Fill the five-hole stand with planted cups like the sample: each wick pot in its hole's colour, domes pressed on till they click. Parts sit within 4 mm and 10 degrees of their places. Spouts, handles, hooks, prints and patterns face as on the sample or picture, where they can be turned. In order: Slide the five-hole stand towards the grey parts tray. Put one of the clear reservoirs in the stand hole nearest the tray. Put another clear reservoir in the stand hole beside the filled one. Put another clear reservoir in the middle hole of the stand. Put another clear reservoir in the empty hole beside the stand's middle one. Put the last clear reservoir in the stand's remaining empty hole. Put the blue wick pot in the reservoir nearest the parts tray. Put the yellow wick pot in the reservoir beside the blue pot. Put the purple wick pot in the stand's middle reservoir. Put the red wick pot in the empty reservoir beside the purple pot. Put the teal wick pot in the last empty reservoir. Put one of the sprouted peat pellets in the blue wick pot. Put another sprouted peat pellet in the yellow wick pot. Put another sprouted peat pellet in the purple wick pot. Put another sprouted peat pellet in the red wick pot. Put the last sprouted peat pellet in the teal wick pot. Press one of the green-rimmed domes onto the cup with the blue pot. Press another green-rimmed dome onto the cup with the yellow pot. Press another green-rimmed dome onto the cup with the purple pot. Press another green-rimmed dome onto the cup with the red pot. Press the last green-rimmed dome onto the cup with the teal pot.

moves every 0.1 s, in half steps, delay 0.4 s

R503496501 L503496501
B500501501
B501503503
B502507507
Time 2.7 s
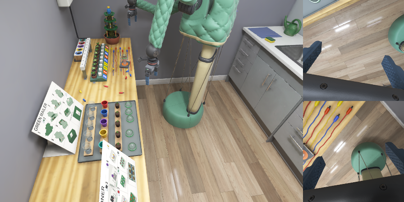C544 R460684733500600500547500588110e552678805 L509689502500600500547500588110e542513525

B503511510
B504515514
B505518517
B506522521
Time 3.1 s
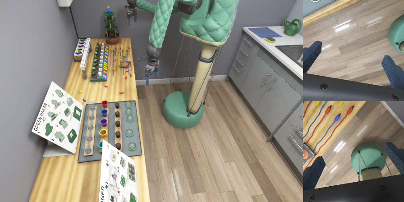C544 R460684731500600500547500588110e551677804 L510688501500600500547500588110e542513524

B506525524
B507529528
R505498501 B508532530
B509535533
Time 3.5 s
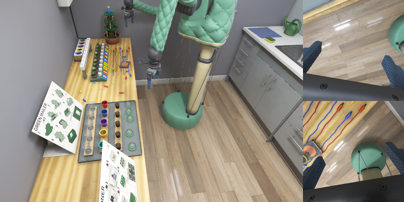C544 R452684719500600500543500590110e541677797 L512689491500600500543500590110e544514516

B509537535
B509539538
B510542541
B511543541
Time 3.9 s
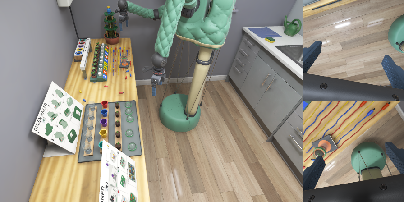C544 R440684696500600500535500594110e524677781 L519688473500600500535500594110e548514502

R504496502 B511546543
B511547545
B511549547
B512550548
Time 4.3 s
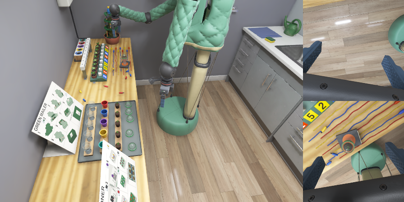C544 R427684662500600500524500597110e502678757 L530689449500600500525500597110e556514482

B512550548
B512551548
B512551548
B512551548
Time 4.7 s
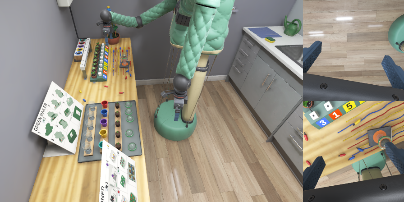C544 R416684621500600500511500599110e478678726 L547688424500600500512500599110e567514460

B511550548
B511549547
B511548546
B511547545
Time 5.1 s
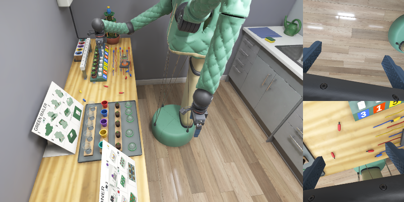C544 R411684575500600500497500600110e457678689 L568689399500600500497500600110e583513438

B511546544
B511545542
B510542540
B510540539
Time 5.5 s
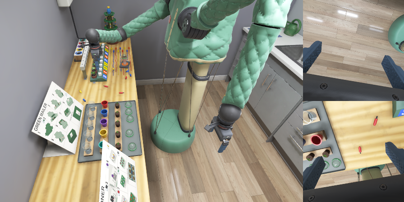C544 R412684532500600500484500599110e443678650 L591689378500600500484500599110e601513419

B509538536
B509535533
L502498503 B508532530
B507528527
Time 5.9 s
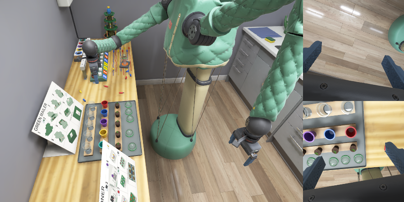C544 R418684493500600500472500596110e434678614 L614689362500600500472500596110e619513404

B506526525
B505521521
B505519518
B504515514
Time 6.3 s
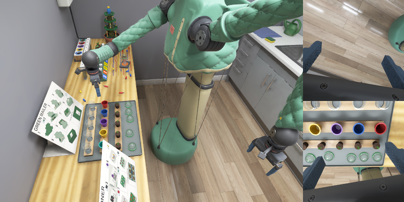C544 R426684464500600500463500593110e430678584 L633689352500600500463500593110e635513393

B503511511
B502507507
hold
hold
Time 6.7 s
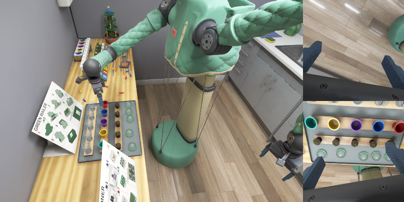C544 R432684446500600500458500591110e429678565 L646689346500600500458500591110e646513388

hold
hold
hold
hold
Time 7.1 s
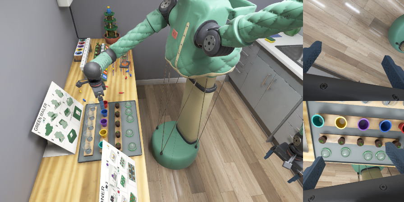C544 R434684441500600500456500590110e429678558 L649689345500600500456500590110e650513385

hold
hold
hold
R490500527500502500460e486484520
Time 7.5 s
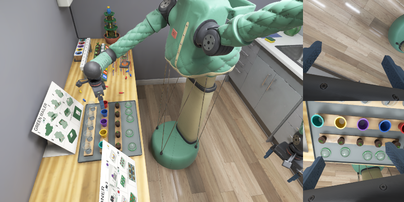C544 R434684442500600500456500590110e429678558 L649689345500600500456500590110e650514385

R478504550500504500460e468464551
R466508576500504500460e449438588
R459512591500504500460e443418608
R453514602500504500460e444404618
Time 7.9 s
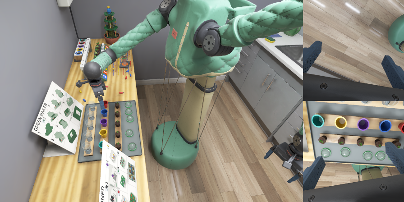C544 R434684441500600500456500590110e429678558 L649689345500600500456500590110e650513385

R452514604499504498477e457406616
R451514605499504498500e478434613
R451514603500504500500e500470602
R451516605500504500500
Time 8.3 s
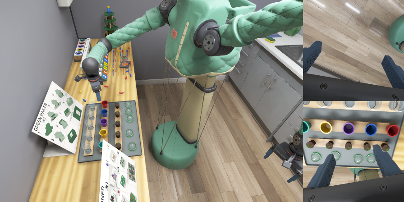C544 R427687455500600501459499591068e420666576 L649689345500600500456500590110e650513385

R451514605500504500500 L501498502
R452516607500504500500
R451514605500504500500
R452516604500504500500e523480586
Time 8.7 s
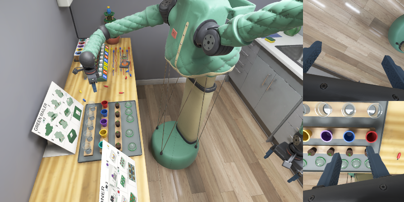C544 R416691479500600500462500592045e415652601 L649689345500600500456500590110e650514385

R452514604500504500500e524476581
R451514605500504500500e529478581
R451514603500504500500e530478575
R451516603500504500500e531478572
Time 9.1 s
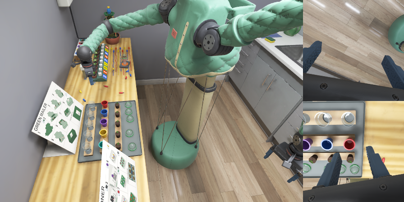C544 R405694500500600500464500593045e420650623 L649689345500600500456500590110e650514385

R452516604500504500500e535488568
R452516604500504500500e537490564
R451516605500504500500
R449514606500504500500
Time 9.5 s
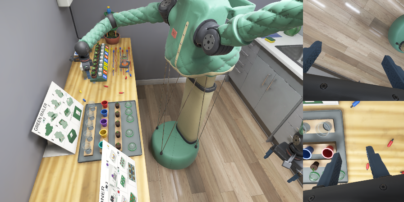C544 R395698522500600500467500594045e426644642 L649689345500600500456500590110e650514385

R451516603500504500500
R452514604501504502500
R452516604501504502500
R451516605500504500500
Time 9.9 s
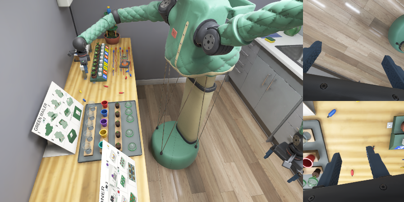C544 R385702543500600500470500595045e435640657 L649689345500600500456500590110e650514385

R451516605500504500500
R452514604500504500500e520472530
R453514602501504502500e517476525
R451514603501504502500
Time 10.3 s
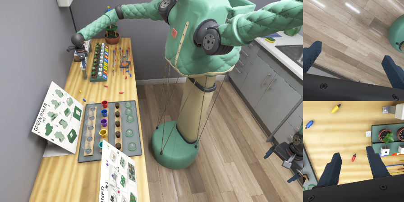C544 R374705564500600500472500596045e442635668 L649689345500600500456500590110e650514384

R452516604500504500500
R453514602500504500500
R454516603500504500500
R452516604501504502500
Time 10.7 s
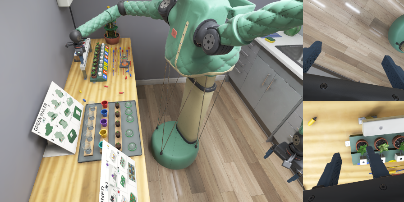C544 R364709586500600500475500597045e447629676 L649689345500600500456500590110e650514384

R452514604501504502500
R451514603501504502500
R452514600500504500500
R454514599500504500500e493502492
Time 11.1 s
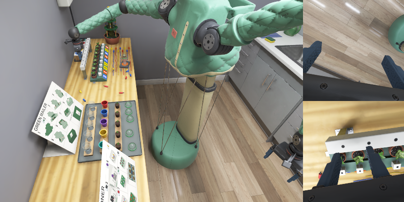C544 R354713607501600500478500598045e451627680 L649689345500600500456500590110e650514384

R453514602501504502500
R453514602501504502500
R454518599501504502500
R455526598501504502500
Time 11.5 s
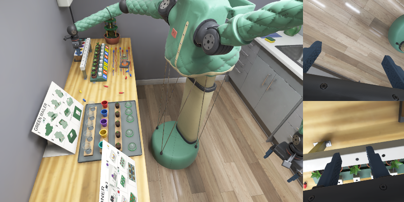C544 R343716629501600500481500598045e453627682 L649689345500600500456500590110e650514384

R457536592501504502500
R466548573500504500500
R478552550501504502500
R489550529501504502500
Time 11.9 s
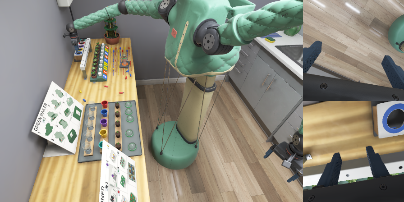C544 R333720650500600500484500599045e451628679 L649688345500600500456500590110e650514384

R495536512501504502500
R501518502e485510483
hold
hold
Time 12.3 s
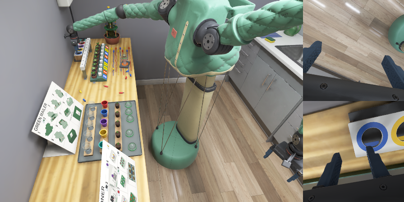C544 R326730664500600499486501599045e446635673 L649688345500600500456500590110e650514384

hold
hold
hold
R503494498
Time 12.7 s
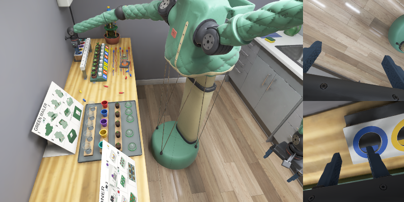C544 R326735665500600500488500599045e445637671 L649688345500600500456500590110e650514385

R503492498
R503492498
hold
hold
hold
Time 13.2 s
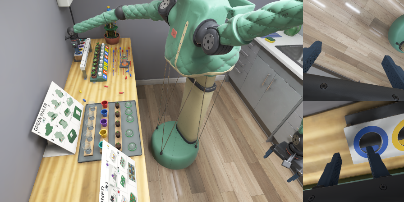C544 R326735665500600500488500599045e445637671 L649688345500600500456500590110e650514384

R498498504
R495504507
R496516505
R499528503
R503530501
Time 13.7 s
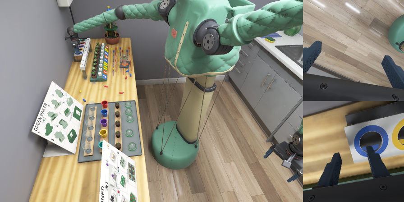C544 R326735665500600500488500599045e445637671 L649688345500600500456500590110e650514385

R504526500
R503514498
hold
hold
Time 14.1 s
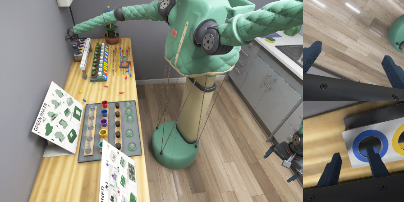C544 R324738666500600500488500599045e443639668 L649688345500600500456500590110e650514384

R503494501500500500474
hold
hold
hold
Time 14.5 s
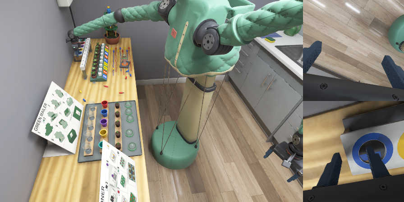C544 R325743666500600500488500599045e443642667 L649688345500600500456500590110e650514385

hold
hold
hold
R504496495
R504496491
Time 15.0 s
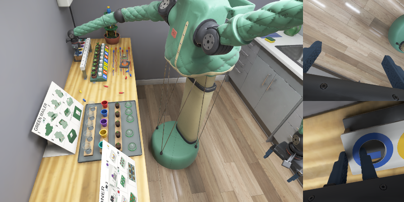C544 R325742666500600500488500599022e443642666 L649688345500600500456500590110e650514385

R504496486
R505496485
R505496488
R504496491
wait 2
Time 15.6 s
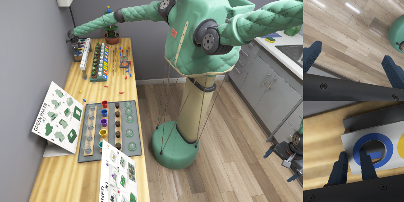C544 R325742665500600500488500599022e443642667 L649688345500600500456500590110e650514385

R505496481
R507496464
R509496439
R511496424
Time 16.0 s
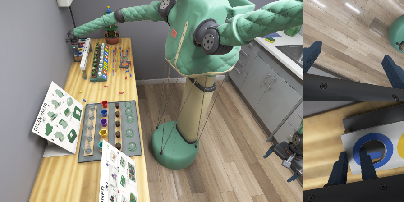C544 R325742664500600500488500599022e443642667 L649688345500600500456500590110e650514384

R515494408
R517494402e492502491
R518494397e490502487
R518492399
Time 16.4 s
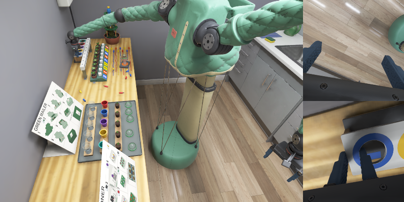C544 R326743659500600500488500599022e443641667 L649688346500600500456500590110e650514384

R516492400
R516492400
R515494399
R518494399
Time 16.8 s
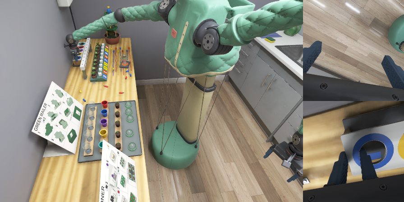C544 R328743640500600500488500599022e443641667 L649688345500600500456500590110e650515385

R518494397
R517492402e478512466
R516492400e476512463
R517492398e477516460
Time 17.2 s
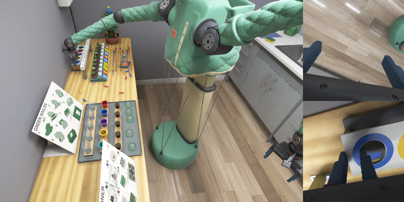C544 R331743621500600500488500599022e442643665 L649688345500600500456500590110e650514385

R518492399e478520459
R517492402e477520458
R515492408e476520456
R515492408e477520453
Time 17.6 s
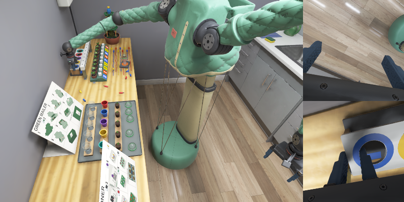C544 R334743602500600500488500599022e438645660 L649688345500600500456500590110e650514384

R513492418
R511494428
R510494441
R509494448
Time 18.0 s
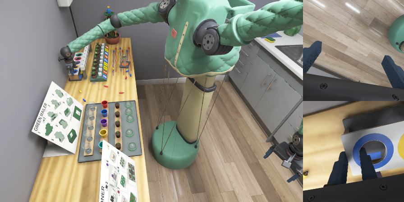C544 R337743582500600500488500599022e435649653 L649689345500600500456500590110e650514385

R508494465
R506494475500500500520
hold
hold
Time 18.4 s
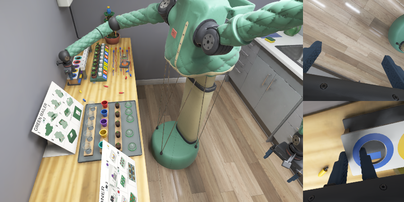C544 R339743569500600500488500599022e432652646 L649689345500600500456500590110e650514385

hold
hold
hold
hold
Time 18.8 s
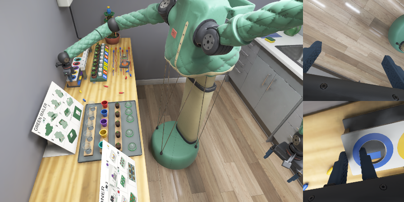C544 R340742562500600500488500599030e431653643 L649689345500600500456500590110e650514385

hold
hold
R501498506
R501500506
hold
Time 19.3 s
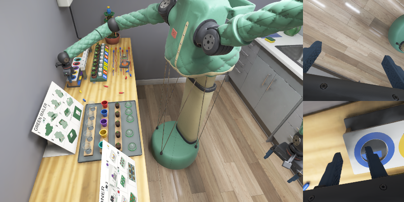C544 R340742562500600500488500599042e431653643 L649689345500600500456500590110e650514385

hold
hold
R502484503
R504466500
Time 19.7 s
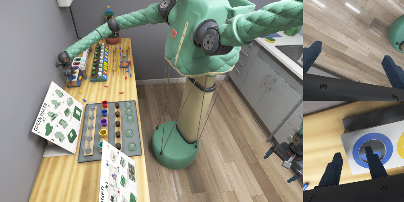C544 R340742562500600500488500599042e431653644 L649689345500600500456500590110e650514385

R516444488500502500500
R534432471500504500522e495478507
R554444450e495484503
R569468432500504500500
R579490421499504498500
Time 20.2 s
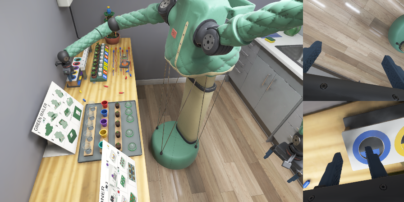C544 R341738562500600500488500599042e431652645 L649689345500600500456500590110e650514385

R580496419499504498500
R577500418500504500500
R574500417500504500500e489522462
R572498416500504500500e486520457
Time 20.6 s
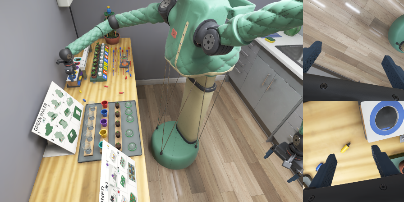C544 R352729550499600500491500600064e431648647 L649689345500600500456500590110e650515385

R570498413499504498500e485524451
R568498409499504498500e486530444
R563498410500504500500e486532436
R560498409500504500500e486530432
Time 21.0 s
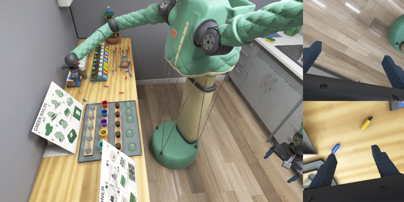C544 R368729532500600501494499600064e430653642 L649689345500600500456500590110e650514385

R560500405498504501500e486532425
R555500403498504501500e486530420
R552498402499504498500
R547498403499504498500
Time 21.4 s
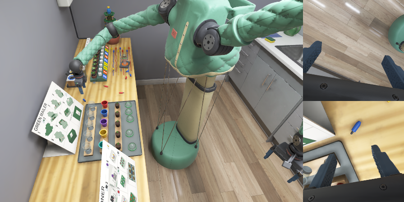C544 R382729513500600501497499600064e427658632 L649689345500600500456500590110e650514385

R548498400500504500500
R544498398500504500500
R539498396498504501500e492518396
R536498395498504501500
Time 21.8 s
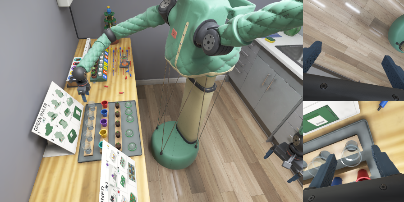C544 R393729492500600500500500600064e424664617 L649689345500600500456500590110e650514385

R533496397
R530498397500504500500
R526498394e505508386
R524498391500504500500e509502381
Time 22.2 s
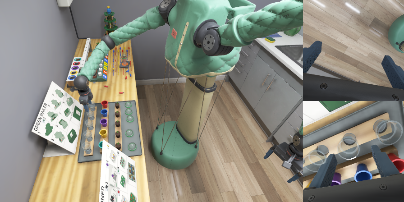C544 R401730470500600500503500600064e423669597 L649689345500600500456500590110e650514385

R521496393498504501500e512500382
R518496392498504501500e518498380
R516498389498504501500e522494376
R511496389498504501500
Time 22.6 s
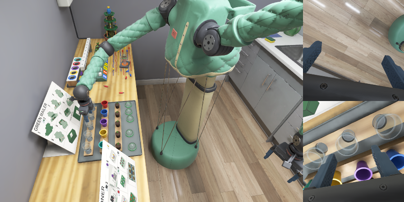C544 R407730447500600500505500600064e423672576 L649689345500600500456500590110e650514385

R509498393498504501500
R507504405498504501500
R507512424500504500500
R502518452498504501500
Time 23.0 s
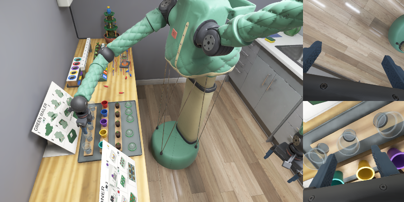C544 R410730424500600500509500600064e426671553 L649689345500600500456500590110e650514385

R503520473498504501500
R500514493
hold
hold
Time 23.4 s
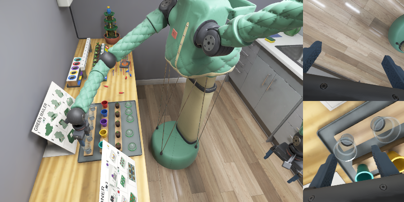C544 R412732405500600501512499599064e433669532 L649689345500600500456500590110e650513385

R500498504
R502500503
R501514502e508498482
R501530502e512502477
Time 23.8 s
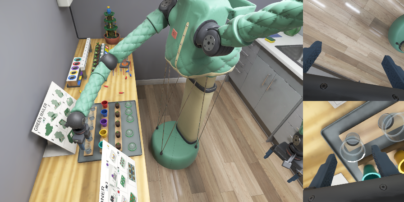C544 R412735403500600500513500599064e435670527 L649689345500600500456500590110e650513386

R501532502
R501524502
R502512503
hold
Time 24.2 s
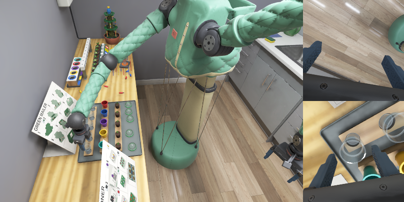C544 R412738402500600500513500599064e435670527 L649689345500600500456500590110e650513385

hold
R501496502500500500480
hold
hold
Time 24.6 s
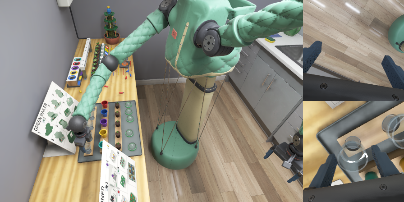C544 R412743402500600500513500599064e437672526 L649689345500600500456500590110e650513385

hold
hold
hold
hold
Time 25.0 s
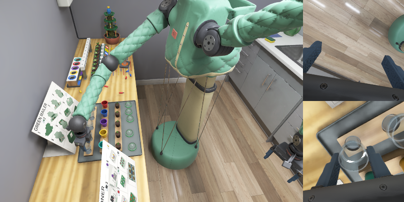C544 R412743402500600500513500599047e437672526 L649689345500600500456500590110e650513385

hold
R501494502
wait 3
R502478503
R502456503
R500426504
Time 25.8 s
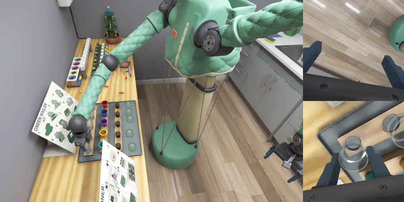C544 R412742402500600500513500599047e437672526 L649689345500600500456500590110e650513386

R500404512500498500500e478466501
R497390530500496500500e467462519
R497396550500496500500e464468537
R496424581500496500500e466486564
R495456603502496499500e470498583
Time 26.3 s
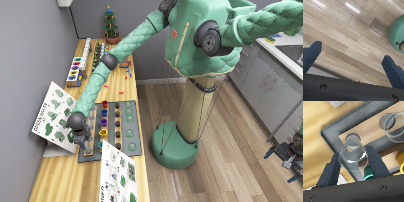C544 R412735402500600500513500599047e435670527 L649689345500600500456500590110e650513386

R493480618501496497500e473508597
R489492620501496497500e480510600
R487500621500496500500e485510601
R486502619500496500500e488506602
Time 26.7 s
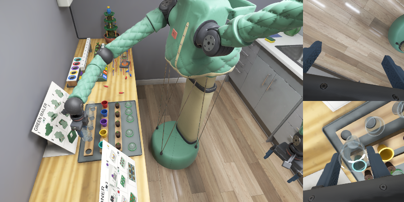C544 R411715412499600500510501599047e426664538 L649689345500600500456500590110e650513386

R482502620e491504600
R477500620502496499500e494498601
R475500619502496499500e496494600
R472500618500496500500e500492599
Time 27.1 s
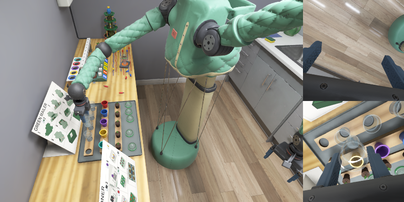C544 R409712436499600500507501600047e421666562 L649689345500600500456500590110e650513385

R468500616e503488596
R464500616502496499500e505484596
R463500612502496499500e507482591
R461498611500496500500e509480587
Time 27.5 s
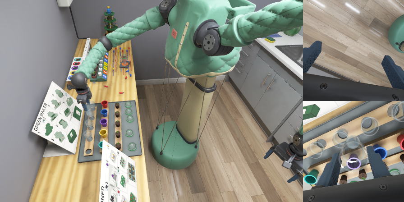C544 R405713460499600500504500600047e420665586 L649689345500600500456500590110e650514385

R456498611500496500500e514478587
R454500608e514476580
R451500605500496500500e515472577
R446500606
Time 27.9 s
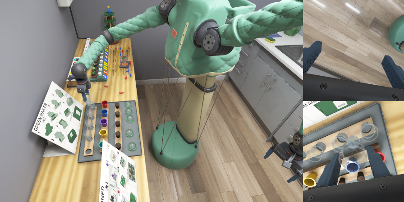C544 R397714483500600500502500600047e421662608 L649689345500600500456500590110e650514385

R443498605500496500500
R439500605
R439498601500496500500
R434500601
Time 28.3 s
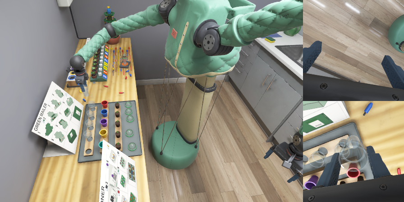C544 R388714506500600500499500600047e425656627 L649689345500600500456500590110e650514385

R434498597500496500500e512474540
R433498595500496500500e509472534
R427498596501496502500e507476528
R425500593501496502500e507486519
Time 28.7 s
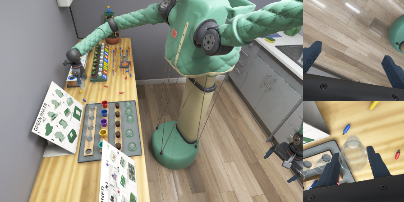C544 R375714527500600500496500600047e429651642 L649689345500600500456500590110e650514385

R423500589500496500500e503486512
R423502589500496500500
R432508577
R444512563501496502500
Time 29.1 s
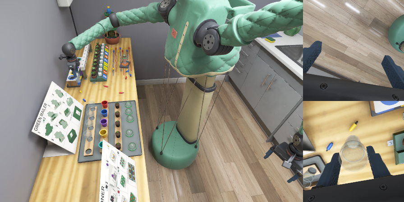C544 R361714547500600500494500600047e432645651 L649689345500600500456500590110e650514385

R461520544501496502500
R479522524
R493516511500498500500
hold
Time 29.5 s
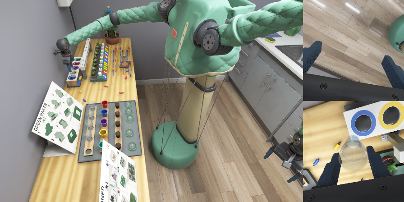C544 R345715564500600500491500600047e433643654 L649689345500600500456500590110e650514385

hold
hold
hold
hold
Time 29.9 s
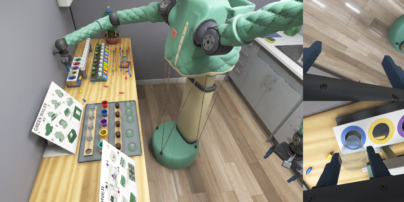C544 R339720570500600500489500599047e433644653 L649689345500600500456500590110e650514385

R500498500
hold
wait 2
R501518502
R501540502
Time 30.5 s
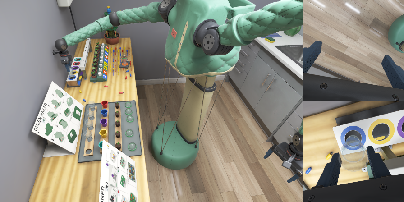C544 R339720570500600500489500599047e433644653 L649689345500600500456500590110e650514385

R501556502
R501556502e495520480
R501552502
R501542502
R501530502
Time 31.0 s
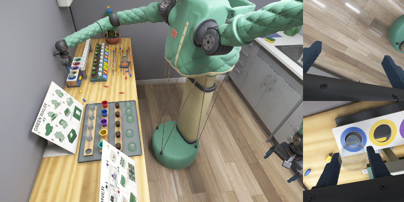C544 R339724570500600500489500599047e433645652 L649689345500600500456500590110e650514385

R503518501498500501511
R504508502
hold
hold
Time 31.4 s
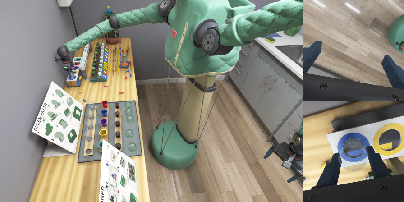C544 R339735570500600500489500599047e433649649 L649689345500600500456500590110e650514385

hold
hold
R501478502
R503456498
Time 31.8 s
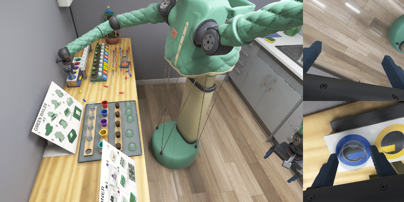C544 R339738570500600499488501599058e433650649 L649689345500600500456500590110e650514385

R516434488500502500500
R535430473500504500505
R557446451500504500500
R575472435500504500500e498500497
R582494426500504500500e496508489
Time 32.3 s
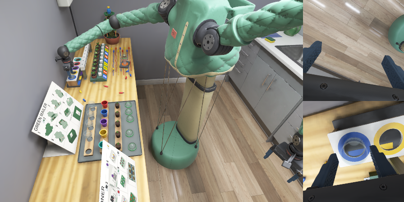C544 R339733570500600500489500599058e433649650 L649689345500600500456500590110e650514385

R582500422500504500500
R577504422499504498500
R576504421499504498500
R575504419500504500500
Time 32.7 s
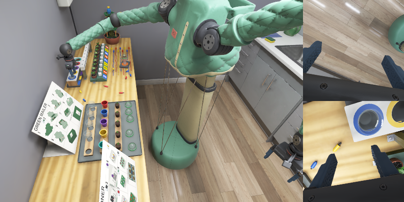C544 R352724559499600500492500600063e434646653 L649689345500600500456500590110e650514385

R575504414500504500500e484528454
R569502411500504500500e482528446
R563502410499504498500e482530441
R562504408499504498500e482534434
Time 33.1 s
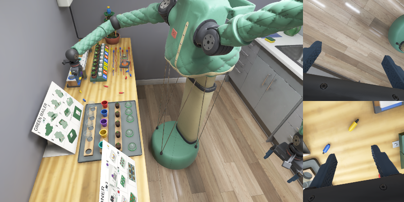C544 R368725542500600500495500600063e433650649 L649689345500600500456500590110e650514385

R559504407500504500500
R556502405500504500500
R551502405500504500500
R548502400500504500500
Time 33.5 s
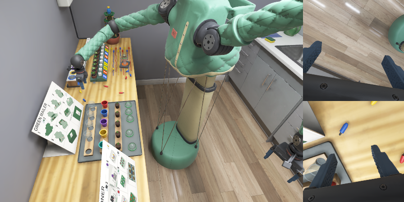C544 R382726522500600500498500600063e430655640 L649689345500600500456500590110e650514385

R542502401498504501500e484528410
R541502400497504499500e486524404
R539502396e489526398
R532502396500504500500e493526393
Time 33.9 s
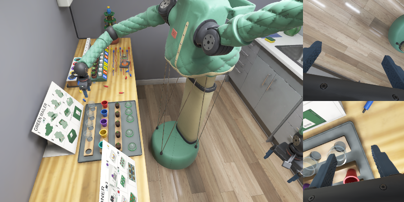C544 R393727502500600501501499600063e427663625 L649689345500600500456500590110e650514385

R530502392500504500500e494522387
R525502393500504500500e496516386
R522502395498504501500
R519502394498504501500
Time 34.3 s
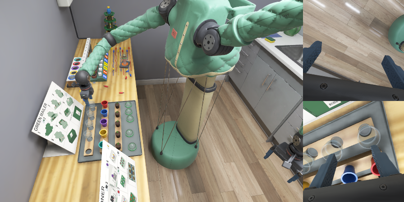C544 R401728480500600500503500600063e425668607 L649689345500600500456500590110e650514385

R516500393498504501500
R513502392498504501500
R510504394500504500500e514496381
R506510408500504500500e513492392
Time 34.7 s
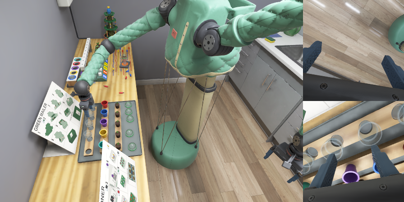C544 R406729457500600500507500600063e424672585 L649689345500600500456500590110e650514385

R505514425498504501500
R504520451498504501500
R503520477498504501500
R501514495
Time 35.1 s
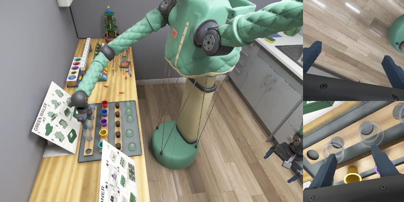C544 R408731434501600501509499600063e426674562 L649689345500600500456500590110e650514385

hold
hold
hold
R501514502
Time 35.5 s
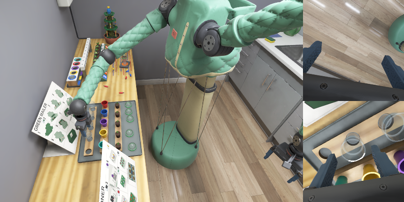C544 R408735425500600500512500599063e429674550 L649689345500600500456500590110e650513385

R501532502
R501534502
R501522502
R500512504
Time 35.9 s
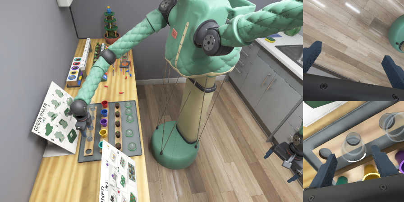C544 R408735425500600500512500599063e429674550 L649689345500600500456500590110e650514385

hold
hold
R502496503500500500481
hold
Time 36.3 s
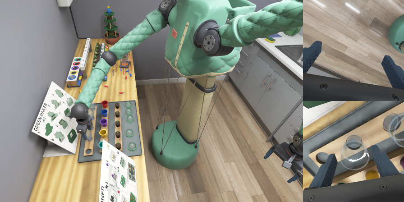C544 R408742424500600500512500599063e431677549 L649689345500600500456500590110e650514385

hold
hold
hold
hold
hold
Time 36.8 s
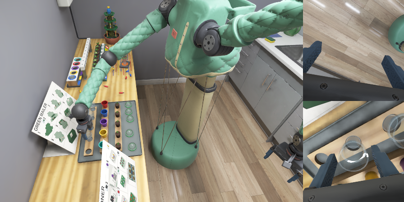C544 R408743425500600500512500599055e431677549 L649689345500600500456500590110e650514385

hold
R501478502
R501456502
R499428505e483470494
R497406511500498500500e475462501
R488394528500496500500e470460515
R483402550e470466532
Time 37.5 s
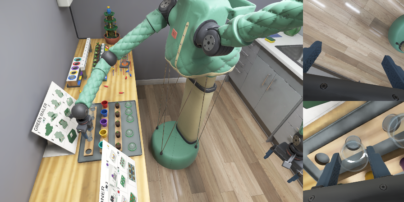C544 R408741425500600500512500599047e431677549 L649689345500600500456500590110e650514385

R469424574500496500500e473472553
R460446590e477478567
R456470602500496500500e481486578
R455484605e486490580
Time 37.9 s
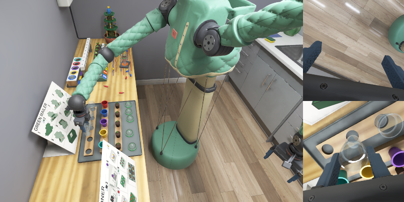C544 R408724427500600500511500599047e426670553 L649689345500600500456500590110e650514385

R457494604502496499500e492490581
R454494608502496499500e493488583
R456496607500496500500e496488584
R454496608500496500500e500488583
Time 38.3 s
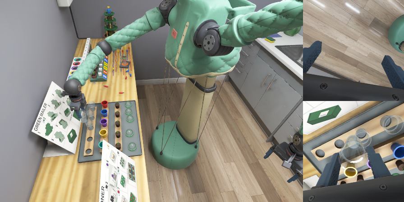C544 R400712444499600499508501600047e420665570 L649689345500600500456500590110e650514385

R455494605e502484578
R454496608500496500500e503484577
R455496605500496500500e505482576
R454496608
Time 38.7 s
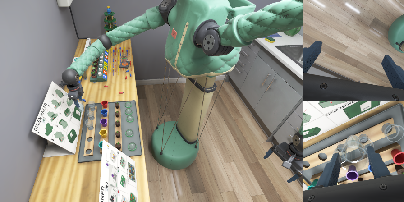C544 R390712466500600500506500600047e419663589 L649689345500600500456500590110e650514385

R457494604500496500500
R456496607
R454494608500496500500
R453494606500496500500e512474565
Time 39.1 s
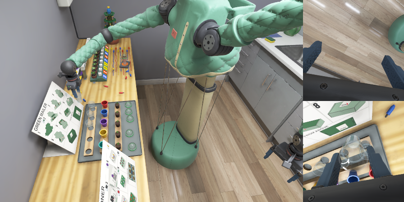C544 R381711488500600500503500600047e420659609 L649689345500600500456500590110e650514385

R455494605e513472562
R457496604500496500500e516474558
R456496607
R454496608500496500500
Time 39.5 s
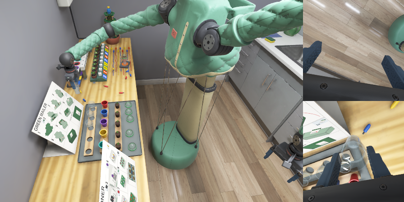C544 R371711509500600500500500600047e423655625 L649689345500600500456500590110e650514385

R455496605
R455494605500496500500
R457496604
R455496605501496502500e515476538
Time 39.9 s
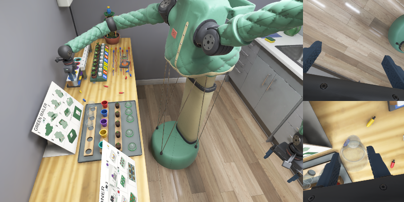C544 R361710531500600500498500600047e427649640 L649689345500600500456500590110e650514385

R455496605501496502500e513474534
R454496608500496500500e514478531
R456506607500496500500e512486525
R458518599e510494517
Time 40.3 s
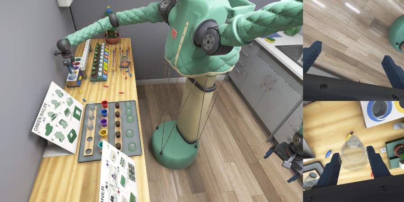C544 R352710553500600500495500600047e432645651 L649689345500600500456500590110e650514385

R466534585501498502500e507502508
R477546560500496500500
R489544532500496500500
R494536513501496502500
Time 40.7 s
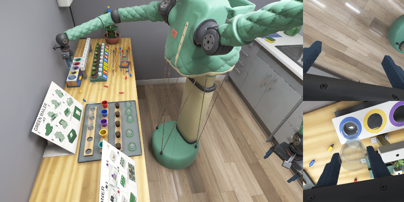C544 R342710574500600500492500600047e436639659 L649689345500600500456500590110e650514385

R499518503
R503504501
hold
hold
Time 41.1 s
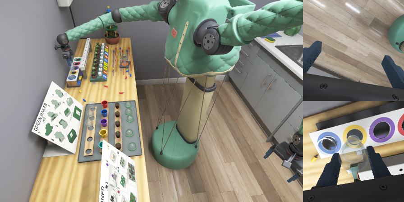C544 R337719588500600500490501599047e437640661 L649689345500600500456500590110e650514384

R504516502
R504536502
R503550501
R501550502
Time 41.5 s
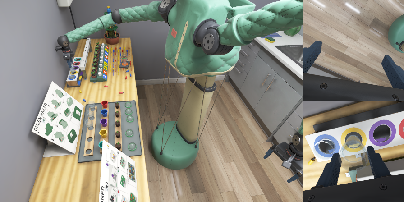C544 R336722588499600500489500599047e438641661 L649689345500600500456500590110e650514384

R502548503
R503538501
R501526502
R501518502500500500511
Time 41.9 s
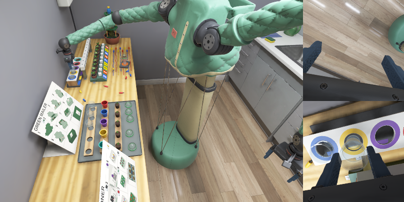C544 R337728588500600500489500599047e438644659 L649689345500600500456500590110e650514384

R502508503
R503502501
hold
hold
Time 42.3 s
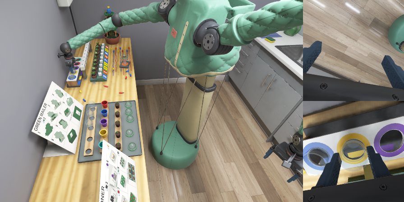C544 R337737588500600500489500599047e438648657 L649689345500600500456500590110e650514384

hold
R501478502
R503456498e492482502
R513436479500502500500
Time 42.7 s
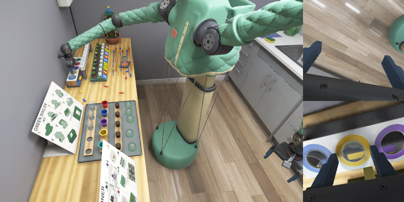C544 R337738588500600500489500599058e438648657 L649689345500600500456500590110e650514384

R525432455500504500505
R536450428
R545472411500504500500
R550490399499504498500
R550498399499504498500e481520460
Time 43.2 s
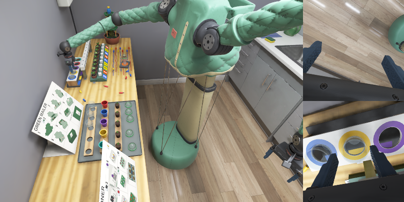C544 R338731587500600500489500599058e437645658 L649689345500600500456500590110e650514385

R549502402500504500500e480520458
R549502402498506501500
R553504400
R554504401500504500500
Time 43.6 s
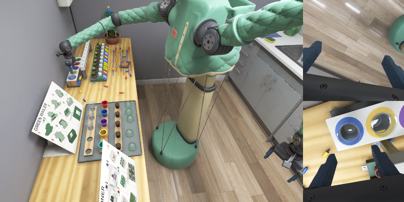C544 R346724569500600500492500600063e436646655 L649689345500600500456500590110e650514385

R552504402500504500500
R549504402500504500500e480528438
R549504402499504498500e478524434
R549502402499504498500
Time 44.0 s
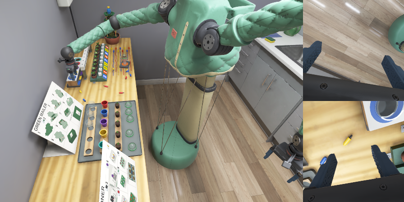C544 R355725551500600500495500600063e432651648 L649689345500600500456500590110e650514385

R551502401500504500500
R551502401498506501500
R550502403
R548504404500504500500e485526419
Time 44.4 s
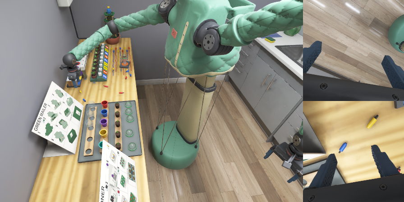C544 R366726527500600500499500600063e428656636 L649689345500600500456500590110e650514385

R548502404500504500500e486524413
R547502403500504500500e491526413
R552504402499504498500e494526411
R553504400500504500500e496526405
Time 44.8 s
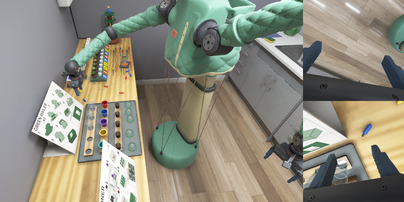C544 R377727505500600500502500600063e426663622 L649689345500600500456500590110e650514385

R549502402498504501500e498524406
R548502404498504501500e501522407
R550504403500506500500e505520402
R548506407e508518403
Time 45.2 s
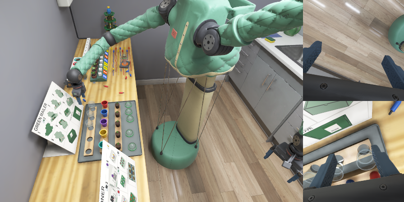C544 R387729484500600500505500600063e424668605 L649689345500600500456500590110e650514385

R542512417500504500500e511518412
R536516430498504501500e511518424
R523518456498504501500e513516446
R514518476498504501500e511512463
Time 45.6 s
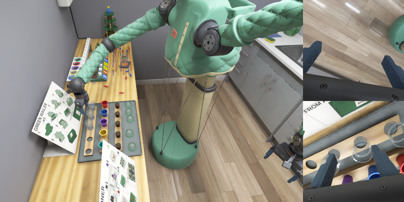C544 R397730463500600500509500600063e424672587 L649689345500600500456500590110e650514385

R505512493
R504504500
hold
hold
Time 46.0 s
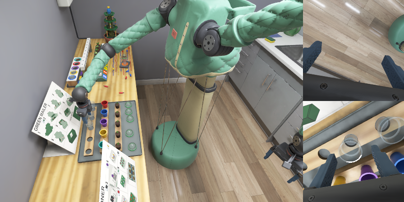C544 R404734448500600500512500599063e426676573 L649689345500600500456500590110e650514385

R501516502
R501532502
R502534503
R502524503
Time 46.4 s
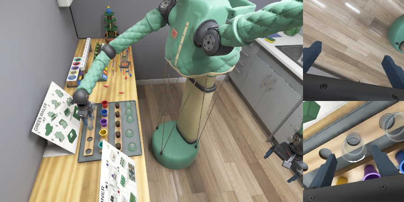C544 R405735447500600500513500599063e427676572 L649689345500600500456500590110e650514385

R502512503
hold
hold
R501496502500500500480
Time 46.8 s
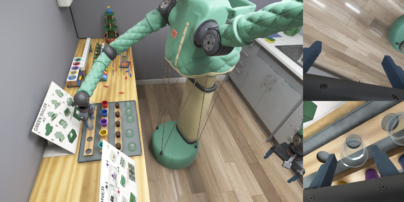C544 R405741447500600500513500599063e428678572 L649689345500600500456500590110e650514385

hold
hold
hold
hold
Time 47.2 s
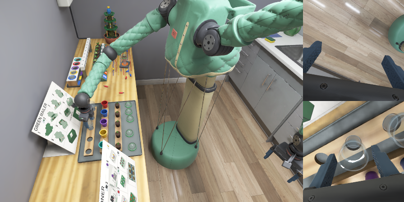C544 R405743447500600500513500599063e429679572 L649689345500600500456500590110e650514385

hold
hold
hold
R500496504
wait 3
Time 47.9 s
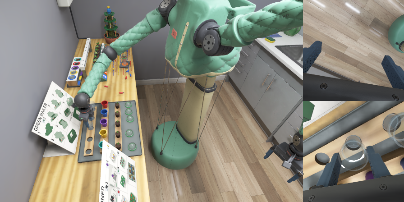C544 R405743447500600500513500599047e429679571 L649689345500600500456500590110e650514385

R501480502
R499456503
R500426504e481472495
R500404507499498498500e476464498
R494392517499496498500e474460506
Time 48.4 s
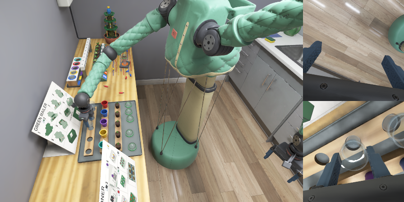C544 R405742447500600500513500599047e429679572 L649689345500600500456500590110e650514385

R485394534500496500500e473460518
R475414561500496500500e478464541
R465436583e483468561
R456462600502496499500
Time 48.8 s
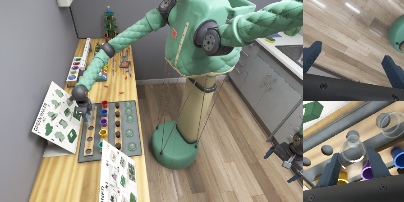C544 R405726448500600499512501599047e425674573 L649689345500600500456500590110e650514385

R455480605502496499500
R454490608500496500500
R453490609500496500500
R455490610e503476584
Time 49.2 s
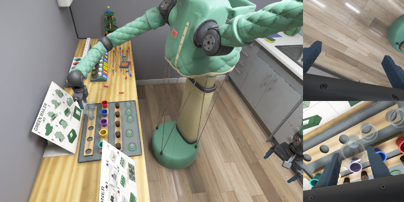C544 R399710461500600499509501600047e420666584 L649689345500600500456500590110e650514385

R453488609500496500500e505472583
R453488609e508472581
R455488605500496500500
R454490608
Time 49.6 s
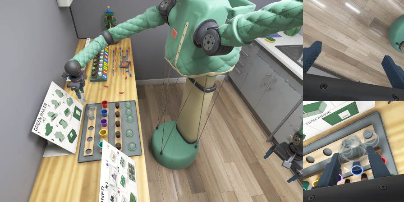C544 R389708483500600500506500600047e421663603 L649689345500600500456500590110e650514385

R453490609500496500500
R453490609500496500500
R454490611e518468566
R454490608500496500500e518466562
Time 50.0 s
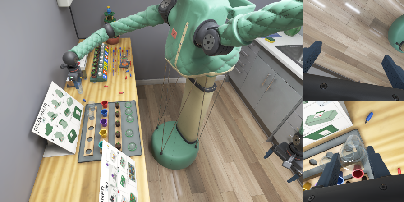C544 R379706505500600500503500600047e423657622 L649689345500600500456500590110e650514385

R453488609500496500500
R454490608500496500500
R453488609500496500500
R454490608
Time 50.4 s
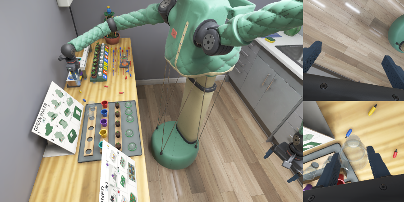C544 R369705527500600500501500600047e427651638 L649689345500600500456500590110e650514385

R456490607501496502500
R454490608e516470539
R453490609500496500500
R454496608
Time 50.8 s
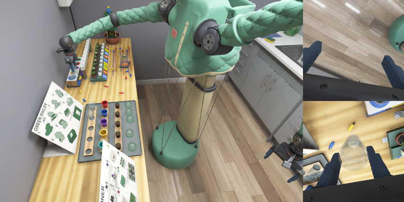C544 R359703550500600499498501600047e432644652 L649689345500600500456500590110e650514385

R456502607500496500500
R455510605
R455516605501496502500
R457530601501496502500
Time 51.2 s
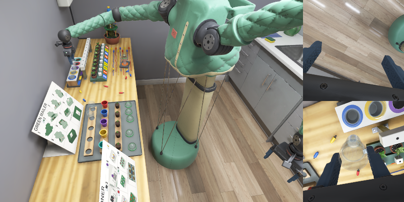C544 R350701572500600500495500600047e437638662 L649689345500600500456500590110e650514385

R464546588500496500500e503506501
R473560565500496500500e498512492
R481564543501496502500
R493556520
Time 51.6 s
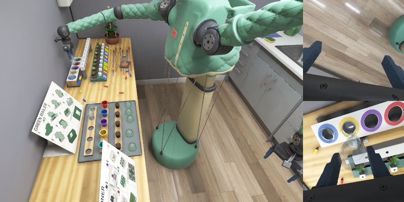C544 R340704594500600500492500600047e441635668 L649689345500600500456500590110e650514385

R500542507501496502500
R503520501
hold
hold
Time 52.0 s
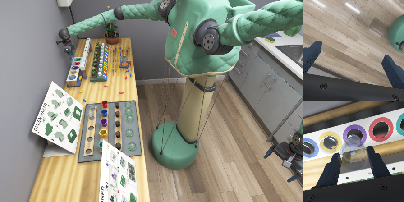C544 R334717606500600500490500599047e442637668 L649689345500600500456500590110e650514384

hold
hold
hold
R502496499
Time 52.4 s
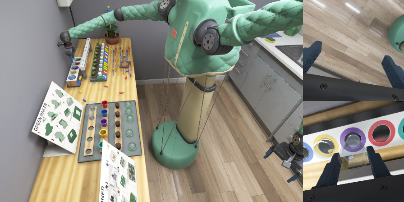C544 R334722607500600500488500599047e442639667 L649689345500600500456500590110e650514384

R501496497
hold
R503498501499500498500
hold
hold
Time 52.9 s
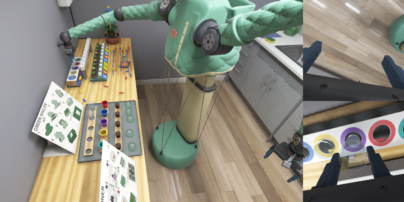C544 R334721606500600500488500599047e442639667 L649689345500600500456500590110e650514384

R501516502
R503534501
R503548501
R503552501
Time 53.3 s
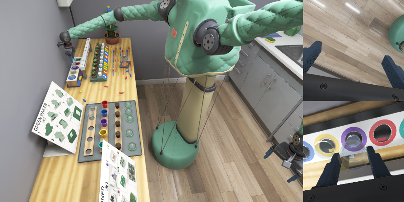C544 R334722606500600500488500599047e442639667 L649689345500600500456500590110e650514384

R503548501
R503538501
R501526502
R503518501501500502511
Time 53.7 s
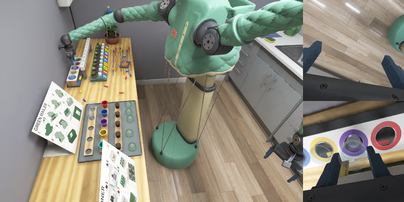C544 R334729606501600500488500599047e442642665 L649689345500600500456500590110e650514384

hold
R502500499
hold
hold
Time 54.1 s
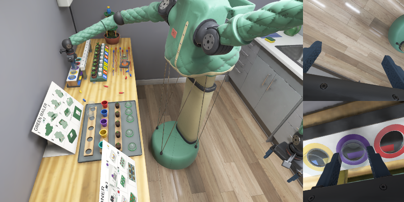C544 R334737607501600500488500599047e441646663 L649689345500600500456500590110e650514384

hold
R501478502
R503454501e493480504
R504422495500502500500
R510402489500504500506
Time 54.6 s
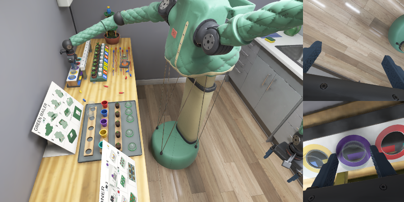C544 R334738606500600500488500599058e441646663 L649689345500600500456500590110e650514384

R514392473500504500500
R524394458499504498500
R530404441499504498500
R537416429500504500500
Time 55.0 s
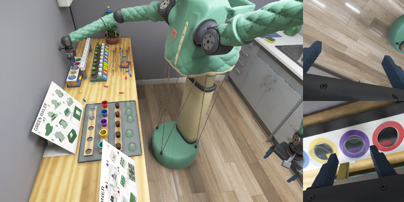C544 R335727605500600500489500599058e442642665 L649689345500600500456500590110e650514385

R543428415500504500500e486490488
R548444407499504498500e481496479
R550470403499504498500
R554492399500504500500
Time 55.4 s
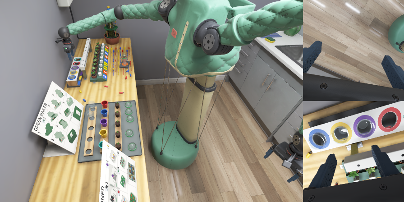C544 R340707596500600500492500600064e442636668 L649689345500600500456500590110e650514385

R555510396500504500500
R553520397500504500500
R553526397499504498500
R553526397499504498500e471534443
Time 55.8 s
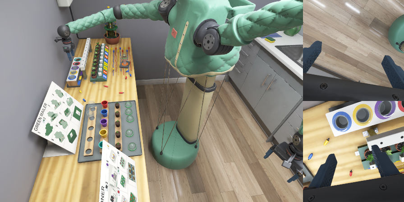C544 R349697576500600500495500600064e439634666 L649689345500600500456500590110e650514384

R551524401500506500500
R553524397
R554524401498504501500
R553524400497504499500
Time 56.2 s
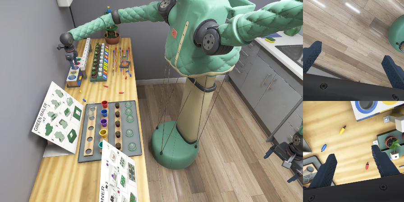C544 R360702554500600500498500600064e435641657 L649689345500600500456500590110e650514384

R553524400499504498500
R552524398500504500500e477538421
R551524401500504500500e479536420
R553524397498504501500e483538415
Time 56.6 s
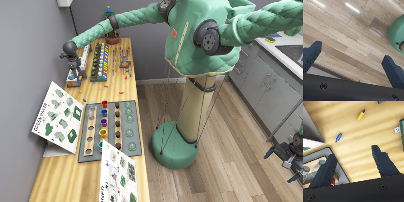C544 R371707533500600500502500600064e430649646 L649689345500600500456500590110e650514385

R553524400498504501500e486540413
R554524399500504500500e489540409
R553524400500504500500e491540406
R550524403500504500500e494536406
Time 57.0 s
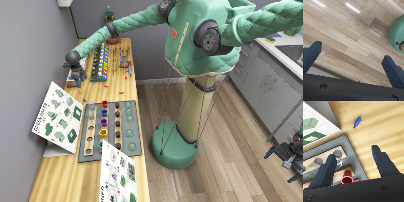C544 R381713511500600500504500600064e426657631 L649689345500600500456500590110e650514385

R550532403498504501500e498536406
R547536410498504501500
R537548429500504500500
R527558454500504500500
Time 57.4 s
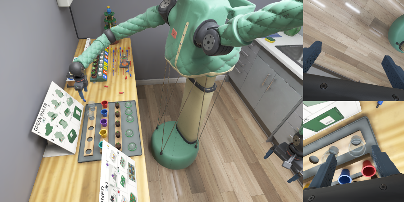C544 R392719489500600500507500600064e424664614 L649689345500600500456500590110e650514385

R513552479498504501500
R507540491497504499500
R502520499
R501504502
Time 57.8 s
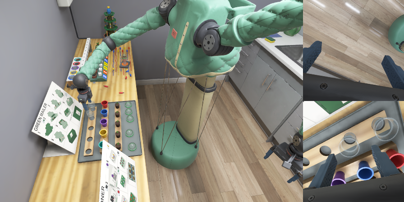C544 R401728472500600501510499599064e425672597 L649689345500600500456500590110e650514385

hold
hold
hold
hold
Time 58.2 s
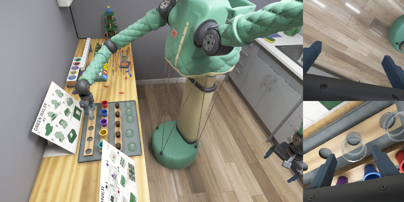C544 R402736469500600500513500599064e427676593 L649689345500600500456500590110e650514385

R501496506
hold
hold
R501498502
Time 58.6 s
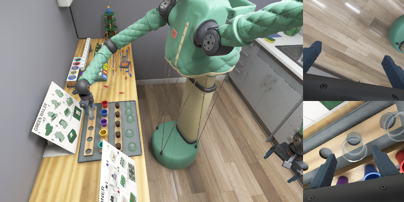C544 R402735469500600500512500599064e427676593 L649689345500600500456500590110e650514385

hold
R501500502
R501514502
R499530503
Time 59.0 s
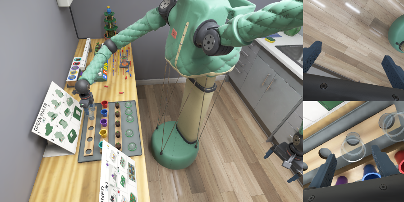C544 R402735470500600500513500599064e427676594 L649689345500600500456500590110e650514385

R499534503e504508486
R500526504
R502512503
hold
R501498502
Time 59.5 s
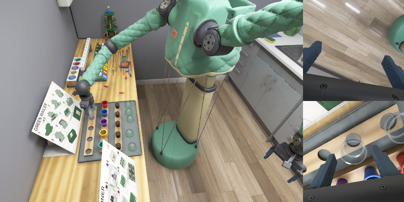C544 R402739469500600500512500599064e428678593 L649689345500600500456500590110e650514385

R501498502500500500480
hold
hold
hold
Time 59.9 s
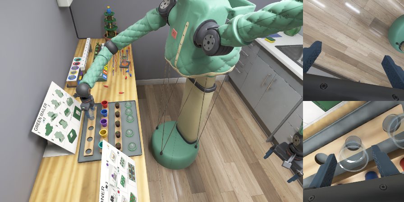C544 R402743470500600500513500599064e428678593 L649689345500600500456500590110e650514385

hold
hold
R500480504
R500456504
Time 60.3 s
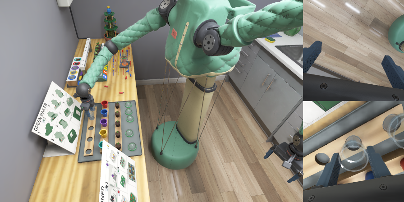C544 R402743469501600500512500599047e428678593 L649689345500600500456500590110e650514385

R499426503
R499404505500498500500
R494394517500496500500e474458506
R489394532500496500500e474452520
R476410558500496500500
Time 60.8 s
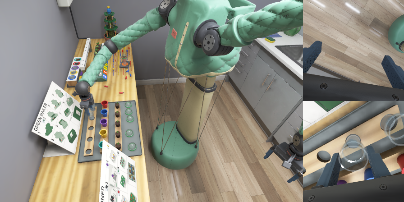C544 R402737470500600500512500599047e428677594 L649689345500600500456500590110e650514385

R468432579500496500500
R459460596500496500500
R455476605
R455486605500496500500e506470578
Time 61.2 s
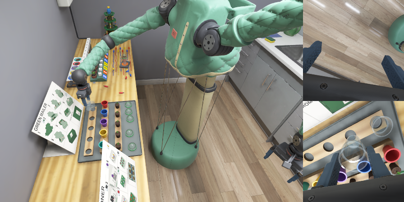C544 R400716474500600500510500600047e423669598 L649689345500600500456500590110e650514385

R455486605
R456486602502496499500
R453486606502496499500
R455486605500496500500
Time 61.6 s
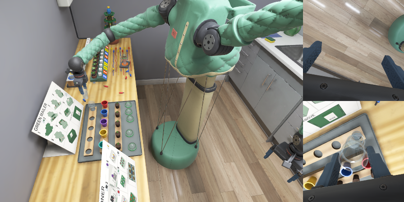C544 R391709494500600500508500600047e423662614 L649689345500600500456500590110e650514385

R454486608e518466571
R456488607500496500500e518464566
R455486605e519466561
R455486605500496500500e522468557
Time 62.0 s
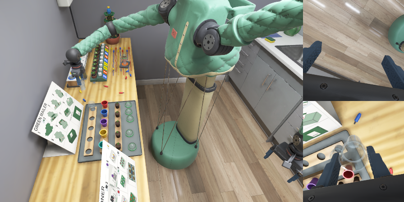C544 R382706512500600500505500600047e426656631 L649689345500600500456500590110e650514385

R454486603
R453486606500496500500
R455486605501496502500
R454486608501496502500
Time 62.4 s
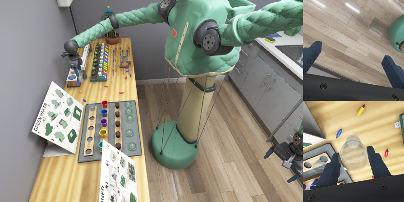C544 R372704537500600500502500600047e431648647 L649689345500600500456500590110e650514385

R455488605
R454490608500496500500
R454492608500496500500e516470532
R455494605500496500500
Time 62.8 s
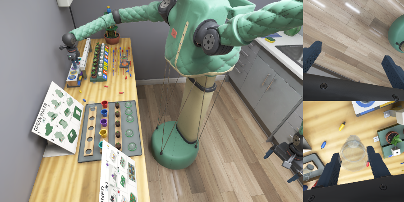C544 R362701558500600500499500600047e436641659 L649689345500600500456500590110e650514385

R453496606
R456504607500496500500
R455508605501496502500
R456514602501496502500
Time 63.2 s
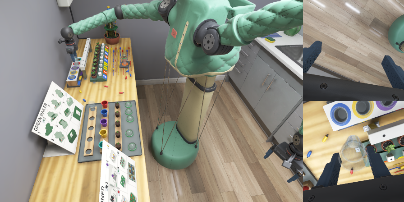C544 R352700580500600500497500600047e441635668 L649689345500600500456500590110e650514385

R456524602
R461538595500496500500
R464552586501496502500
R475562561501496502500e492516486
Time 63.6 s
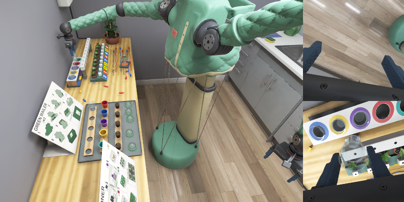C544 R342701602500600500494500600047e445631673 L649689345500600500456500590110e650514385

R486564539501496502500
R494554517
R500540507500498500500
R501518502500498500500
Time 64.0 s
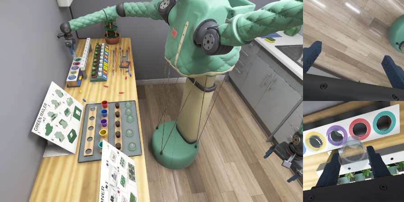C544 R334710621500600500491500600047e447632674 L649689345500600500456500590110e650514385

hold
hold
hold
hold
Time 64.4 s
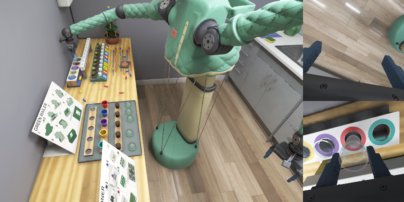C544 R332721625500600500489500599047e446635672 L649689345500600500456500590110e650514384

R503496498
hold
R503496498
hold
hold
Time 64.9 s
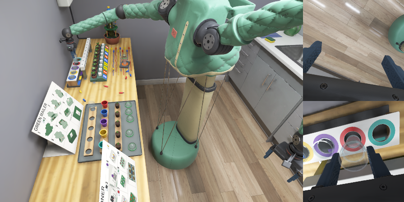C544 R332722625500600500489500599047e446636672 L649689345500600500456500590110e650514384

hold
R502516499
R502536499
R502550499
R500550500
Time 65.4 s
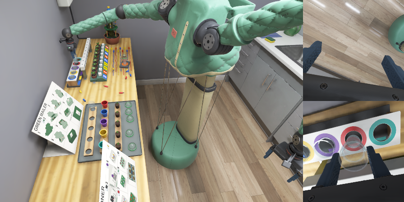C544 R332721624500600500489500599047e446636672 L649689345500600500456500590110e650514384

R503548501
R503536501
R502526499
R503516501500500500511
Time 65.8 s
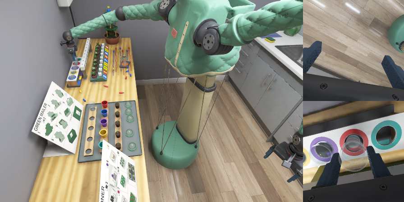C544 R332729624500600500489500599047e445639670 L649689345500600500456500590110e650514384

R503506501
R503500501
hold
hold
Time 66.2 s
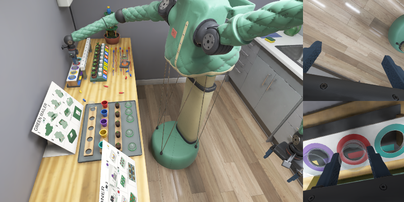C544 R332737624500600500489500599047e444643668 L649689345500600500456500590110e650514384

hold
R502476499
R502452499
R504422495e499468514
R509404488500504500505e501460518
R515394475
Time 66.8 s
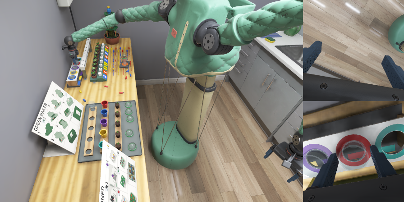C544 R332738624500600500489500599058e444643667 L649689345500600500456500590110e650514384

R522394459500504500500
R531400442500504500500
R536414430500504500500
R540426421500504500500
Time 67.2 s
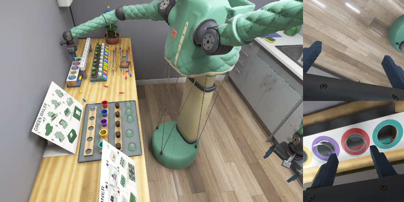C544 R333725623500600500490500599058e445637671 L649689345500600500456500590110e650514385

R544438414499504498500
R550454403499504498500
R553470400500504500500e481506479
R553488400500504500500
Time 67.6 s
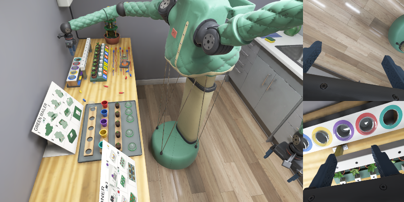C544 R339704612499600500493500600063e447630675 L649689345500600500456500590110e650514384

R553502397497504499500
R553514397497504499500
R554522399500504500500
R554528399500504500500
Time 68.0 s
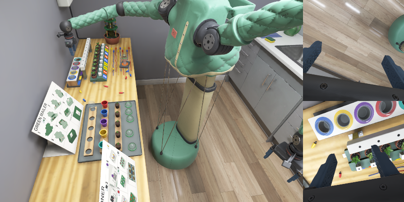C544 R348695592500600501496499600063e445630673 L649689345500600500456500590110e650514384

R550530403500504500500
R552532402499504498500e474540448
R551532405499504498500e472536444
R550530403500504500500
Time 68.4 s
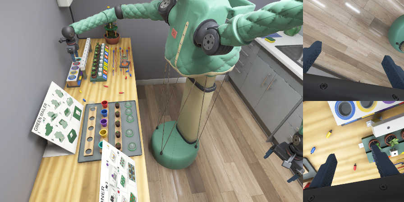C544 R359698571499600500499500600063e441636667 L649689345500600500456500590110e650514385

R550530403500504500500
R554532401498504501500
R551532405498504501500
R552532402500504500500
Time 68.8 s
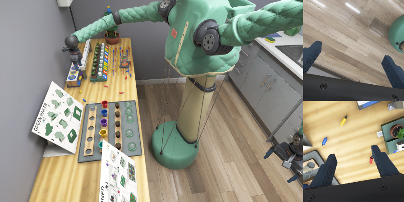C544 R369704550500600500502500600063e436643657 L649689345500600500456500590110e650514385

R551530401500504500500e479542420
R550530403500504500500e480540419
R550532403497504499500e484542417
R551538405498504501500
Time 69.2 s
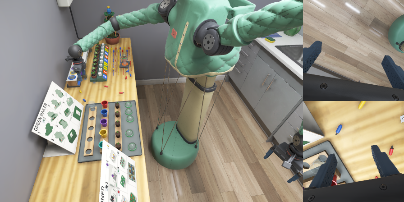C544 R380711529500600500505500600063e431653644 L649689345500600500456500590110e650514385

R546540413500504500500
R537552432500504500500
R525560455498504501500
R514554480498504501500
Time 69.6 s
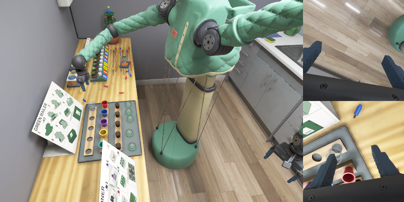C544 R390719508500600500508500600063e428662628 L649689345500600500456500590110e650514385

R506540494500504500500
R500520500
R501506502
hold
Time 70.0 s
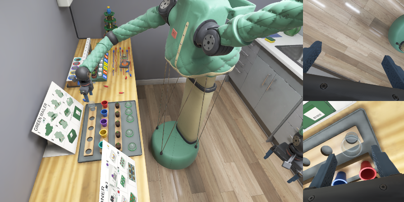C544 R398729493500600500511500599063e428670616 L649689345500600500457500590110e650514385

hold
hold
hold
R500498504
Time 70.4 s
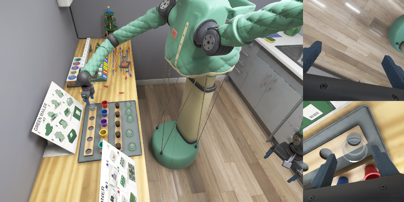C544 R398735491500600501513499599063e429673614 L649689345500600500456500590110e650514385

R500498507
hold
hold
hold
R502516503
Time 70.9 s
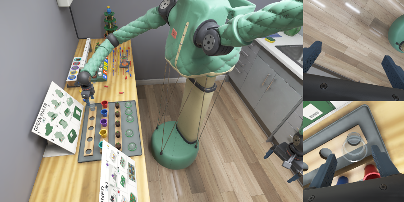C544 R398735492500600501513499599063e429673614 L649689345500600500456500590110e650514385

R502532503e504508491
R502536503
R499524503
R500512504
hold
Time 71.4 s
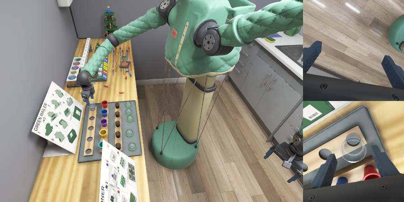C544 R398736492500600501513500599063e430674614 L649689345500600500456500590110e650514385

R501496502
R501498502498500501480
hold
hold
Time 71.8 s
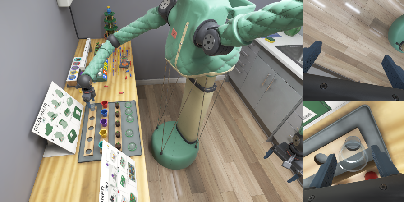C544 R398743492500600501513499599063e431675614 L649689345500600500456500590110e650514385

hold
hold
hold
hold
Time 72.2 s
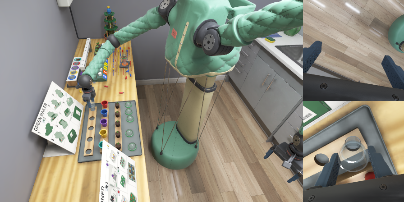C544 R398743492499600500513500599048e431675614 L649689345500600500456500590110e650514385

hold
R501478502
R500456504
R495430512
R490414527500498500500
R478414550499496498500e485456537
R469430574501496497500e490452554
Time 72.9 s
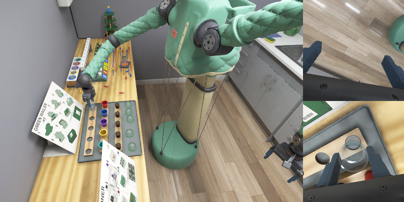C544 R398740492499600500513500599047e431675614 L649689345500600500456500590110e650514385

R460448593502496499500e499456566
R457462601500496500500e507460572
R454470603500496500500e512460572
R456470600500496500500
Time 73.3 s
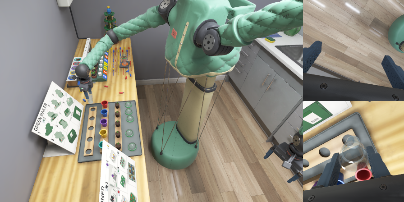C544 R395724499500600500511500599047e428668620 L649689345500600500456500590110e650514385

R456472600500496500500
R456472600500496500500
R454470603500496500500
R456470602500496500500
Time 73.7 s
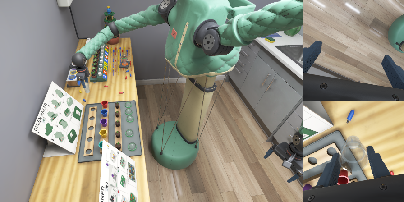C544 R386716520500600500508500600047e430658636 L649689345500600500456500590110e650514385

R453470606500496500500e519454556
R455472605500496500500
R456470602500496500500
R456472600
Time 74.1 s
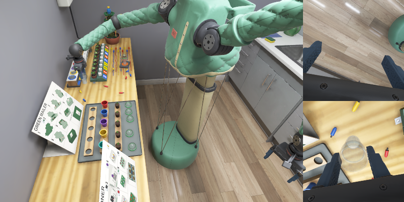C544 R376711540500600500505500600047e434650651 L649689345500600500456500590110e650514385

R456472602500496500500
R456474602
R456476602500496500500
R456478602501496502500
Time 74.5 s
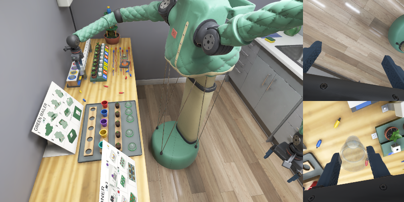C544 R367705561500600500502500600047e439641663 L649689345500600500456500590110e650514385

R454484603501496502500e514472524
R454490603500496500500e511476519
R456496602500496500500e511484515
R454502603e509488511
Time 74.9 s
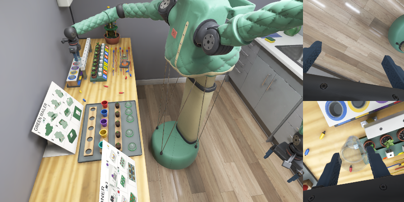C544 R357700582500600499499501600047e445634672 L649689345500600500456500590110e650514385

R456508602501496502500
R456512602
R457518601503496501500
R456524600502496499500
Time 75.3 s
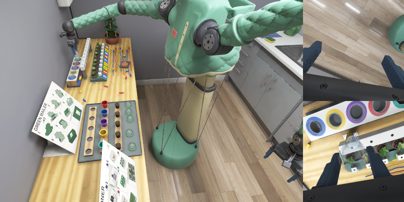C544 R347699604500600499496501600047e448628677 L649688345500600500456500590110e650514385

R459538596500496500500
R463550584501496502500
R475560561501496502500
R485564537501496502500
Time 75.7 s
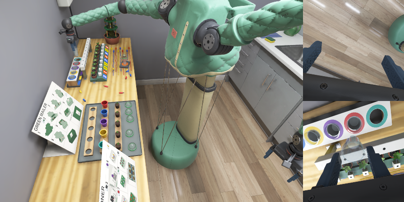C544 R338703625500600500494500600047e450627679 L649689345500600500456500590110e650514385

R494556517501496502500
R500536504501496502500
R503518501
hold
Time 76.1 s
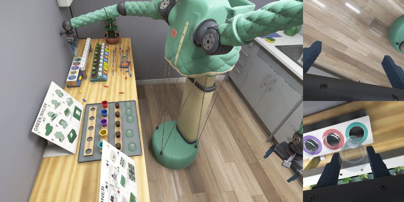C544 R330714641500600500491500600047e449630677 L649688345500600500456500590110e650514384

hold
hold
hold
hold
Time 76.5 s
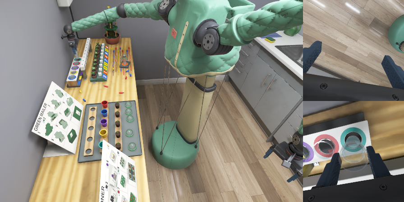C544 R330722643500600500489500599047e448634675 L649688345500600500456500590110e650514385

R502496496
R504496495
hold
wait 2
R503514501
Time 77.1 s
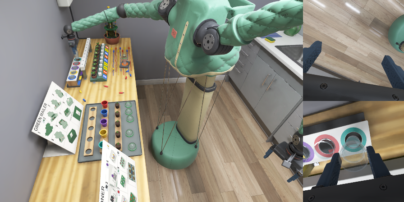C544 R330721642500600500489500599047e448634675 L649688345500600500456500590110e650514384

R504534502e489512485
R503550501
R500548500
R502546499
R503536501500500500500
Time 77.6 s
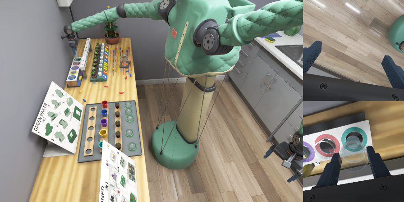C544 R330722642500600500489500599047e448635675 L649688345500600500456500590110e650514385

R504526500
R504516500500500500512
R503506501
hold
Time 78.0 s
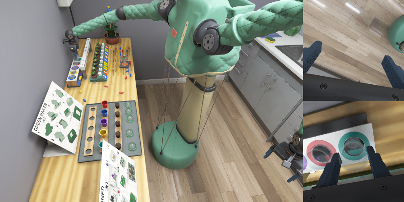C544 R330733642500600500489500599047e446639672 L649688345500600500456500590110e650514384

hold
hold
hold
hold
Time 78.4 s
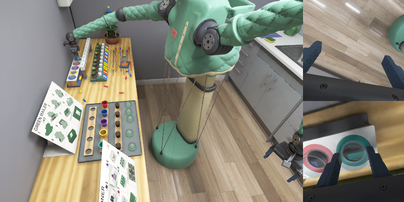C544 R330738642500600500489500599047e446641670 L649688345500600500456500590110e650514385

hold
hold
hold
R503496501
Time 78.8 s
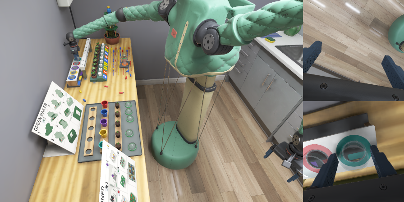C544 R330738642500600500489500599059e446641670 L649689345500600500456500590110e650514385

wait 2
R503476501
R504452500
R506424494
R510406485500502500505
R517394474500504500500
R524396458
R534406443500504500500
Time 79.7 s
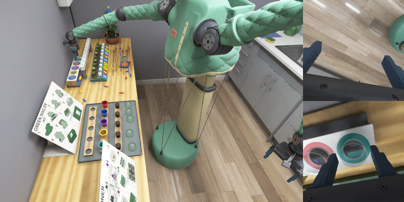C544 R330734642500600500489500599059e447639672 L649688345500600500456500590110e650514385

R542414429e506468515
R545424423499504498500
R548434416
R552446411497504499500
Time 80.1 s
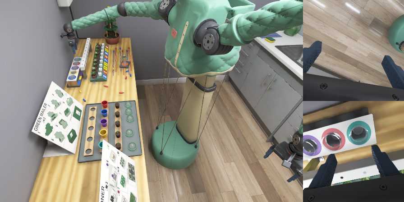C544 R333714637500600500490500600064e450631678 L649688345500600500456500590110e650514385

R553456409
R557468404500504500500
R556480402
R557494399499502498500e481514479
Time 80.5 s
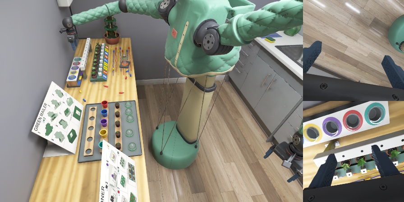C544 R342698621500600500493500600064e452625681 L649689345500600500456500590110e650514384

R559502398499504498500
R560508400
R559514403500502500500
R559518403498504501500
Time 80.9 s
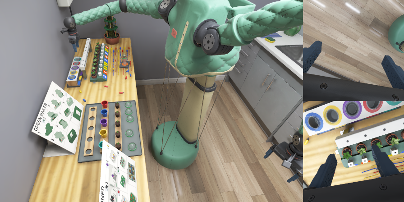C544 R353691602499600500496499600064e451625681 L649689345500600500456500590110e650514384

R557522404
R557526404499504498500
R557528404e468542449
R556526402500502500500
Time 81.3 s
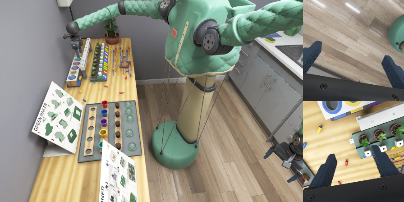C544 R365693580500600501498499600064e447629676 L649689345500600500456500590110e650514384

R556526405498504501500
R557526404
R558526406500504500500
R557526407
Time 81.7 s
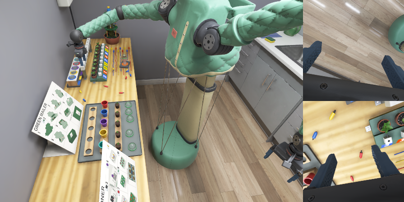C544 R377699560500600500500500600064e442637668 L649689345500600500456500590110e650514384

R557528404500502500500e470548425
R556526405499504498500e473546423
R554524406e477546421
R556528405498504501500e481550416
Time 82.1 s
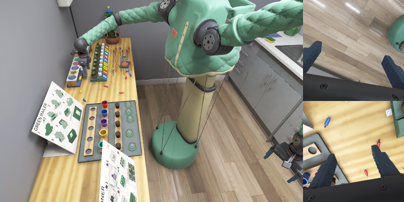C544 R388704540500600500503500600064e436647656 L649689345500600500456500590110e650514384

R556528405e482550413
R558526406500504500500e486552409
R557524404e488548405
R555526408500502500500e491544406
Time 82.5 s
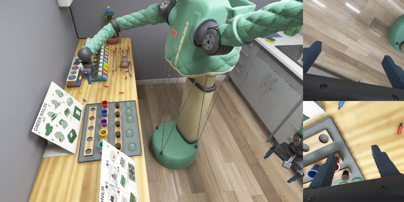C544 R399711519501600500505500600064e431656641 L649689345500600500456500590110e650514384

R557530407498502501500e495544404
R552536411498504501500e502546408
R551546417e507544410
R539556436500504500500e511540428
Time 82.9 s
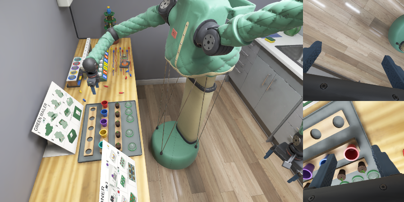C544 R411716498500600500508500600064e428666623 L649689345500600500456500590110e650514385

R525560460
R514552480497504499500
R506538494
R501520502
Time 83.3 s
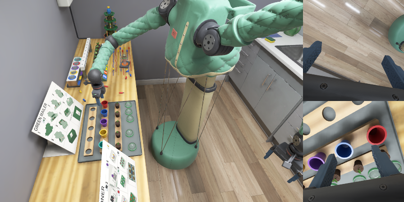C544 R422725479500600500510500600064e429675605 L649689345500600500456500590110e650514385

R501504502500500500500
hold
R501498502
hold
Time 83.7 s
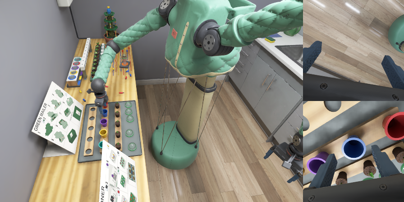C544 R425736473500600500512500599064e432681600 L649689345500600500456500590110e650514385

hold
R500498504
R500498507
hold
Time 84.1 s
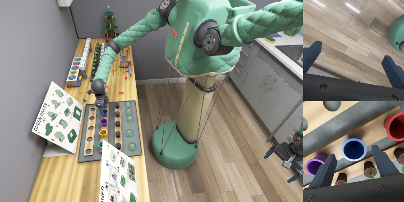C544 R425737473500600500512500599064e432682599 L649689345500600500456500590110e650514385

hold
hold
R501510502
R501520502
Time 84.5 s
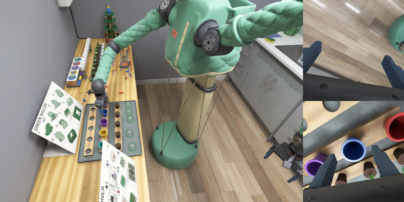C544 R425737473500600500512500599064e432682600 L649689345500600500456500590110e650514385

R501522502
R501516502
R502508503
hold
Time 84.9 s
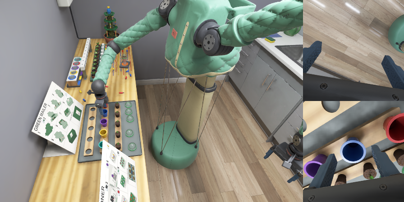C544 R425739473500600500512500599064e432682600 L649689345500600500456500590110e650514385

hold
R501498502500500500480
hold
hold
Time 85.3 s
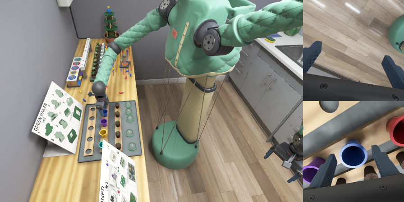C544 R425742473500600500512500599064e433683599 L649689345500600500456500590110e650514385

hold
hold
hold
hold
hold
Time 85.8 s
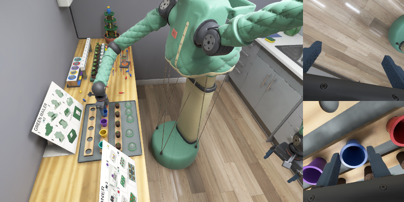C544 R425742473500600500512500599047e433683599 L649689345500600500456500590110e650514385

R502466503
R500434504e481476495
R491412512500498500500
R480410526500496500500
R460420547500496500500
R443440566500496500500
R431458580500496500500e486456564
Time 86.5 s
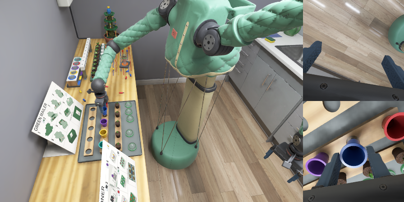C544 R425734474500600500512500599047e431681600 L649689345500600500456500590110e650514385

R429476585500494500500e493458567
R425486586500494500500e498464564
R427490585500496500500e502466559
R425490586500496500500
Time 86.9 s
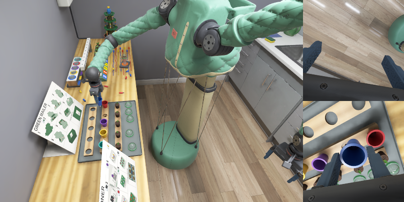C544 R416719484500600500509500600047e428673608 L649689345500600500456500590110e650514385

R427490585501494502500
R427490585501494502500
R426488587500494500500
R424490588500496500500
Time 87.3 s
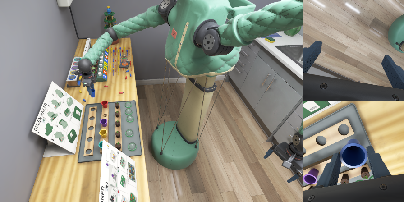C544 R400716501500600500505500600047e427664623 L649689345500600500456500590110e650514385

R428492586500496500500e505468541
R426490587500496500500
R426488587500494500500
R428490584501494502500
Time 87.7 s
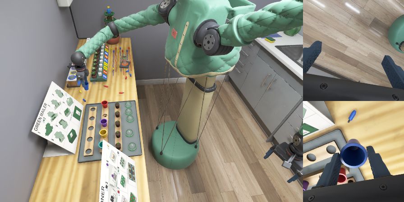C544 R385715519500600500501500600047e429658636 L649689345500600500456500590110e650514385

R426490587499494503500
R427492585498496501500
R428492586500496500500e500478516
R426492587500496500500e497478511
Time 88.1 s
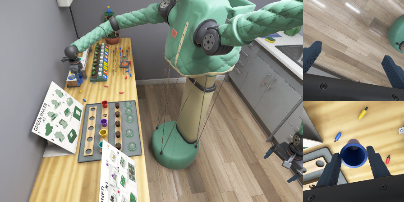C544 R369713537500600500497500600047e431651645 L649689345500600500456500590110e650514385

R428494584501494502500e498482508
R435500575501494502500
R449508563
R465514544500496500500
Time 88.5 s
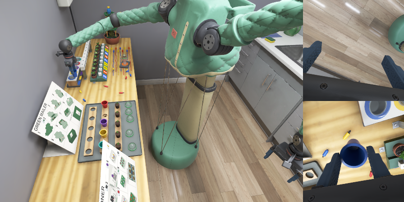C544 R353712554500600500494500600047e433646651 L649689345500600500456500590110e650514385

R480518526500494500500
R493512511
hold
hold
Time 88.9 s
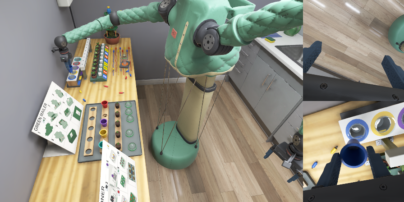C544 R341713569500600500491500600047e433643654 L649689345500600500456500590110e650514385

hold
hold
R501498502
hold
R502498499
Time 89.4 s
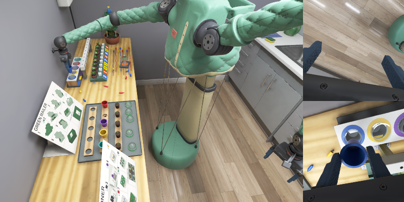C544 R339715571500600500488500599047e433644654 L649689345500600500456500590110e650514385

hold
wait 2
R501518502
R500540500
R500558500
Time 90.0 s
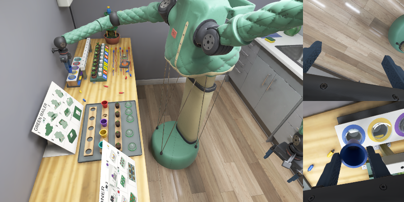C544 R339715570500600500488500599047e433644653 L649689345500600500456500590110e650514385

R498558501
R501554502
R502544503
R502530503
R501520502498500501510
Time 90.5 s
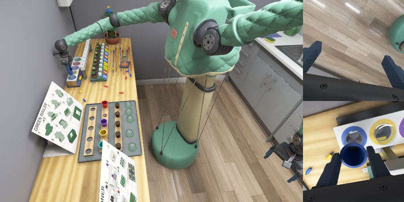C544 R339722570500600500488500599047e433647651 L649689345500600500456500590110e650514385

R501510502
hold
hold
hold
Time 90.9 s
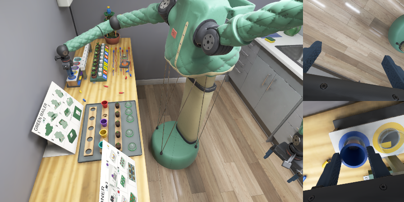C544 R339732570500600500488500599047e434651649 L649689345500600500456500590110e650514385

hold
R501484502
R505472497e494490497
R525468467500502500500e490490492
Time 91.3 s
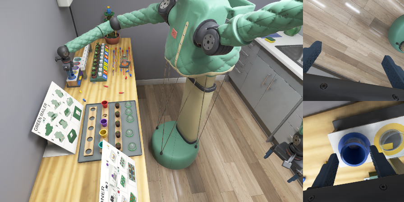C544 R339734570500600499488500599057e434652649 L649689345500600500456500590110e650514385

R548476435500504500507
R561486411500504500500
R564494404500504500500
R565500402500504500500
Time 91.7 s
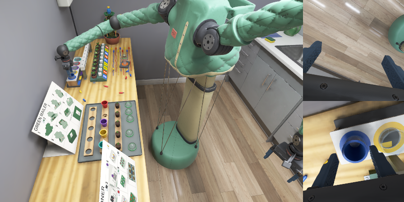C544 R339731569500600500489500599057e434650650 L649689345500600500456500590110e650514385

R566502403500504500500e485524455
R567502405500506500500e484524454
R565500406e484524449
R568500402499504498500
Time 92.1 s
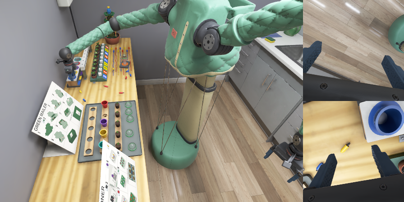C544 R351729550500600500491500600064e432652647 L649689345500600500456500590110e650514385

R565500406499504498500
R564502404500504500500
R566500403500504500500
R565500406500506500500
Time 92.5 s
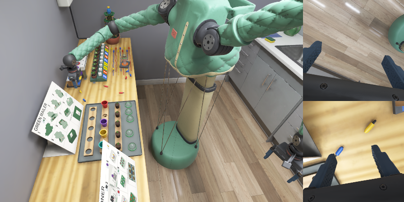C544 R365729530499600500495500600064e430657639 L649689345500600500456500590110e650514385

R565502406e490528427
R567502405498504501500e490528423
R566500403498504501500e492528419
R568500402499506498500e495532412
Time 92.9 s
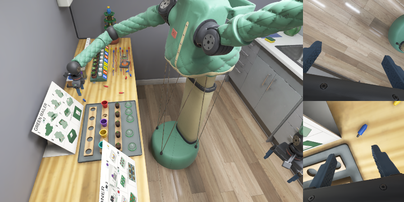C544 R379730509500600500498500600064e428663627 L649689345500600500456500590110e650514385

R564498404e497528411
R566502403500504500500e499528408
R565502406500504500500
R565500406500504500500
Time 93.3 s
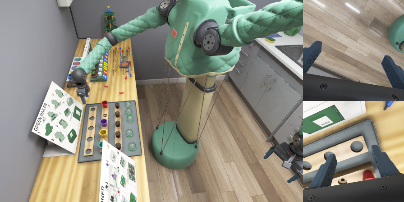C544 R392731489499600500501500600064e426669613 L649689345500600500456500590110e650514385

R565500406498504501500
R567500405498506501500e511520401
R567500405e513516400
R564500404500504500500e516516396
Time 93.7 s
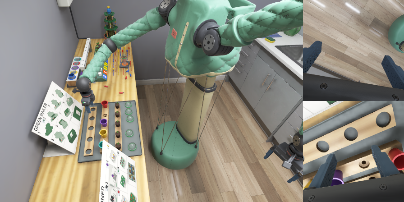C544 R406731468500600501505499600064e426675595 L649689345500600500456500590110e650514385

R565506406500504500500e523518396
R557510420500506500500e524514410
R552514430
R534518455498504501500
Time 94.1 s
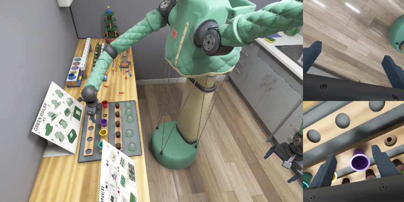C544 R419732447500600500508500600064e429679576 L649689345500600500456500590110e650514385

R520520474498504501500
R508512490
R502502499
hold
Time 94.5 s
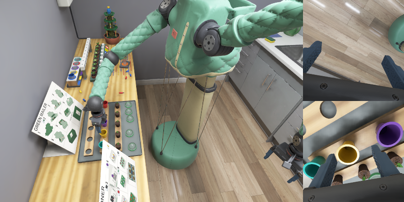C544 R431735431500600501511499599064e433683559 L649689345500600500456500590110e650514385

hold
hold
hold
hold
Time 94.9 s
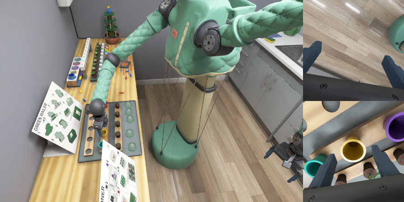C544 R432737428500600500513500599064e435684555 L649689345500600500456500590110e650513385

R500496504
hold
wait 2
R501508502
R503520501
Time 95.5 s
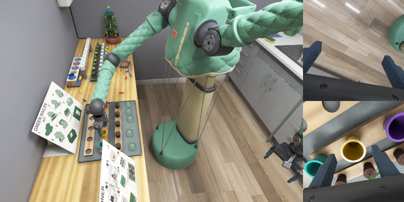C544 R432737428499600500513500599064e435684555 L649689345500600500456500590110e650514385

R503522501
R501514502
R501506502
hold
hold
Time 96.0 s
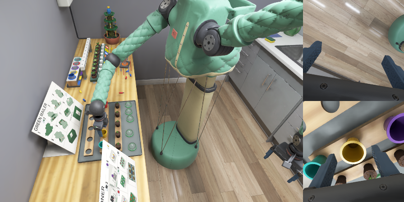C544 R432739428500600500513500599064e436685555 L649689345500600500456500590110e650514385

R500498504500500500480
hold
hold
R501496502
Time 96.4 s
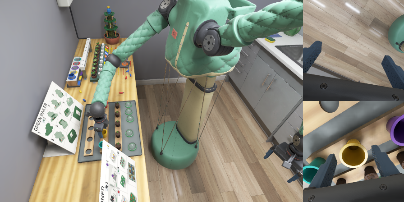C544 R432742428500600500513500599064e437686555 L649689345500600500456500590110e650513385

hold
hold
hold
hold
R501466502
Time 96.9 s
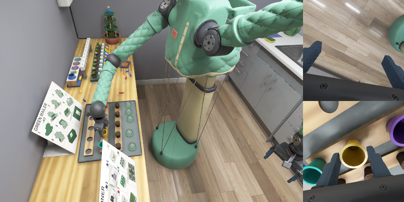C544 R432742428500600500513500599047e437686555 L649689345500600500456500590110e650514385

R500434504e483478491
R495410512e476468498
R488406523499498498500e472466507
R473414546499496498500
R462430569500496500500
R449454588500496500500
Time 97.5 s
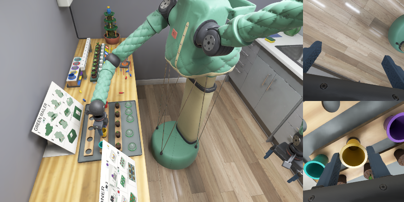C544 R432736428499600500513500599047e435684555 L649689345500600500456500590110e650514385

R445472597
R445488597500496500500e484482579
R444492598e485478581
R444494598502496499500e487478582
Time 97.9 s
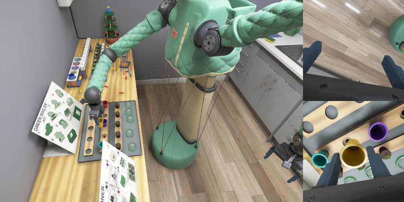C544 R427719436500600500511500599047e429678563 L649689345500600500456500590110e650513385

R444494598502496499500e493482578
R442494599500496500500e496480581
R444494598e498478580
R445494600500498500500
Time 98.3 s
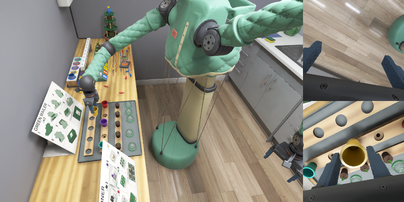C544 R415715456499600499508501600047e425674582 L649689345500600500456500590110e650514385

R444494598502496499500
R443492596500496500500
R444492598500496500500
R445494600e506470570
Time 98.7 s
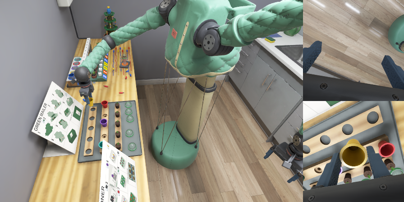C544 R403715477500600500505500600047e424669601 L649689345500600500456500590110e650514385

R444494598500496500500e506466566
R443494596500496500500
R442494599500496500500
R443494601
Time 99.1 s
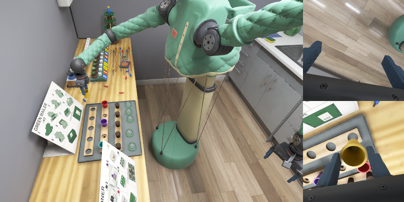C544 R391714497500600500502500600047e426665619 L649689345500600500456500590110e650514385

R445494597500496500500
R444494598
R444494598501496502500e513470546
R442494599501496502500e512468544
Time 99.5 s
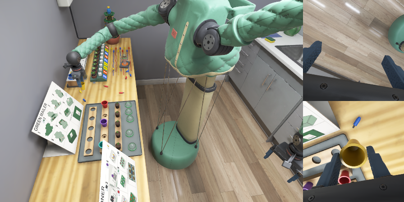C544 R379713517500600500500500600047e428658634 L649689345500600500456500590110e650514385

R444492598500496500500
R445494597
R444494598500498500500
R444494598500496500500
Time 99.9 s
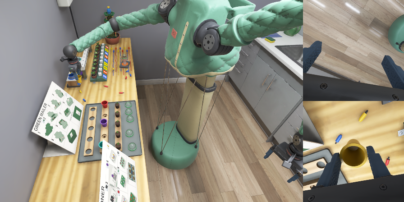C544 R367712537500600500497500600047e432652646 L649689345500600500456500590110e650514385

R444494598
R443496601501496502500e508480521
R446498594501496502500e505482516
R454504583500496500500e503488510
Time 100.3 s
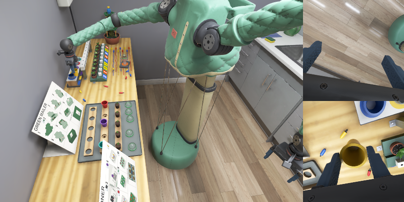C544 R355711557500600500495500600047e435646655 L649689345500600500456500590110e650514385

R460510570500496500500
R474516547
R486518527501496502500
R494512513
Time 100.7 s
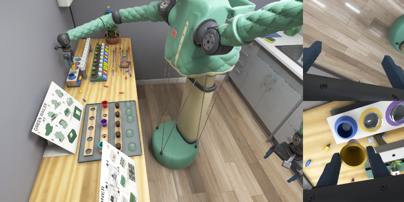C544 R343711577500600500492500600047e437642660 L649689345500600500456500590110e650514385

hold
hold
hold
hold
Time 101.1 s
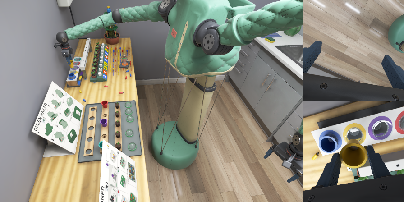C544 R337714588500600500489500599047e438641661 L649689345500600500456500590110e650514385

hold
R503498501
hold
R503498501
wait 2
R501518502
R501540502
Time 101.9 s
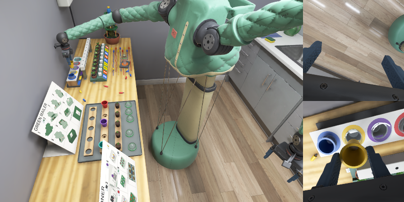C544 R337715588500600500489500599047e438641661 L649689345500600500456500590110e650514385

R503556501
R502560503
R502554503
R501542502
R503530501
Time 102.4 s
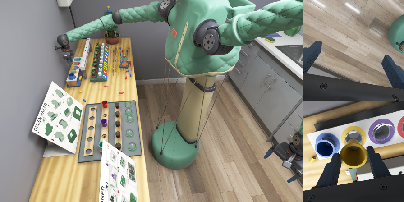C544 R337721588500600500489500599047e438643661 L649689345500600500456500590110e650514385

R503520501500500500511
R501508502
R501502502
hold
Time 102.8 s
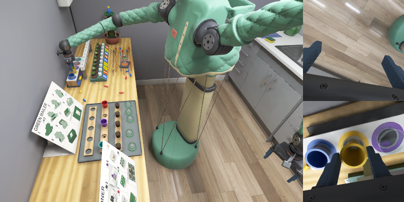C544 R337732588500600500489500599047e438648658 L649689345500600500456500590110e650514385

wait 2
R501484502
R502466499
R510438489498502501500e492474507
R523416472498504501506e494470510
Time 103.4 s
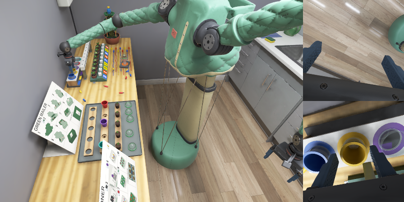C544 R337734588500600500489500599058e438649657 L649689345500600500456500590110e650514385

R539420447500504500500
R552440426499504498500
R561460411499504498500
R564474407500504500500
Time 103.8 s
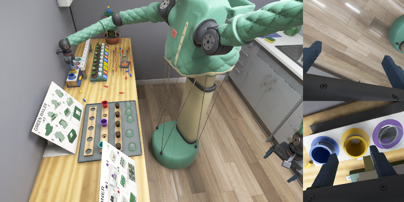C544 R338725587500600500490500599058e438646659 L649689345500600500456500590110e650514385

R565486406500504500500
R566494403499504498500e483520466
R567502405499504498500
R565506409500504500500
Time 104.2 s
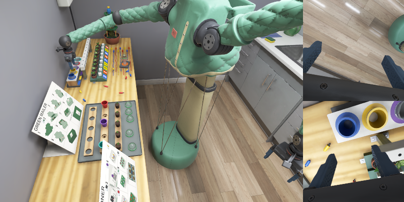C544 R348714571500600500493500600064e438644660 L649689345500600500456500590110e650514384

R565508406500504500500
R565510406499504498500
R567512405499504498500e483534443
R567512405498504501500e482532441
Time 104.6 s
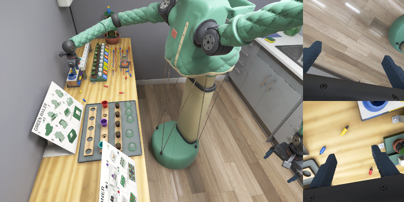C544 R362714550500600500496500600064e435647654 L649689345500600500456500590110e650515385

R565510406498504501500
R565510409500504500500
R566510408499504498500
R566510408500504500500
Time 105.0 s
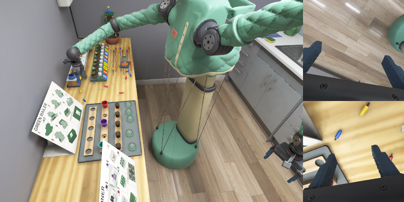C544 R376716530500600500499500600064e432654645 L649689345500600500456500590110e650514385

R565510409500504500500e487534422
R566510403500504500500
R564508407500504500500
R568510407498504501500
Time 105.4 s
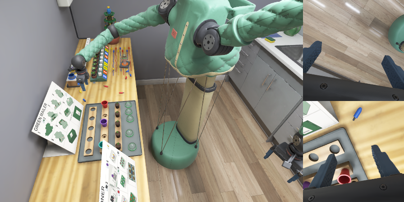C544 R389719510500600500502500600064e429662632 L649689345500600500456500590110e650514385

R565508406497504499500
R563508410499504498500e498530409
R565510406500504500500e499526403
R566512408500504500500
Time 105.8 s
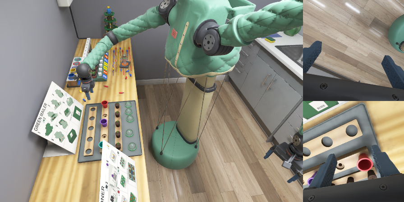C544 R402721490500600500505500600064e427669616 L649689345500600500456500590110e650514385

R565514409498504501500
R562520413498504501500
R551536429500504500500
R535548454500504500500e518524443
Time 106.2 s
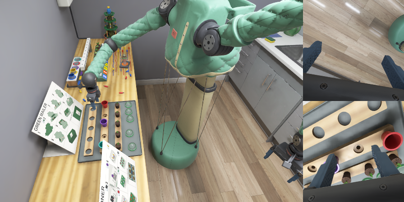C544 R416724470500600500508500600064e427676598 L649689345500600500456500590110e650514385

R519550477498504501500
R507536491498504501500
R501520502
hold
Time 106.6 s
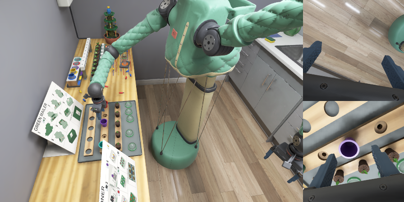C544 R427730453500600500511500599064e431683581 L649689345500600500456500590110e650514385

R501498502
hold
R501498502
R502508503
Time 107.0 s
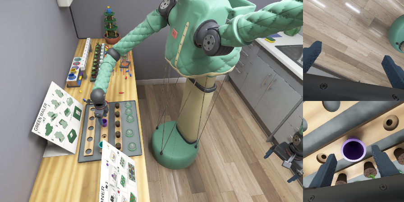C544 R429737451500600500513500599064e433686577 L649689345500600500456500590110e650514385

R502520503
R501522502
R499516503
hold
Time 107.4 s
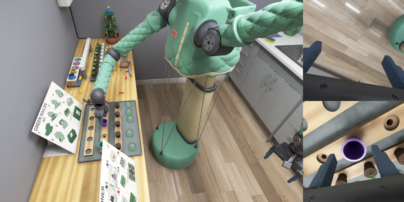C544 R429738450500600500513500599064e433686577 L649689345500600500456500590110e650514385

R501500502
R501498502500500500480
hold
hold
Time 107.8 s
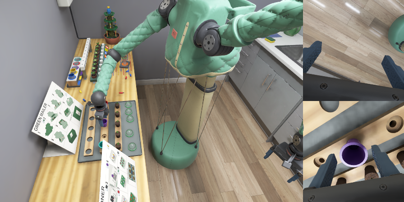C544 R429742450500600500513500599064e435687577 L649689345500600500456500590110e650514385

hold
hold
hold
hold
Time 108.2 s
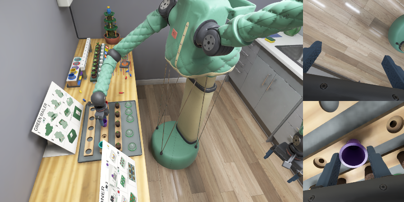C544 R429742450500600500513500599048e435688577 L649689345500600500456500590110e650514385

hold
R502496503
hold
R500496504
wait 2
R501466502
R501434502e483478491
R497408506e475468494
R493400516500498500500e472464500
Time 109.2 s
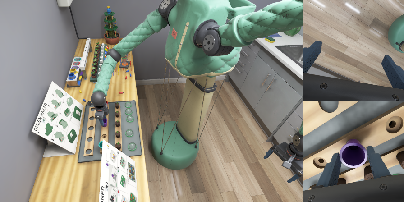C544 R429742451500600500513500599047e435687577 L649689345500600500456500590110e650514385

R482398533500496500500e471462514
R472410551500496500500e473462532
R456432575499496498500e478464557
R447460591499496498500e483468575
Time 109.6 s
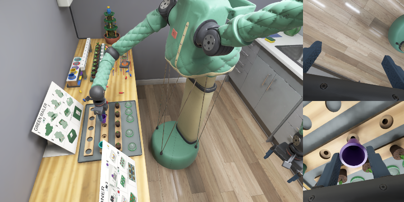C544 R428728451500600500513500599047e432684578 L649689345500600500456500590110e650514385

R441478602500496500500
R443484601
R442486599502496499500
R442486599502496499500
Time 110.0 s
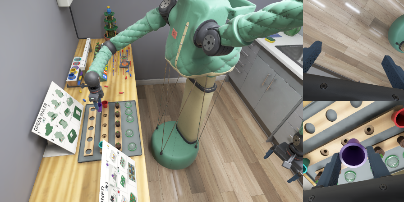C544 R421712463500600499510501600047e426676586 L649689345500600500456500590110e650514385

R442486599500496500500
R440486603500496500500e505464583
R442486599e505462576
R440486600500496500500e508462574
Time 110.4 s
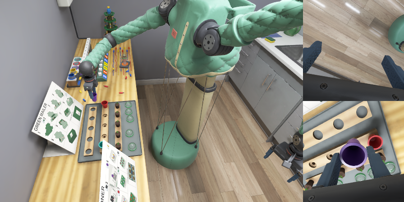C544 R409709483500600499507501600047e425670606 L649689345500600500456500590110e650514385

R443486601
R440486603501496502500
R440486600
R442486599500496500500
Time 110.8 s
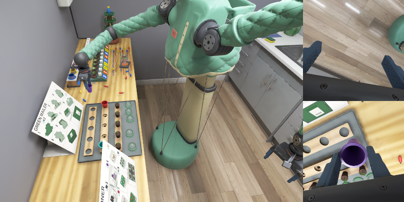C544 R397707504500600499504501600047e427663624 L649689345500600500456500590110e650514385

R441484602
R441486602500496500500e516462555
R442486599e515462549
R440486600500496500500
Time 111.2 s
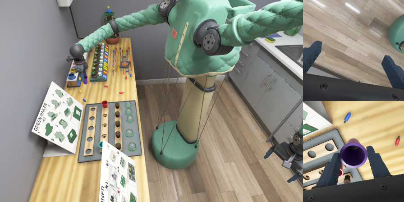C544 R384704524500600500502500600047e430655640 L649689345500600500456500590110e650514385

R442486599500496500500
R442488599501496502500
R442486599501496502500
R443486601
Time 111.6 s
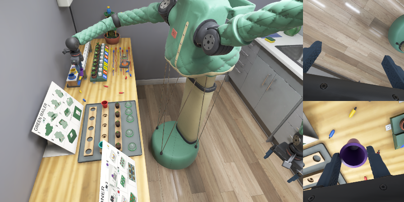C544 R371702545500600499499501600047e435647653 L649689345500600500456500590110e650514385

R441492602500496500500
R442502599500496500500e509478520
R442510599500496500500
R441516602
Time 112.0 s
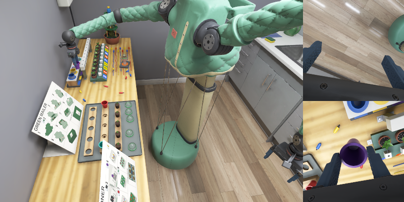C544 R359699566500600500496500600047e439641662 L649689345500600500456500590110e650514385

R446528594501496502500
R449536590501496502500
R458544575501496502500
R468546556
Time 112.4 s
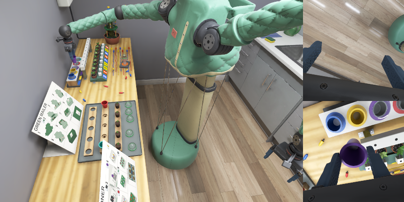C544 R347700586501600499493501600047e442636668 L649689345500600500456500590110e650514384

R481542532500496500500
R492536514500496500500
R501520502
R503504501
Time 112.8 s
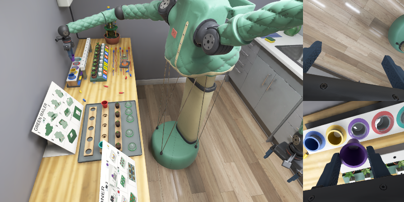C544 R336709604500600500491500600047e443636669 L649689345500600500456500590110e650514384

hold
hold
hold
hold
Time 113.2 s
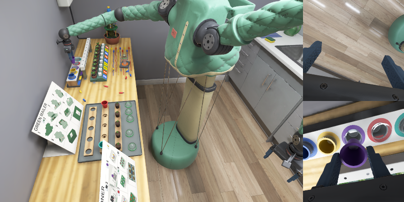C544 R334716607500600500489500599047e443639668 L649689345500600500456500590110e650514384

R502498499
hold
R502498499
hold
hold
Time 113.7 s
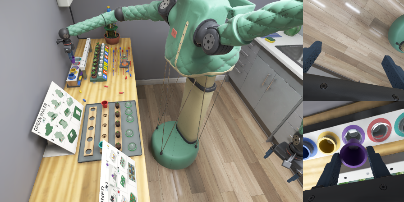C544 R334715607500600500489500599047e443639668 L649689345500600500456500590110e650514384

R503496501
R503508501
R503528501
R503548501
R503558501e492522482
R503558501
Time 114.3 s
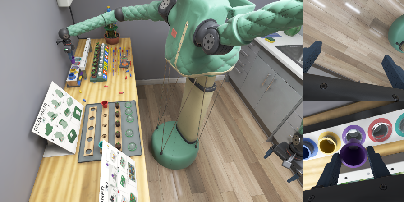C544 R334715606500600500489500599047e443639668 L649689345500600500456500590110e650514384

R500546500
R503536501
R504524502
R504514502500500500511
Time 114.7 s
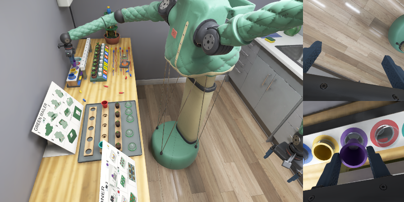C544 R334726606500600500489500599047e443642666 L649689345500600500456500590110e650514385

hold
hold
hold
hold
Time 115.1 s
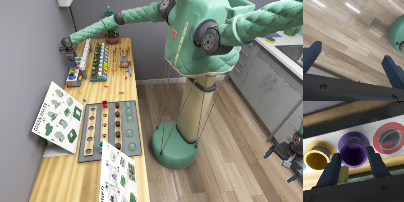C544 R335734606500600500489500599047e442646664 L649689345500600500456500590110e650514385

hold
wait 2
R500484500
R502466499
R507434496
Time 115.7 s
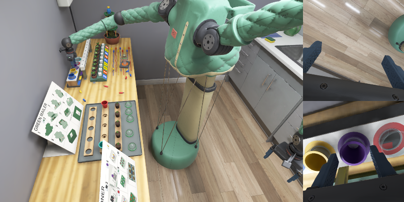C544 R334734606500600500489500599058e442646664 L649689345500600500456500590110e650514385

R513408490500504500506
R519396477
R530396464500504500500e501468513
R540404453500504500500e500468512
R545410446500504500500
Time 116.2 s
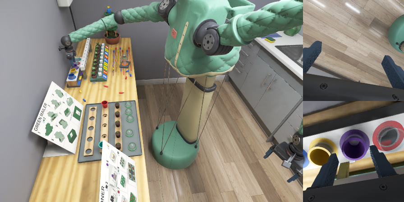C544 R335728606500600500489500599058e443644666 L649689345500600500456500590110e650515385

R553420436500504500500
R557434427499504498500
R566460419499504498500
R569484416499504498500
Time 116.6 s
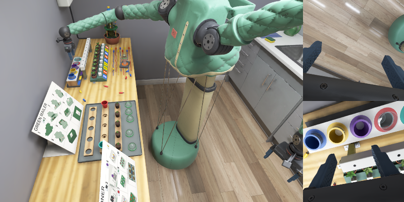C544 R340707599500600500492500600064e444636670 L649689345500600500456500590110e650514384

R571508412500504500500
R571520415500504500500e486524476
R572528416499504498500e484524472
R570526417497504499500e484530468
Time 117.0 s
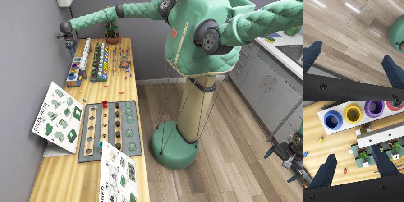C544 R352694584500600500495500600064e444633671 L649689345500600500456500590110e650514384

R571530415497504499500
R570530417500504500500
R571530415500504500500
R568530418500504500500
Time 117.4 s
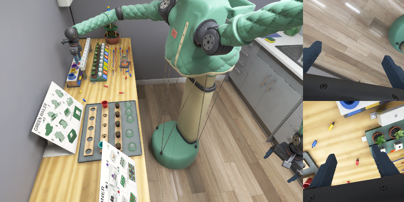C544 R366697566500600500498500600064e442637667 L649689345500600500456500590110e650514384

R569532416500504500500
R567530417500504500500
R569530416497504499500e483544443
R570530417497504499500
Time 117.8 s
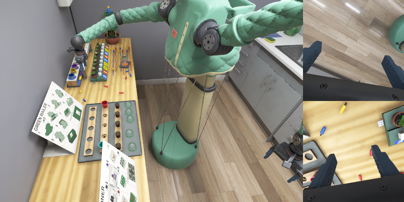C544 R380703548500600500501500600064e439645660 L649689345500600500456500590110e650514385

R570528417500504500500
R572530416500504500500
R567530417500504500500
R568534418500504500500
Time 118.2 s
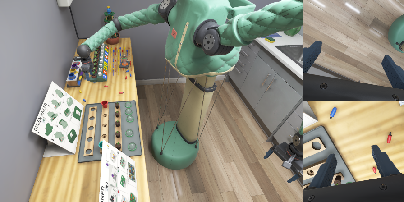C544 R395711530500600500504500600064e436655649 L649689345500600500456500590110e650514385

R567542421500504500500e497550423
R559550431498504501500e502548432
R541562451498504501500e508544447
R524566474499504498500e513538467
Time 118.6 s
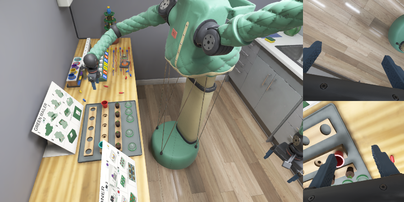C544 R409717512500600500507500600064e433665636 L649689345500600500456500590110e650514385

R513558490499504498500
R505540497498504501500
R501518502
hold
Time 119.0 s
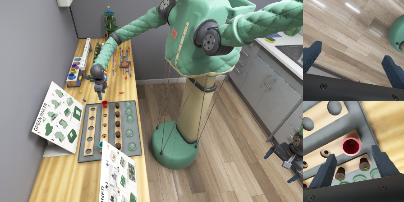C544 R420728497499600500510500600064e434675623 L649689345500600500456500590110e650514385

hold
hold
hold
hold
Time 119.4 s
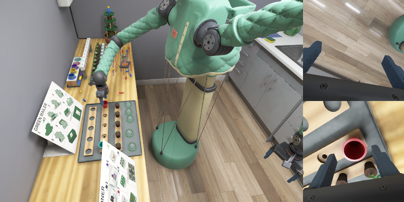C544 R422737495500600500513500599064e436680621 L649689345500600500456500590110e650514385

R500498504
R499498505
R500498504
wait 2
R501510502
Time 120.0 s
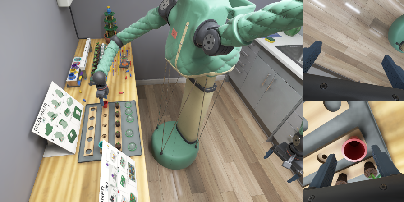C544 R422737495499600500512500599064e436679621 L649689345500600500456500590110e650514385

R502520503
R502522503
R499514503
R501508502
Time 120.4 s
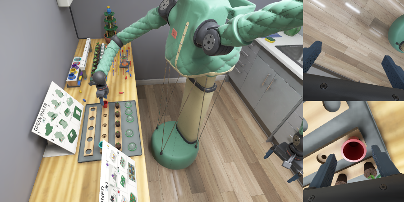C544 R422737495499600500513501599064e436679621 L649689345500600500456500590110e650514385

hold
hold
R499496503500500500480
hold
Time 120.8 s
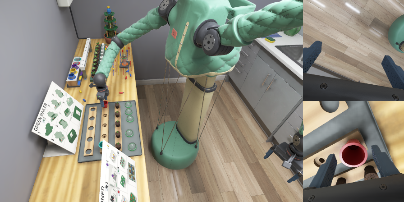C544 R422742495500600500513500599064e438681621 L649689345500600500456500590110e650514385

hold
R502498503
hold
hold
hold
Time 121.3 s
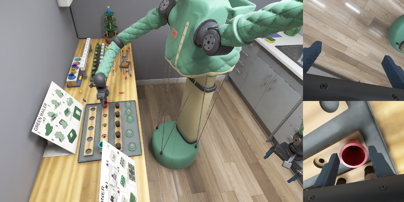C544 R422742495500600500513500599048e438681621 L649689345500600500456500590110e650514385

R501468502
R499434503
R495410507e475468501
R491402517500498500500e474460506
R477406536500496500500e479456524
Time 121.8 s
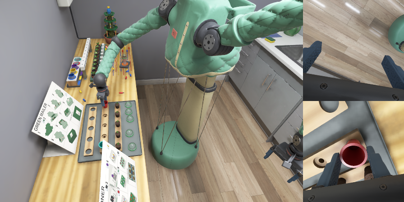C544 R422742496500600500513500599047e438681621 L649689345500600500456500590110e650514385

R463418559500494500500e486450543
R447442580
R440464588500496500500
R437474595499496498500
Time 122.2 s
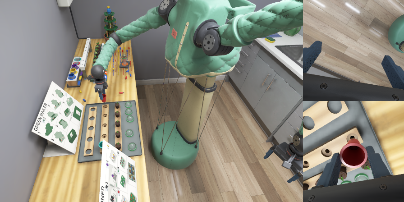C544 R421723497499600499511501599047e434675623 L649689345500600500456500590110e650514385

R437478595502496499500
R435478594500496500500
R438478592500496500500e512452560
R436476596500496500500e514448559
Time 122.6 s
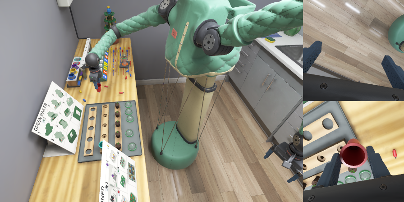C544 R409713513499600499508501600047e433665636 L649689345500600500456500590110e650514385

R434476597500496500500
R437478595500496500500
R437480595501496502500
R436478593501496502500
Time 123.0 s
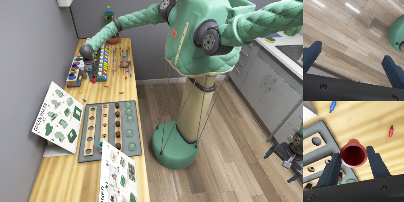C544 R398709530500600500506500600047e437655651 L649689345500600500456500590110e650514385

R436478593500496500500
R436478596500496500500
R436478596500496500500
R437480595500496500500e509466523
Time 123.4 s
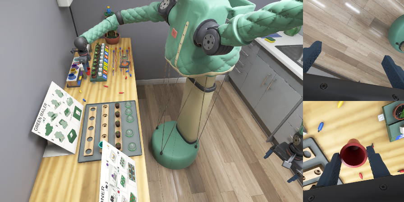C544 R384705550500600500503500600047e441645663 L649689345500600500456500590110e650514385

R437480595501496502500
R436484596501496502500
R436488596500496500500
R436494596500496500500
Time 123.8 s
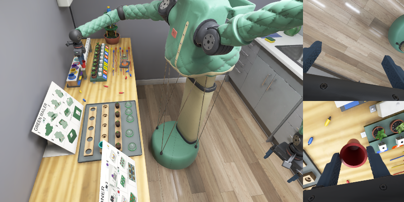C544 R369700571500600500499500600047e445638671 L649689345500600500456500590110e650514384

R437500595501496502500
R438512592501496502500
R436520593500496500500
R440532588500496500500
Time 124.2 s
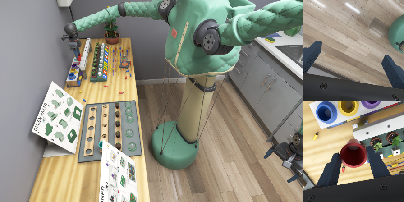C544 R355698591500600500496500600047e448631676 L649689345500600500456500590110e650514384

R445542581501496502500e485512483
R454550568501496502500
R464550553501496502500
R481544532501496502500
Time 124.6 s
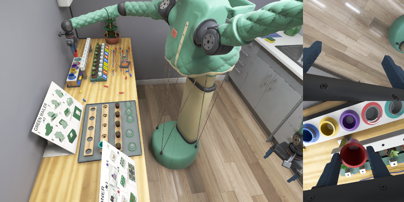C544 R342701610500600499493501600047e449631677 L649689345500600500456500590110e650514384

R494534513501496502500
R499518503
hold
hold
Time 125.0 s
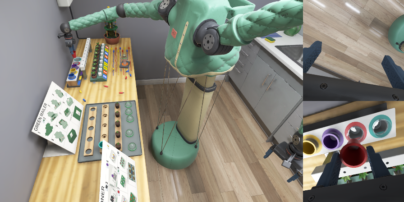C544 R332712624500600500490500600047e447633674 L649688345500600500456500590110e650514385

hold
hold
hold
hold
R503496498
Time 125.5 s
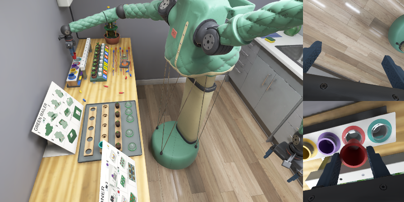C544 R332715624500600500489500599047e446635673 L649689345500600500456500590110e650514385

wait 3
R504518500
R504540500
R504556500
R503558501
R502552499
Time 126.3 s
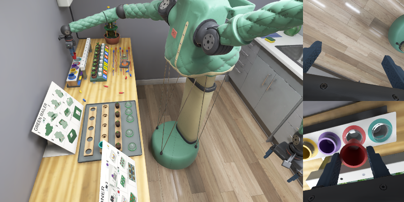C544 R332715624500600500489500599047e446635673 L649689345500600500456500590110e650514385

R503544501
R501528502
R503518501500500500511
R502508499
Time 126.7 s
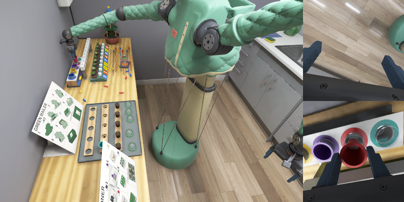C544 R332726624500600500489500599047e446640671 L649689345500600500456500590110e650514385

hold
hold
hold
R503496501
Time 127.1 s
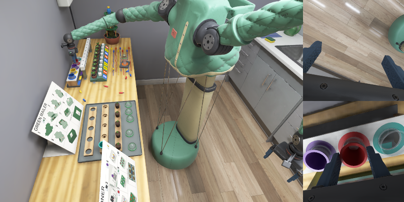C544 R332733624500600500489500599050e445643669 L649689345500600500456500590110e650514385

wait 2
R503484501
R502466499
R507434491
R513410479500502500506e499464514
R522398459
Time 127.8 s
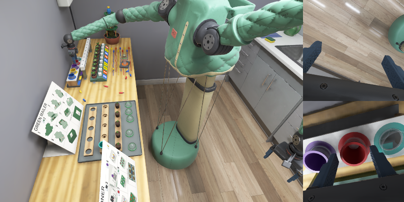C544 R332734624500600500489500599058e445643669 L649689345500600500456500590110e650514385

R530402441500502500500
R537414425500502500500
R542422417500504500500
R543434412
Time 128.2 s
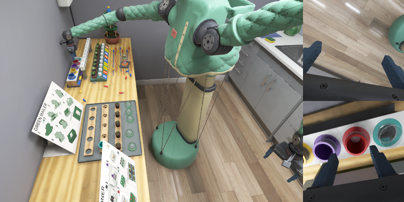C544 R333723622500600500490500599058e446638672 L649688345500600500456500590110e650514385

R545438406499502498500
R547450405499502498500
R551460401499504498500e478508474
R550476399
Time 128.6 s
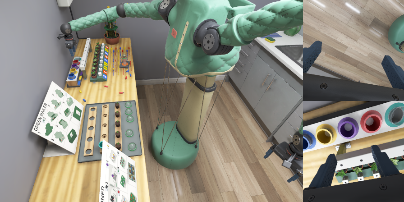C544 R340705608499600501492499600064e447633674 L649689345500600500456500590110e650514385

R550488396
R553500393498502501500
R552508395498504501500
R552516398
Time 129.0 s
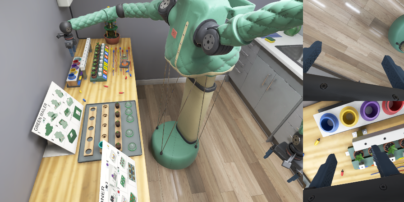C544 R350694587500600500494500600064e444633671 L649689345500600500456500590110e650514384

R553518397499502498500e468536442
R553518397500504500500
R550516396500504500500
R552516398
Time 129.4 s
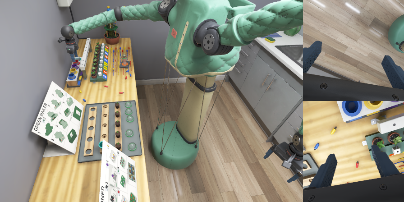C544 R360694565499600500496500600064e439639664 L649689345500600500456500590110e650514384

R552518398499502498500
R550518399
R552518395500504500500e473538418
R552516398e475534417
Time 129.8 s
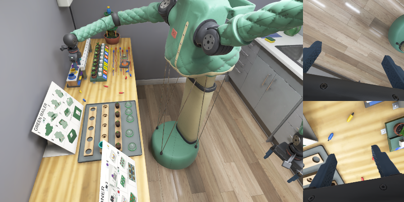C544 R370698543499600500498500600064e434646653 L649689345500600500456500590110e650514385

R552516398498502501500e477534414
R552516398498502501500
R552516398500504500500
R550516399
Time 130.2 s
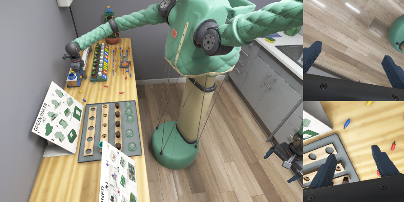C544 R381702521500600500500500600064e429655638 L649689345500600500456500590110e650514385

R550516396498502501500
R550518399498502501500
R553518397e495528396
R552516398499504498500e497524395
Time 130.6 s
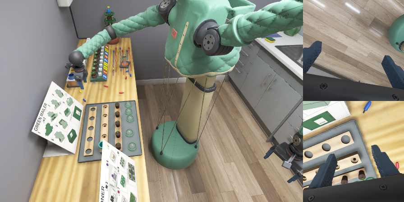C544 R391706499500600501502499600064e425662621 L649689345500600500456500590110e650514385

R552516398e502524392
R552518398500504500500e506524392
R553516397e510520390
R550514399498502501500e513518392
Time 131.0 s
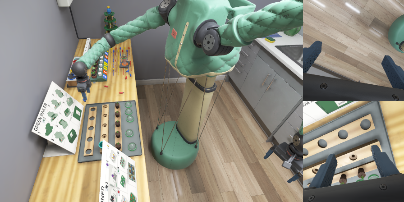C544 R402710477500600500503500600064e423669601 L649689345500600500456500590110e650514385

R550514399498502501500e518516392
R550516399498504501500e521514390
R552516398e525510388
R550516399498502501500e529508391
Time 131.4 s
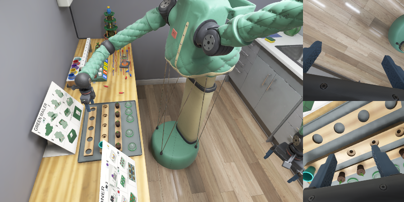C544 R412714455500600501506499600064e424673580 L649689345500600500456500590110e650514385

R552518398498502501500e534506388
R552530402500504500500e539508392
R545542411e542508401
R534556431498502501500e542512422
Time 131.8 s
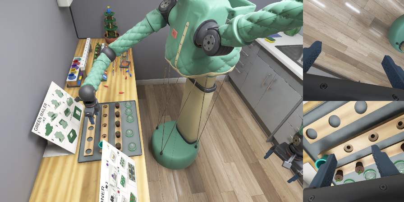C544 R422718433500600500508500600064e428676559 L649689345500600500456500590110e650514385

R523560456498502501500e538516446
R512554481498504501500e529516467
R506540494e520512479
R503520501
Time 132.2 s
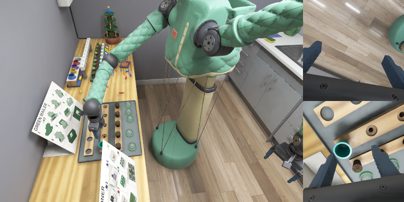C544 R432725412500600501510499599064e436678538 L649689345500600500456500590110e650514385

R501506502
hold
R501496502
hold
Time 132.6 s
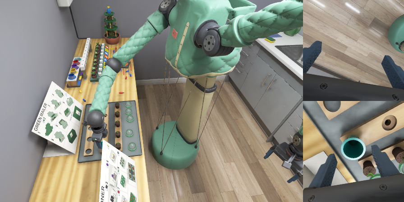C544 R436735406500600501512499599064e441681533 L649689345500600500456500590110e650513385

hold
R500496504
R500496507
hold
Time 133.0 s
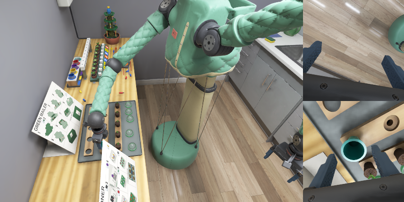C544 R436737405500600500512500599064e441682532 L649689345500600500456500590110e650513385

hold
hold
R501508502
R501518502
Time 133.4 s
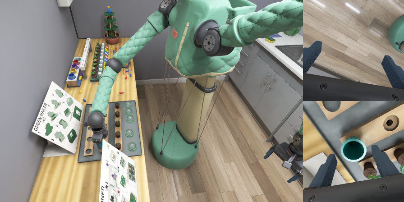C544 R436737406500600500512500599064e441682533 L649689345500600500456500590110e650513385

R501522502
R501514502
R501506502
hold
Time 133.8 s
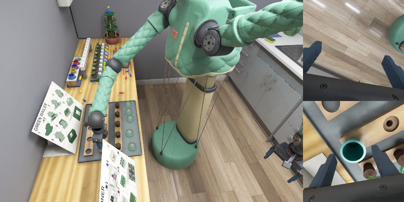C544 R435739406500600500512500599064e441682533 L649689345500600500456500590110e650513385

hold
R500496504500500500480
hold
hold
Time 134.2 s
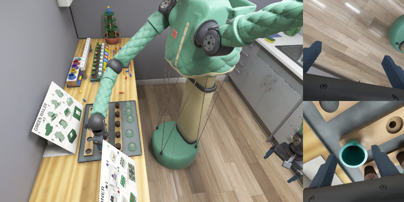C544 R435742406500600500512500599064e443683533 L649689345500600500456500590110e650513385

hold
hold
hold
hold
hold
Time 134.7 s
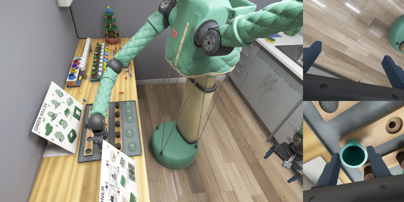C544 R435742406500600500512500599047e442683533 L649689345500600500456500590110e650513385

R501466502
R502434503
R498408508e475468494
R492402521e472466503
R481402543500498500500e465468523
R472414567499496498500
R464438588
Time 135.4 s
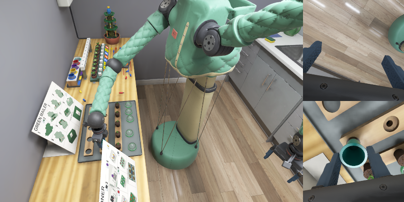C544 R435736406499600500512500599047e441682533 L649689345500600500456500590110e650513385

R456458600502498499500
R455478605502496499500e472492583
R454484608e474490590
R453488609500498500500e477492592
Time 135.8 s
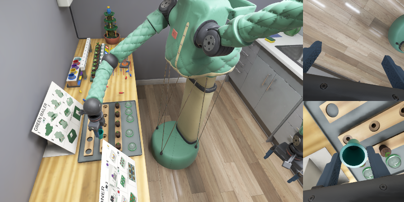C544 R432717414499600499511501599047e433676540 L649689345500600500456500590110e650513386

R454490608500498500500e484492591
R453488609502498499500e486488591
R454486608502496499500e490486589
R454488608e490484589
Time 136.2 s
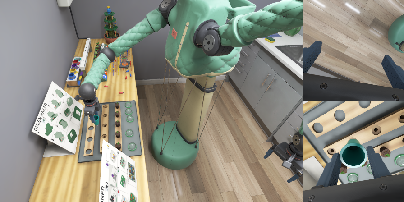C544 R423711434500600499509501600047e427675560 L649689345500600500456500590110e650513385

R453488609500498500500
R453488606500498500500
R454488608500496500500
R454488608
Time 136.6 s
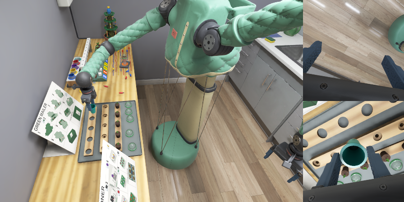C544 R413709456500600500507500600047e424672582 L649689345500600500456500590110e650514385

R453486606500498500500e504470586
R453488606500498500500
R453488609500498500500
R454488608500498500500
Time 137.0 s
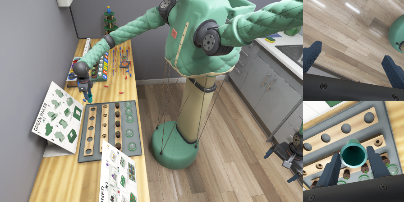C544 R403707479500600500504500600047e424669603 L649689345500600500456500590110e650514385

R453486609500496500500
R455488605
R454488608502498499500e516462572
R456488607e517460569
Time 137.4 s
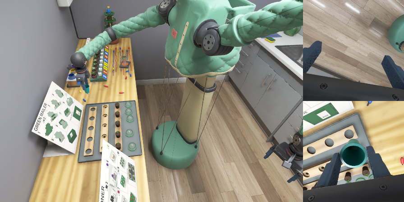C544 R393705500500600499503501600047e426663622 L649689345500600500456500590110e650514385

R455486605500498500500e520462565
R453488609500496500500
R452488607
R454490608501498502500
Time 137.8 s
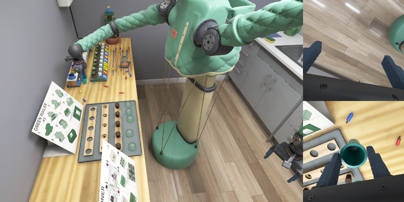C544 R383703523500600500501500600047e430655640 L649689345500600500456500590110e650514385

R454488608501498502500
R456490607500496500500
R454490608
R453490609500498500500e522464541
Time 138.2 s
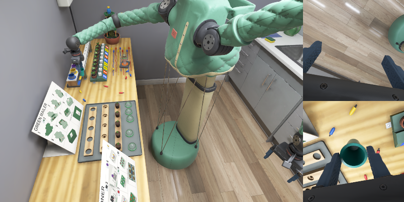C544 R373701544501600500499500600047e435647655 L649689345500600500456500590110e650514385

R455492605e520468535
R454494608501498502500e517470529
R453496609501496502500
R455498605500496500500
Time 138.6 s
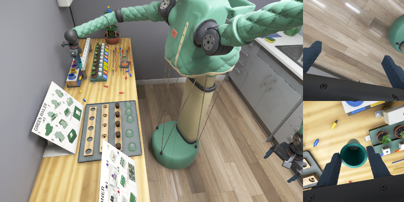C544 R364699567500600500497500600047e442640666 L649689345500600500456500590110e650515385

R455502605
R456508607500498500500
R455512605501496502500
R455518605
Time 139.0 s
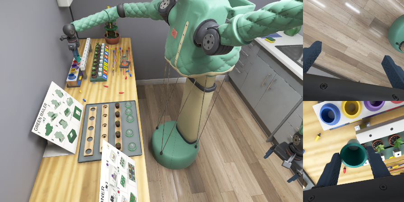C544 R354698589500600500495500600047e447633674 L649689345500600500456500590110e650514385

R457522604501498502500
R457528604500498500500
R458532599500496500500
R463538584e485514483
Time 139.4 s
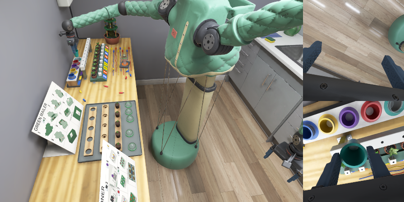C544 R344700611501600500493500600047e450630678 L649689345500600500456500590110e650514385

R473540565501498502500e485514483
R484536540501498502500
R493532520501496502500
R499518505
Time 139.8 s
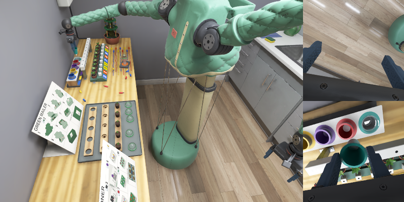C544 R334706632501600499490501600047e450631678 L649689345500600500456500590110e650514385

hold
hold
hold
hold
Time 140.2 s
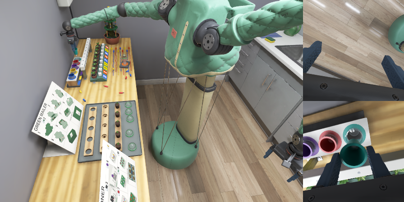C544 R330715642500600500489500599047e449633676 L649688345500600500456500590110e650514384

R503496498
R505496497
hold
hold
R502496499
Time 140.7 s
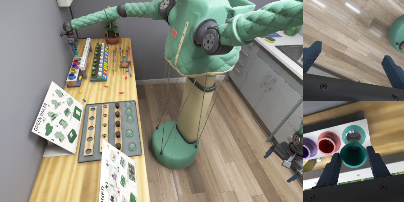C544 R330715642500600500488500599047e449633676 L649688345500600500456500590110e650514384

hold
R502506499
R501526502
R501544502
R503556501
R503558501
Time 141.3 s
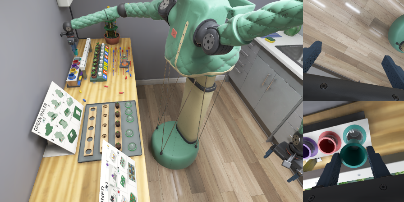C544 R330715642500600500488500599047e449633676 L649688345500600500456500590110e650514384

R503548501
R503536501
R503526498
R503512498500500500510
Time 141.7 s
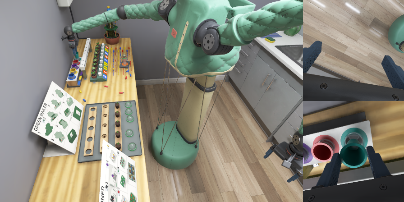C544 R330726642500600500488500599047e448637674 L649689345500600500456500590110e650514384

R503502501
hold
hold
hold
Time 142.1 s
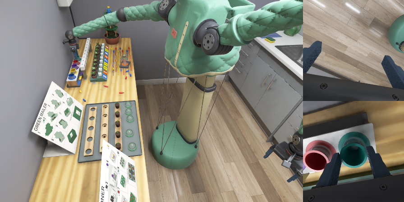C544 R330734642500600500488500599047e447641672 L649688345500600500456500590110e650514385

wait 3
R502484499
R502466496
R507436484500502500500
R513414467500502500485e502466515
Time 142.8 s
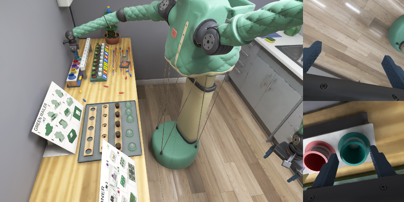C544 R330734642500600500488500599057e447642671 L649688345500600500456500590110e650514385

R517410442500502500500e499468510
R522420422500502500500e494480501
R528430405500504500500e494488497
R528438402
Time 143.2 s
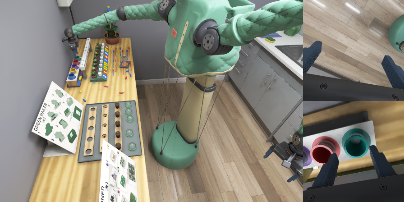C544 R331725640500600500489500599057e448639673 L649688345500600500456500590110e650514385

R529444399499502498500
R530450397499502498500
R532458396
R535466394498502501500
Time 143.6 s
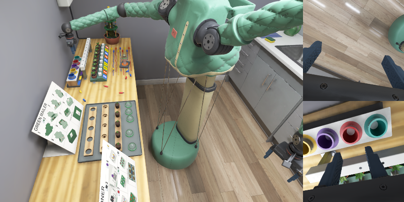C544 R335710624500600500491500600042e448633676 L649689345500600500456500590110e650514384

R537476393498504501500
R539482392
R539492389499502498500e469524455
R541498392e468524454
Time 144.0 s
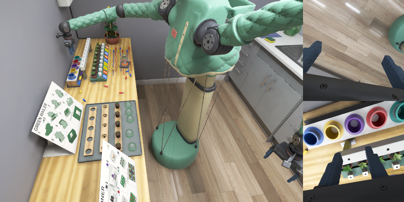C544 R341701602500600500492500600042e446633673 L649689345500600500456500590110e650514384

R542506394500504500500
R545508395
R547510394
R544510398500502500500
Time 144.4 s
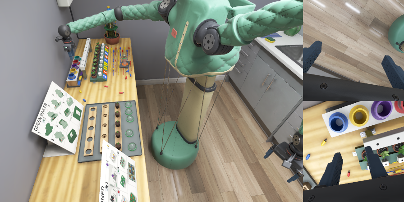C544 R348698579500600500495500600042e441637667 L649689345500600500456500590110e650514384

R548514396499504498500
R549514397e473532437
R550516399498502501500
R550514399498502501500
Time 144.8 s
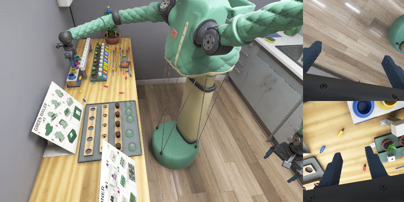C544 R357700556500600500496500600042e436644658 L649689345500600500456500590110e650514385

R554518399500502500500
R555516400500504500500
R555516403
R558518401e482534422
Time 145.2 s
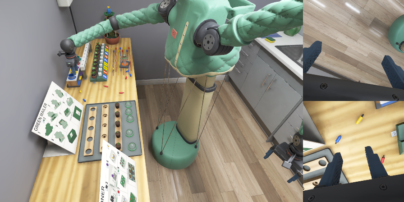C544 R367704535500600500499500600042e431650646 L649689345500600500456500590110e650514385

R561518402500502500500e485532419
R558516406e487532419
R562516404499502498500
R561516406497504499500
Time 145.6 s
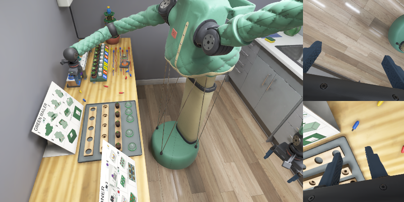C544 R378708513500600500501500600042e428658632 L649689345500600500456500590110e650514385

R564514407
R566516408500502500500
R566516408500502500500e499528408
R568516407500504500500e503526406
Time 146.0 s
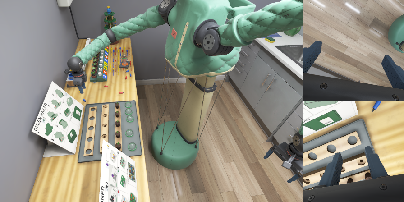C544 R391712492501600500502500600042e425665616 L649689345500600500456500590110e650514385

R568516409e506526408
R570516410e512528405
R571516412498502501500e514528406
R572516414498504501500e519526406
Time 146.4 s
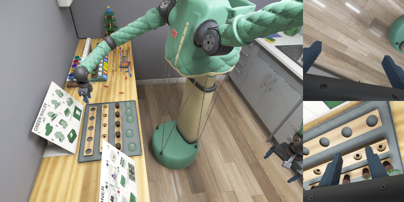C544 R404715473500600500504500600042e425672599 L649689345500600500456500590110e650514385

R573516415e522524406
R573514415500502500500e523520405
R577516413500502500500e528520402
R574514417e530518406
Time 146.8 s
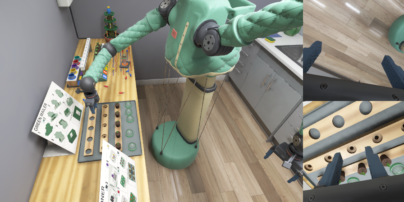C544 R419720453500600500506500600042e427677581 L649689345500600500456500590110e650514385

R579516417497502499500e535518405
R576516421498504501500e537516409
R576522421e543516408
R571530428500502500500e544514414
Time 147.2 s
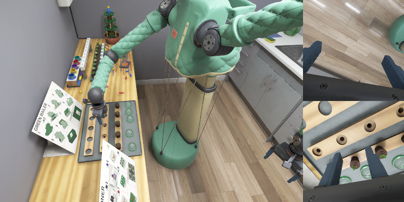C544 R434723435500600500508500600042e432682563 L649689345500600500456500590110e650514385

R561542439499502498500e544516428
R547548454497504499500e539516445
R528548477
R511536491498502501500
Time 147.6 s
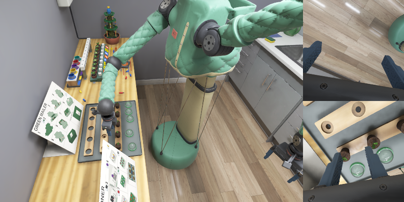C544 R449728418500600500510500599042e439686545 L649689345500600500456500590110e650513385

R503518501
hold
R501496502500500500500
hold
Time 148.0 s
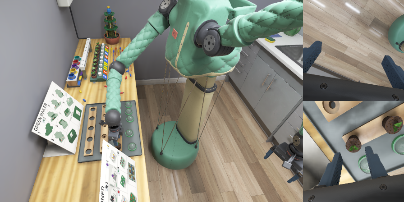C544 R458738409500600500512500599042e446689536 L649689345500600500456500590110e649513385

R501500502
R501512502
R501526502
R502534503
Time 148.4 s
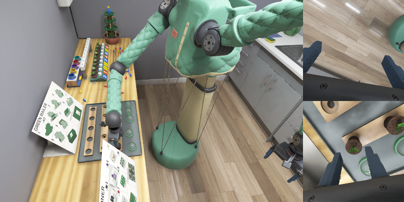C544 R458740409500600500513500599042e448690535 L649689345500600500456500590110e650513385

R502534503
R502524503
R501518502
hold
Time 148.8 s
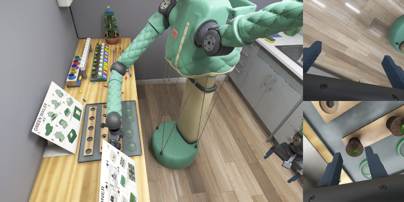C544 R458744408500600500513500599042e448691535 L649689345500600500456500590110e650513385

hold
hold
R500496504500500500494
hold
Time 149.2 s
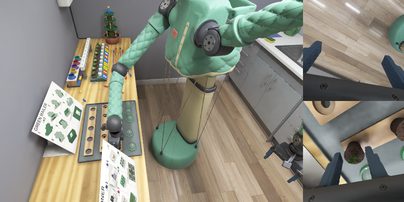C544 R458750408500600500513500599042e450693535 L649689345500600500456500590110e650513385

hold
R501498502
hold
hold
hold
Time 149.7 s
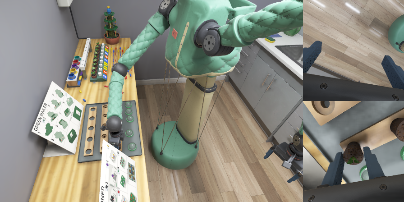C544 R458749409500600500513500599036e450693535 L649689345500600500456500590110e650513385

hold
hold
R500496504
hold
R500498504
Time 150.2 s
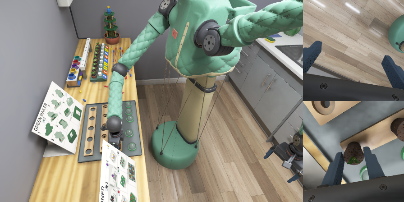C544 R458750409500600500513500599036e451693535 L649689345500600500456500590110e650513385

hold
hold
R501496502500500500497
hold
hold
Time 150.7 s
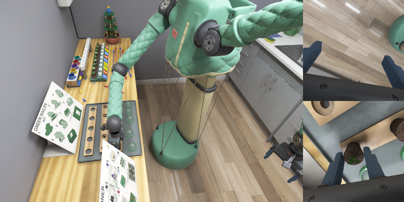C544 R458750409500600500513500599036e450693536 L649689345500600500456500590110e650513385

R500496504
hold
hold
hold
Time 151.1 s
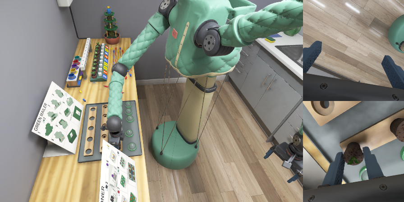C544 R458750409500600500513500599034e450693536 L649689345500600500456500590110e650513385

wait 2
R501480502
R499460505e488486491
R485436522e474478506
R470428543500498500500e465476527
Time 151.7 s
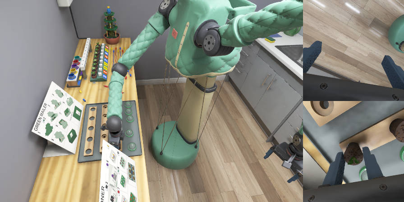C544 R458750409500600500513500599033e450693536 L649689345500600500456500590110e650513385

R452438568500496500500e460480551
R440456584500496500500e460484570
R433474595500496500500e463488580
R431482596500496500500e467486582
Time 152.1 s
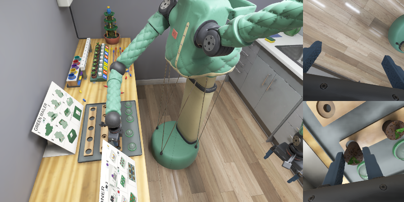C544 R456741412500600500512500599033e447691537 L649689345500600500456500590110e650513385

R433486595500496500500e469486581
R432486593500496500500e471482582
R431488596e476482581
R429486597500496500500e479478582
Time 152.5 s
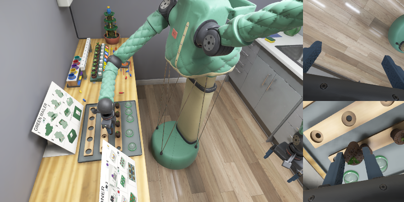C544 R443733429500600500509500600033e439688553 L649689345500600500456500590110e650513385

R431488596e480478581
R433488595502496499500e483476577
R431488596e484474576
R431486596500496500500
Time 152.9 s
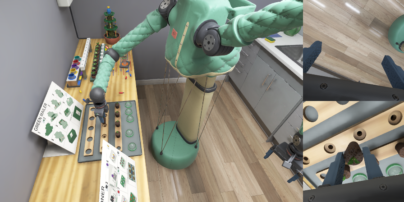C544 R429730448500600499507501600033e432684573 L649689345500600500456500590110e650514385

R429486597
R433486595500496500500
R431486596500496500500
R430488599500496500500e495464570
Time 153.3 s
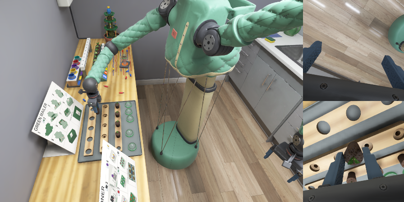C544 R414728468500600500504500600033e429679591 L649689345500600500456500590110e650514385

R431488596500496500500e497462567
R430486594e499464561
R433486595500496500500
R433486595
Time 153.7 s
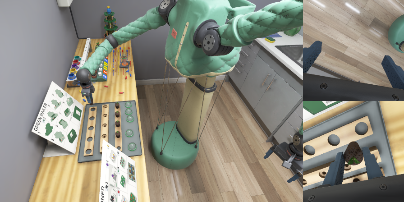C544 R400726488500600499501501600033e428673609 L649689345500600500456500590110e650514385

R433486595500496500500
R430488599501496502500
R430488599501496502500
R433488595500496500500e505468541
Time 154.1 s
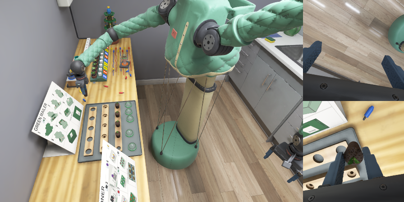C544 R385724507500600499498501600033e428666625 L649689345500600500456500590110e650514385

R431486596e503466537
R431486596500498500500e503470533
R432488593500496500500e506476529
R429486597501496502500e503476526
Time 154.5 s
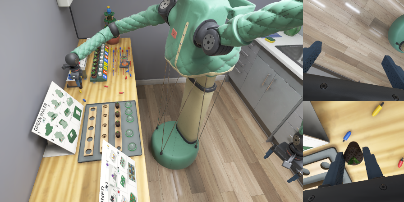C544 R371722527500600500496500600033e431659637 L649689345500600500456500590110e650514385

R433488595501496502500e503478521
R435490594500496500500e503482517
R440496584500496500500e501488509
R447504573e499492503
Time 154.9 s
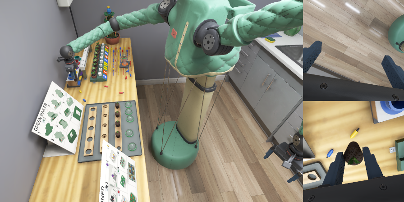C544 R358719544500600500494500600033e432652646 L649689345500600500456500590110e650514385

R465514551500496500500
R479518531
R492514514501498502500
hold
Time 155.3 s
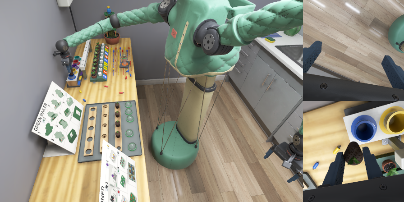C544 R343718565500600500491500600033e433648651 L649689345500600500456500590110e650514385

hold
hold
hold
hold
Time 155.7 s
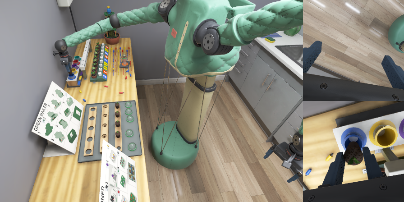C544 R338722570500600500489500599033e434648651 L649689345500600500456500590110e650514384

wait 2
R503518501
R503538501
R501546502
R500540504
R502532503
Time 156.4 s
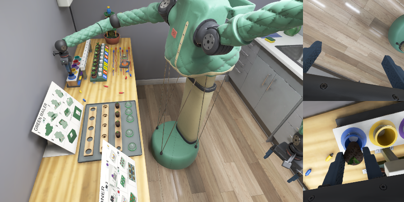C544 R338722570500600500489500599033e434648652 L649689345500600500456500590110e650514384

R502522503500500500503
hold
R501500502
hold
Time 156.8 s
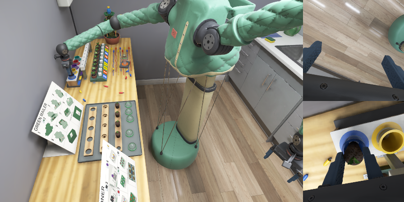C544 R338730570500600500489500599033e434651650 L649689345500600500456500590110e650514384

hold
hold
hold
R501482502
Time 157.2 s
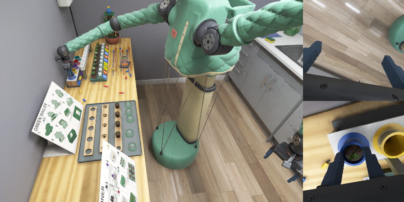C544 R338733570500600500489500599036e434653649 L649689345500600500456500590110e650514384

R503464498
R518446483
R536438463498502501506
R555452440500504500500e494492497
R567476424500504500500
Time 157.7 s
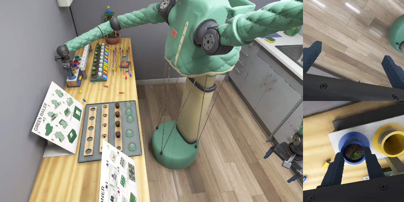C544 R338731570500600500489500599036e434652649 L649689345500600500456500590110e650514384

R573496415500504500500
R572504416499504498500
R573508415499504498500
R575510414499504498500
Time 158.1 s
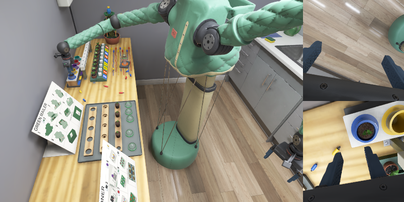C544 R347721560500600500491500600042e434649651 L649689345500600500456500590110e650514385

R576508416500504500500e490526459
R573506418500504500500e488524456
R573506415500504500500e488530452
R573508415499504498500e490536448
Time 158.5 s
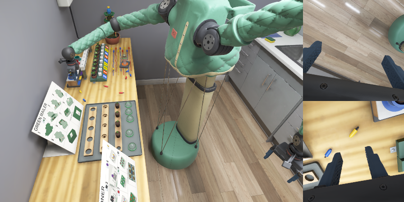C544 R362722542500600500494500600042e433654647 L649689345500600500456500590110e650514385

R573508418499504498500e491536445
R575508414e492536440
R571508419498504501500e494536439
R574508417e493536432
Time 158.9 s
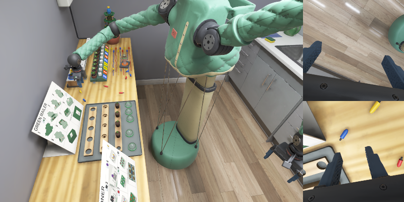C544 R377724524500600500497500600042e431659639 L649689345500600500456500590110e650514385

R573508418500504500500e494536430
R574508417500504500500e495536424
R573506418500504500500
R573508418500504500500
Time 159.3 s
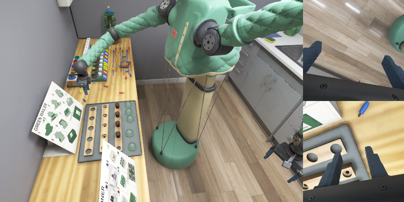C544 R392726506500600500499500600042e430666628 L649689345500600500456500590110e650514385

R573508415499504498500
R573508415
R573506415498504501500e507530413
R573506418e507526413
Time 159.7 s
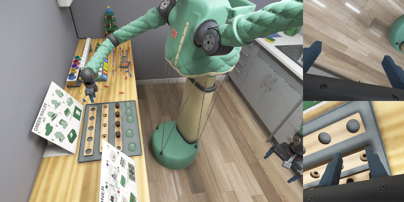C544 R407728488500600500502500600042e429673614 L649689345500600500456500590110e650514385

R573506418500504500500e510528411
R575508414499504498500e516530405
R573506418500504500500e520526407
R574508420500504500500e522524406
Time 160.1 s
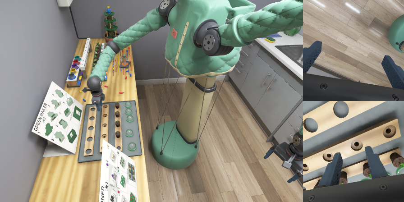C544 R422731470500600500505500600042e431681598 L649689345500600500456500590110e650514385

R574510417498504501500
R569510420498504501500
R562514429500504500500
R552518442500504500500
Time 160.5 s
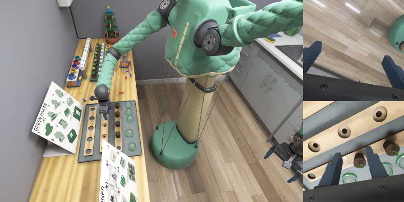C544 R437733452500600500508500600042e434686580 L649689345500600500456500590110e650514385

R535522461e520512451
R521522481498504501500e513506471
R509514495
hold
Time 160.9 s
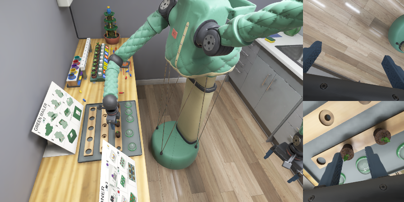C544 R451736436500600501511499599042e439691563 L649689345500600500456500590110e650514385

hold
hold
R501512502
R501528502
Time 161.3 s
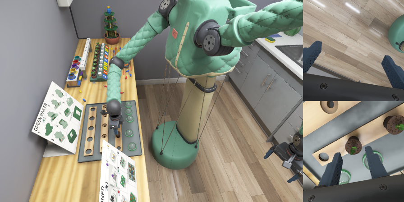C544 R455740431499600500513500599042e443693557 L649689345500600500456500590110e649513385

R501536502
R499532503
R499524503
R502516503
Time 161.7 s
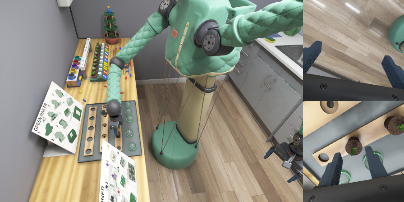C544 R455742431500600500513500599042e443693557 L649689345500600500456500590110e650513385

R501508502
hold
hold
R502496503499500498493
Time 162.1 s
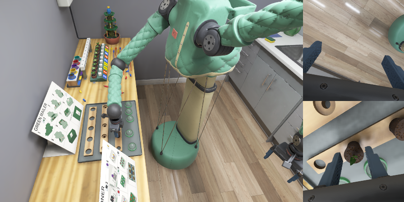C544 R454749431500600500513500599042e445696558 L649689345500600500456500590110e650513385

hold
R502498503500500500500
R501496502
hold
hold
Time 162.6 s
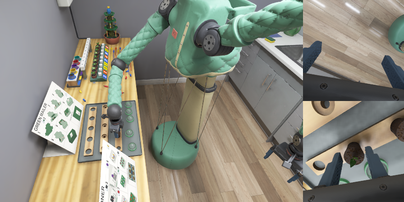C544 R455750431500600500513500599042e445696558 L649689345500600500456500590110e650513385

hold
hold
R501498502500500500497
hold
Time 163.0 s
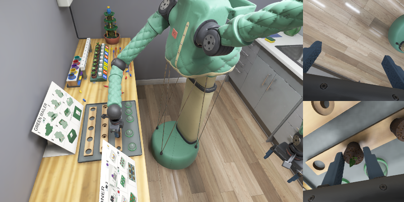C544 R455749431500600500513500599035e445696558 L649689345500600500456500590110e650513385

hold
hold
hold
hold
hold
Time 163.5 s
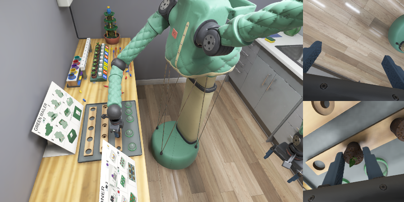C544 R455749431500600500513500599033e446696557 L649689345500600500456500590110e650513385

R500480504
R499460505
R485438522500498500500e476478507
R471426542500496500500e465470527
R451436566e461470553
R438454585500496500500e465474571
R432472593500496500500e470476580
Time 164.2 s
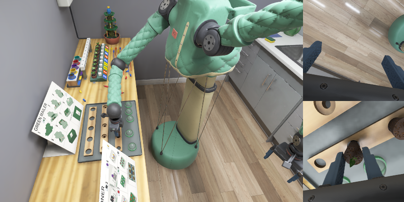C544 R454746431500600500513500599032e445695558 L649689345500600500456500590110e650513385

R430478594500496500500e474474582
R430482594500496500500e477474583
R432484593e481472583
R432484593500496500500e485470581
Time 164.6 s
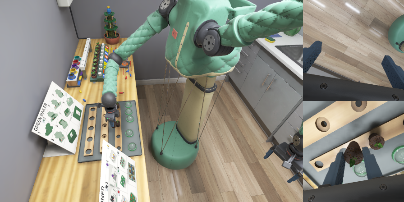C544 R446734443500600500510500599032e437690570 L649689345500600500456500590110e650513385

R433484595e487468582
R429484597500496500500e489468580
R432484593500496500500e492468574
R431484596500496500500e495464575
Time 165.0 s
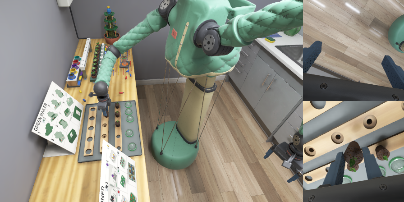C544 R431730463500600500508501600032e432684589 L649689345500600500456500590110e650514385

R431482596e497462574
R432484593500496500500e498464568
R432484593e501464564
R432484593500496500500e502462563
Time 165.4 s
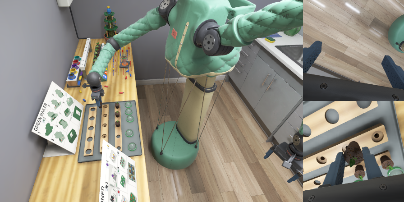C544 R417728482500600499505501600032e431677608 L649689345500600500456500590110e650514385

R433484595500496500500
R431484596500496500500
R432484593500496500500
R432484593
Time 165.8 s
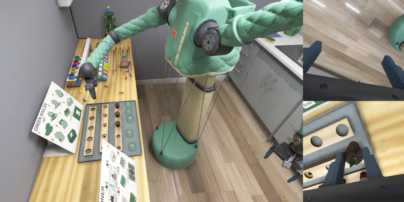C544 R402725502500600500502500600032e431669625 L649689345500600500456500590110e650514385

R431484596501496502500
R429482597e507462544
R432484593500496500500e504460539
R431484596
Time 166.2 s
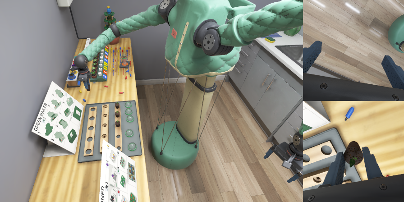C544 R387722521500600499499501600032e433661639 L649689345500600500456500590110e650514385

R433486595500496500500
R431484596500496500500
R431482596500496500500
R431484596500496500500
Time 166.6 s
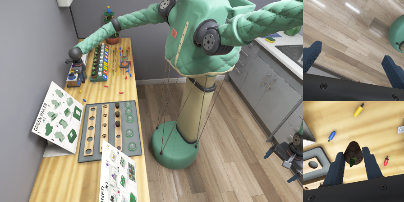C544 R373719540500600500497500600032e435653650 L649689345500600500456500590110e650514385

R433486595501496502500
R430490594501496502500
R432496593e495484503
R441512581500496500500
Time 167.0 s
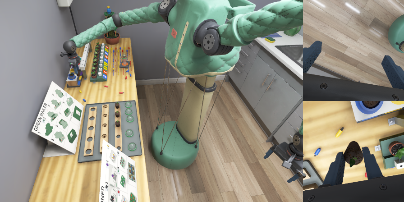C544 R358716560500600500494500600032e438647657 L649689345500600500456500590110e650514385

R456524563
R476534537501496502500
R488532519
R499518505500498500500
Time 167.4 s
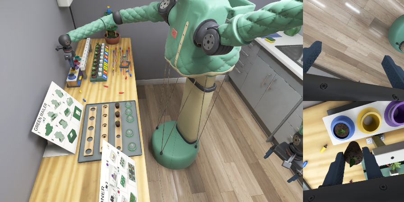C544 R344714579500600500491500600032e439643661 L649689345500600500456500590110e650514385

hold
R501496502
hold
R501500502
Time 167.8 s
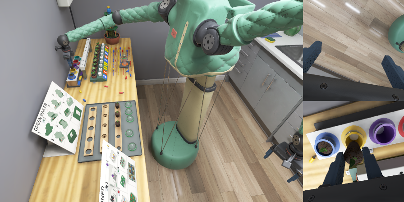C544 R337721588500600500489500599032e438644660 L649689345500600500456500590110e650514385

R503518501
R503536501
R503544501
R501540502
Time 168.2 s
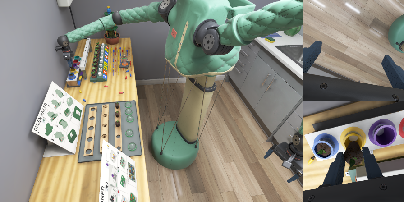C544 R337722589500600500488500599032e438644660 L649689345500600500456500590110e650514385

R503532501
R503520501501500502503
R503510501
hold
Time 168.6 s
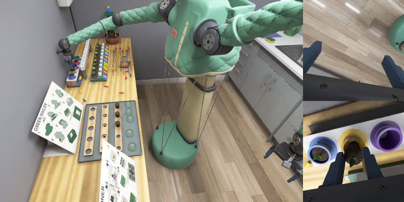C544 R337729589501600500488500599032e439647659 L649689345500600500456500590110e650514385

hold
hold
hold
hold
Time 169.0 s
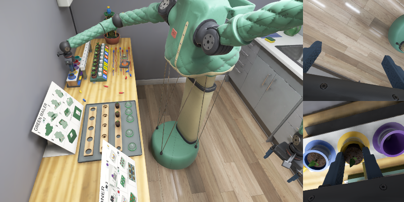C544 R337733588500600500488500599032e439649658 L649689345500600500456500590110e650514385

hold
R501482502
R502462499
R509440481498502501500
R519430457498502501507e488482495
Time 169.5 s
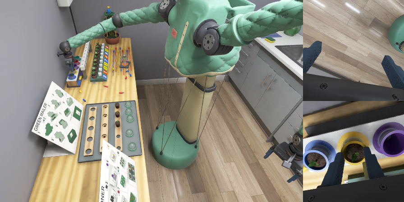C544 R337733588500600500488500599035e439649658 L649689345500600500456500590110e650514385

R528448426500504500500e481494479
R535476405
R541494392499504498500
R543500396499504498500
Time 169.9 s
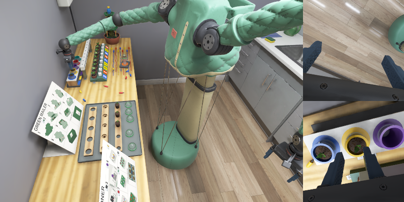C544 R338725586499600500489500599035e439647659 L649689345500600500456500590110e650514385

R548504396500504500500
R549504402500504500500e481526451
R554504399e481526448
R555502400500504500500e482528446
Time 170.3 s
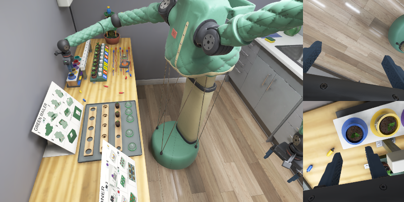C544 R345720566500600500492500600042e435648654 L649689345500600500456500590110e650514385

R556504405500504500500e484530445
R561504402499504498500e484530442
R561504406497504499500e486530444
R565504409498504501500
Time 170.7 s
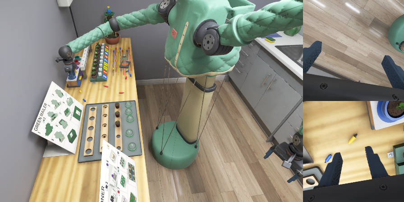C544 R354721546500600500494500600042e432653645 L649689345500600500456500590110e650514385

R568504414500504500500
R571504412500504500500
R575508414500504500500
R577510418500504500500e494530439
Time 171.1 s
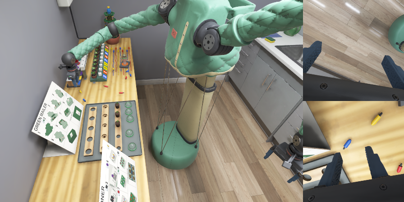C544 R367723524500600500497500600042e429658635 L649689345500600500456500590110e650514385

R580510419499504498500
R578510424
R586514424500504500500
R584512430
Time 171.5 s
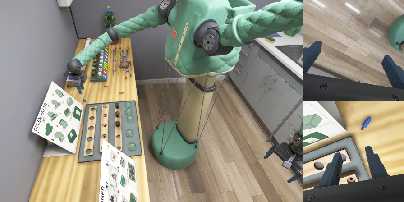C544 R382725505500600500500500600042e428665624 L649689345500600500456500590110e650514385

R589510430498504501500e507532436
R590510431497504499500e507532436
R592512432499504498500e510534434
R594512438500504500500e514536434
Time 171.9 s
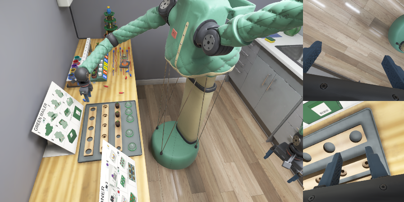C544 R399727488500600500503500600042e428672613 L649689345500600500456500590110e650514385

R596510439500504500500e517536434
R595512444500504500500e520536435
R598512445500504500500e522536434
R597512448500504500500
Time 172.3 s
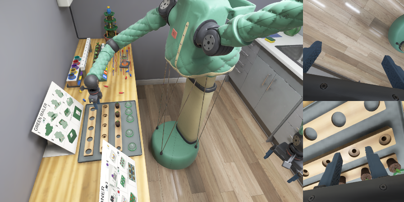C544 R418730473500600500506500600042e430679601 L649689345500600500456500590110e650514385

R584518458500504500500
R571522463
R547526477498504501500
R526524489
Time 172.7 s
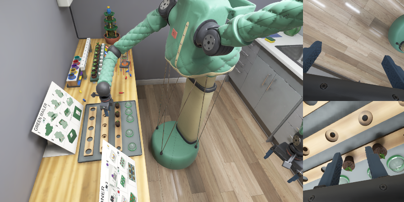C544 R438733461500600500509500600042e434686589 L649689345500600500456500590110e650514385

R511516498499502498500
hold
hold
hold
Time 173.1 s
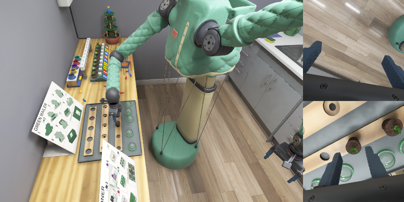C544 R451738454499600500512500599042e439693580 L649689345500600500456500590110e650514385

R501512502
R501526502
R500534504e506506494
R500532504e503504494
R499526503
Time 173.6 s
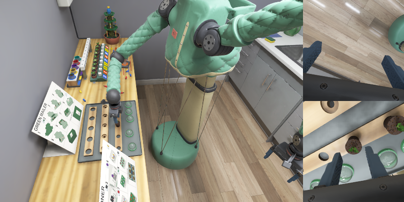C544 R451740454500600500512500599042e441694579 L649689345500600500456500590110e650514385

R501518502
R501508502
hold
hold
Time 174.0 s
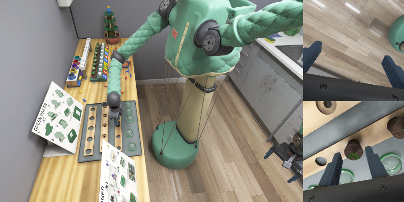C544 R451746454500600500512500599042e442695580 L649689345500600500456500590110e650514385

R501496502500500500493
hold
hold
hold
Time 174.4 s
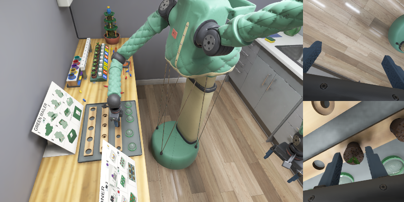C544 R451749454500600500512500599042e442696580 L649689345500600500456500590110e650514385

hold
hold
hold
R500498504498500501497
hold
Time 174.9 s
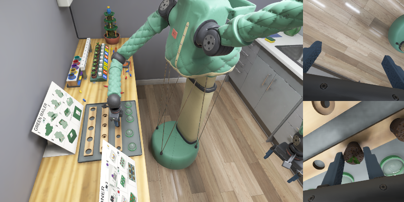C544 R451749454500600500512500599035e442696580 L649689345500600500456500590110e650514385

R501498502
hold
hold
hold
hold
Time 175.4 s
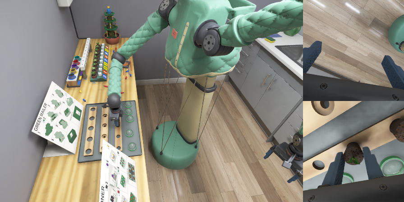C544 R451749454500600499512501599034e442696581 L649689345500600500456500590110e650514385

hold
R502480503
R499460505
R487432510
R474416520500498500500
R450420537500496500500e463458519
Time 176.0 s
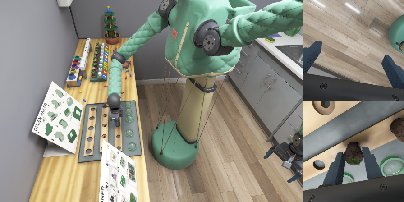C544 R451749454500600500512500599033e442696580 L649689345500600500456500590110e650514385

R428436551e461454537
R414456562502498499500e467456550
R408472565502496499500
R406478569500496500500
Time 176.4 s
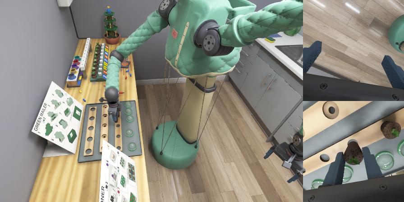C544 R448735456500600499511501599033e439693582 L649689345500600500456500590110e650514385

R409478570500496500500
R411476573
R411476573500496500500e484460556
R416480575e487460556
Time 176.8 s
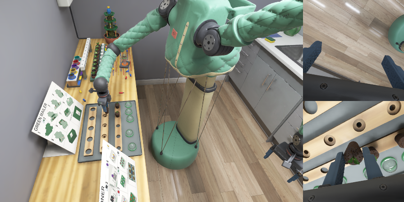C544 R429727469500600500509500600033e432684593 L649689345500600500456500590110e650514385

R412478579501496502500e489460557
R418478581e493464555
R422476580500496500500e495464554
R424478584
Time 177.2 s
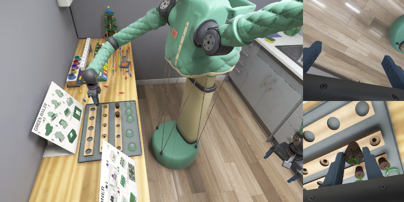C544 R411723483500600500506500600033e429676606 L649689345500600500456500590110e650514385

R422478588498496501500
R427478589
R428478591500498500500
R431476592500496500500e502462547
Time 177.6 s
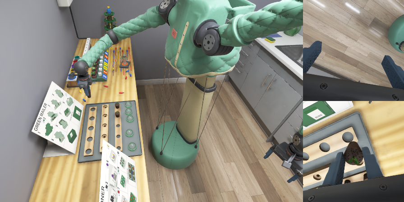C544 R393719500500600500503500600033e428668620 L649689345500600500456500590110e650514385

R434478592
R436478596501496502500
R438478596
R440476600500496500500
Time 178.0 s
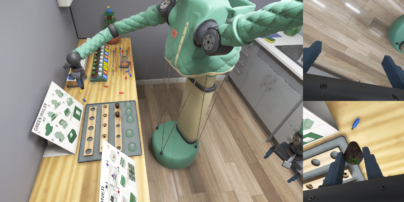C544 R378715518500600499501501600033e429661632 L649689345500600500456500590110e650514385

R445478600
R446478601500498500500e509466539
R448478602500496500500
R449480606
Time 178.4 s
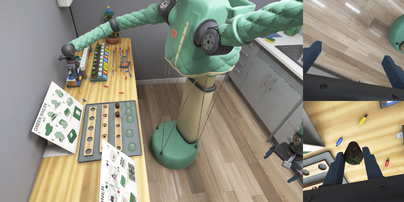C544 R364710537500600500499500600033e431653644 L649689345500600500456500590110e650514385

R453484606500496500500
R454488608
R456494607501496502500
R460502609
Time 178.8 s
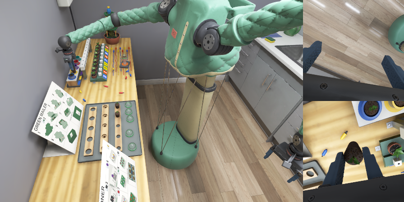C544 R353706558500600500496500600033e434646654 L649689345500600500456500590110e650514385

R462510610500496500500e516480528
R466522608
R468534600500496500500
R478550573
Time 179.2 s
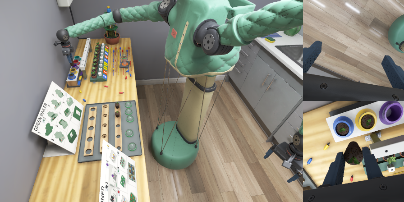C544 R343705580500600500493500600033e438641662 L649689345500600500456500590110e650514385

R485560550501496502500
R494554525
R499538510501498502500
R502516503
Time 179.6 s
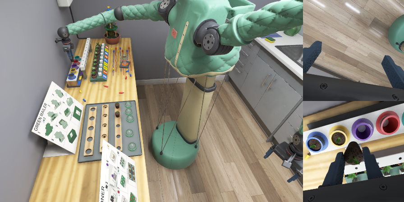C544 R336711602501600500491501600033e442638668 L649689345500600500456500590110e650514385

R503504501500498500500
hold
R503496501
hold
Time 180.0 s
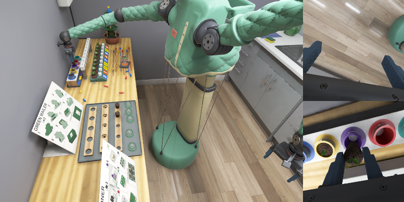C544 R334721606500600500489500599033e443641667 L649689345500600500456500590110e650514385

hold
R500518500
R502536499
R503544501
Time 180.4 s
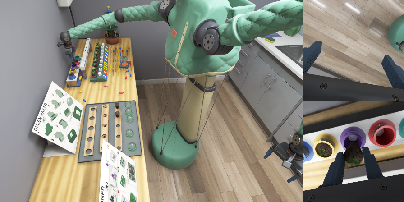C544 R335721607500600500488500599033e443641667 L649689345500600500456500590110e650514385

R503540501
R503532501
R503520501500500500503
R501508502
hold
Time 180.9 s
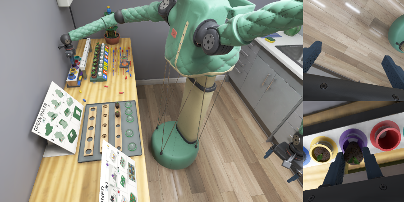C544 R334728607500600500488500599033e443644665 L649689345500600500456500590110e650514385

hold
hold
hold
hold
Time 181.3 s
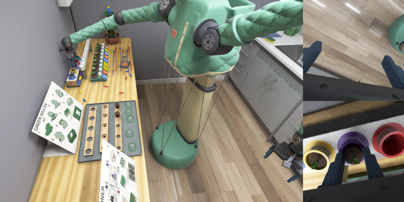C544 R334733607501600500488500599036e442646664 L649689345500600500456500590110e650514385

R503482501e495490499
R503462498
R505430493501502502500
R509408483501504502506
R515402463500504500500
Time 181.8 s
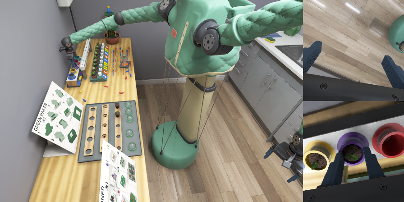C544 R334733607500600500488500599036e442646664 L649689345500600500456500590110e650514385

R524410442499504498500
R530424420500504500500
R536440407500504500500
R540458402e479504473
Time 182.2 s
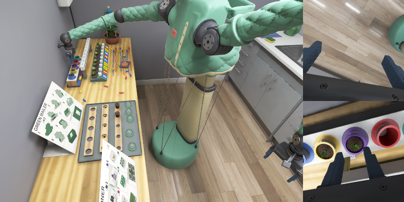C544 R335721605500600500490500599036e443641667 L649689345500600500456500590110e650514385

R545468402499504498500
R548484400
R552496398500504500500
R554508399498504501500
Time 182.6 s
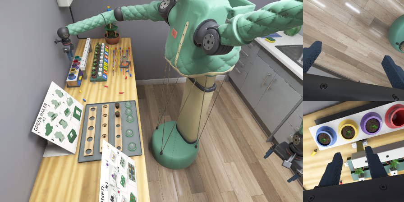C544 R341706589500600500492500600042e441639666 L649689345500600500456500590110e650514385

R556516402498504501500
R558520408500504500500e480532454
R560520409e479530452
R565522409499504498500e482536450
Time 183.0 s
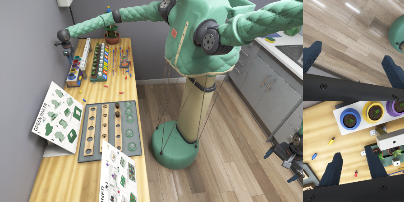C544 R350702568500600500495500600042e437641660 L649689345500600500456500590110e650514384

R568522409e485536451
R570522413500504500500
R573520415500504500500
R577522418
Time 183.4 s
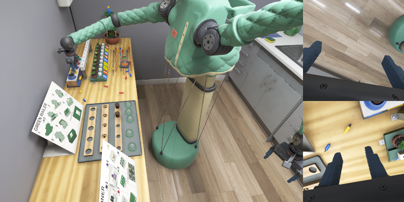C544 R362706548500600501498499600042e434647652 L649689345500600500456500590110e650514385

R577522422498504501500
R581522425498504501500
R584522425499504498500e494536446
R585520427499504498500
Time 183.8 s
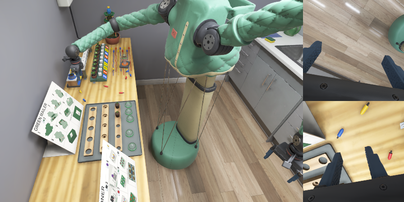C544 R376711529500600501501499600042e431655643 L649689345500600500456500590110e650514385

R585520432
R591522433500504500500
R591520438
R590518440500504500500
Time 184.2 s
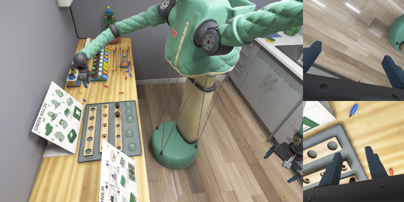C544 R393716512500600500503500600042e431663633 L649689345500600500456500590110e650514385

R594520443e505540441
R598522445500504500500e507540440
R597520448e511542440
R598526450499504498500e518546441
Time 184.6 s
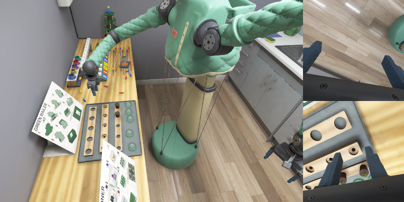C544 R411721498500600500506500600042e431671622 L649689345500600500456500590110e650514385

R591532454497504499500e520544444
R576546463498504501500
R550550475500504500500
R528548488
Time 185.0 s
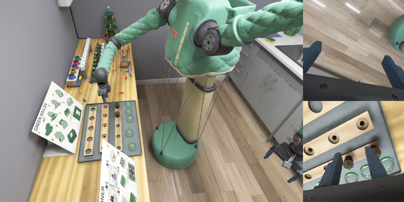C544 R431725485499600501509499600042e433680611 L649689345500600500456500590110e650514385

R514536496500504500500
R504520502
hold
hold
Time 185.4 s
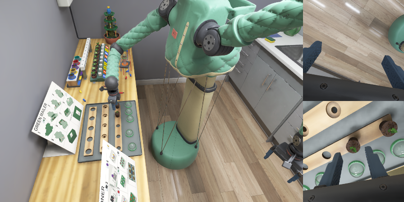C544 R446734477499600500511500599042e438688603 L649689345500600500456500590110e650514385

hold
hold
hold
R500498504
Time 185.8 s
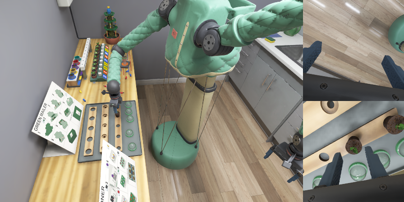C544 R448740476500600501513499599042e440691602 L649689345500600500456500590110e650514385

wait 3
R502512503
R502528503
R502536503
R499532503
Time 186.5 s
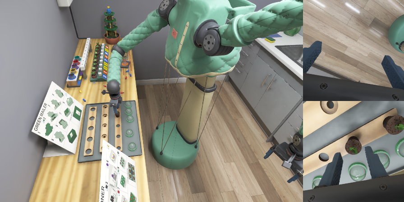C544 R448740476500600501513500599042e440691602 L649689345500600500456500590110e650514385

R499526503
R501518502
hold
R501500502
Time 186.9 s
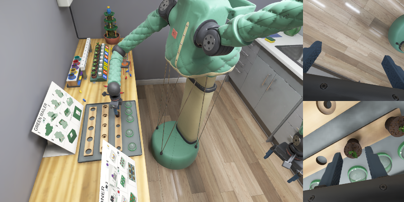C544 R448745477500600501513499599042e441692602 L649689345500600500456500590110e650514385

R499498503498500501494
hold
hold
hold
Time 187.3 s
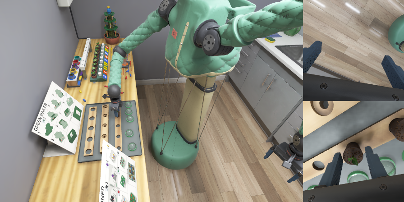C544 R448749477500600501513499599042e443694602 L649689345500600500456500590110e650514385

hold
hold
hold
R502498503499500498497
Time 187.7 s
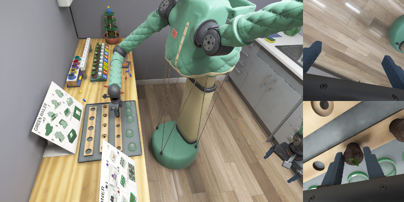C544 R448749477499600500513500599036e443694603 L649689345500600500456500590110e650514385

hold
R501498502500500500500
hold
hold
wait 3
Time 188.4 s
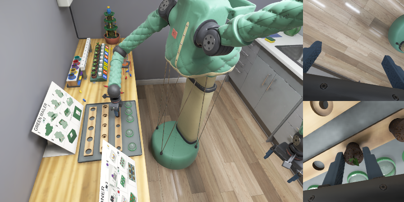C544 R448749477500600500513500599033e443694603 L649689345500600500456500590110e650514385

R501480502e490490492
R500458504
R487432510500498500500
R471418522
R447420536500496500500
R427438550500496500500
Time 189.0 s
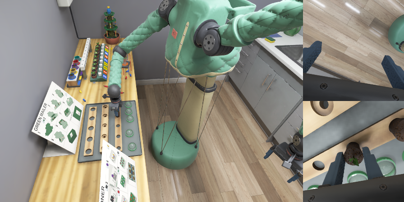C544 R448748477500600500513500599033e442693603 L649689345500600500456500590110e650514385

R413456560500496500500e471448549
R411468561500496500500
R410472564500496500500
R409472567
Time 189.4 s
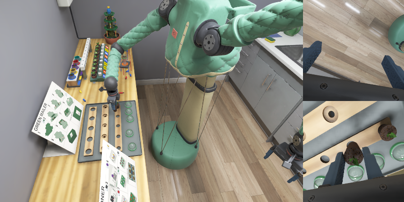C544 R442734480500600500512500599033e438687606 L649689345500600500456500590110e650514385

R412474568500498500500
R415472568500496500500
R417472572500496500500e492454549
R417472576500496500500
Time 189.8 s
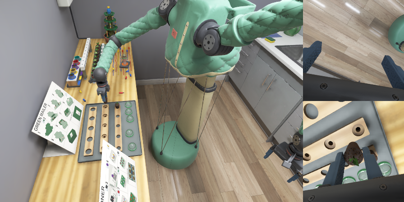C544 R423726493500600500509500600033e433677619 L649689345500600500456500590110e650514385

R416472579500496500500
R421472579500496500500
R424472579
R426472583500496500500
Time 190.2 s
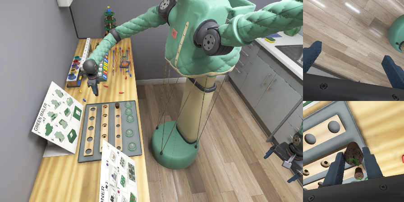C544 R405721507500600500506500600033e432668630 L649689345500600500456500590110e650514385

R429474585
R430472590501496502500e505460541
R431472592e505458541
R434472590500496500500
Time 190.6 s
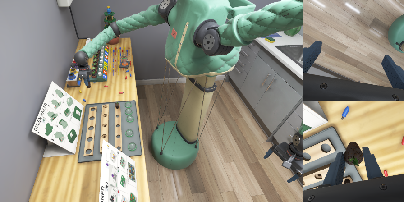C544 R388715523500600500504500600033e433659641 L649689345500600500456500590110e650514385

R435472594
R437472595500496500500
R443476596
R445476597498496501500
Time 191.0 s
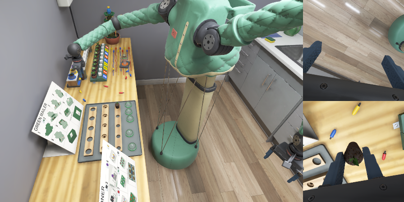C544 R373710540500600500501500600033e435651651 L649689345500600500456500590110e650514385

R447480600
R447480600500496500500e511470526
R451486603
R451490605501496502500
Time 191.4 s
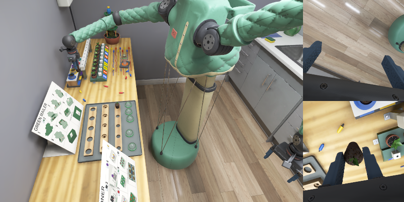C544 R360705560500600500498500600033e438644659 L649689345500600500456500590110e650514385

R457500604501496502500
R458506606500496500500
R462514606500496500500
R464522605
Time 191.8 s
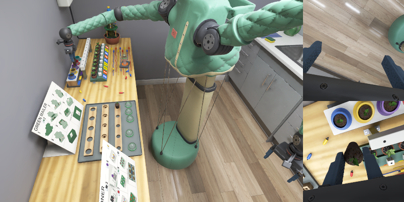C544 R350702578500600500496500600033e441637667 L649689345500600500456500590110e650514385

R468534600501498502500
R471546593501496502500e500504500
R478556573e496510493
R486556548500496500500
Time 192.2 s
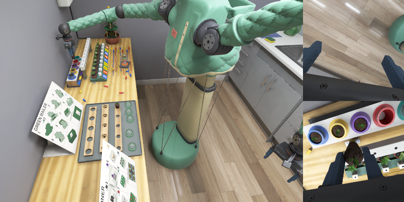C544 R340703603501600500493501600033e445634672 L649689345500600500456500590110e650514384

R495550524500496500500
R499536510501496502500
R502518503
hold
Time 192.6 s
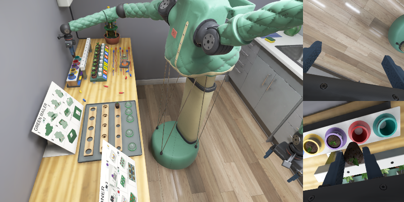C544 R333713621500600499491501600033e446634673 L649688345500600500456500590110e650514384

hold
hold
hold
R501496497
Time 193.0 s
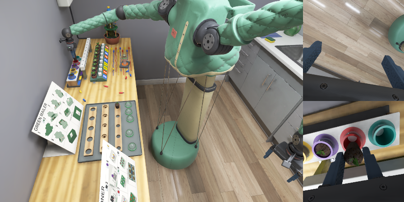C544 R332722625500600500488500599033e446637672 L649689345500600500456500590110e650514384

R502496496
hold
hold
hold
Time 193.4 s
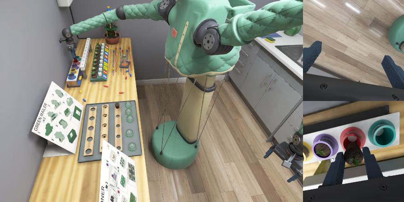C544 R332721625500600500488500599033e446637672 L649689345500600500456500590110e650514384

R502516499
R502536499
R503546498
R503540501
R503532501
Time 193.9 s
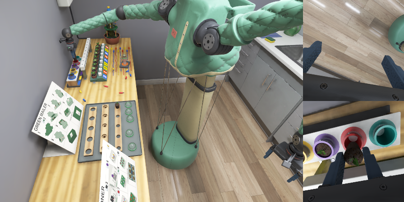C544 R332722624500600500488500599033e446637672 L649689345500600500456500590110e650514384

R503520501500500500503
R503508501
hold
hold
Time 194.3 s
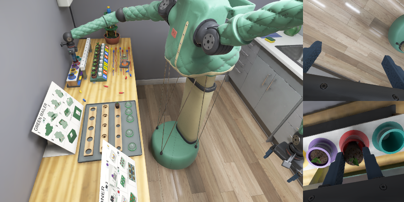C544 R332730624500600500488500599033e445641670 L649689345500600500456500590110e650514384

hold
hold
hold
R502482499
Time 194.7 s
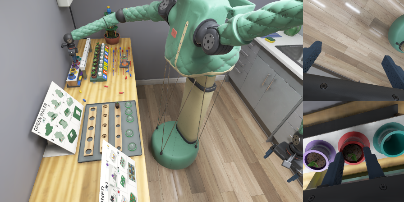C544 R332733624500600500488500599036e445643669 L649689345500600500456500590110e650514384

R502462499
R505432493500502500500
R511412480500504500506
R518404459500504500500e496470509
R524412442500504500500e493474504
R529422423e491484496
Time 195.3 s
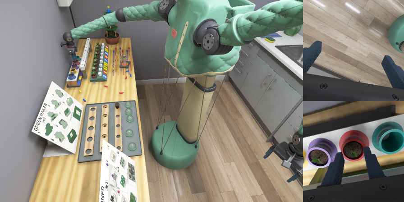C544 R332728624500600500488500599036e445641670 L649689345500600500456500590110e650514384

R534436415500504500500e487494489
R539448408
R542460406499504498500
R548470400499504498500
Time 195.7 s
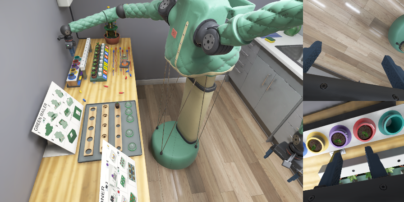C544 R336710614500600500491500600042e446634673 L649689345500600500456500590110e650514385

R551482401
R555496400500504500500
R556506405
R559514407500504500500e482524469
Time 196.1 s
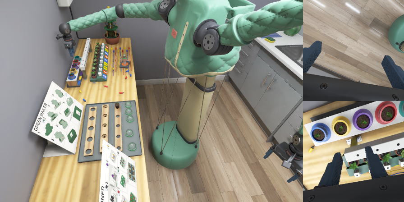C544 R344700595500600500494500600042e444633672 L649689345500600500456500590110e650514385

R562518408497504499500
R566522410497504499500
R566526415500504500500
R568526418500504500500
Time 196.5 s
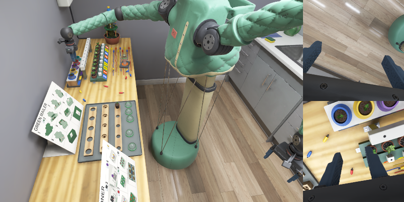C544 R355700574500600501496499600042e441638667 L649689345500600500456500590110e650514385

R571526419
R575528422499504498500e487534461
R575528426
R578526427500504500500
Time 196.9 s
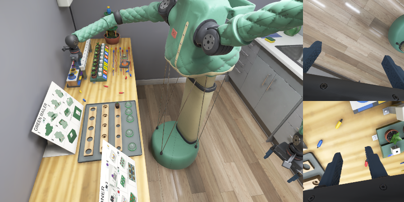C544 R368705555500600500499500600042e439643661 L649689345500600500456500590110e650514385

R581528429
R584528430498504501500
R584526437
R591528438499504498500
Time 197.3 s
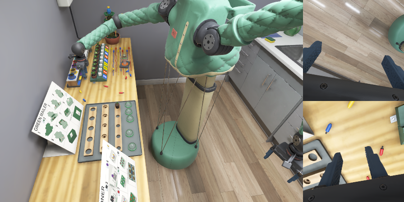C544 R383712539500600500502500600042e437650654 L649689345500600500456500590110e650514385

R590526440499504498500e496540454
R591528442500504500500e497542451
R592526444500504500500e499544452
R594526447
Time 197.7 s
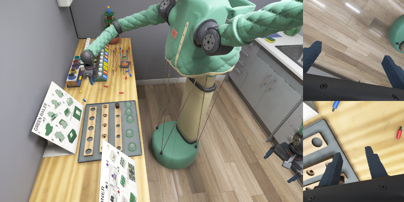C544 R401718524499600500504500600042e436659646 L649689345500600500456500590110e650514385

R596526451500504500500
R596530453
R590534456499504498500
R577542464499504498500
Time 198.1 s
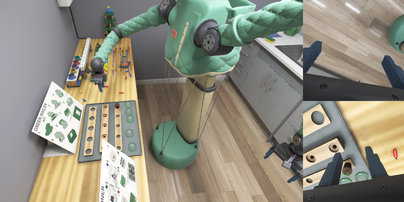C544 R420724511500600500507500600042e436668638 L649689345500600500456500590110e650514385

R556548477500504500500
R532544488498504501500e511524480
R516536495
R504518500
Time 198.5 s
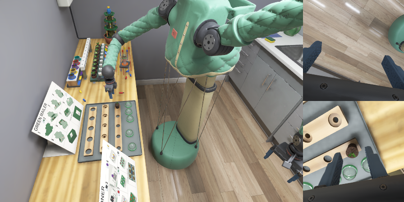C544 R439731501500600500510500599042e438678628 L649689345500600500456500590110e650514385

hold
R499498503500502500500
hold
R501498502500500500500
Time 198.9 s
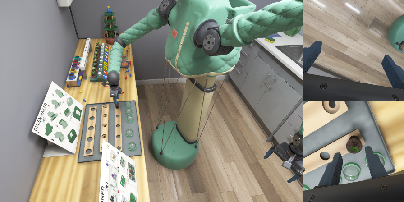C544 R445740498500600500512500599042e441684625 L649689345500600500456500590110e650514385

R501498502
R501512502
R500526504
R500536504
R499534503
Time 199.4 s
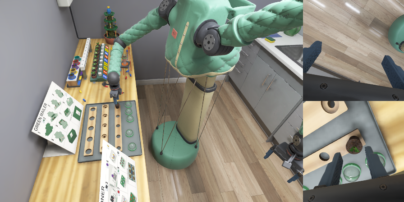C544 R445740498500600500513500599042e442684625 L649689345500600500456500590110e650514385

R501526502
R501518502
hold
hold
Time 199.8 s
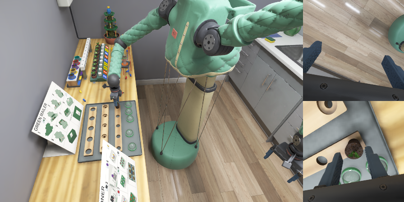C544 R444746499500600500513500599042e443686625 L649689345500600500456500590110e650514385

hold
R500498504500500500494
hold
hold
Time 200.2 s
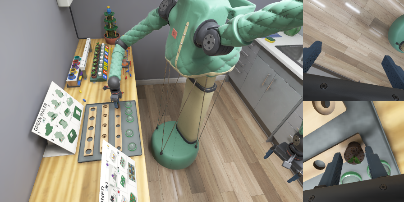C544 R445749498500600500513500599042e444687624 L649689345500600500456500590110e650514385

R501498502
hold
hold
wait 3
R500498504
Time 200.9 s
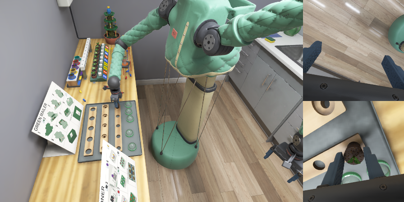C544 R445749499500600500513500599036e444687625 L649689345500600500456500590110e650514385

hold
R500498504
hold
hold
R501498502500500500497
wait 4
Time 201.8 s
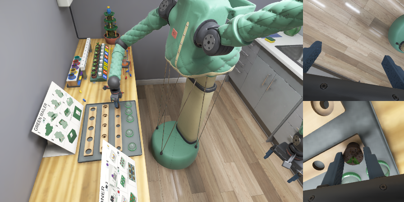C544 R444749499500600500513500599036e444687625 L649689345500600500456500590110e650514385

hold
R501480502
R498460504
R485434511e478472506
R469418523500498500500
R443420538500496500500
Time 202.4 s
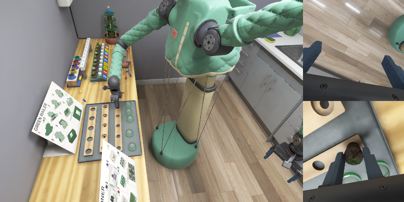C544 R445749499500600500513500599033e444687625 L649689345500600500456500590110e650514385

R422436553500496500500
R408452561500496500500
R405462563500496500500
R405466567500496500500e488444547
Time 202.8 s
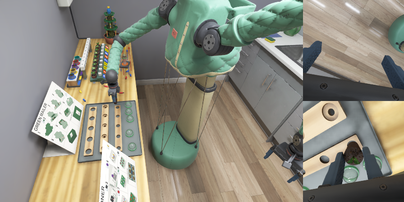C544 R440735501500600500512500599033e441682627 L649689345500600500456500590110e650514385

R406466569500496500500
R410466569500496500500
R411466573500496500500
R410464576
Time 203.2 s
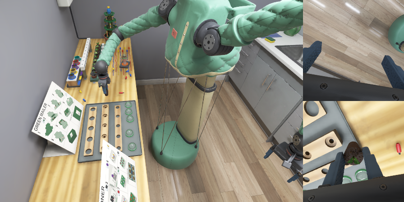C544 R421726514500600500509500600033e438671637 L649689345500600500456500590110e650514385

R414466578500496500500
R419466580500496500500
R419464582500496500500e503454537
R421464583500496500500
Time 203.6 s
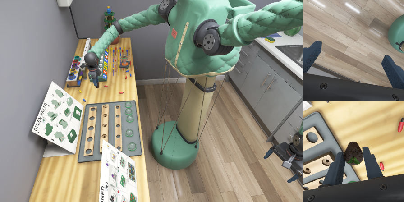C544 R402719528500600500506500600033e437660648 L649689345500600500456500590110e650514385

R424466584
R427466589501496502500
R431466589
R432464593498496501500
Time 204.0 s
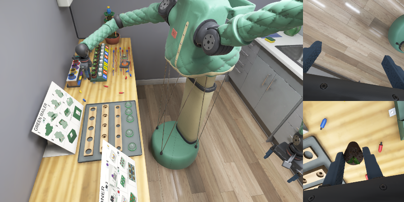C544 R384713544501600500503500600033e439651657 L649689345500600500456500590110e650514385

R433466595500496500500
R437470597500496500500e510468524
R438472599e509468523
R443482601501496502500e509474520
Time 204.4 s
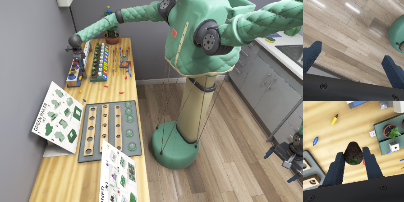C544 R369706562500600500501500600033e441642665 L649689345500600500456500590110e650514385

R444488602501496502500
R446496606500496500500
R447504607500496500500
R453512606
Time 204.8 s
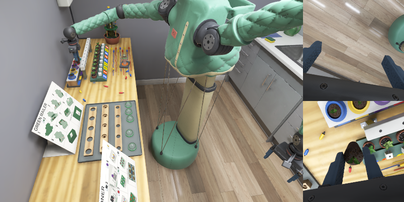C544 R356700583500600500498500600033e444635671 L649689345500600500456500590110e650514385

R455516610501496502500
R458520610
R461524608501496502500
R465534606500496500500e498502497
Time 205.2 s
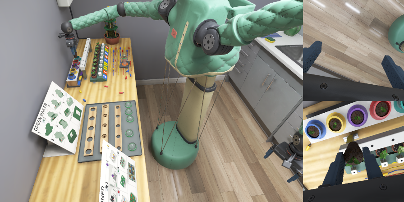C544 R344700604501600500495500600033e447631675 L649689345500600500456500590110e650514385

R470544599500496500500
R476552577501496502500
R484560556
R492552530501496502500
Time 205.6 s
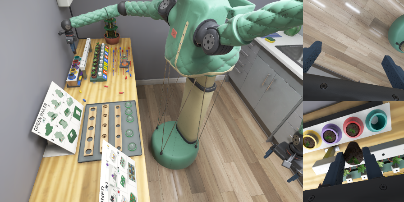C544 R335706627500600500492500600033e449630678 L649689345500600500456500590110e650514385

R498538513
R501518502
hold
hold
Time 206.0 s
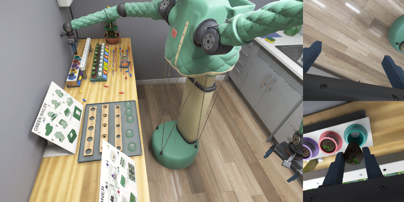C544 R330718642500600500490500599033e449633676 L649688345500600500456500590110e650514384

hold
hold
hold
R503496498
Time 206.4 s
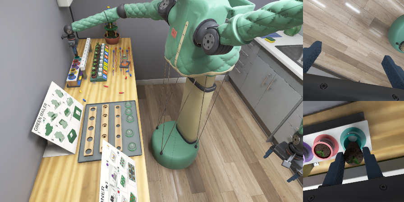C544 R330722643500600500489500599033e448635675 L649688345500600500456500590110e650514384

hold
R503496498
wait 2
R502514499
R502534499
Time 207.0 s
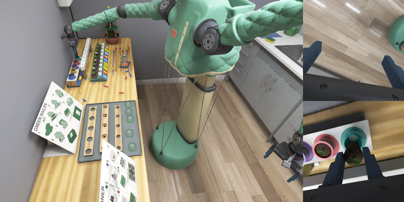C544 R330722642500600500489500599033e448635675 L649688345500600500456500590110e650514384

R502546499
R503540501
R503530501
R503518501500500500503
R502508499
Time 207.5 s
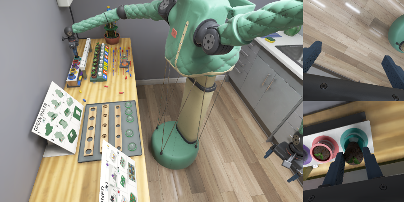C544 R330727642500600500489500599033e448637674 L649689345500600500456500590110e650514384

hold
hold
hold
R503496501
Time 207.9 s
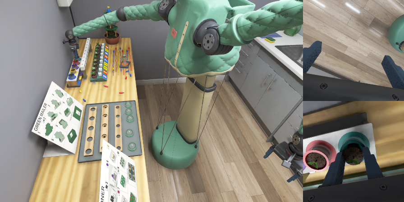C544 R330733642500600500489500599036e447640672 L649688345500600500456500590110e650514384

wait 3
R503480501
R503460498
R507432489
R513412474500500500526e503462517
R519404454500502500500
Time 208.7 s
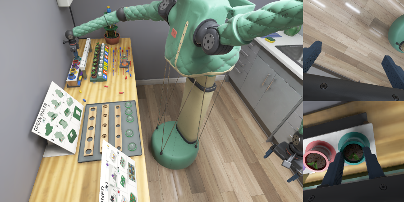C544 R330733642500600500489500599036e447640672 L649688345500600500456500590110e650514384

R525410432
R531428415500502500500
R535442405500504500500
R537450397
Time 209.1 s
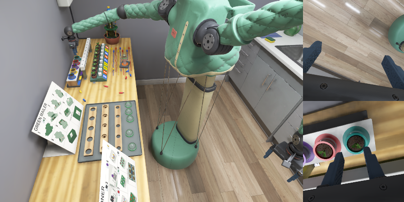C544 R331722640500600500489500599036e448635675 L649688345500600500456500590110e650514384

R538456399499502498500
R542462397499502498500
R543468396
R544478398498502501500e479512475
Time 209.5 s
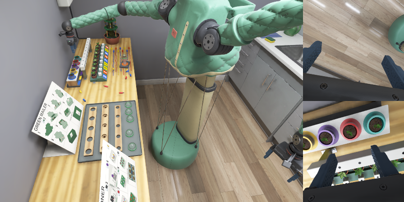C544 R337706623500600500491500600062e449630678 L649689345500600500456500590110e650514384

R547486394498504501500e476516470
R547494394e475524466
R550504392499502498500e471530459
R550510399499502498500
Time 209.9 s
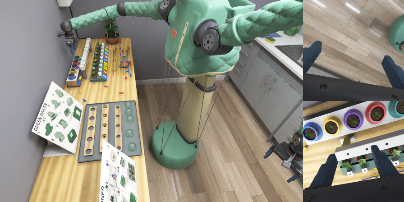C544 R345699602500600500492500600062e447631675 L649689345500600500456500590110e650514384

R553512397
R551512401500502500500
R553516397500502500500
R554516401500504500500
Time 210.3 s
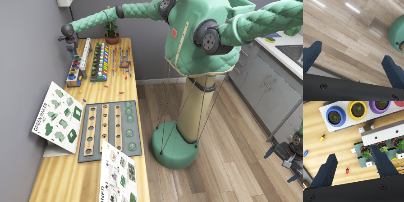C544 R354698580500600500495500600062e443635670 L649689345500600500456500590110e650514384

R556518402
R556518405e476536442
R557518404499502498500e475536438
R557518407e477538437
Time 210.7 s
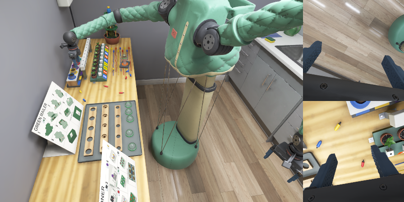C544 R364701558500600500496500600062e438642661 L649689345500600500456500590110e650514385

R561520406498502501500
R561518406498504501500
R560518409
R563520410500502500500
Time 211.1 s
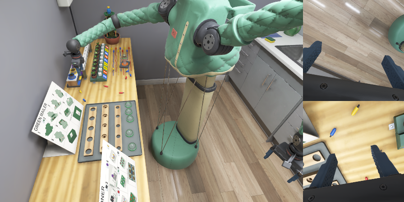C544 R376705537500600500498500600062e433649650 L649689345500600500456500590110e650514384

R566520408500502500500
R566520410e486536420
R568520409500502500500
R567518412
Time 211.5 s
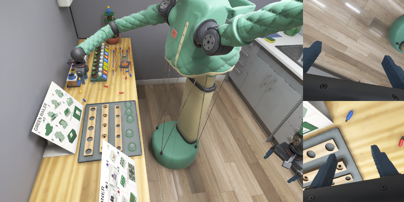C544 R388709517500600500500500600062e430658637 L649689345500600500456500590110e650514385

R570518410497502499500
R569518416497504499500
R572520416500504500500e501536411
R573520415e504532407
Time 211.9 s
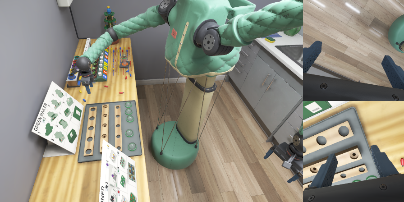C544 R402714498500600501502499600062e427666621 L649689345500600500456500590110e650514385

R574520413500502500500e507532405
R573518418
R577518418498502501500
R575516419498502501500
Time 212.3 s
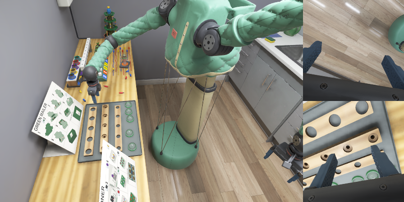C544 R416719479500600500504500600062e428674604 L649689345500600500456500590110e650514385

R580518419500502500500e522530404
R577518422500504500500e523524408
R577518422e527524408
R580518423e533526406
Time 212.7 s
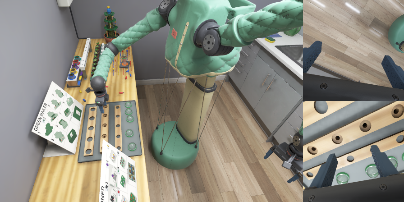C544 R431723461500600500505500600062e430681587 L649689345500600500456500590110e650514385

R581518425497502499500e537524409
R583518424e541522409
R586520424500504500500e545520406
R580524427e547518410
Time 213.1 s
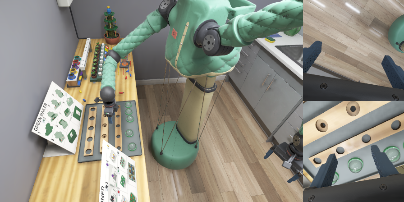C544 R448728443500600501508499600062e435687568 L649689345500600500456500590110e650514385

R578532431498502501500e548518416
R564540444498502501500e547516433
R551546456e543516447
R528542477499502498500e532514467
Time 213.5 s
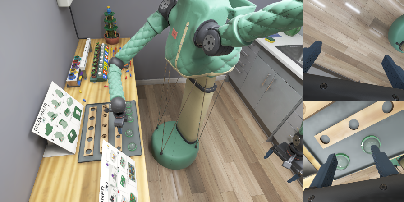C544 R465732427500600500509500600062e443692550 L649689345500600500456500590110e650513385

R514534492e519512482
R503518501498502501500
hold
hold
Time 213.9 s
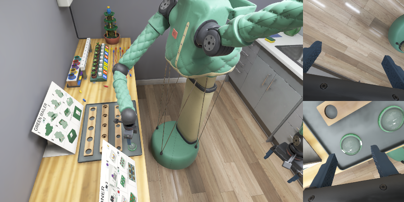C544 R477739415500600500511500599062e452695537 L649689345500600500456500590110e649513385

hold
hold
hold
hold
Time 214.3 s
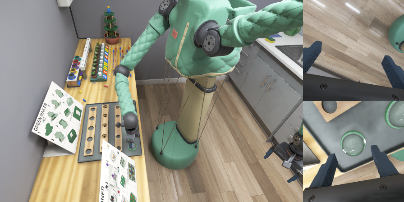C544 R480746412500600500512500599062e454697536 L649689345500600500456500590110e649513385

R500496504
hold
R500498504
hold
hold
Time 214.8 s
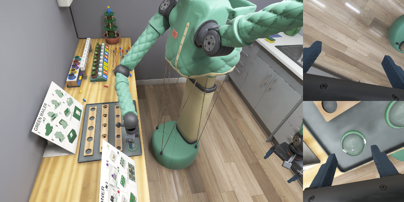C544 R480746412500600500512500599062e454697536 L649689345500600500456500590110e649513385

R499514503
R498534501
R498546501
R499542503
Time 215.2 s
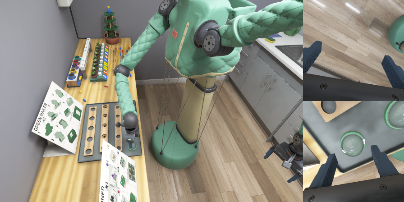C544 R480746413500600500512500599062e454697537 L649689345500600500456500590110e649513385

R499532503
R499520503
R501510502
hold
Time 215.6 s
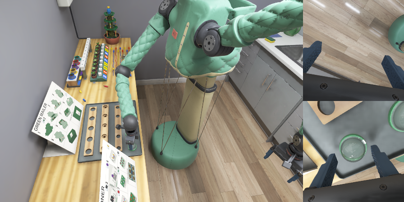C544 R480752412500600500512500599062e456699537 L649689345500600500456500590110e649513385

hold
R501496502500500500488
hold
hold
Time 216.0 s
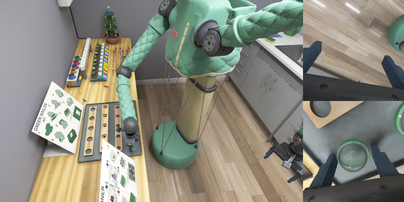C544 R479758413500600500512500599062e458701538 L649689345500600500456500590110e649513385

hold
hold
hold
hold
R500480504e494490490
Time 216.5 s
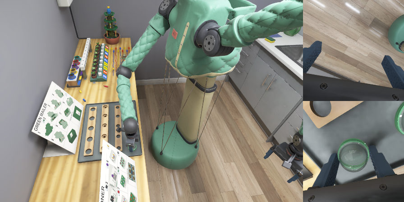C544 R480758412500600500512500599054e458701537 L649689345500600500456500590110e649513385

R499458505e488484491
R487434517e478480501
R473420532500498500500e465476516
R452426556500496500500
R437446574500496500500
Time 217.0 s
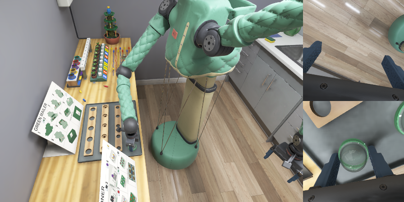C544 R480757413500600500512500599052e457700537 L649689345500600500456500590110e649513385

R425466586500496500500
R424480588e459480580
R424486591500496500500e460478582
R421488590e462476582
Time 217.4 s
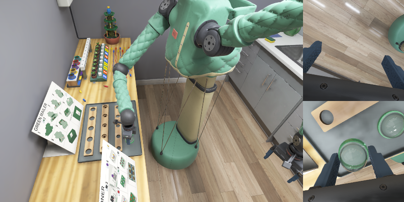C544 R474743419500600500511500599052e450696543 L649689345500600500456500590110e649513385

R424488588502496499500e469478581
R421486590e471474582
R424488588500496500500e476474581
R424488588e478472580
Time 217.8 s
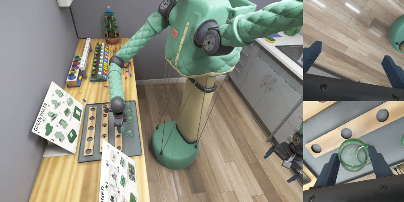C544 R458738437500600499508501600052e441692562 L649689345500600500456500590110e650513385

R422488592500496500500e479470582
R423486589e483470577
R421486590500496500500e486468575
R424488588e489466572
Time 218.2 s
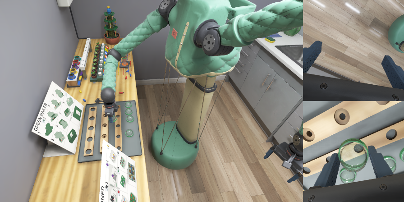C544 R442736454500600500505500600052e435687581 L649689345500600500456500590110e650514385

R423488589500496500500
R422488592
R423488589500496500500
R423488589
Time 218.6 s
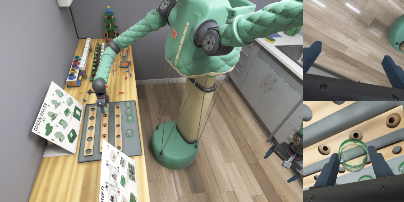C544 R426734473500600499503501600052e431681600 L649689345500600500456500590110e650514385

R424488588501496502500e497460558
R424488588e497458558
R423486589500496500500
R424488588
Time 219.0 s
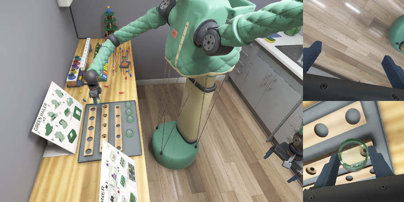C544 R409731492500600499500501600052e430673617 L649689345500600500456500590110e650514385

R424486591500496500500
R425488590
R424488588501498502500
R423488587501496502500e500468532
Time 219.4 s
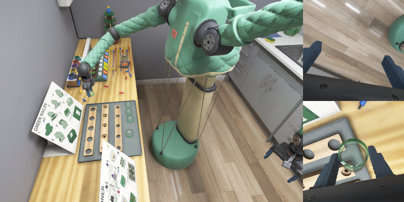C544 R393729510500600500498500600052e430665630 L649689345500600500456500590110e650514385

R421486590500496500500e499464531
R421486590500496500500
R424488591
R424488591500496500500
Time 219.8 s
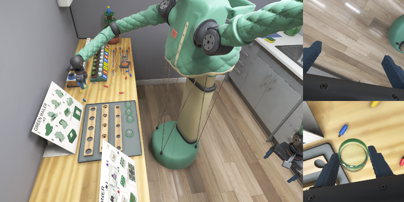C544 R377727528500600500496500600052e432659641 L649689345500600500456500590110e650514385

R423488589
R424492588500496500500
R432498582
R442504567501496502500
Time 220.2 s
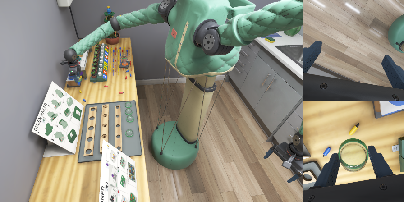C544 R363725544500600500493500600052e433652648 L649689345500600500456500590110e650514385

R462512546e493496492
R478518527501496502500
R492512514
R500504504
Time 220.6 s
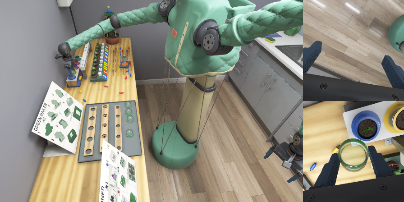C544 R345724564501600500490500600052e434648652 L649689345500600500456500590110e650514385

hold
hold
hold
hold
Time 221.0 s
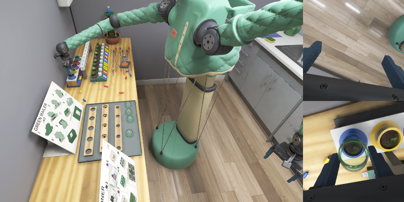C544 R339727570500600500488500599053e433648651 L649689345500600500456500590110e650514385

R501512502
R501526502
R503530501
R501524502
R501518502
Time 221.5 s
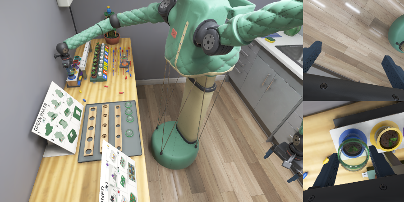C544 R339727571500600500488500599055e434648651 L649689345500600500456500590110e650514385

R501512502
hold
R502500503
hold
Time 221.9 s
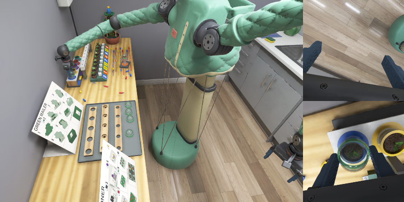C544 R339733570500600500488500599055e434650650 L649689345500600500456500590110e650514385

hold
R501508502
R501514502
hold
R502514503
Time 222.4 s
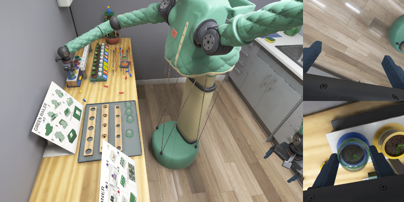C544 R339735570500600500488500599055e434651650 L649689345500600500456500590110e650514385

hold
hold
R502506503
R502498503500500500510
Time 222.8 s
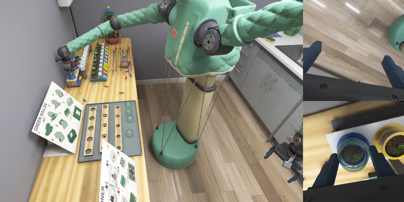C544 R339735570499600500488500599055e434651649 L650689345500600500456500590110e650514384

R502498503500500500507
hold
hold
hold
R503494501
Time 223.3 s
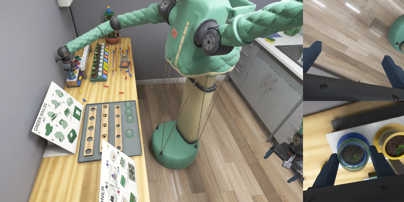C544 R339735570500600500488500599055e434652649 L649689345500600500456500590110e650514384

hold
hold
hold
hold
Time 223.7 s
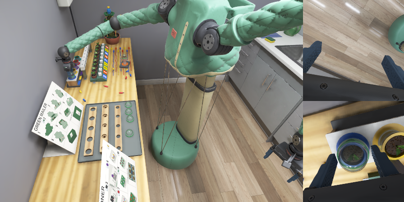C544 R339735571500600500488500599062e434651650 L649689345500600500456500590110e650514385

hold
hold
R502468503
R503434501
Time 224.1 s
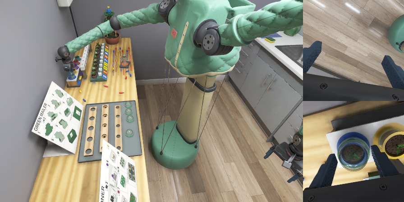C544 R339735570500600500488500599062e434651650 L649689345500600500456500590110e650514385

R507408496500502500500
R519406484499504498500e491468508
R537416464
R556436446500502500500
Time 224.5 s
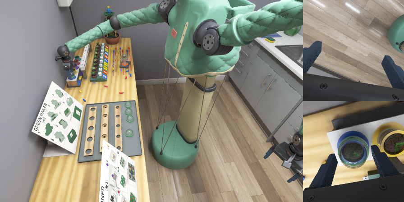C544 R339733570500600500488500599062e434651650 L649689345500600500456500590110e650514385

R574468429500504500500
R581494425
R585512423499504498500
R580516423e494524474
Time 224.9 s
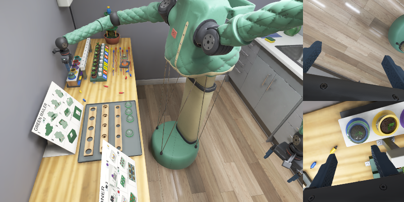C544 R344713565500600500490500599062e433644654 L649689345500600500456500590110e650514385

R584520421499504498500e492526470
R583520424500504500500e491530466
R581520425500504500500e492534463
R583518424e492534458
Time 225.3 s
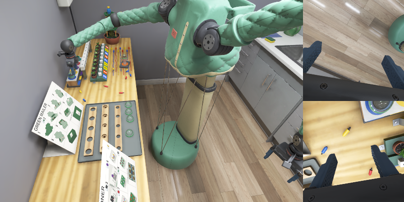C544 R361712549500600500493500600062e434646653 L649689345500600500456500590110e650514385

R583518424499504498500e492538454
R581518425499504498500e492540451
R581520425500504500500e492542447
R584520421500504500500e492542442
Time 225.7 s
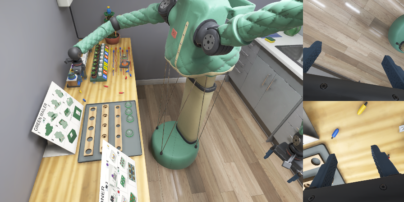C544 R378717533500600500496500600062e433651647 L649689345500600500456500590110e650514385

R583518424e492542440
R581516425498504501500e495542436
R581518425e497544432
R583518424499504498500e497544428
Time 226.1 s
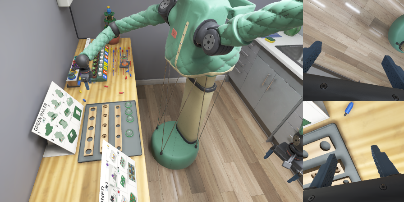C544 R394721516500600500498500600062e431659638 L649689345500600500456500590110e650514385

R585520423499504498500
R583520424500504500500
R581518425500504500500
R579516426
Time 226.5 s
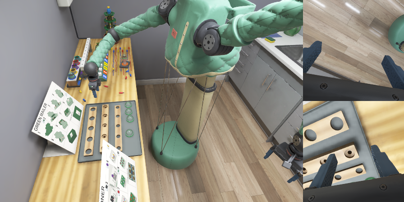C544 R411725500500600500501500600062e430667626 L649689345500600500456500590110e650514385

R582518422497504499500e509540413
R579518426e512536414
R579518426500504500500e516538412
R585518423500504500500e522540406
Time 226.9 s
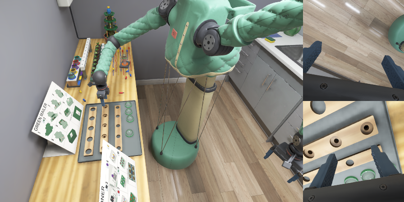C544 R426729485500600500504500600062e431677611 L649689345500600500456500590110e650514385

R581516425e523536408
R581518425500502500500e527536408
R578520427500504500500e530534408
R579522426498504501500e534532411
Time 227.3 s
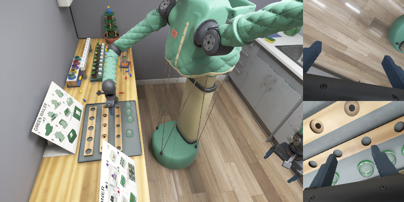C544 R445734466500600500507500600062e434685594 L649689345500600500456500590110e650514385

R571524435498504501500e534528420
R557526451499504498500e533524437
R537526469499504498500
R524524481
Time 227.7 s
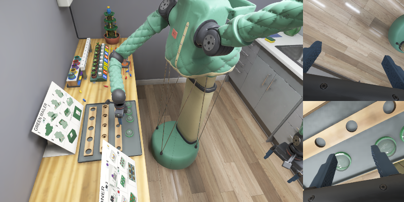C544 R462738450500600500509500600062e439693576 L649689345500600500456500590110e650514385

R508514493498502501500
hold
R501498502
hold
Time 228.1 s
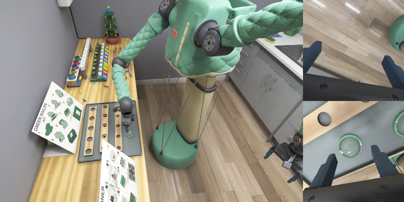C544 R472744440501600500512500599062e446698564 L649689345500600500456500590110e649513385

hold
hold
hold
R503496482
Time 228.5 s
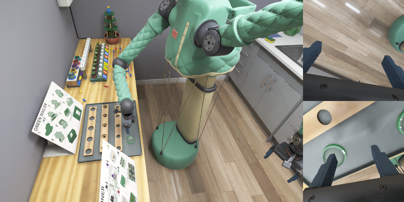C544 R473746439500600500512500599062e447699563 L649689345500600500456500590110e649513385

R508496458
R515498438
R518498427e518492415
R515496431e515490419
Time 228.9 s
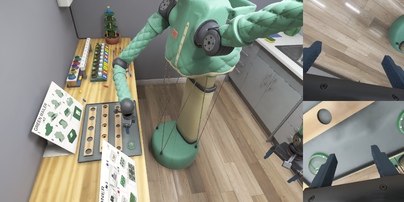C544 R473746439500600500512500599062e447699563 L649689345500600500456500590110e650514385

R512494442e515490431
R510498462
R506496475
R503498489
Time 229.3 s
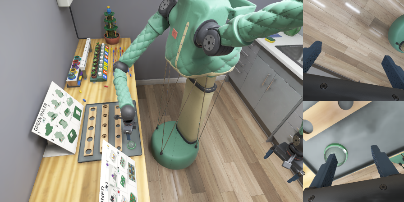C544 R476746425500600500512500599062e450699551 L649689345500600500456500590110e650514385

hold
hold
hold
R505498497
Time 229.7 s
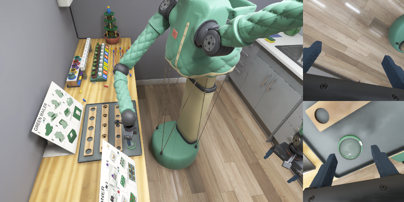C544 R477746417500600500513500599062e452697542 L649689345500600500456500590110e649513385

R507502491
R505514493
R502528499
R502540503
R502542503
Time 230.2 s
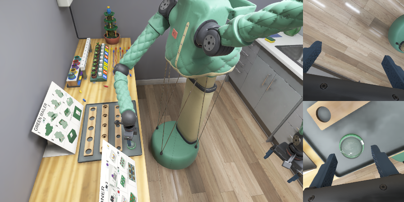C544 R478746416500600500512500599062e453697541 L649689345500600500456500590110e650513385

R499536503
R499522503e505500488
R501510502
hold
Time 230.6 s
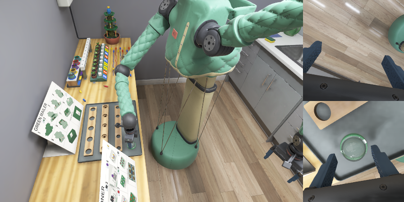C544 R478752415500600500512500599062e455699540 L649689345500600500456500590110e649513385

hold
R501496502500500500487
hold
hold
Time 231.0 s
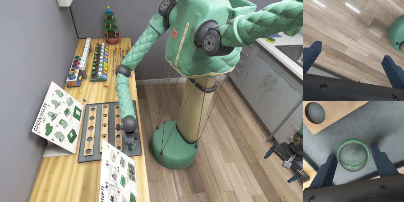C544 R478758415500600500512500599062e456700540 L649689345500600500456500590110e649513385

hold
hold
hold
hold
hold
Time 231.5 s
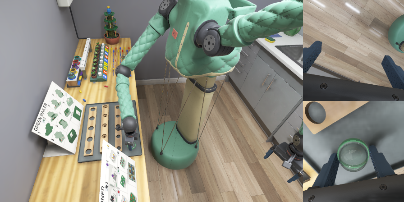C544 R478758415500600500512500599054e456700540 L649689345500600500456500590110e649513385

R502480503
R499460505
R484438521
R470426541500498500500
R451434563500496500500e454474548
R439452578e451476563
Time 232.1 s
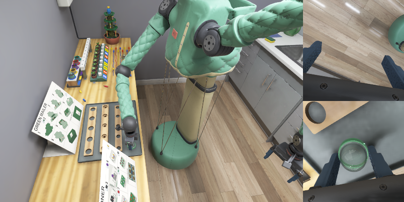C544 R478757415500600500512500599052e456700540 L649689345500600500456500590110e649513385

R429466588500498500500e454478576
R430474590500496500500
R428478591
R428482591502496499500
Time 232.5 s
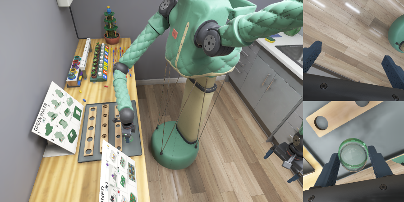C544 R473744422500600499511501599052e449697547 L649689345500600500456500590110e649513385

R430482590e469474581
R431480589500498500500e469468581
R430480590500496500500
R427482594
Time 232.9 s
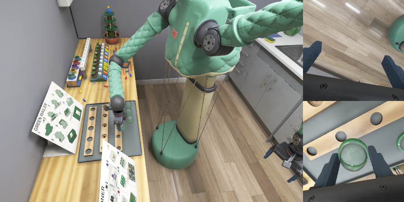C544 R458738440500600499509501600052e440693566 L649689345500600500456500590110e650513385

R426482592
R428480591500498500500e484464579
R430480590501496502500e484460576
R428480591501496502500e489460576
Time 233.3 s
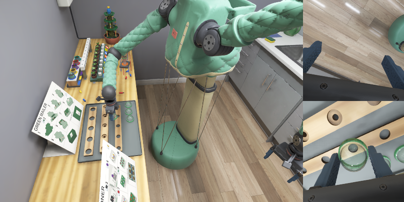C544 R443735459500600499506501600052e434687585 L649689345500600500456500590110e650514385

R430480590500496500500e492462574
R426480592e495460575
R428480591500498500500e497462569
R427480589500498500500e499462566
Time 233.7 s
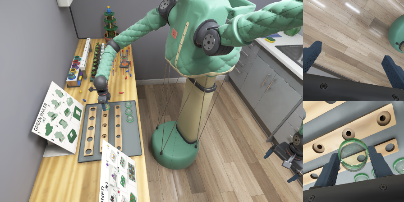C544 R427731477500600500504500600052e431679604 L649689345500600500456500590110e650514385

R431482589502496499500e501462562
R431482589e505462560
R428480591500496500500e506460561
R428480591e507462556
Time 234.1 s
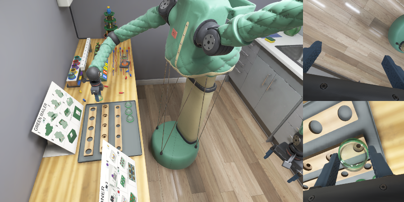C544 R412727496500600499502501600052e430671622 L649689345500600500456500590110e650514385

R430480590501498502500e508462553
R428480591501496502500
R426480592
R430482590500498500500
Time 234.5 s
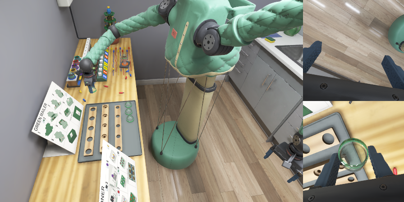C544 R397724514501600500500500600052e432662636 L649689345500600500456500590110e650514385

R428480591500498500500
R430480590500496500500
R428480591e507466531
R430482590500496500500
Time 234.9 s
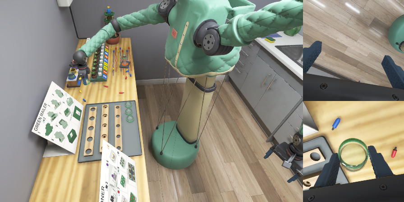C544 R382720533500600500497500600052e434654647 L649689345500600500456500590110e650514385

R430480590
R429482593500498500500
R430482590499496503500
R428488591
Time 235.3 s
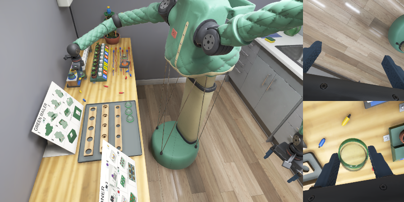C544 R367717551500600500495500600052e436647656 L649689345500600500456500590110e650514385

R432504586500496500500
R436522581e493498492
R454546560501498502500
R469558539501498502500
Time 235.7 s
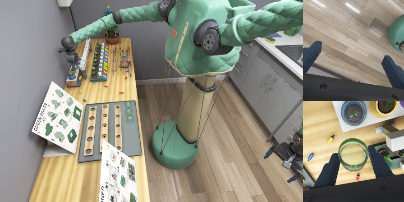C544 R352713570500600500493500600052e438642661 L649689345500600500456500590110e650514385

R488556519500496500500
R496538509500496500500
R502520503
hold
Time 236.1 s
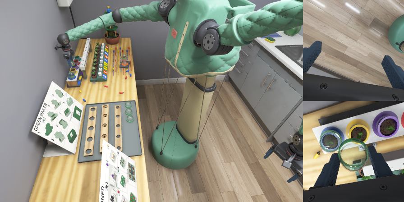C544 R339718586500600500491500600052e438641661 L649689345500600500456500590110e650514385

hold
hold
hold
hold
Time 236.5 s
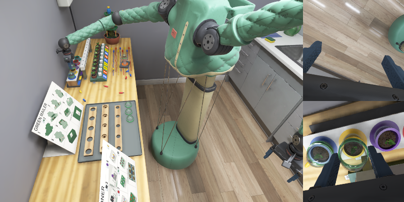C544 R337727589501600500488500599052e438644659 L649689345500600500456500590110e650514385

hold
R502498499
hold
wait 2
R501512502
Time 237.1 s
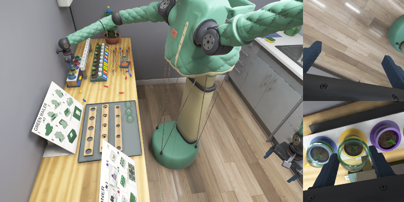C544 R337727589500600500488500599055e438645659 L649689345500600500456500590110e650514385

R501526502
R503532501
R503524501
R501518502
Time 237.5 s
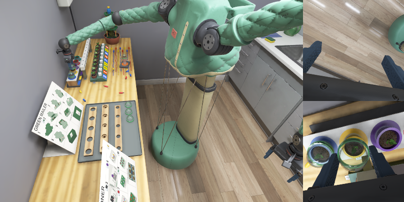C544 R337727588500600500488500599055e438645659 L649689345500600500456500590110e650514385

R501512502
hold
hold
hold
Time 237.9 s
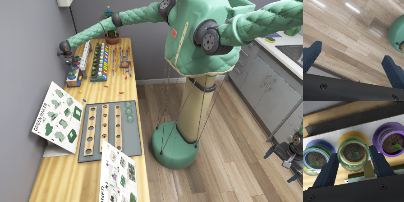C544 R337733588500600500488500599055e438647658 L649689345500600500456500590110e650514385

R502508503
R502514503
R502514503
hold
R501514502500500500500
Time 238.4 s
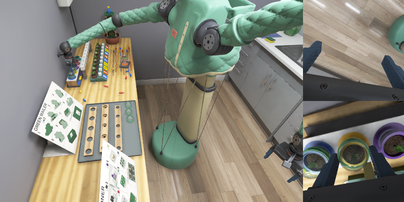C544 R337734588500600500488500599055e438648657 L649689345500600500456500590110e650514385

hold
hold
R502506503
R504498502500500500510
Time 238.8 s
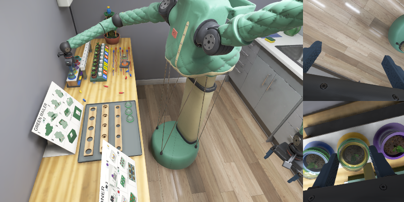C544 R337735588500600500489500599055e438648657 L650689345500600500456500590110e650514384

R504498502500500500508
hold
hold
R501494502
hold
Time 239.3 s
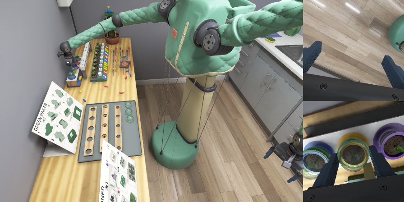C544 R337735588500600500489500599055e438648657 L649689345500600500456500590110e650514384

hold
hold
R501468502
R503434501e496472509
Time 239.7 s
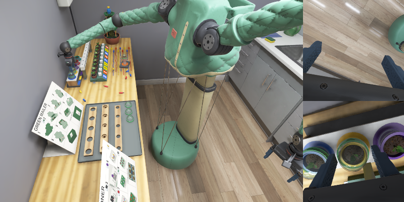C544 R337735588500600500488500599063e438648658 L649689345500600500456500590110e650514385

R508408498500502500500
R518400487500504500500
R538408471500506500500
R558424452500508500500
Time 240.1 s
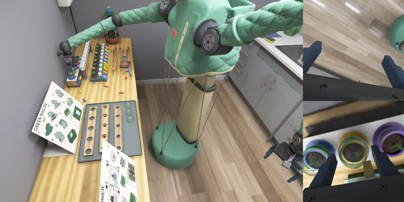C544 R337731588500600500489500599063e438647658 L649689345500600500456500590110e650514385

R575458438500508500500
R585488427499506498500
R589512422499506498500e499512494
R590520424499506498500
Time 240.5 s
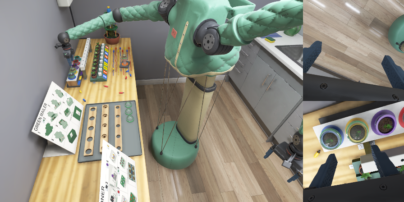C544 R342712584500600500492500600063e439640663 L649689345500600500456500590110e650514385

R590524424500508500500
R591522426500508500500
R588522428499506498500
R589522427499506498500
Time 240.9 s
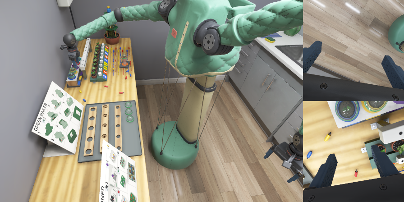C544 R359710569500600500497500600063e440639665 L649689345500600500456500590110e650514384

R588522425500506500500
R590522424498506501500e489534465
R589522427497508499500
R586522429499508498500
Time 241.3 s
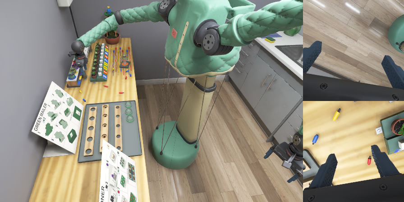C544 R377715553500600500502500600063e440644662 L649689345500600500456500590110e650514385

R588522428500506500500
R588522428500506500500
R591522426499506498500
R589522427499506498500e491550438
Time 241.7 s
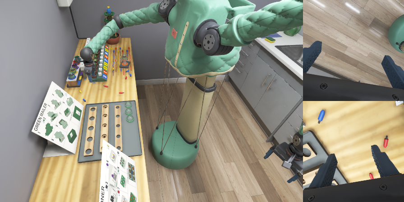C544 R396720537500600500507500600063e439651657 L649689345500600500456500590110e650514385

R588522425500506500500e492550435
R586522429500508500500e495552431
R589522427500508500500e499558427
R589522427500506500500e501558423
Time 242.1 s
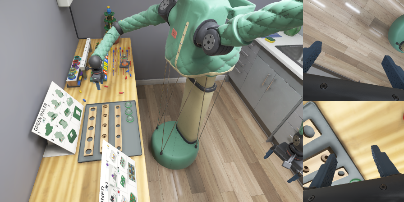C544 R414725521500600500512500599063e437662647 L649689345500600500456500590110e650514385

R588520428498506501500e505558421
R586520429498506501500e508556419
R588522428499506498500e512556414
R585520427499506498500e516554412
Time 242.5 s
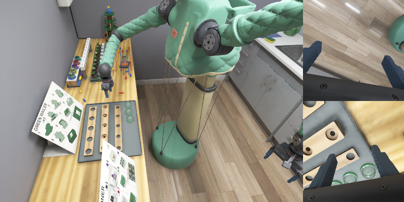C544 R432730505500600501517499599063e437672633 L649689345500600500456500590110e650514385

R591524426500506500500e521556409
R585524432498508501500e523552412
R576528439500508500500
R561530450500506500500
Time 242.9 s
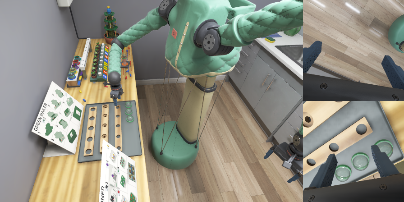C544 R450735489500600500521500598063e438684617 L649689345500600500456500590110e650514385

R543530466500506500500
R525526483498506501500
R509514495
hold
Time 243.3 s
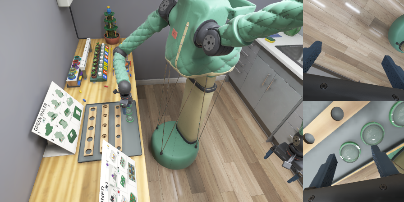C544 R467741475500600501527500596063e443695600 L649689345500600500456500590110e650514385

R501498502
hold
hold
hold
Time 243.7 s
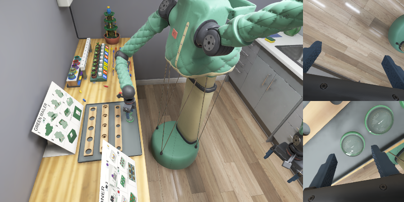C544 R472746471499600500529500596063e447700595 L649689345500600500456500590110e649514385

hold
R500498504
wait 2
R501496502
hold
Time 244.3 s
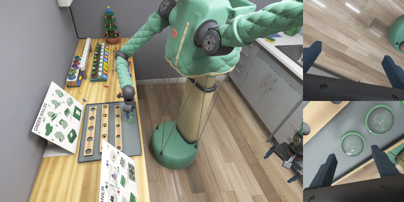C544 R472746471499600500529500596063e447700595 L649689345500600500456500590110e650514385

R500506500
R498526501
R498540501
R499544503e509506495
R501538502e506504494
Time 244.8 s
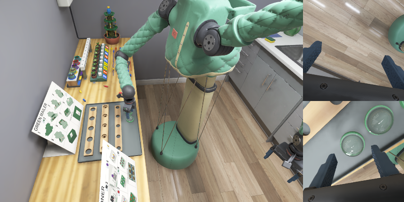C544 R472746471499600500529500596063e447700595 L649689345500600500456500590110e650514385

R499528503
R501518502
hold
hold
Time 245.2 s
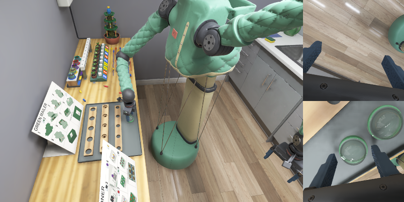C544 R471754471500600500529500596063e449701595 L649689345500600500456500590110e650514385

R499498503500500500487
hold
hold
hold
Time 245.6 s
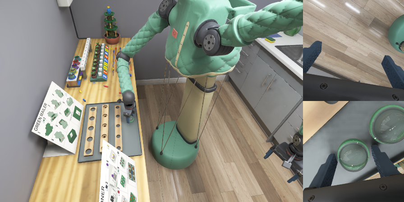C544 R471758471499600500529500596063e450702595 L649689345500600500456500590110e650514385

hold
hold
R501480502
R502458503
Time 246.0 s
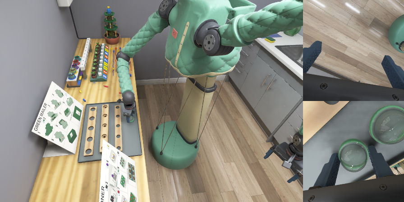C544 R471758471500600500529500596052e450702595 L649689345500600500456500590110e650514385

R499428505
R492408510500496500500e470474492
R480396521500494500500e460462503
R466400536500494500500e460458519
R449420555500494500500e465454544
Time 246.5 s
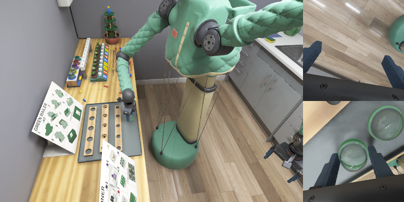C544 R471752471500600500529500596052e449701595 L649689345500600500456500590110e650514385

R435438568499494498500e469450562
R425456578501494497500e474448578
R419466582502494499500e480448581
R420472581500494500500e485448581
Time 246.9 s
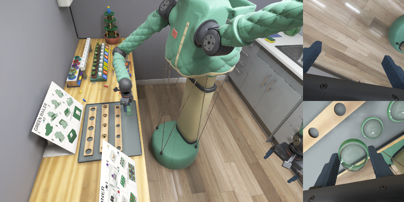C544 R466732476499600500526500597052e442694598 L649689345500600500456500590110e650514385

R422474580500494500500e489446580
R422474580e492446577
R419472582500496500500
R419472582500494500500
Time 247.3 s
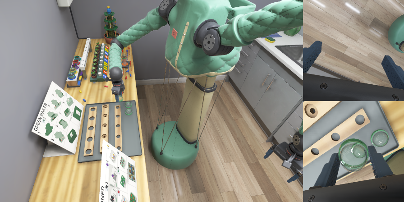C544 R450723492500600500521500598052e437683615 L649689345500600500456500590110e650514385

R419472582501494502500
R420474581501494502500
R419472582500494500500
R420472581500494500500e508442560
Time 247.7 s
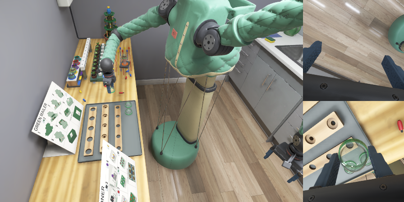C544 R433718509500600500518500598052e436671633 L649689345500600500456500590110e650514385

R420474581500494500500
R419472582500494500500
R420474581500496500500
R420472581501496502500
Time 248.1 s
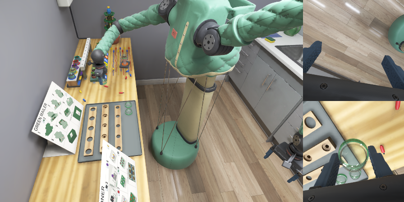C544 R416713525500600500513500599052e438660648 L649689345500600500456500590110e650514385

R418472585501494502500
R420470584500494500500
R420472581500494500500
R419472582500494500500e508464525
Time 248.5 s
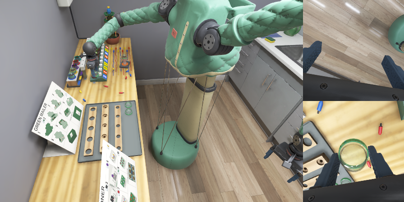C544 R399708542500600500510500600052e440649660 L649689345500600500456500590110e650514384

R420474581500494500500e505466520
R420474581500494500500
R420474584
R423484582501496502500
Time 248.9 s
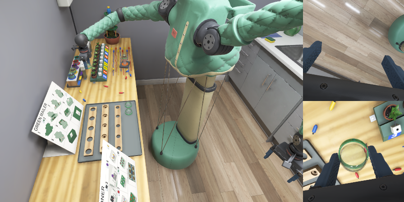C544 R382702559500600500505500600052e443640668 L649689345500600500456500590110e650514384

R418492585501494502500
R419506582499494503500
R421516579498494501500
R424534579500494500500
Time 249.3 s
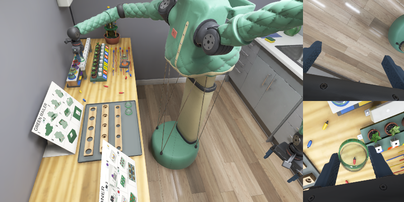C544 R365697576501600500502500600052e445634672 L649689345500600500456500590110e650514384

R427548573501494502500
R440568560501494502500e482522473
R454582548501494502500
R470586532501494502500
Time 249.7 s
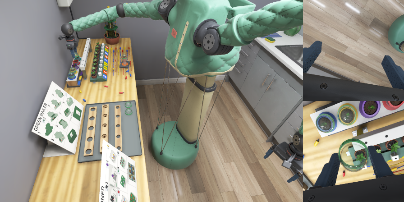C544 R348700593501600499497501600052e445633673 L649689345500600500456500590110e650514384

R485580518501494502500
R495562507501494502500
R502544503
R503518501500498500500
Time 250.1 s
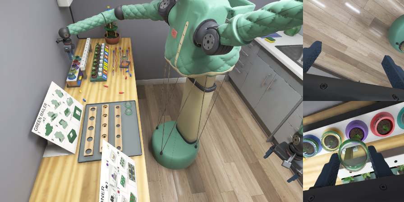C544 R336715605501600499493501600052e443637669 L649689345500600500456500590110e650514385

hold
hold
hold
hold
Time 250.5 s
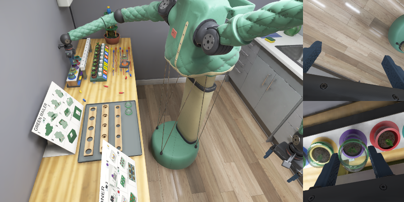C544 R334727607500600500489500599052e442642666 L649689345500600500456500590110e650514385

hold
R502498499
hold
hold
hold
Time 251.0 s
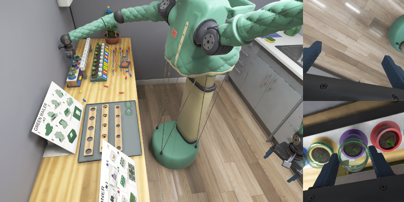C544 R334727606501600500489500599054e442643665 L649689345500600500456500590110e650514385

R503510501
R504524500
R503530498
R503526501
R501518502
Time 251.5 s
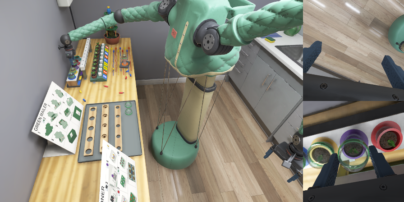C544 R334727606501600500489500599055e442643665 L649689345500600500456500590110e650514385

R501510502
R502504499
hold
hold
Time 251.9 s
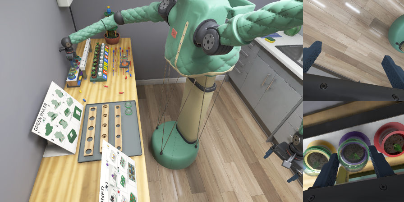C544 R334734606501600500489500599055e442645664 L649689345500600500456500590110e650514385

hold
R502508499
R502514499
hold
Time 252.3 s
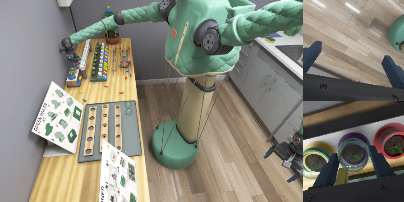C544 R334734606500600500489500599055e442646663 L649689345500600500456500590110e650514385

hold
hold
R503504498
R503498498500500500510
R503496498500498500508
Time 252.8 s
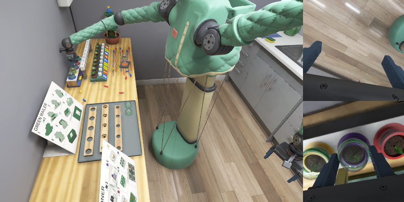C544 R334735606500600500489500599055e442646663 L649689345500600500456500590110e650514384

R503496501
R503494501498500501500
hold
hold
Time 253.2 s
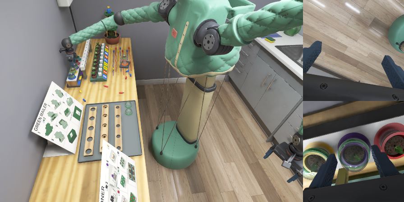C544 R334735606500600500489500599064e442646663 L649689345500600500456500590110e650515384

hold
hold
hold
hold
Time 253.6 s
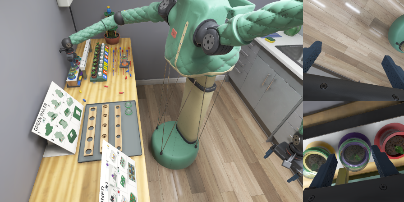C544 R334734606500600500489500599063e442646664 L649689345500600500456500590110e650514385

hold
R503466501
R503434501e495474507
R508408498500502500500e497462515
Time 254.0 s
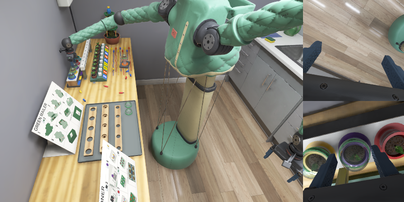C544 R334735606500600500489500599063e442646664 L649689345500600500456500590110e650514385

R517402490
R536408470500504500500
R557424451
R576460437499504498500
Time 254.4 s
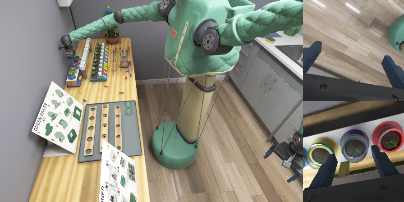C544 R334726606500600500489500599063e442643665 L649688345500600500456500590110e650514385

R585488427499504498500
R588512425499504498500
R589518422500504500500
R590522424500504500500e499514494
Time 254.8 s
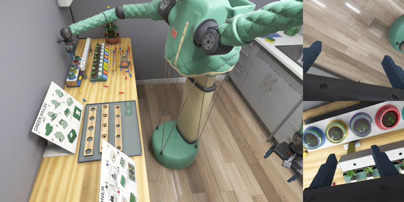C544 R343709598499600500491500600063e444636671 L649689345500600500456500590110e650514385

R588522425499504498500e497516490
R587522426499504498500e495520487
R588524425499504498500
R588522425500504500500
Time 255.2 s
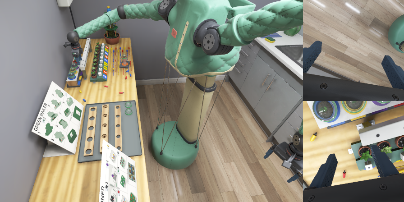C544 R361711582499600500494500600063e447636673 L649689345500600500456500590110e650514384

R590522424500504500500
R588522425500504500500
R588524425499504498500
R586522429499504498500
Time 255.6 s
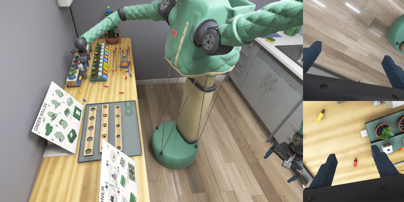C544 R379716567500600500497500600063e447639672 L649689345500600500456500590110e650514384

R588522425
R585520427500504500500e485544455
R587522426498504501500
R588524428498504501500
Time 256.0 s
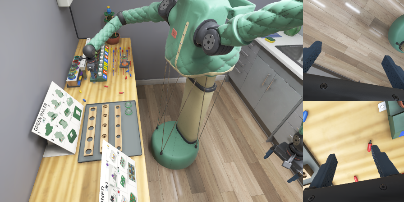C544 R397721550500600500500500600063e445647667 L649689345500600500456500590110e650514385

R589524427500504500500
R588522428499504498500
R585520427499504498500
R585522427500504500500e493558428
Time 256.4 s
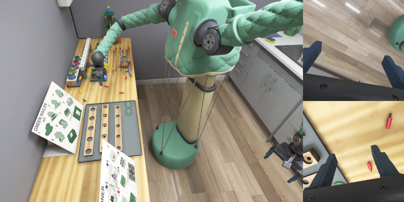C544 R415726534500600500503500600063e443656658 L649689345500600500456500590110e650514384

R588524425500504500500e494560422
R587522426e501560423
R589522427500504500500e507564417
R584522430e510560418
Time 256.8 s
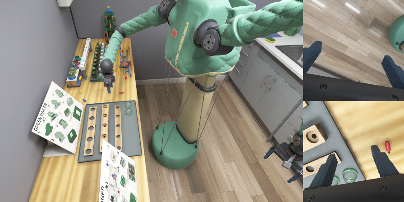C544 R431731521500600500506500600063e442669646 L649689345500600500456500590110e650514384

R582526431500504500500e514560417
R573528439e517554425
R563530449499504498500e518548436
R541528467498504501500e516534456
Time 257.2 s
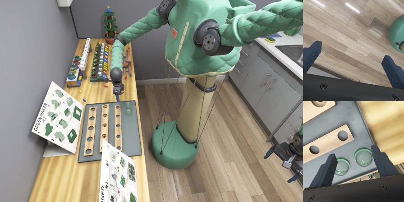C544 R451736503500600500509500600063e442681630 L649689345500600500456500590110e650514385

R523526484498504501500e513522474
R511516496
R504504500
hold
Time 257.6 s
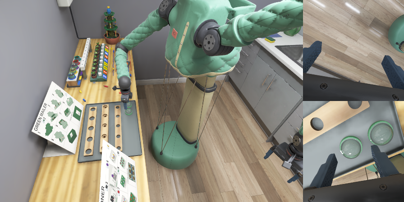C544 R465743490500600500512500599063e446693616 L649689345500600500456500590110e650514385

hold
hold
hold
R500498504
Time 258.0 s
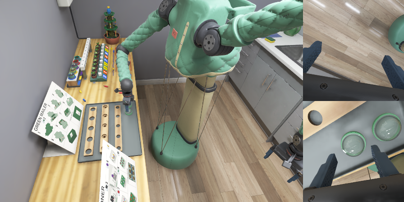C544 R467746488500600500513500599063e448696613 L649689345500600500456500590110e650514385

R499498505
hold
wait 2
R501516502
R499536503
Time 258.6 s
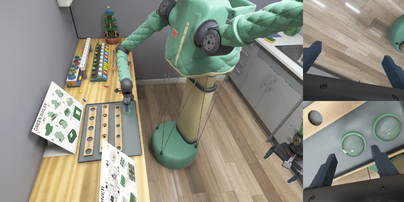C544 R467746489500600500513500599063e448695613 L649689345500600500456500590110e650514385

R500546504
R501542502
R501532502
R501522502
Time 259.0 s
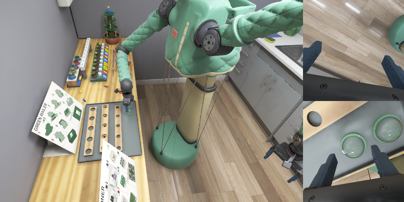C544 R467748489500600500513500599063e448696613 L649689345500600500456500590110e650514385

R501510502
hold
R501498502
R502498503500500500487
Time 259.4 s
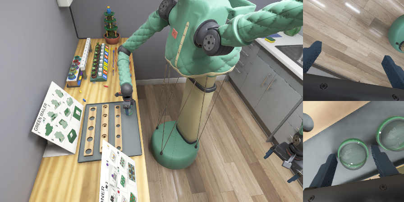C544 R467757489500600500513500599063e451698614 L649689345500600500456500590110e650514385

hold
hold
hold
hold
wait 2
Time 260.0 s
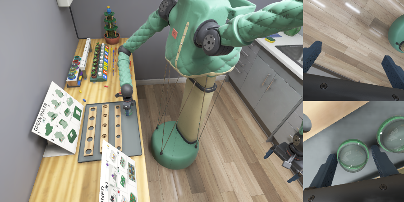C544 R467758489500600500513500599061e451699614 L649689345500600500456500590110e650514385

hold
R501480502e490492492
R499460503e483488491
R493430504e478480494
R486408508500498500500e473474497
R466398517500496500500e465462507
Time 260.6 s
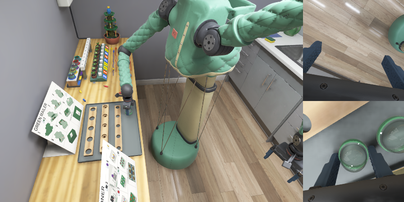C544 R467758489500600500513500599052e451699614 L649689345500600500456500590110e650514385

R445408530e463454519
R424428540500496500500e465448535
R412448547e471448542
R403462552500496500500e475448549
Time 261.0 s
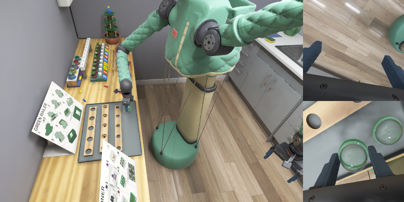C544 R466745489500600500512500599052e447694614 L649689345500600500456500590110e650514385

R402470555e481448551
R405472556500496500500
R404472558
R405472560500498500500
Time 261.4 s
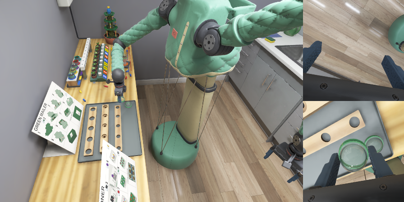C544 R451730496500600500510500600052e440684622 L649689345500600500456500590110e650514385

R405470563500498500500
R407470566501496502500
R409470570501496502500e496450544
R411472570500496500500e497452543
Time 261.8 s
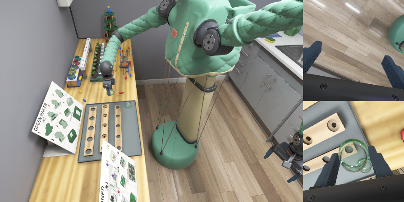C544 R431724508500600500507500600052e437673634 L649689345500600500456500590110e650514385

R414472571e500456539
R414470576500496500500e503458540
R417468576e505462536
R420470577501496502500e506464534
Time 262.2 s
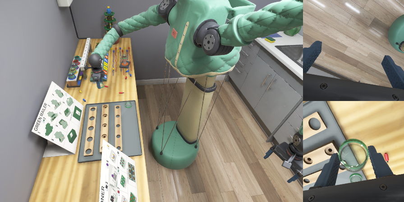C544 R411718521500600500505500600052e437662645 L649689345500600500456500590110e650514385

R422472580e506462534
R422472585500498500500
R423470587500496500500
R427470585
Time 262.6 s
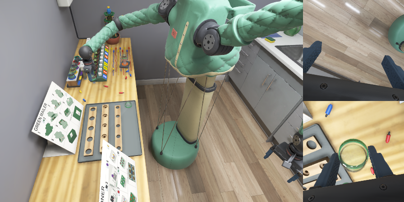C544 R393712536500600500502500600052e438653654 L649689345500600500456500590110e650514385

R428470591
R434476590500496500500
R435476591
R434478597501496502500e508470521
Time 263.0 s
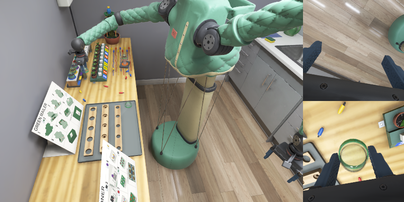C544 R377707553500600500500500600052e440645662 L649689345500600500456500590110e650514385

R438482596
R439488598500496500500
R441494602
R446508599498496501500
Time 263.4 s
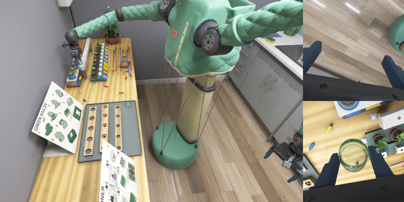C544 R362702572500600500497500600052e443638668 L649689345500600500456500590110e650514385

R447518603
R451528598501498502500
R456540595501496502500
R463556584e495512491
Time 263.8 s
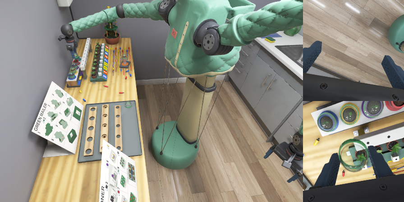C544 R349700591501600500495500600052e445633672 L649689345500600500456500590110e650514385

R468570572500496500500e490520483
R475576549e489528477
R488576530501496502500
R496560514
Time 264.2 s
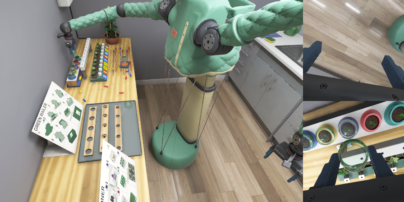C544 R338706612500600500492500600052e447633674 L649689345500600500456500590110e650514385

R500540504501498502500
R503516501
R503502501
R503496501
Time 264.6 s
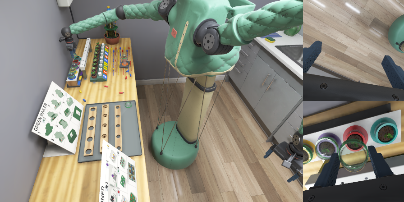C544 R332722624500600499490501599052e446637672 L649688345500600500456500590110e650514384

hold
hold
hold
R502496499
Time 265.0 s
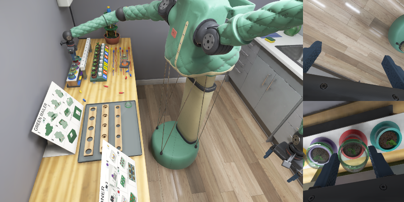C544 R332727625500600500489500599053e446640671 L649689345500600500456500590110e650514384

R503496498
R503496498
hold
hold
R502510499
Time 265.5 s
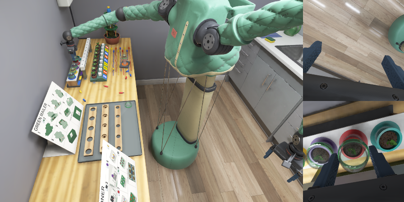C544 R332727624500600500489500599055e446640670 L649689345500600500456500590110e650514384

R504524500
R504530500
R503524501
R502516499
R502510499
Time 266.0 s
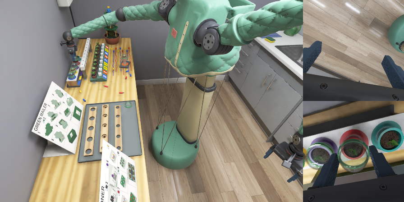C544 R332729624500600500489500599055e446640670 L649689345500600500456500590110e650514384

hold
hold
hold
R503508501
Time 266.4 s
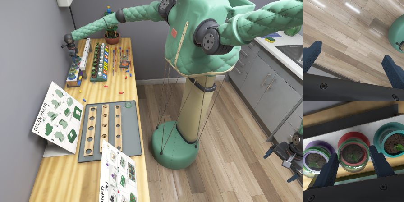C544 R332734624500600500489500599055e445643669 L649689345500600500456500590110e650514384

R503514501
hold
hold
R504512500
hold
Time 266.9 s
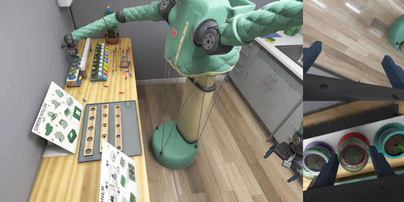C544 R332735624500600500489500599055e445643669 L649689345500600500456500590110e650514384

hold
R504504500
R504498500499498498510
R504496500499500498507
hold
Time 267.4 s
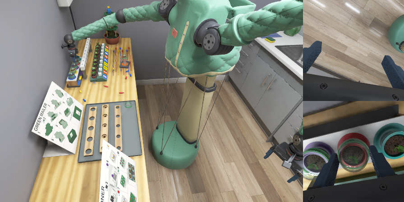C544 R332735624499600500489500599055e445643668 L649689345500600500456500590110e650514384

R504496500500500500500
hold
hold
hold
hold
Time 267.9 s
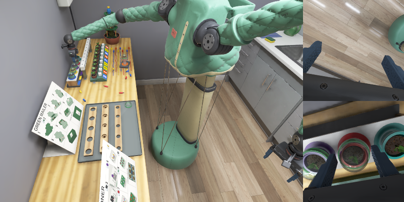C544 R332735624500600500489500599062e445643668 L649688345500600500456500590110e650514384

R502466499
R502434499
R509408495500506500500
R521404485500512500500
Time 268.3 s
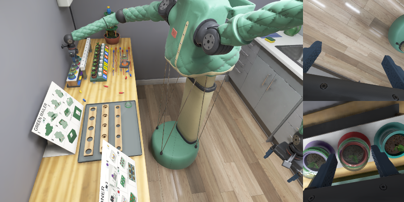C544 R333735624500600500489500599062e445643669 L649689345500600500456500590110e650514384

R543412466500516500500e511460526
R564436446500516500500
R578468431499514498500
R587496426499514498500
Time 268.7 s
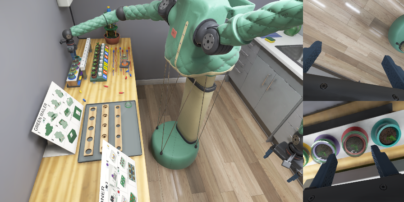C544 R333724624500600500490500599062e446639672 L649688345500600500456500590110e650514384

R589514422499516498500
R587518426500516500500
R587522423499516498500
R588522425499514498500
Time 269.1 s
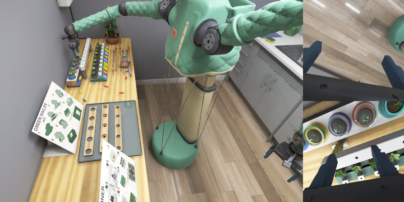C544 R347710612500600500502500600062e450631678 L649689345500600500456500590110e650514384

R588522425499514498500
R588520425500514500500e496514493
R588520425498516501500
R585518427498516501500
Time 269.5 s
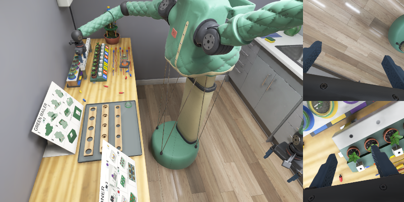C544 R364715596500600500514500599062e453632681 L649689345500600500456500590110e650514384

R588520425499516498500
R587520426499514498500
R585520427500514500500
R588520425500516500500
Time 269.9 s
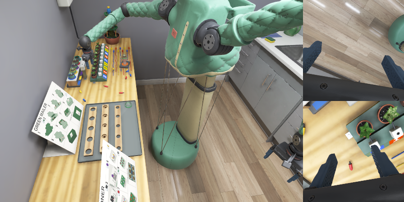C544 R382719580499600500525500597062e454634680 L649689345500600500456500590110e650514384

R586520429499516498500
R586522429499514498500
R585520427500514500500e486554457
R585520427500514500500e487556454
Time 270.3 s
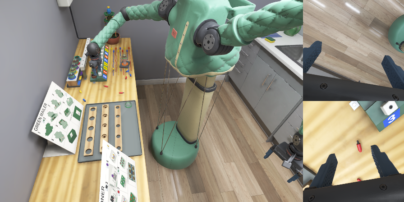C544 R400724564499600500535500594062e452641677 L649689345500600500456500590110e650514384

R587520426500516500500e488562447
R588522428500516500500e492566447
R588520425498516501500
R588520428497514499500
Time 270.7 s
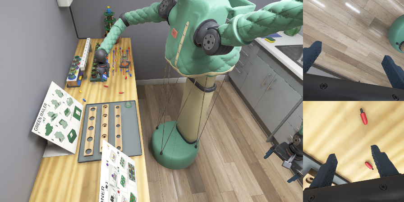C544 R418728549500600500545500589062e451652670 L649689345500600500456500590110e650514384

R584520430499514498500
R588522428500516500500
R585522427500516500500e503574422
R582524431500514500500e507570424
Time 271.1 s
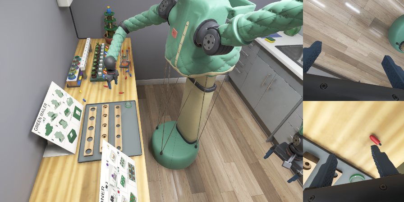C544 R434733534499600500554500584062e449665659 L649689345500600500456500590110e650514384

R573526439500514500500e514566429
R561528450500514500500e519558442
R541530467498516501500e518544459
R525528483500514500500
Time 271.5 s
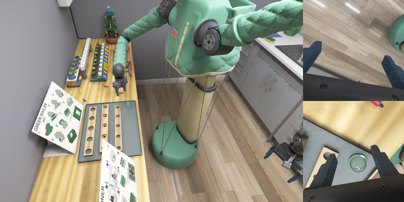C544 R453738517500600500564500577062e450680645 L649689345500600500456500590110e650514384

R510514497500508500500
R503504501
hold
hold
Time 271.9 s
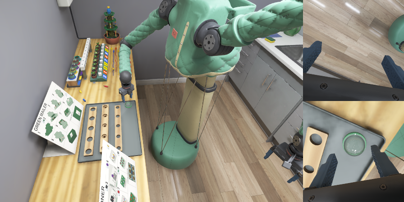C544 R464744507499600500572500570062e454692633 L649689345500600500456500590110e650514385

hold
hold
hold
R500498504
hold
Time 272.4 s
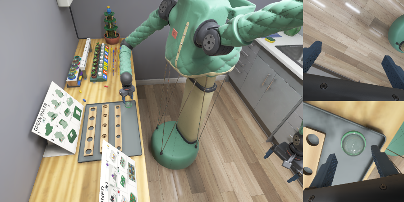C544 R465746507500600500573500568062e455694632 L649689345500600500456500590110e650514385

hold
hold
R500516504
R499534505
R499546505
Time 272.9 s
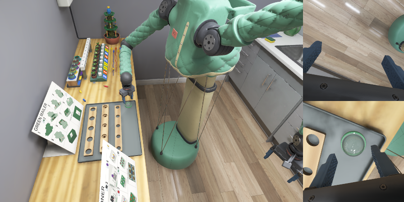C544 R465746507500600500573500568062e455694633 L649689345500600500456500590110e650514385

R500544504
R502534503
R501522502
R501510502
hold
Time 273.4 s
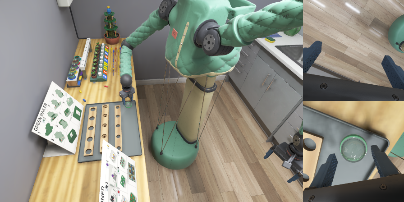C544 R465752508500600500573500568062e457695633 L649689345500600500456500590110e650514385

R501498502
R501498502499500498488
hold
hold
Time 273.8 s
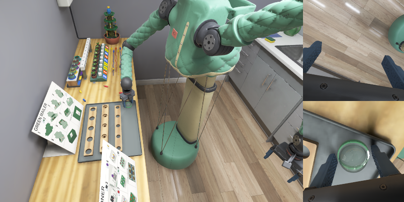C544 R465758508500600501573500568062e458696633 L649689345500600500456500590110e650514385

hold
hold
hold
hold
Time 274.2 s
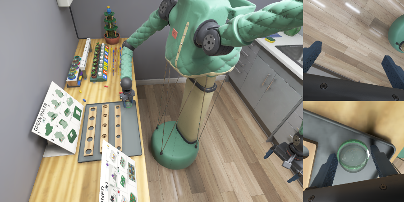C544 R465758508500600500573500568055e458696633 L649689345500600500456500590110e650514385

hold
R501480502e490492494
R499460503e485488497
R492432510499496503500e476476502
R483414522500490500500e470466513
R465412539500488500500e467450531
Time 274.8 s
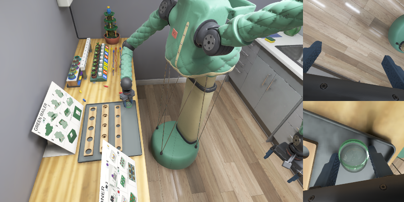C544 R465758508500600500573500568052e459696633 L649689345500600500456500590110e650514385

R447426556500488500500e470438548
R434440569500488500500
R428454575500486500500
R427462577500486500500
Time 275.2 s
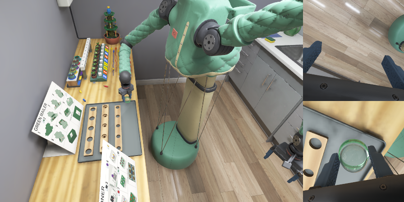C544 R462743510500600500570500571052e454691635 L649689345500600500456500590110e650514385

R425462578500488500500
R425462578500488500500e495422563
R423464578500488500500e498420559
R423462578500488500500
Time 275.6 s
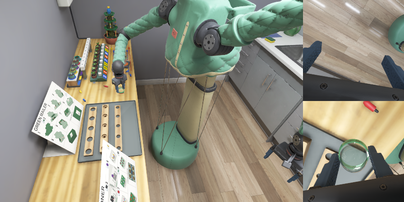C544 R448732524500600500563500578052e450677649 L649689345500600500456500590110e650514385

R425462578500488500500
R425462581500486500500
R424462579500486500500
R424462579500486500500
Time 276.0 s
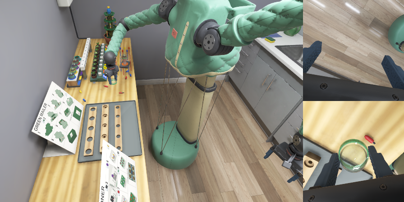C544 R432724540500600500556500583052e450660663 L649689345500600500456500590110e650514385

R425464578500488500500
R424464579500488500500
R424464579500488500500
R425464578501488502500
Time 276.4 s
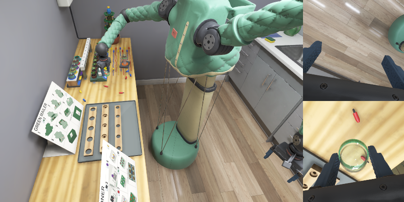C544 R416717556500600500547500588052e452645675 L649689345500600500456500590110e650514384

R425466578501488502500
R424466579500486500500
R424468579500486500500
R425472578500488500500
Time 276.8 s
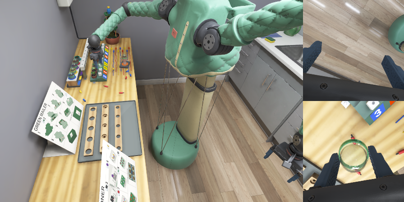C544 R400709572500600500539500592052e456633682 L649689345500600500456500590110e650514384

R424472579501488502500
R424474579501488502500
R422476580500488500500e495488499
R422480580500488500500
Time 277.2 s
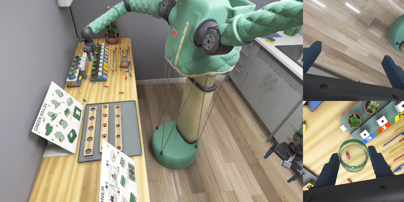C544 R384703589500600500530500595052e459625687 L649689345500600500456500590110e650514384

R422482580501486502500
R423492582501486502500
R424500579501488502500
R424510579501488502500
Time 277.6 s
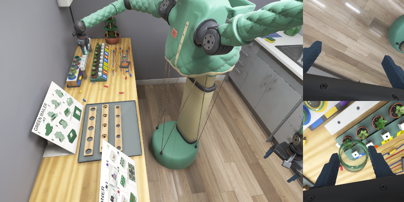C544 R367698605500600499522501598052e460621688 L649689345500600500456500590110e650514384

R424520577501488502500
R426534576500488500500
R432548570500486500500
R443568557501486502500
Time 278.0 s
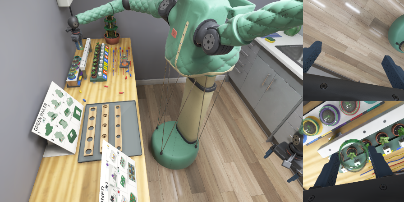C544 R351697622500600500512500599052e458622687 L649689345500600500456500590110e650514384

R458584543501488502500e470542460
R476586526501488502500
R488574514501488502500
R498560504503486501500
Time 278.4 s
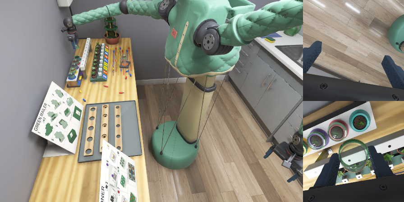C544 R335706637501600499502501600052e453628681 L649688345500600500456500590110e650514384

R501540502501488502500
R503518498501492502500
hold
hold
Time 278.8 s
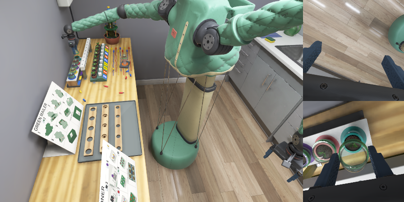C544 R330723643501600499493501600052e449636675 L649688345500600500456500590110e650514385

hold
hold
hold
hold
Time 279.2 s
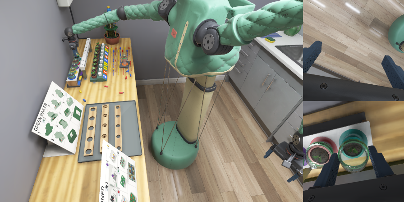C544 R330727643500600500488500599054e448639673 L649688345500600500456500590110e650514385

R503496498
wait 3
R502510499
R501524497
R502528496
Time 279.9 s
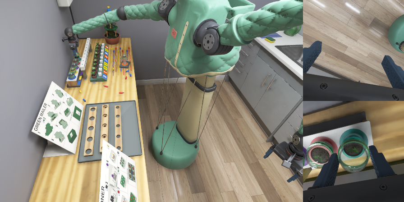C544 R330727642500600500489500599055e448639674 L649688345500600500456500590110e650514385

R503524498
R503516501
R501508502
R502504499
hold
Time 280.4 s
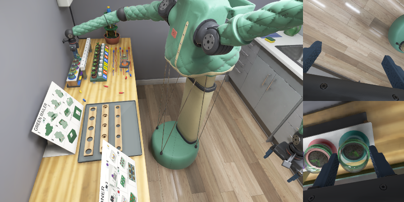C544 R330732642500600500489500599055e447641672 L649689345500600500456500590110e650514385

hold
R504506500
R504512500
R504514500
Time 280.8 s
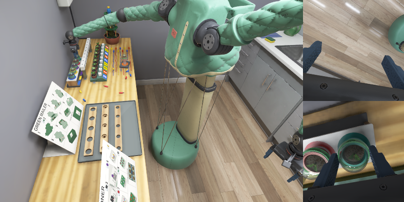C544 R330734642500600500489500599055e447642671 L649688345500600500456500590110e650514385

R503512498
hold
hold
R503504498
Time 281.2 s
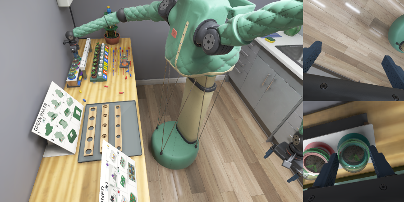C544 R330735642500600500489500599055e447642671 L649689345500600500456500590110e650514384

R503498498500500500510
R504496500500500500507
hold
hold
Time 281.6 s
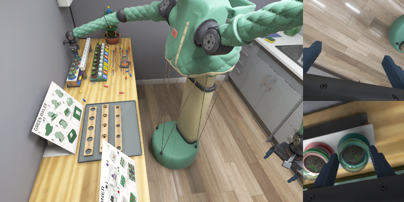C544 R330735642500600500489500599055e447643671 L649689345500600500456500590110e650515384

hold
hold
R502496499
hold
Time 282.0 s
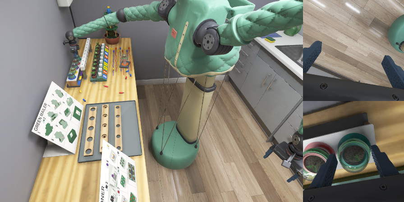C544 R330735642500600500489500599062e447642671 L649688345500600500456500590110e650514385

hold
R503476501
R503450501
R503422501
R504406500
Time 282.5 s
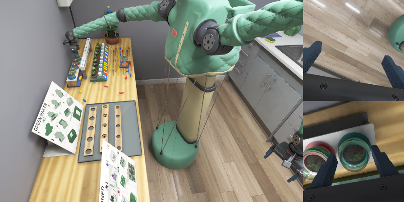C544 R330735642500600500489500599062e447642671 L649689345500600500456500590110e650514385

R513396502e507454524
R527398503
R557420506
R582448510
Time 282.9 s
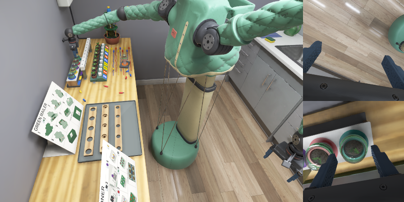C544 R330727642500600500489500599062e448639674 L649688345500600500456500590110e650514385

R592468511
R588480511
R575490509
R561492506
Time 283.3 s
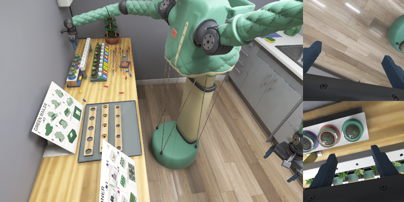C544 R336707643499600501489499599062e454627682 L649689345500600500456500590110e650514385

R543494503
R530496503
R519496501
hold
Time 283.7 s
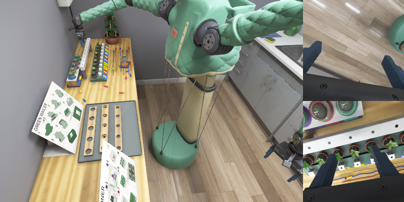C544 R353703645499600501489499599062e465614693 L649688346500600500456500590110e650514385

hold
hold
hold
hold
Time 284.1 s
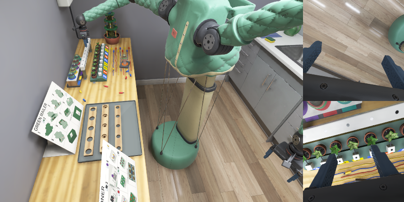C544 R360702645500600500489500599062e469609696 L649689345500600500456500590110e650514384

hold
hold
hold
hold
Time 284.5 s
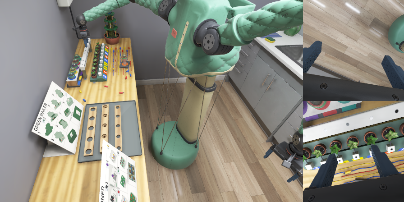C544 R360702646500600500489500599062e469608696 L649688345500600500456500590110e650514384

hold
hold
hold
hold
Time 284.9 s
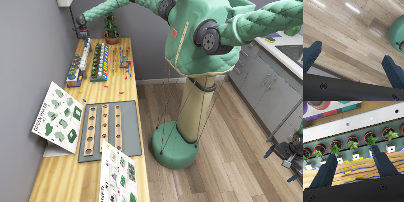C544 R360702646500600500489500599062e469608696 L649688345500600500456500590110e650514384

hold
hold
hold
hold
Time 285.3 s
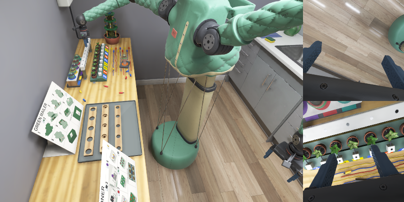C544 R360702646500600500489500599062e469608696 L649688345500600500456500590110e650514384

done
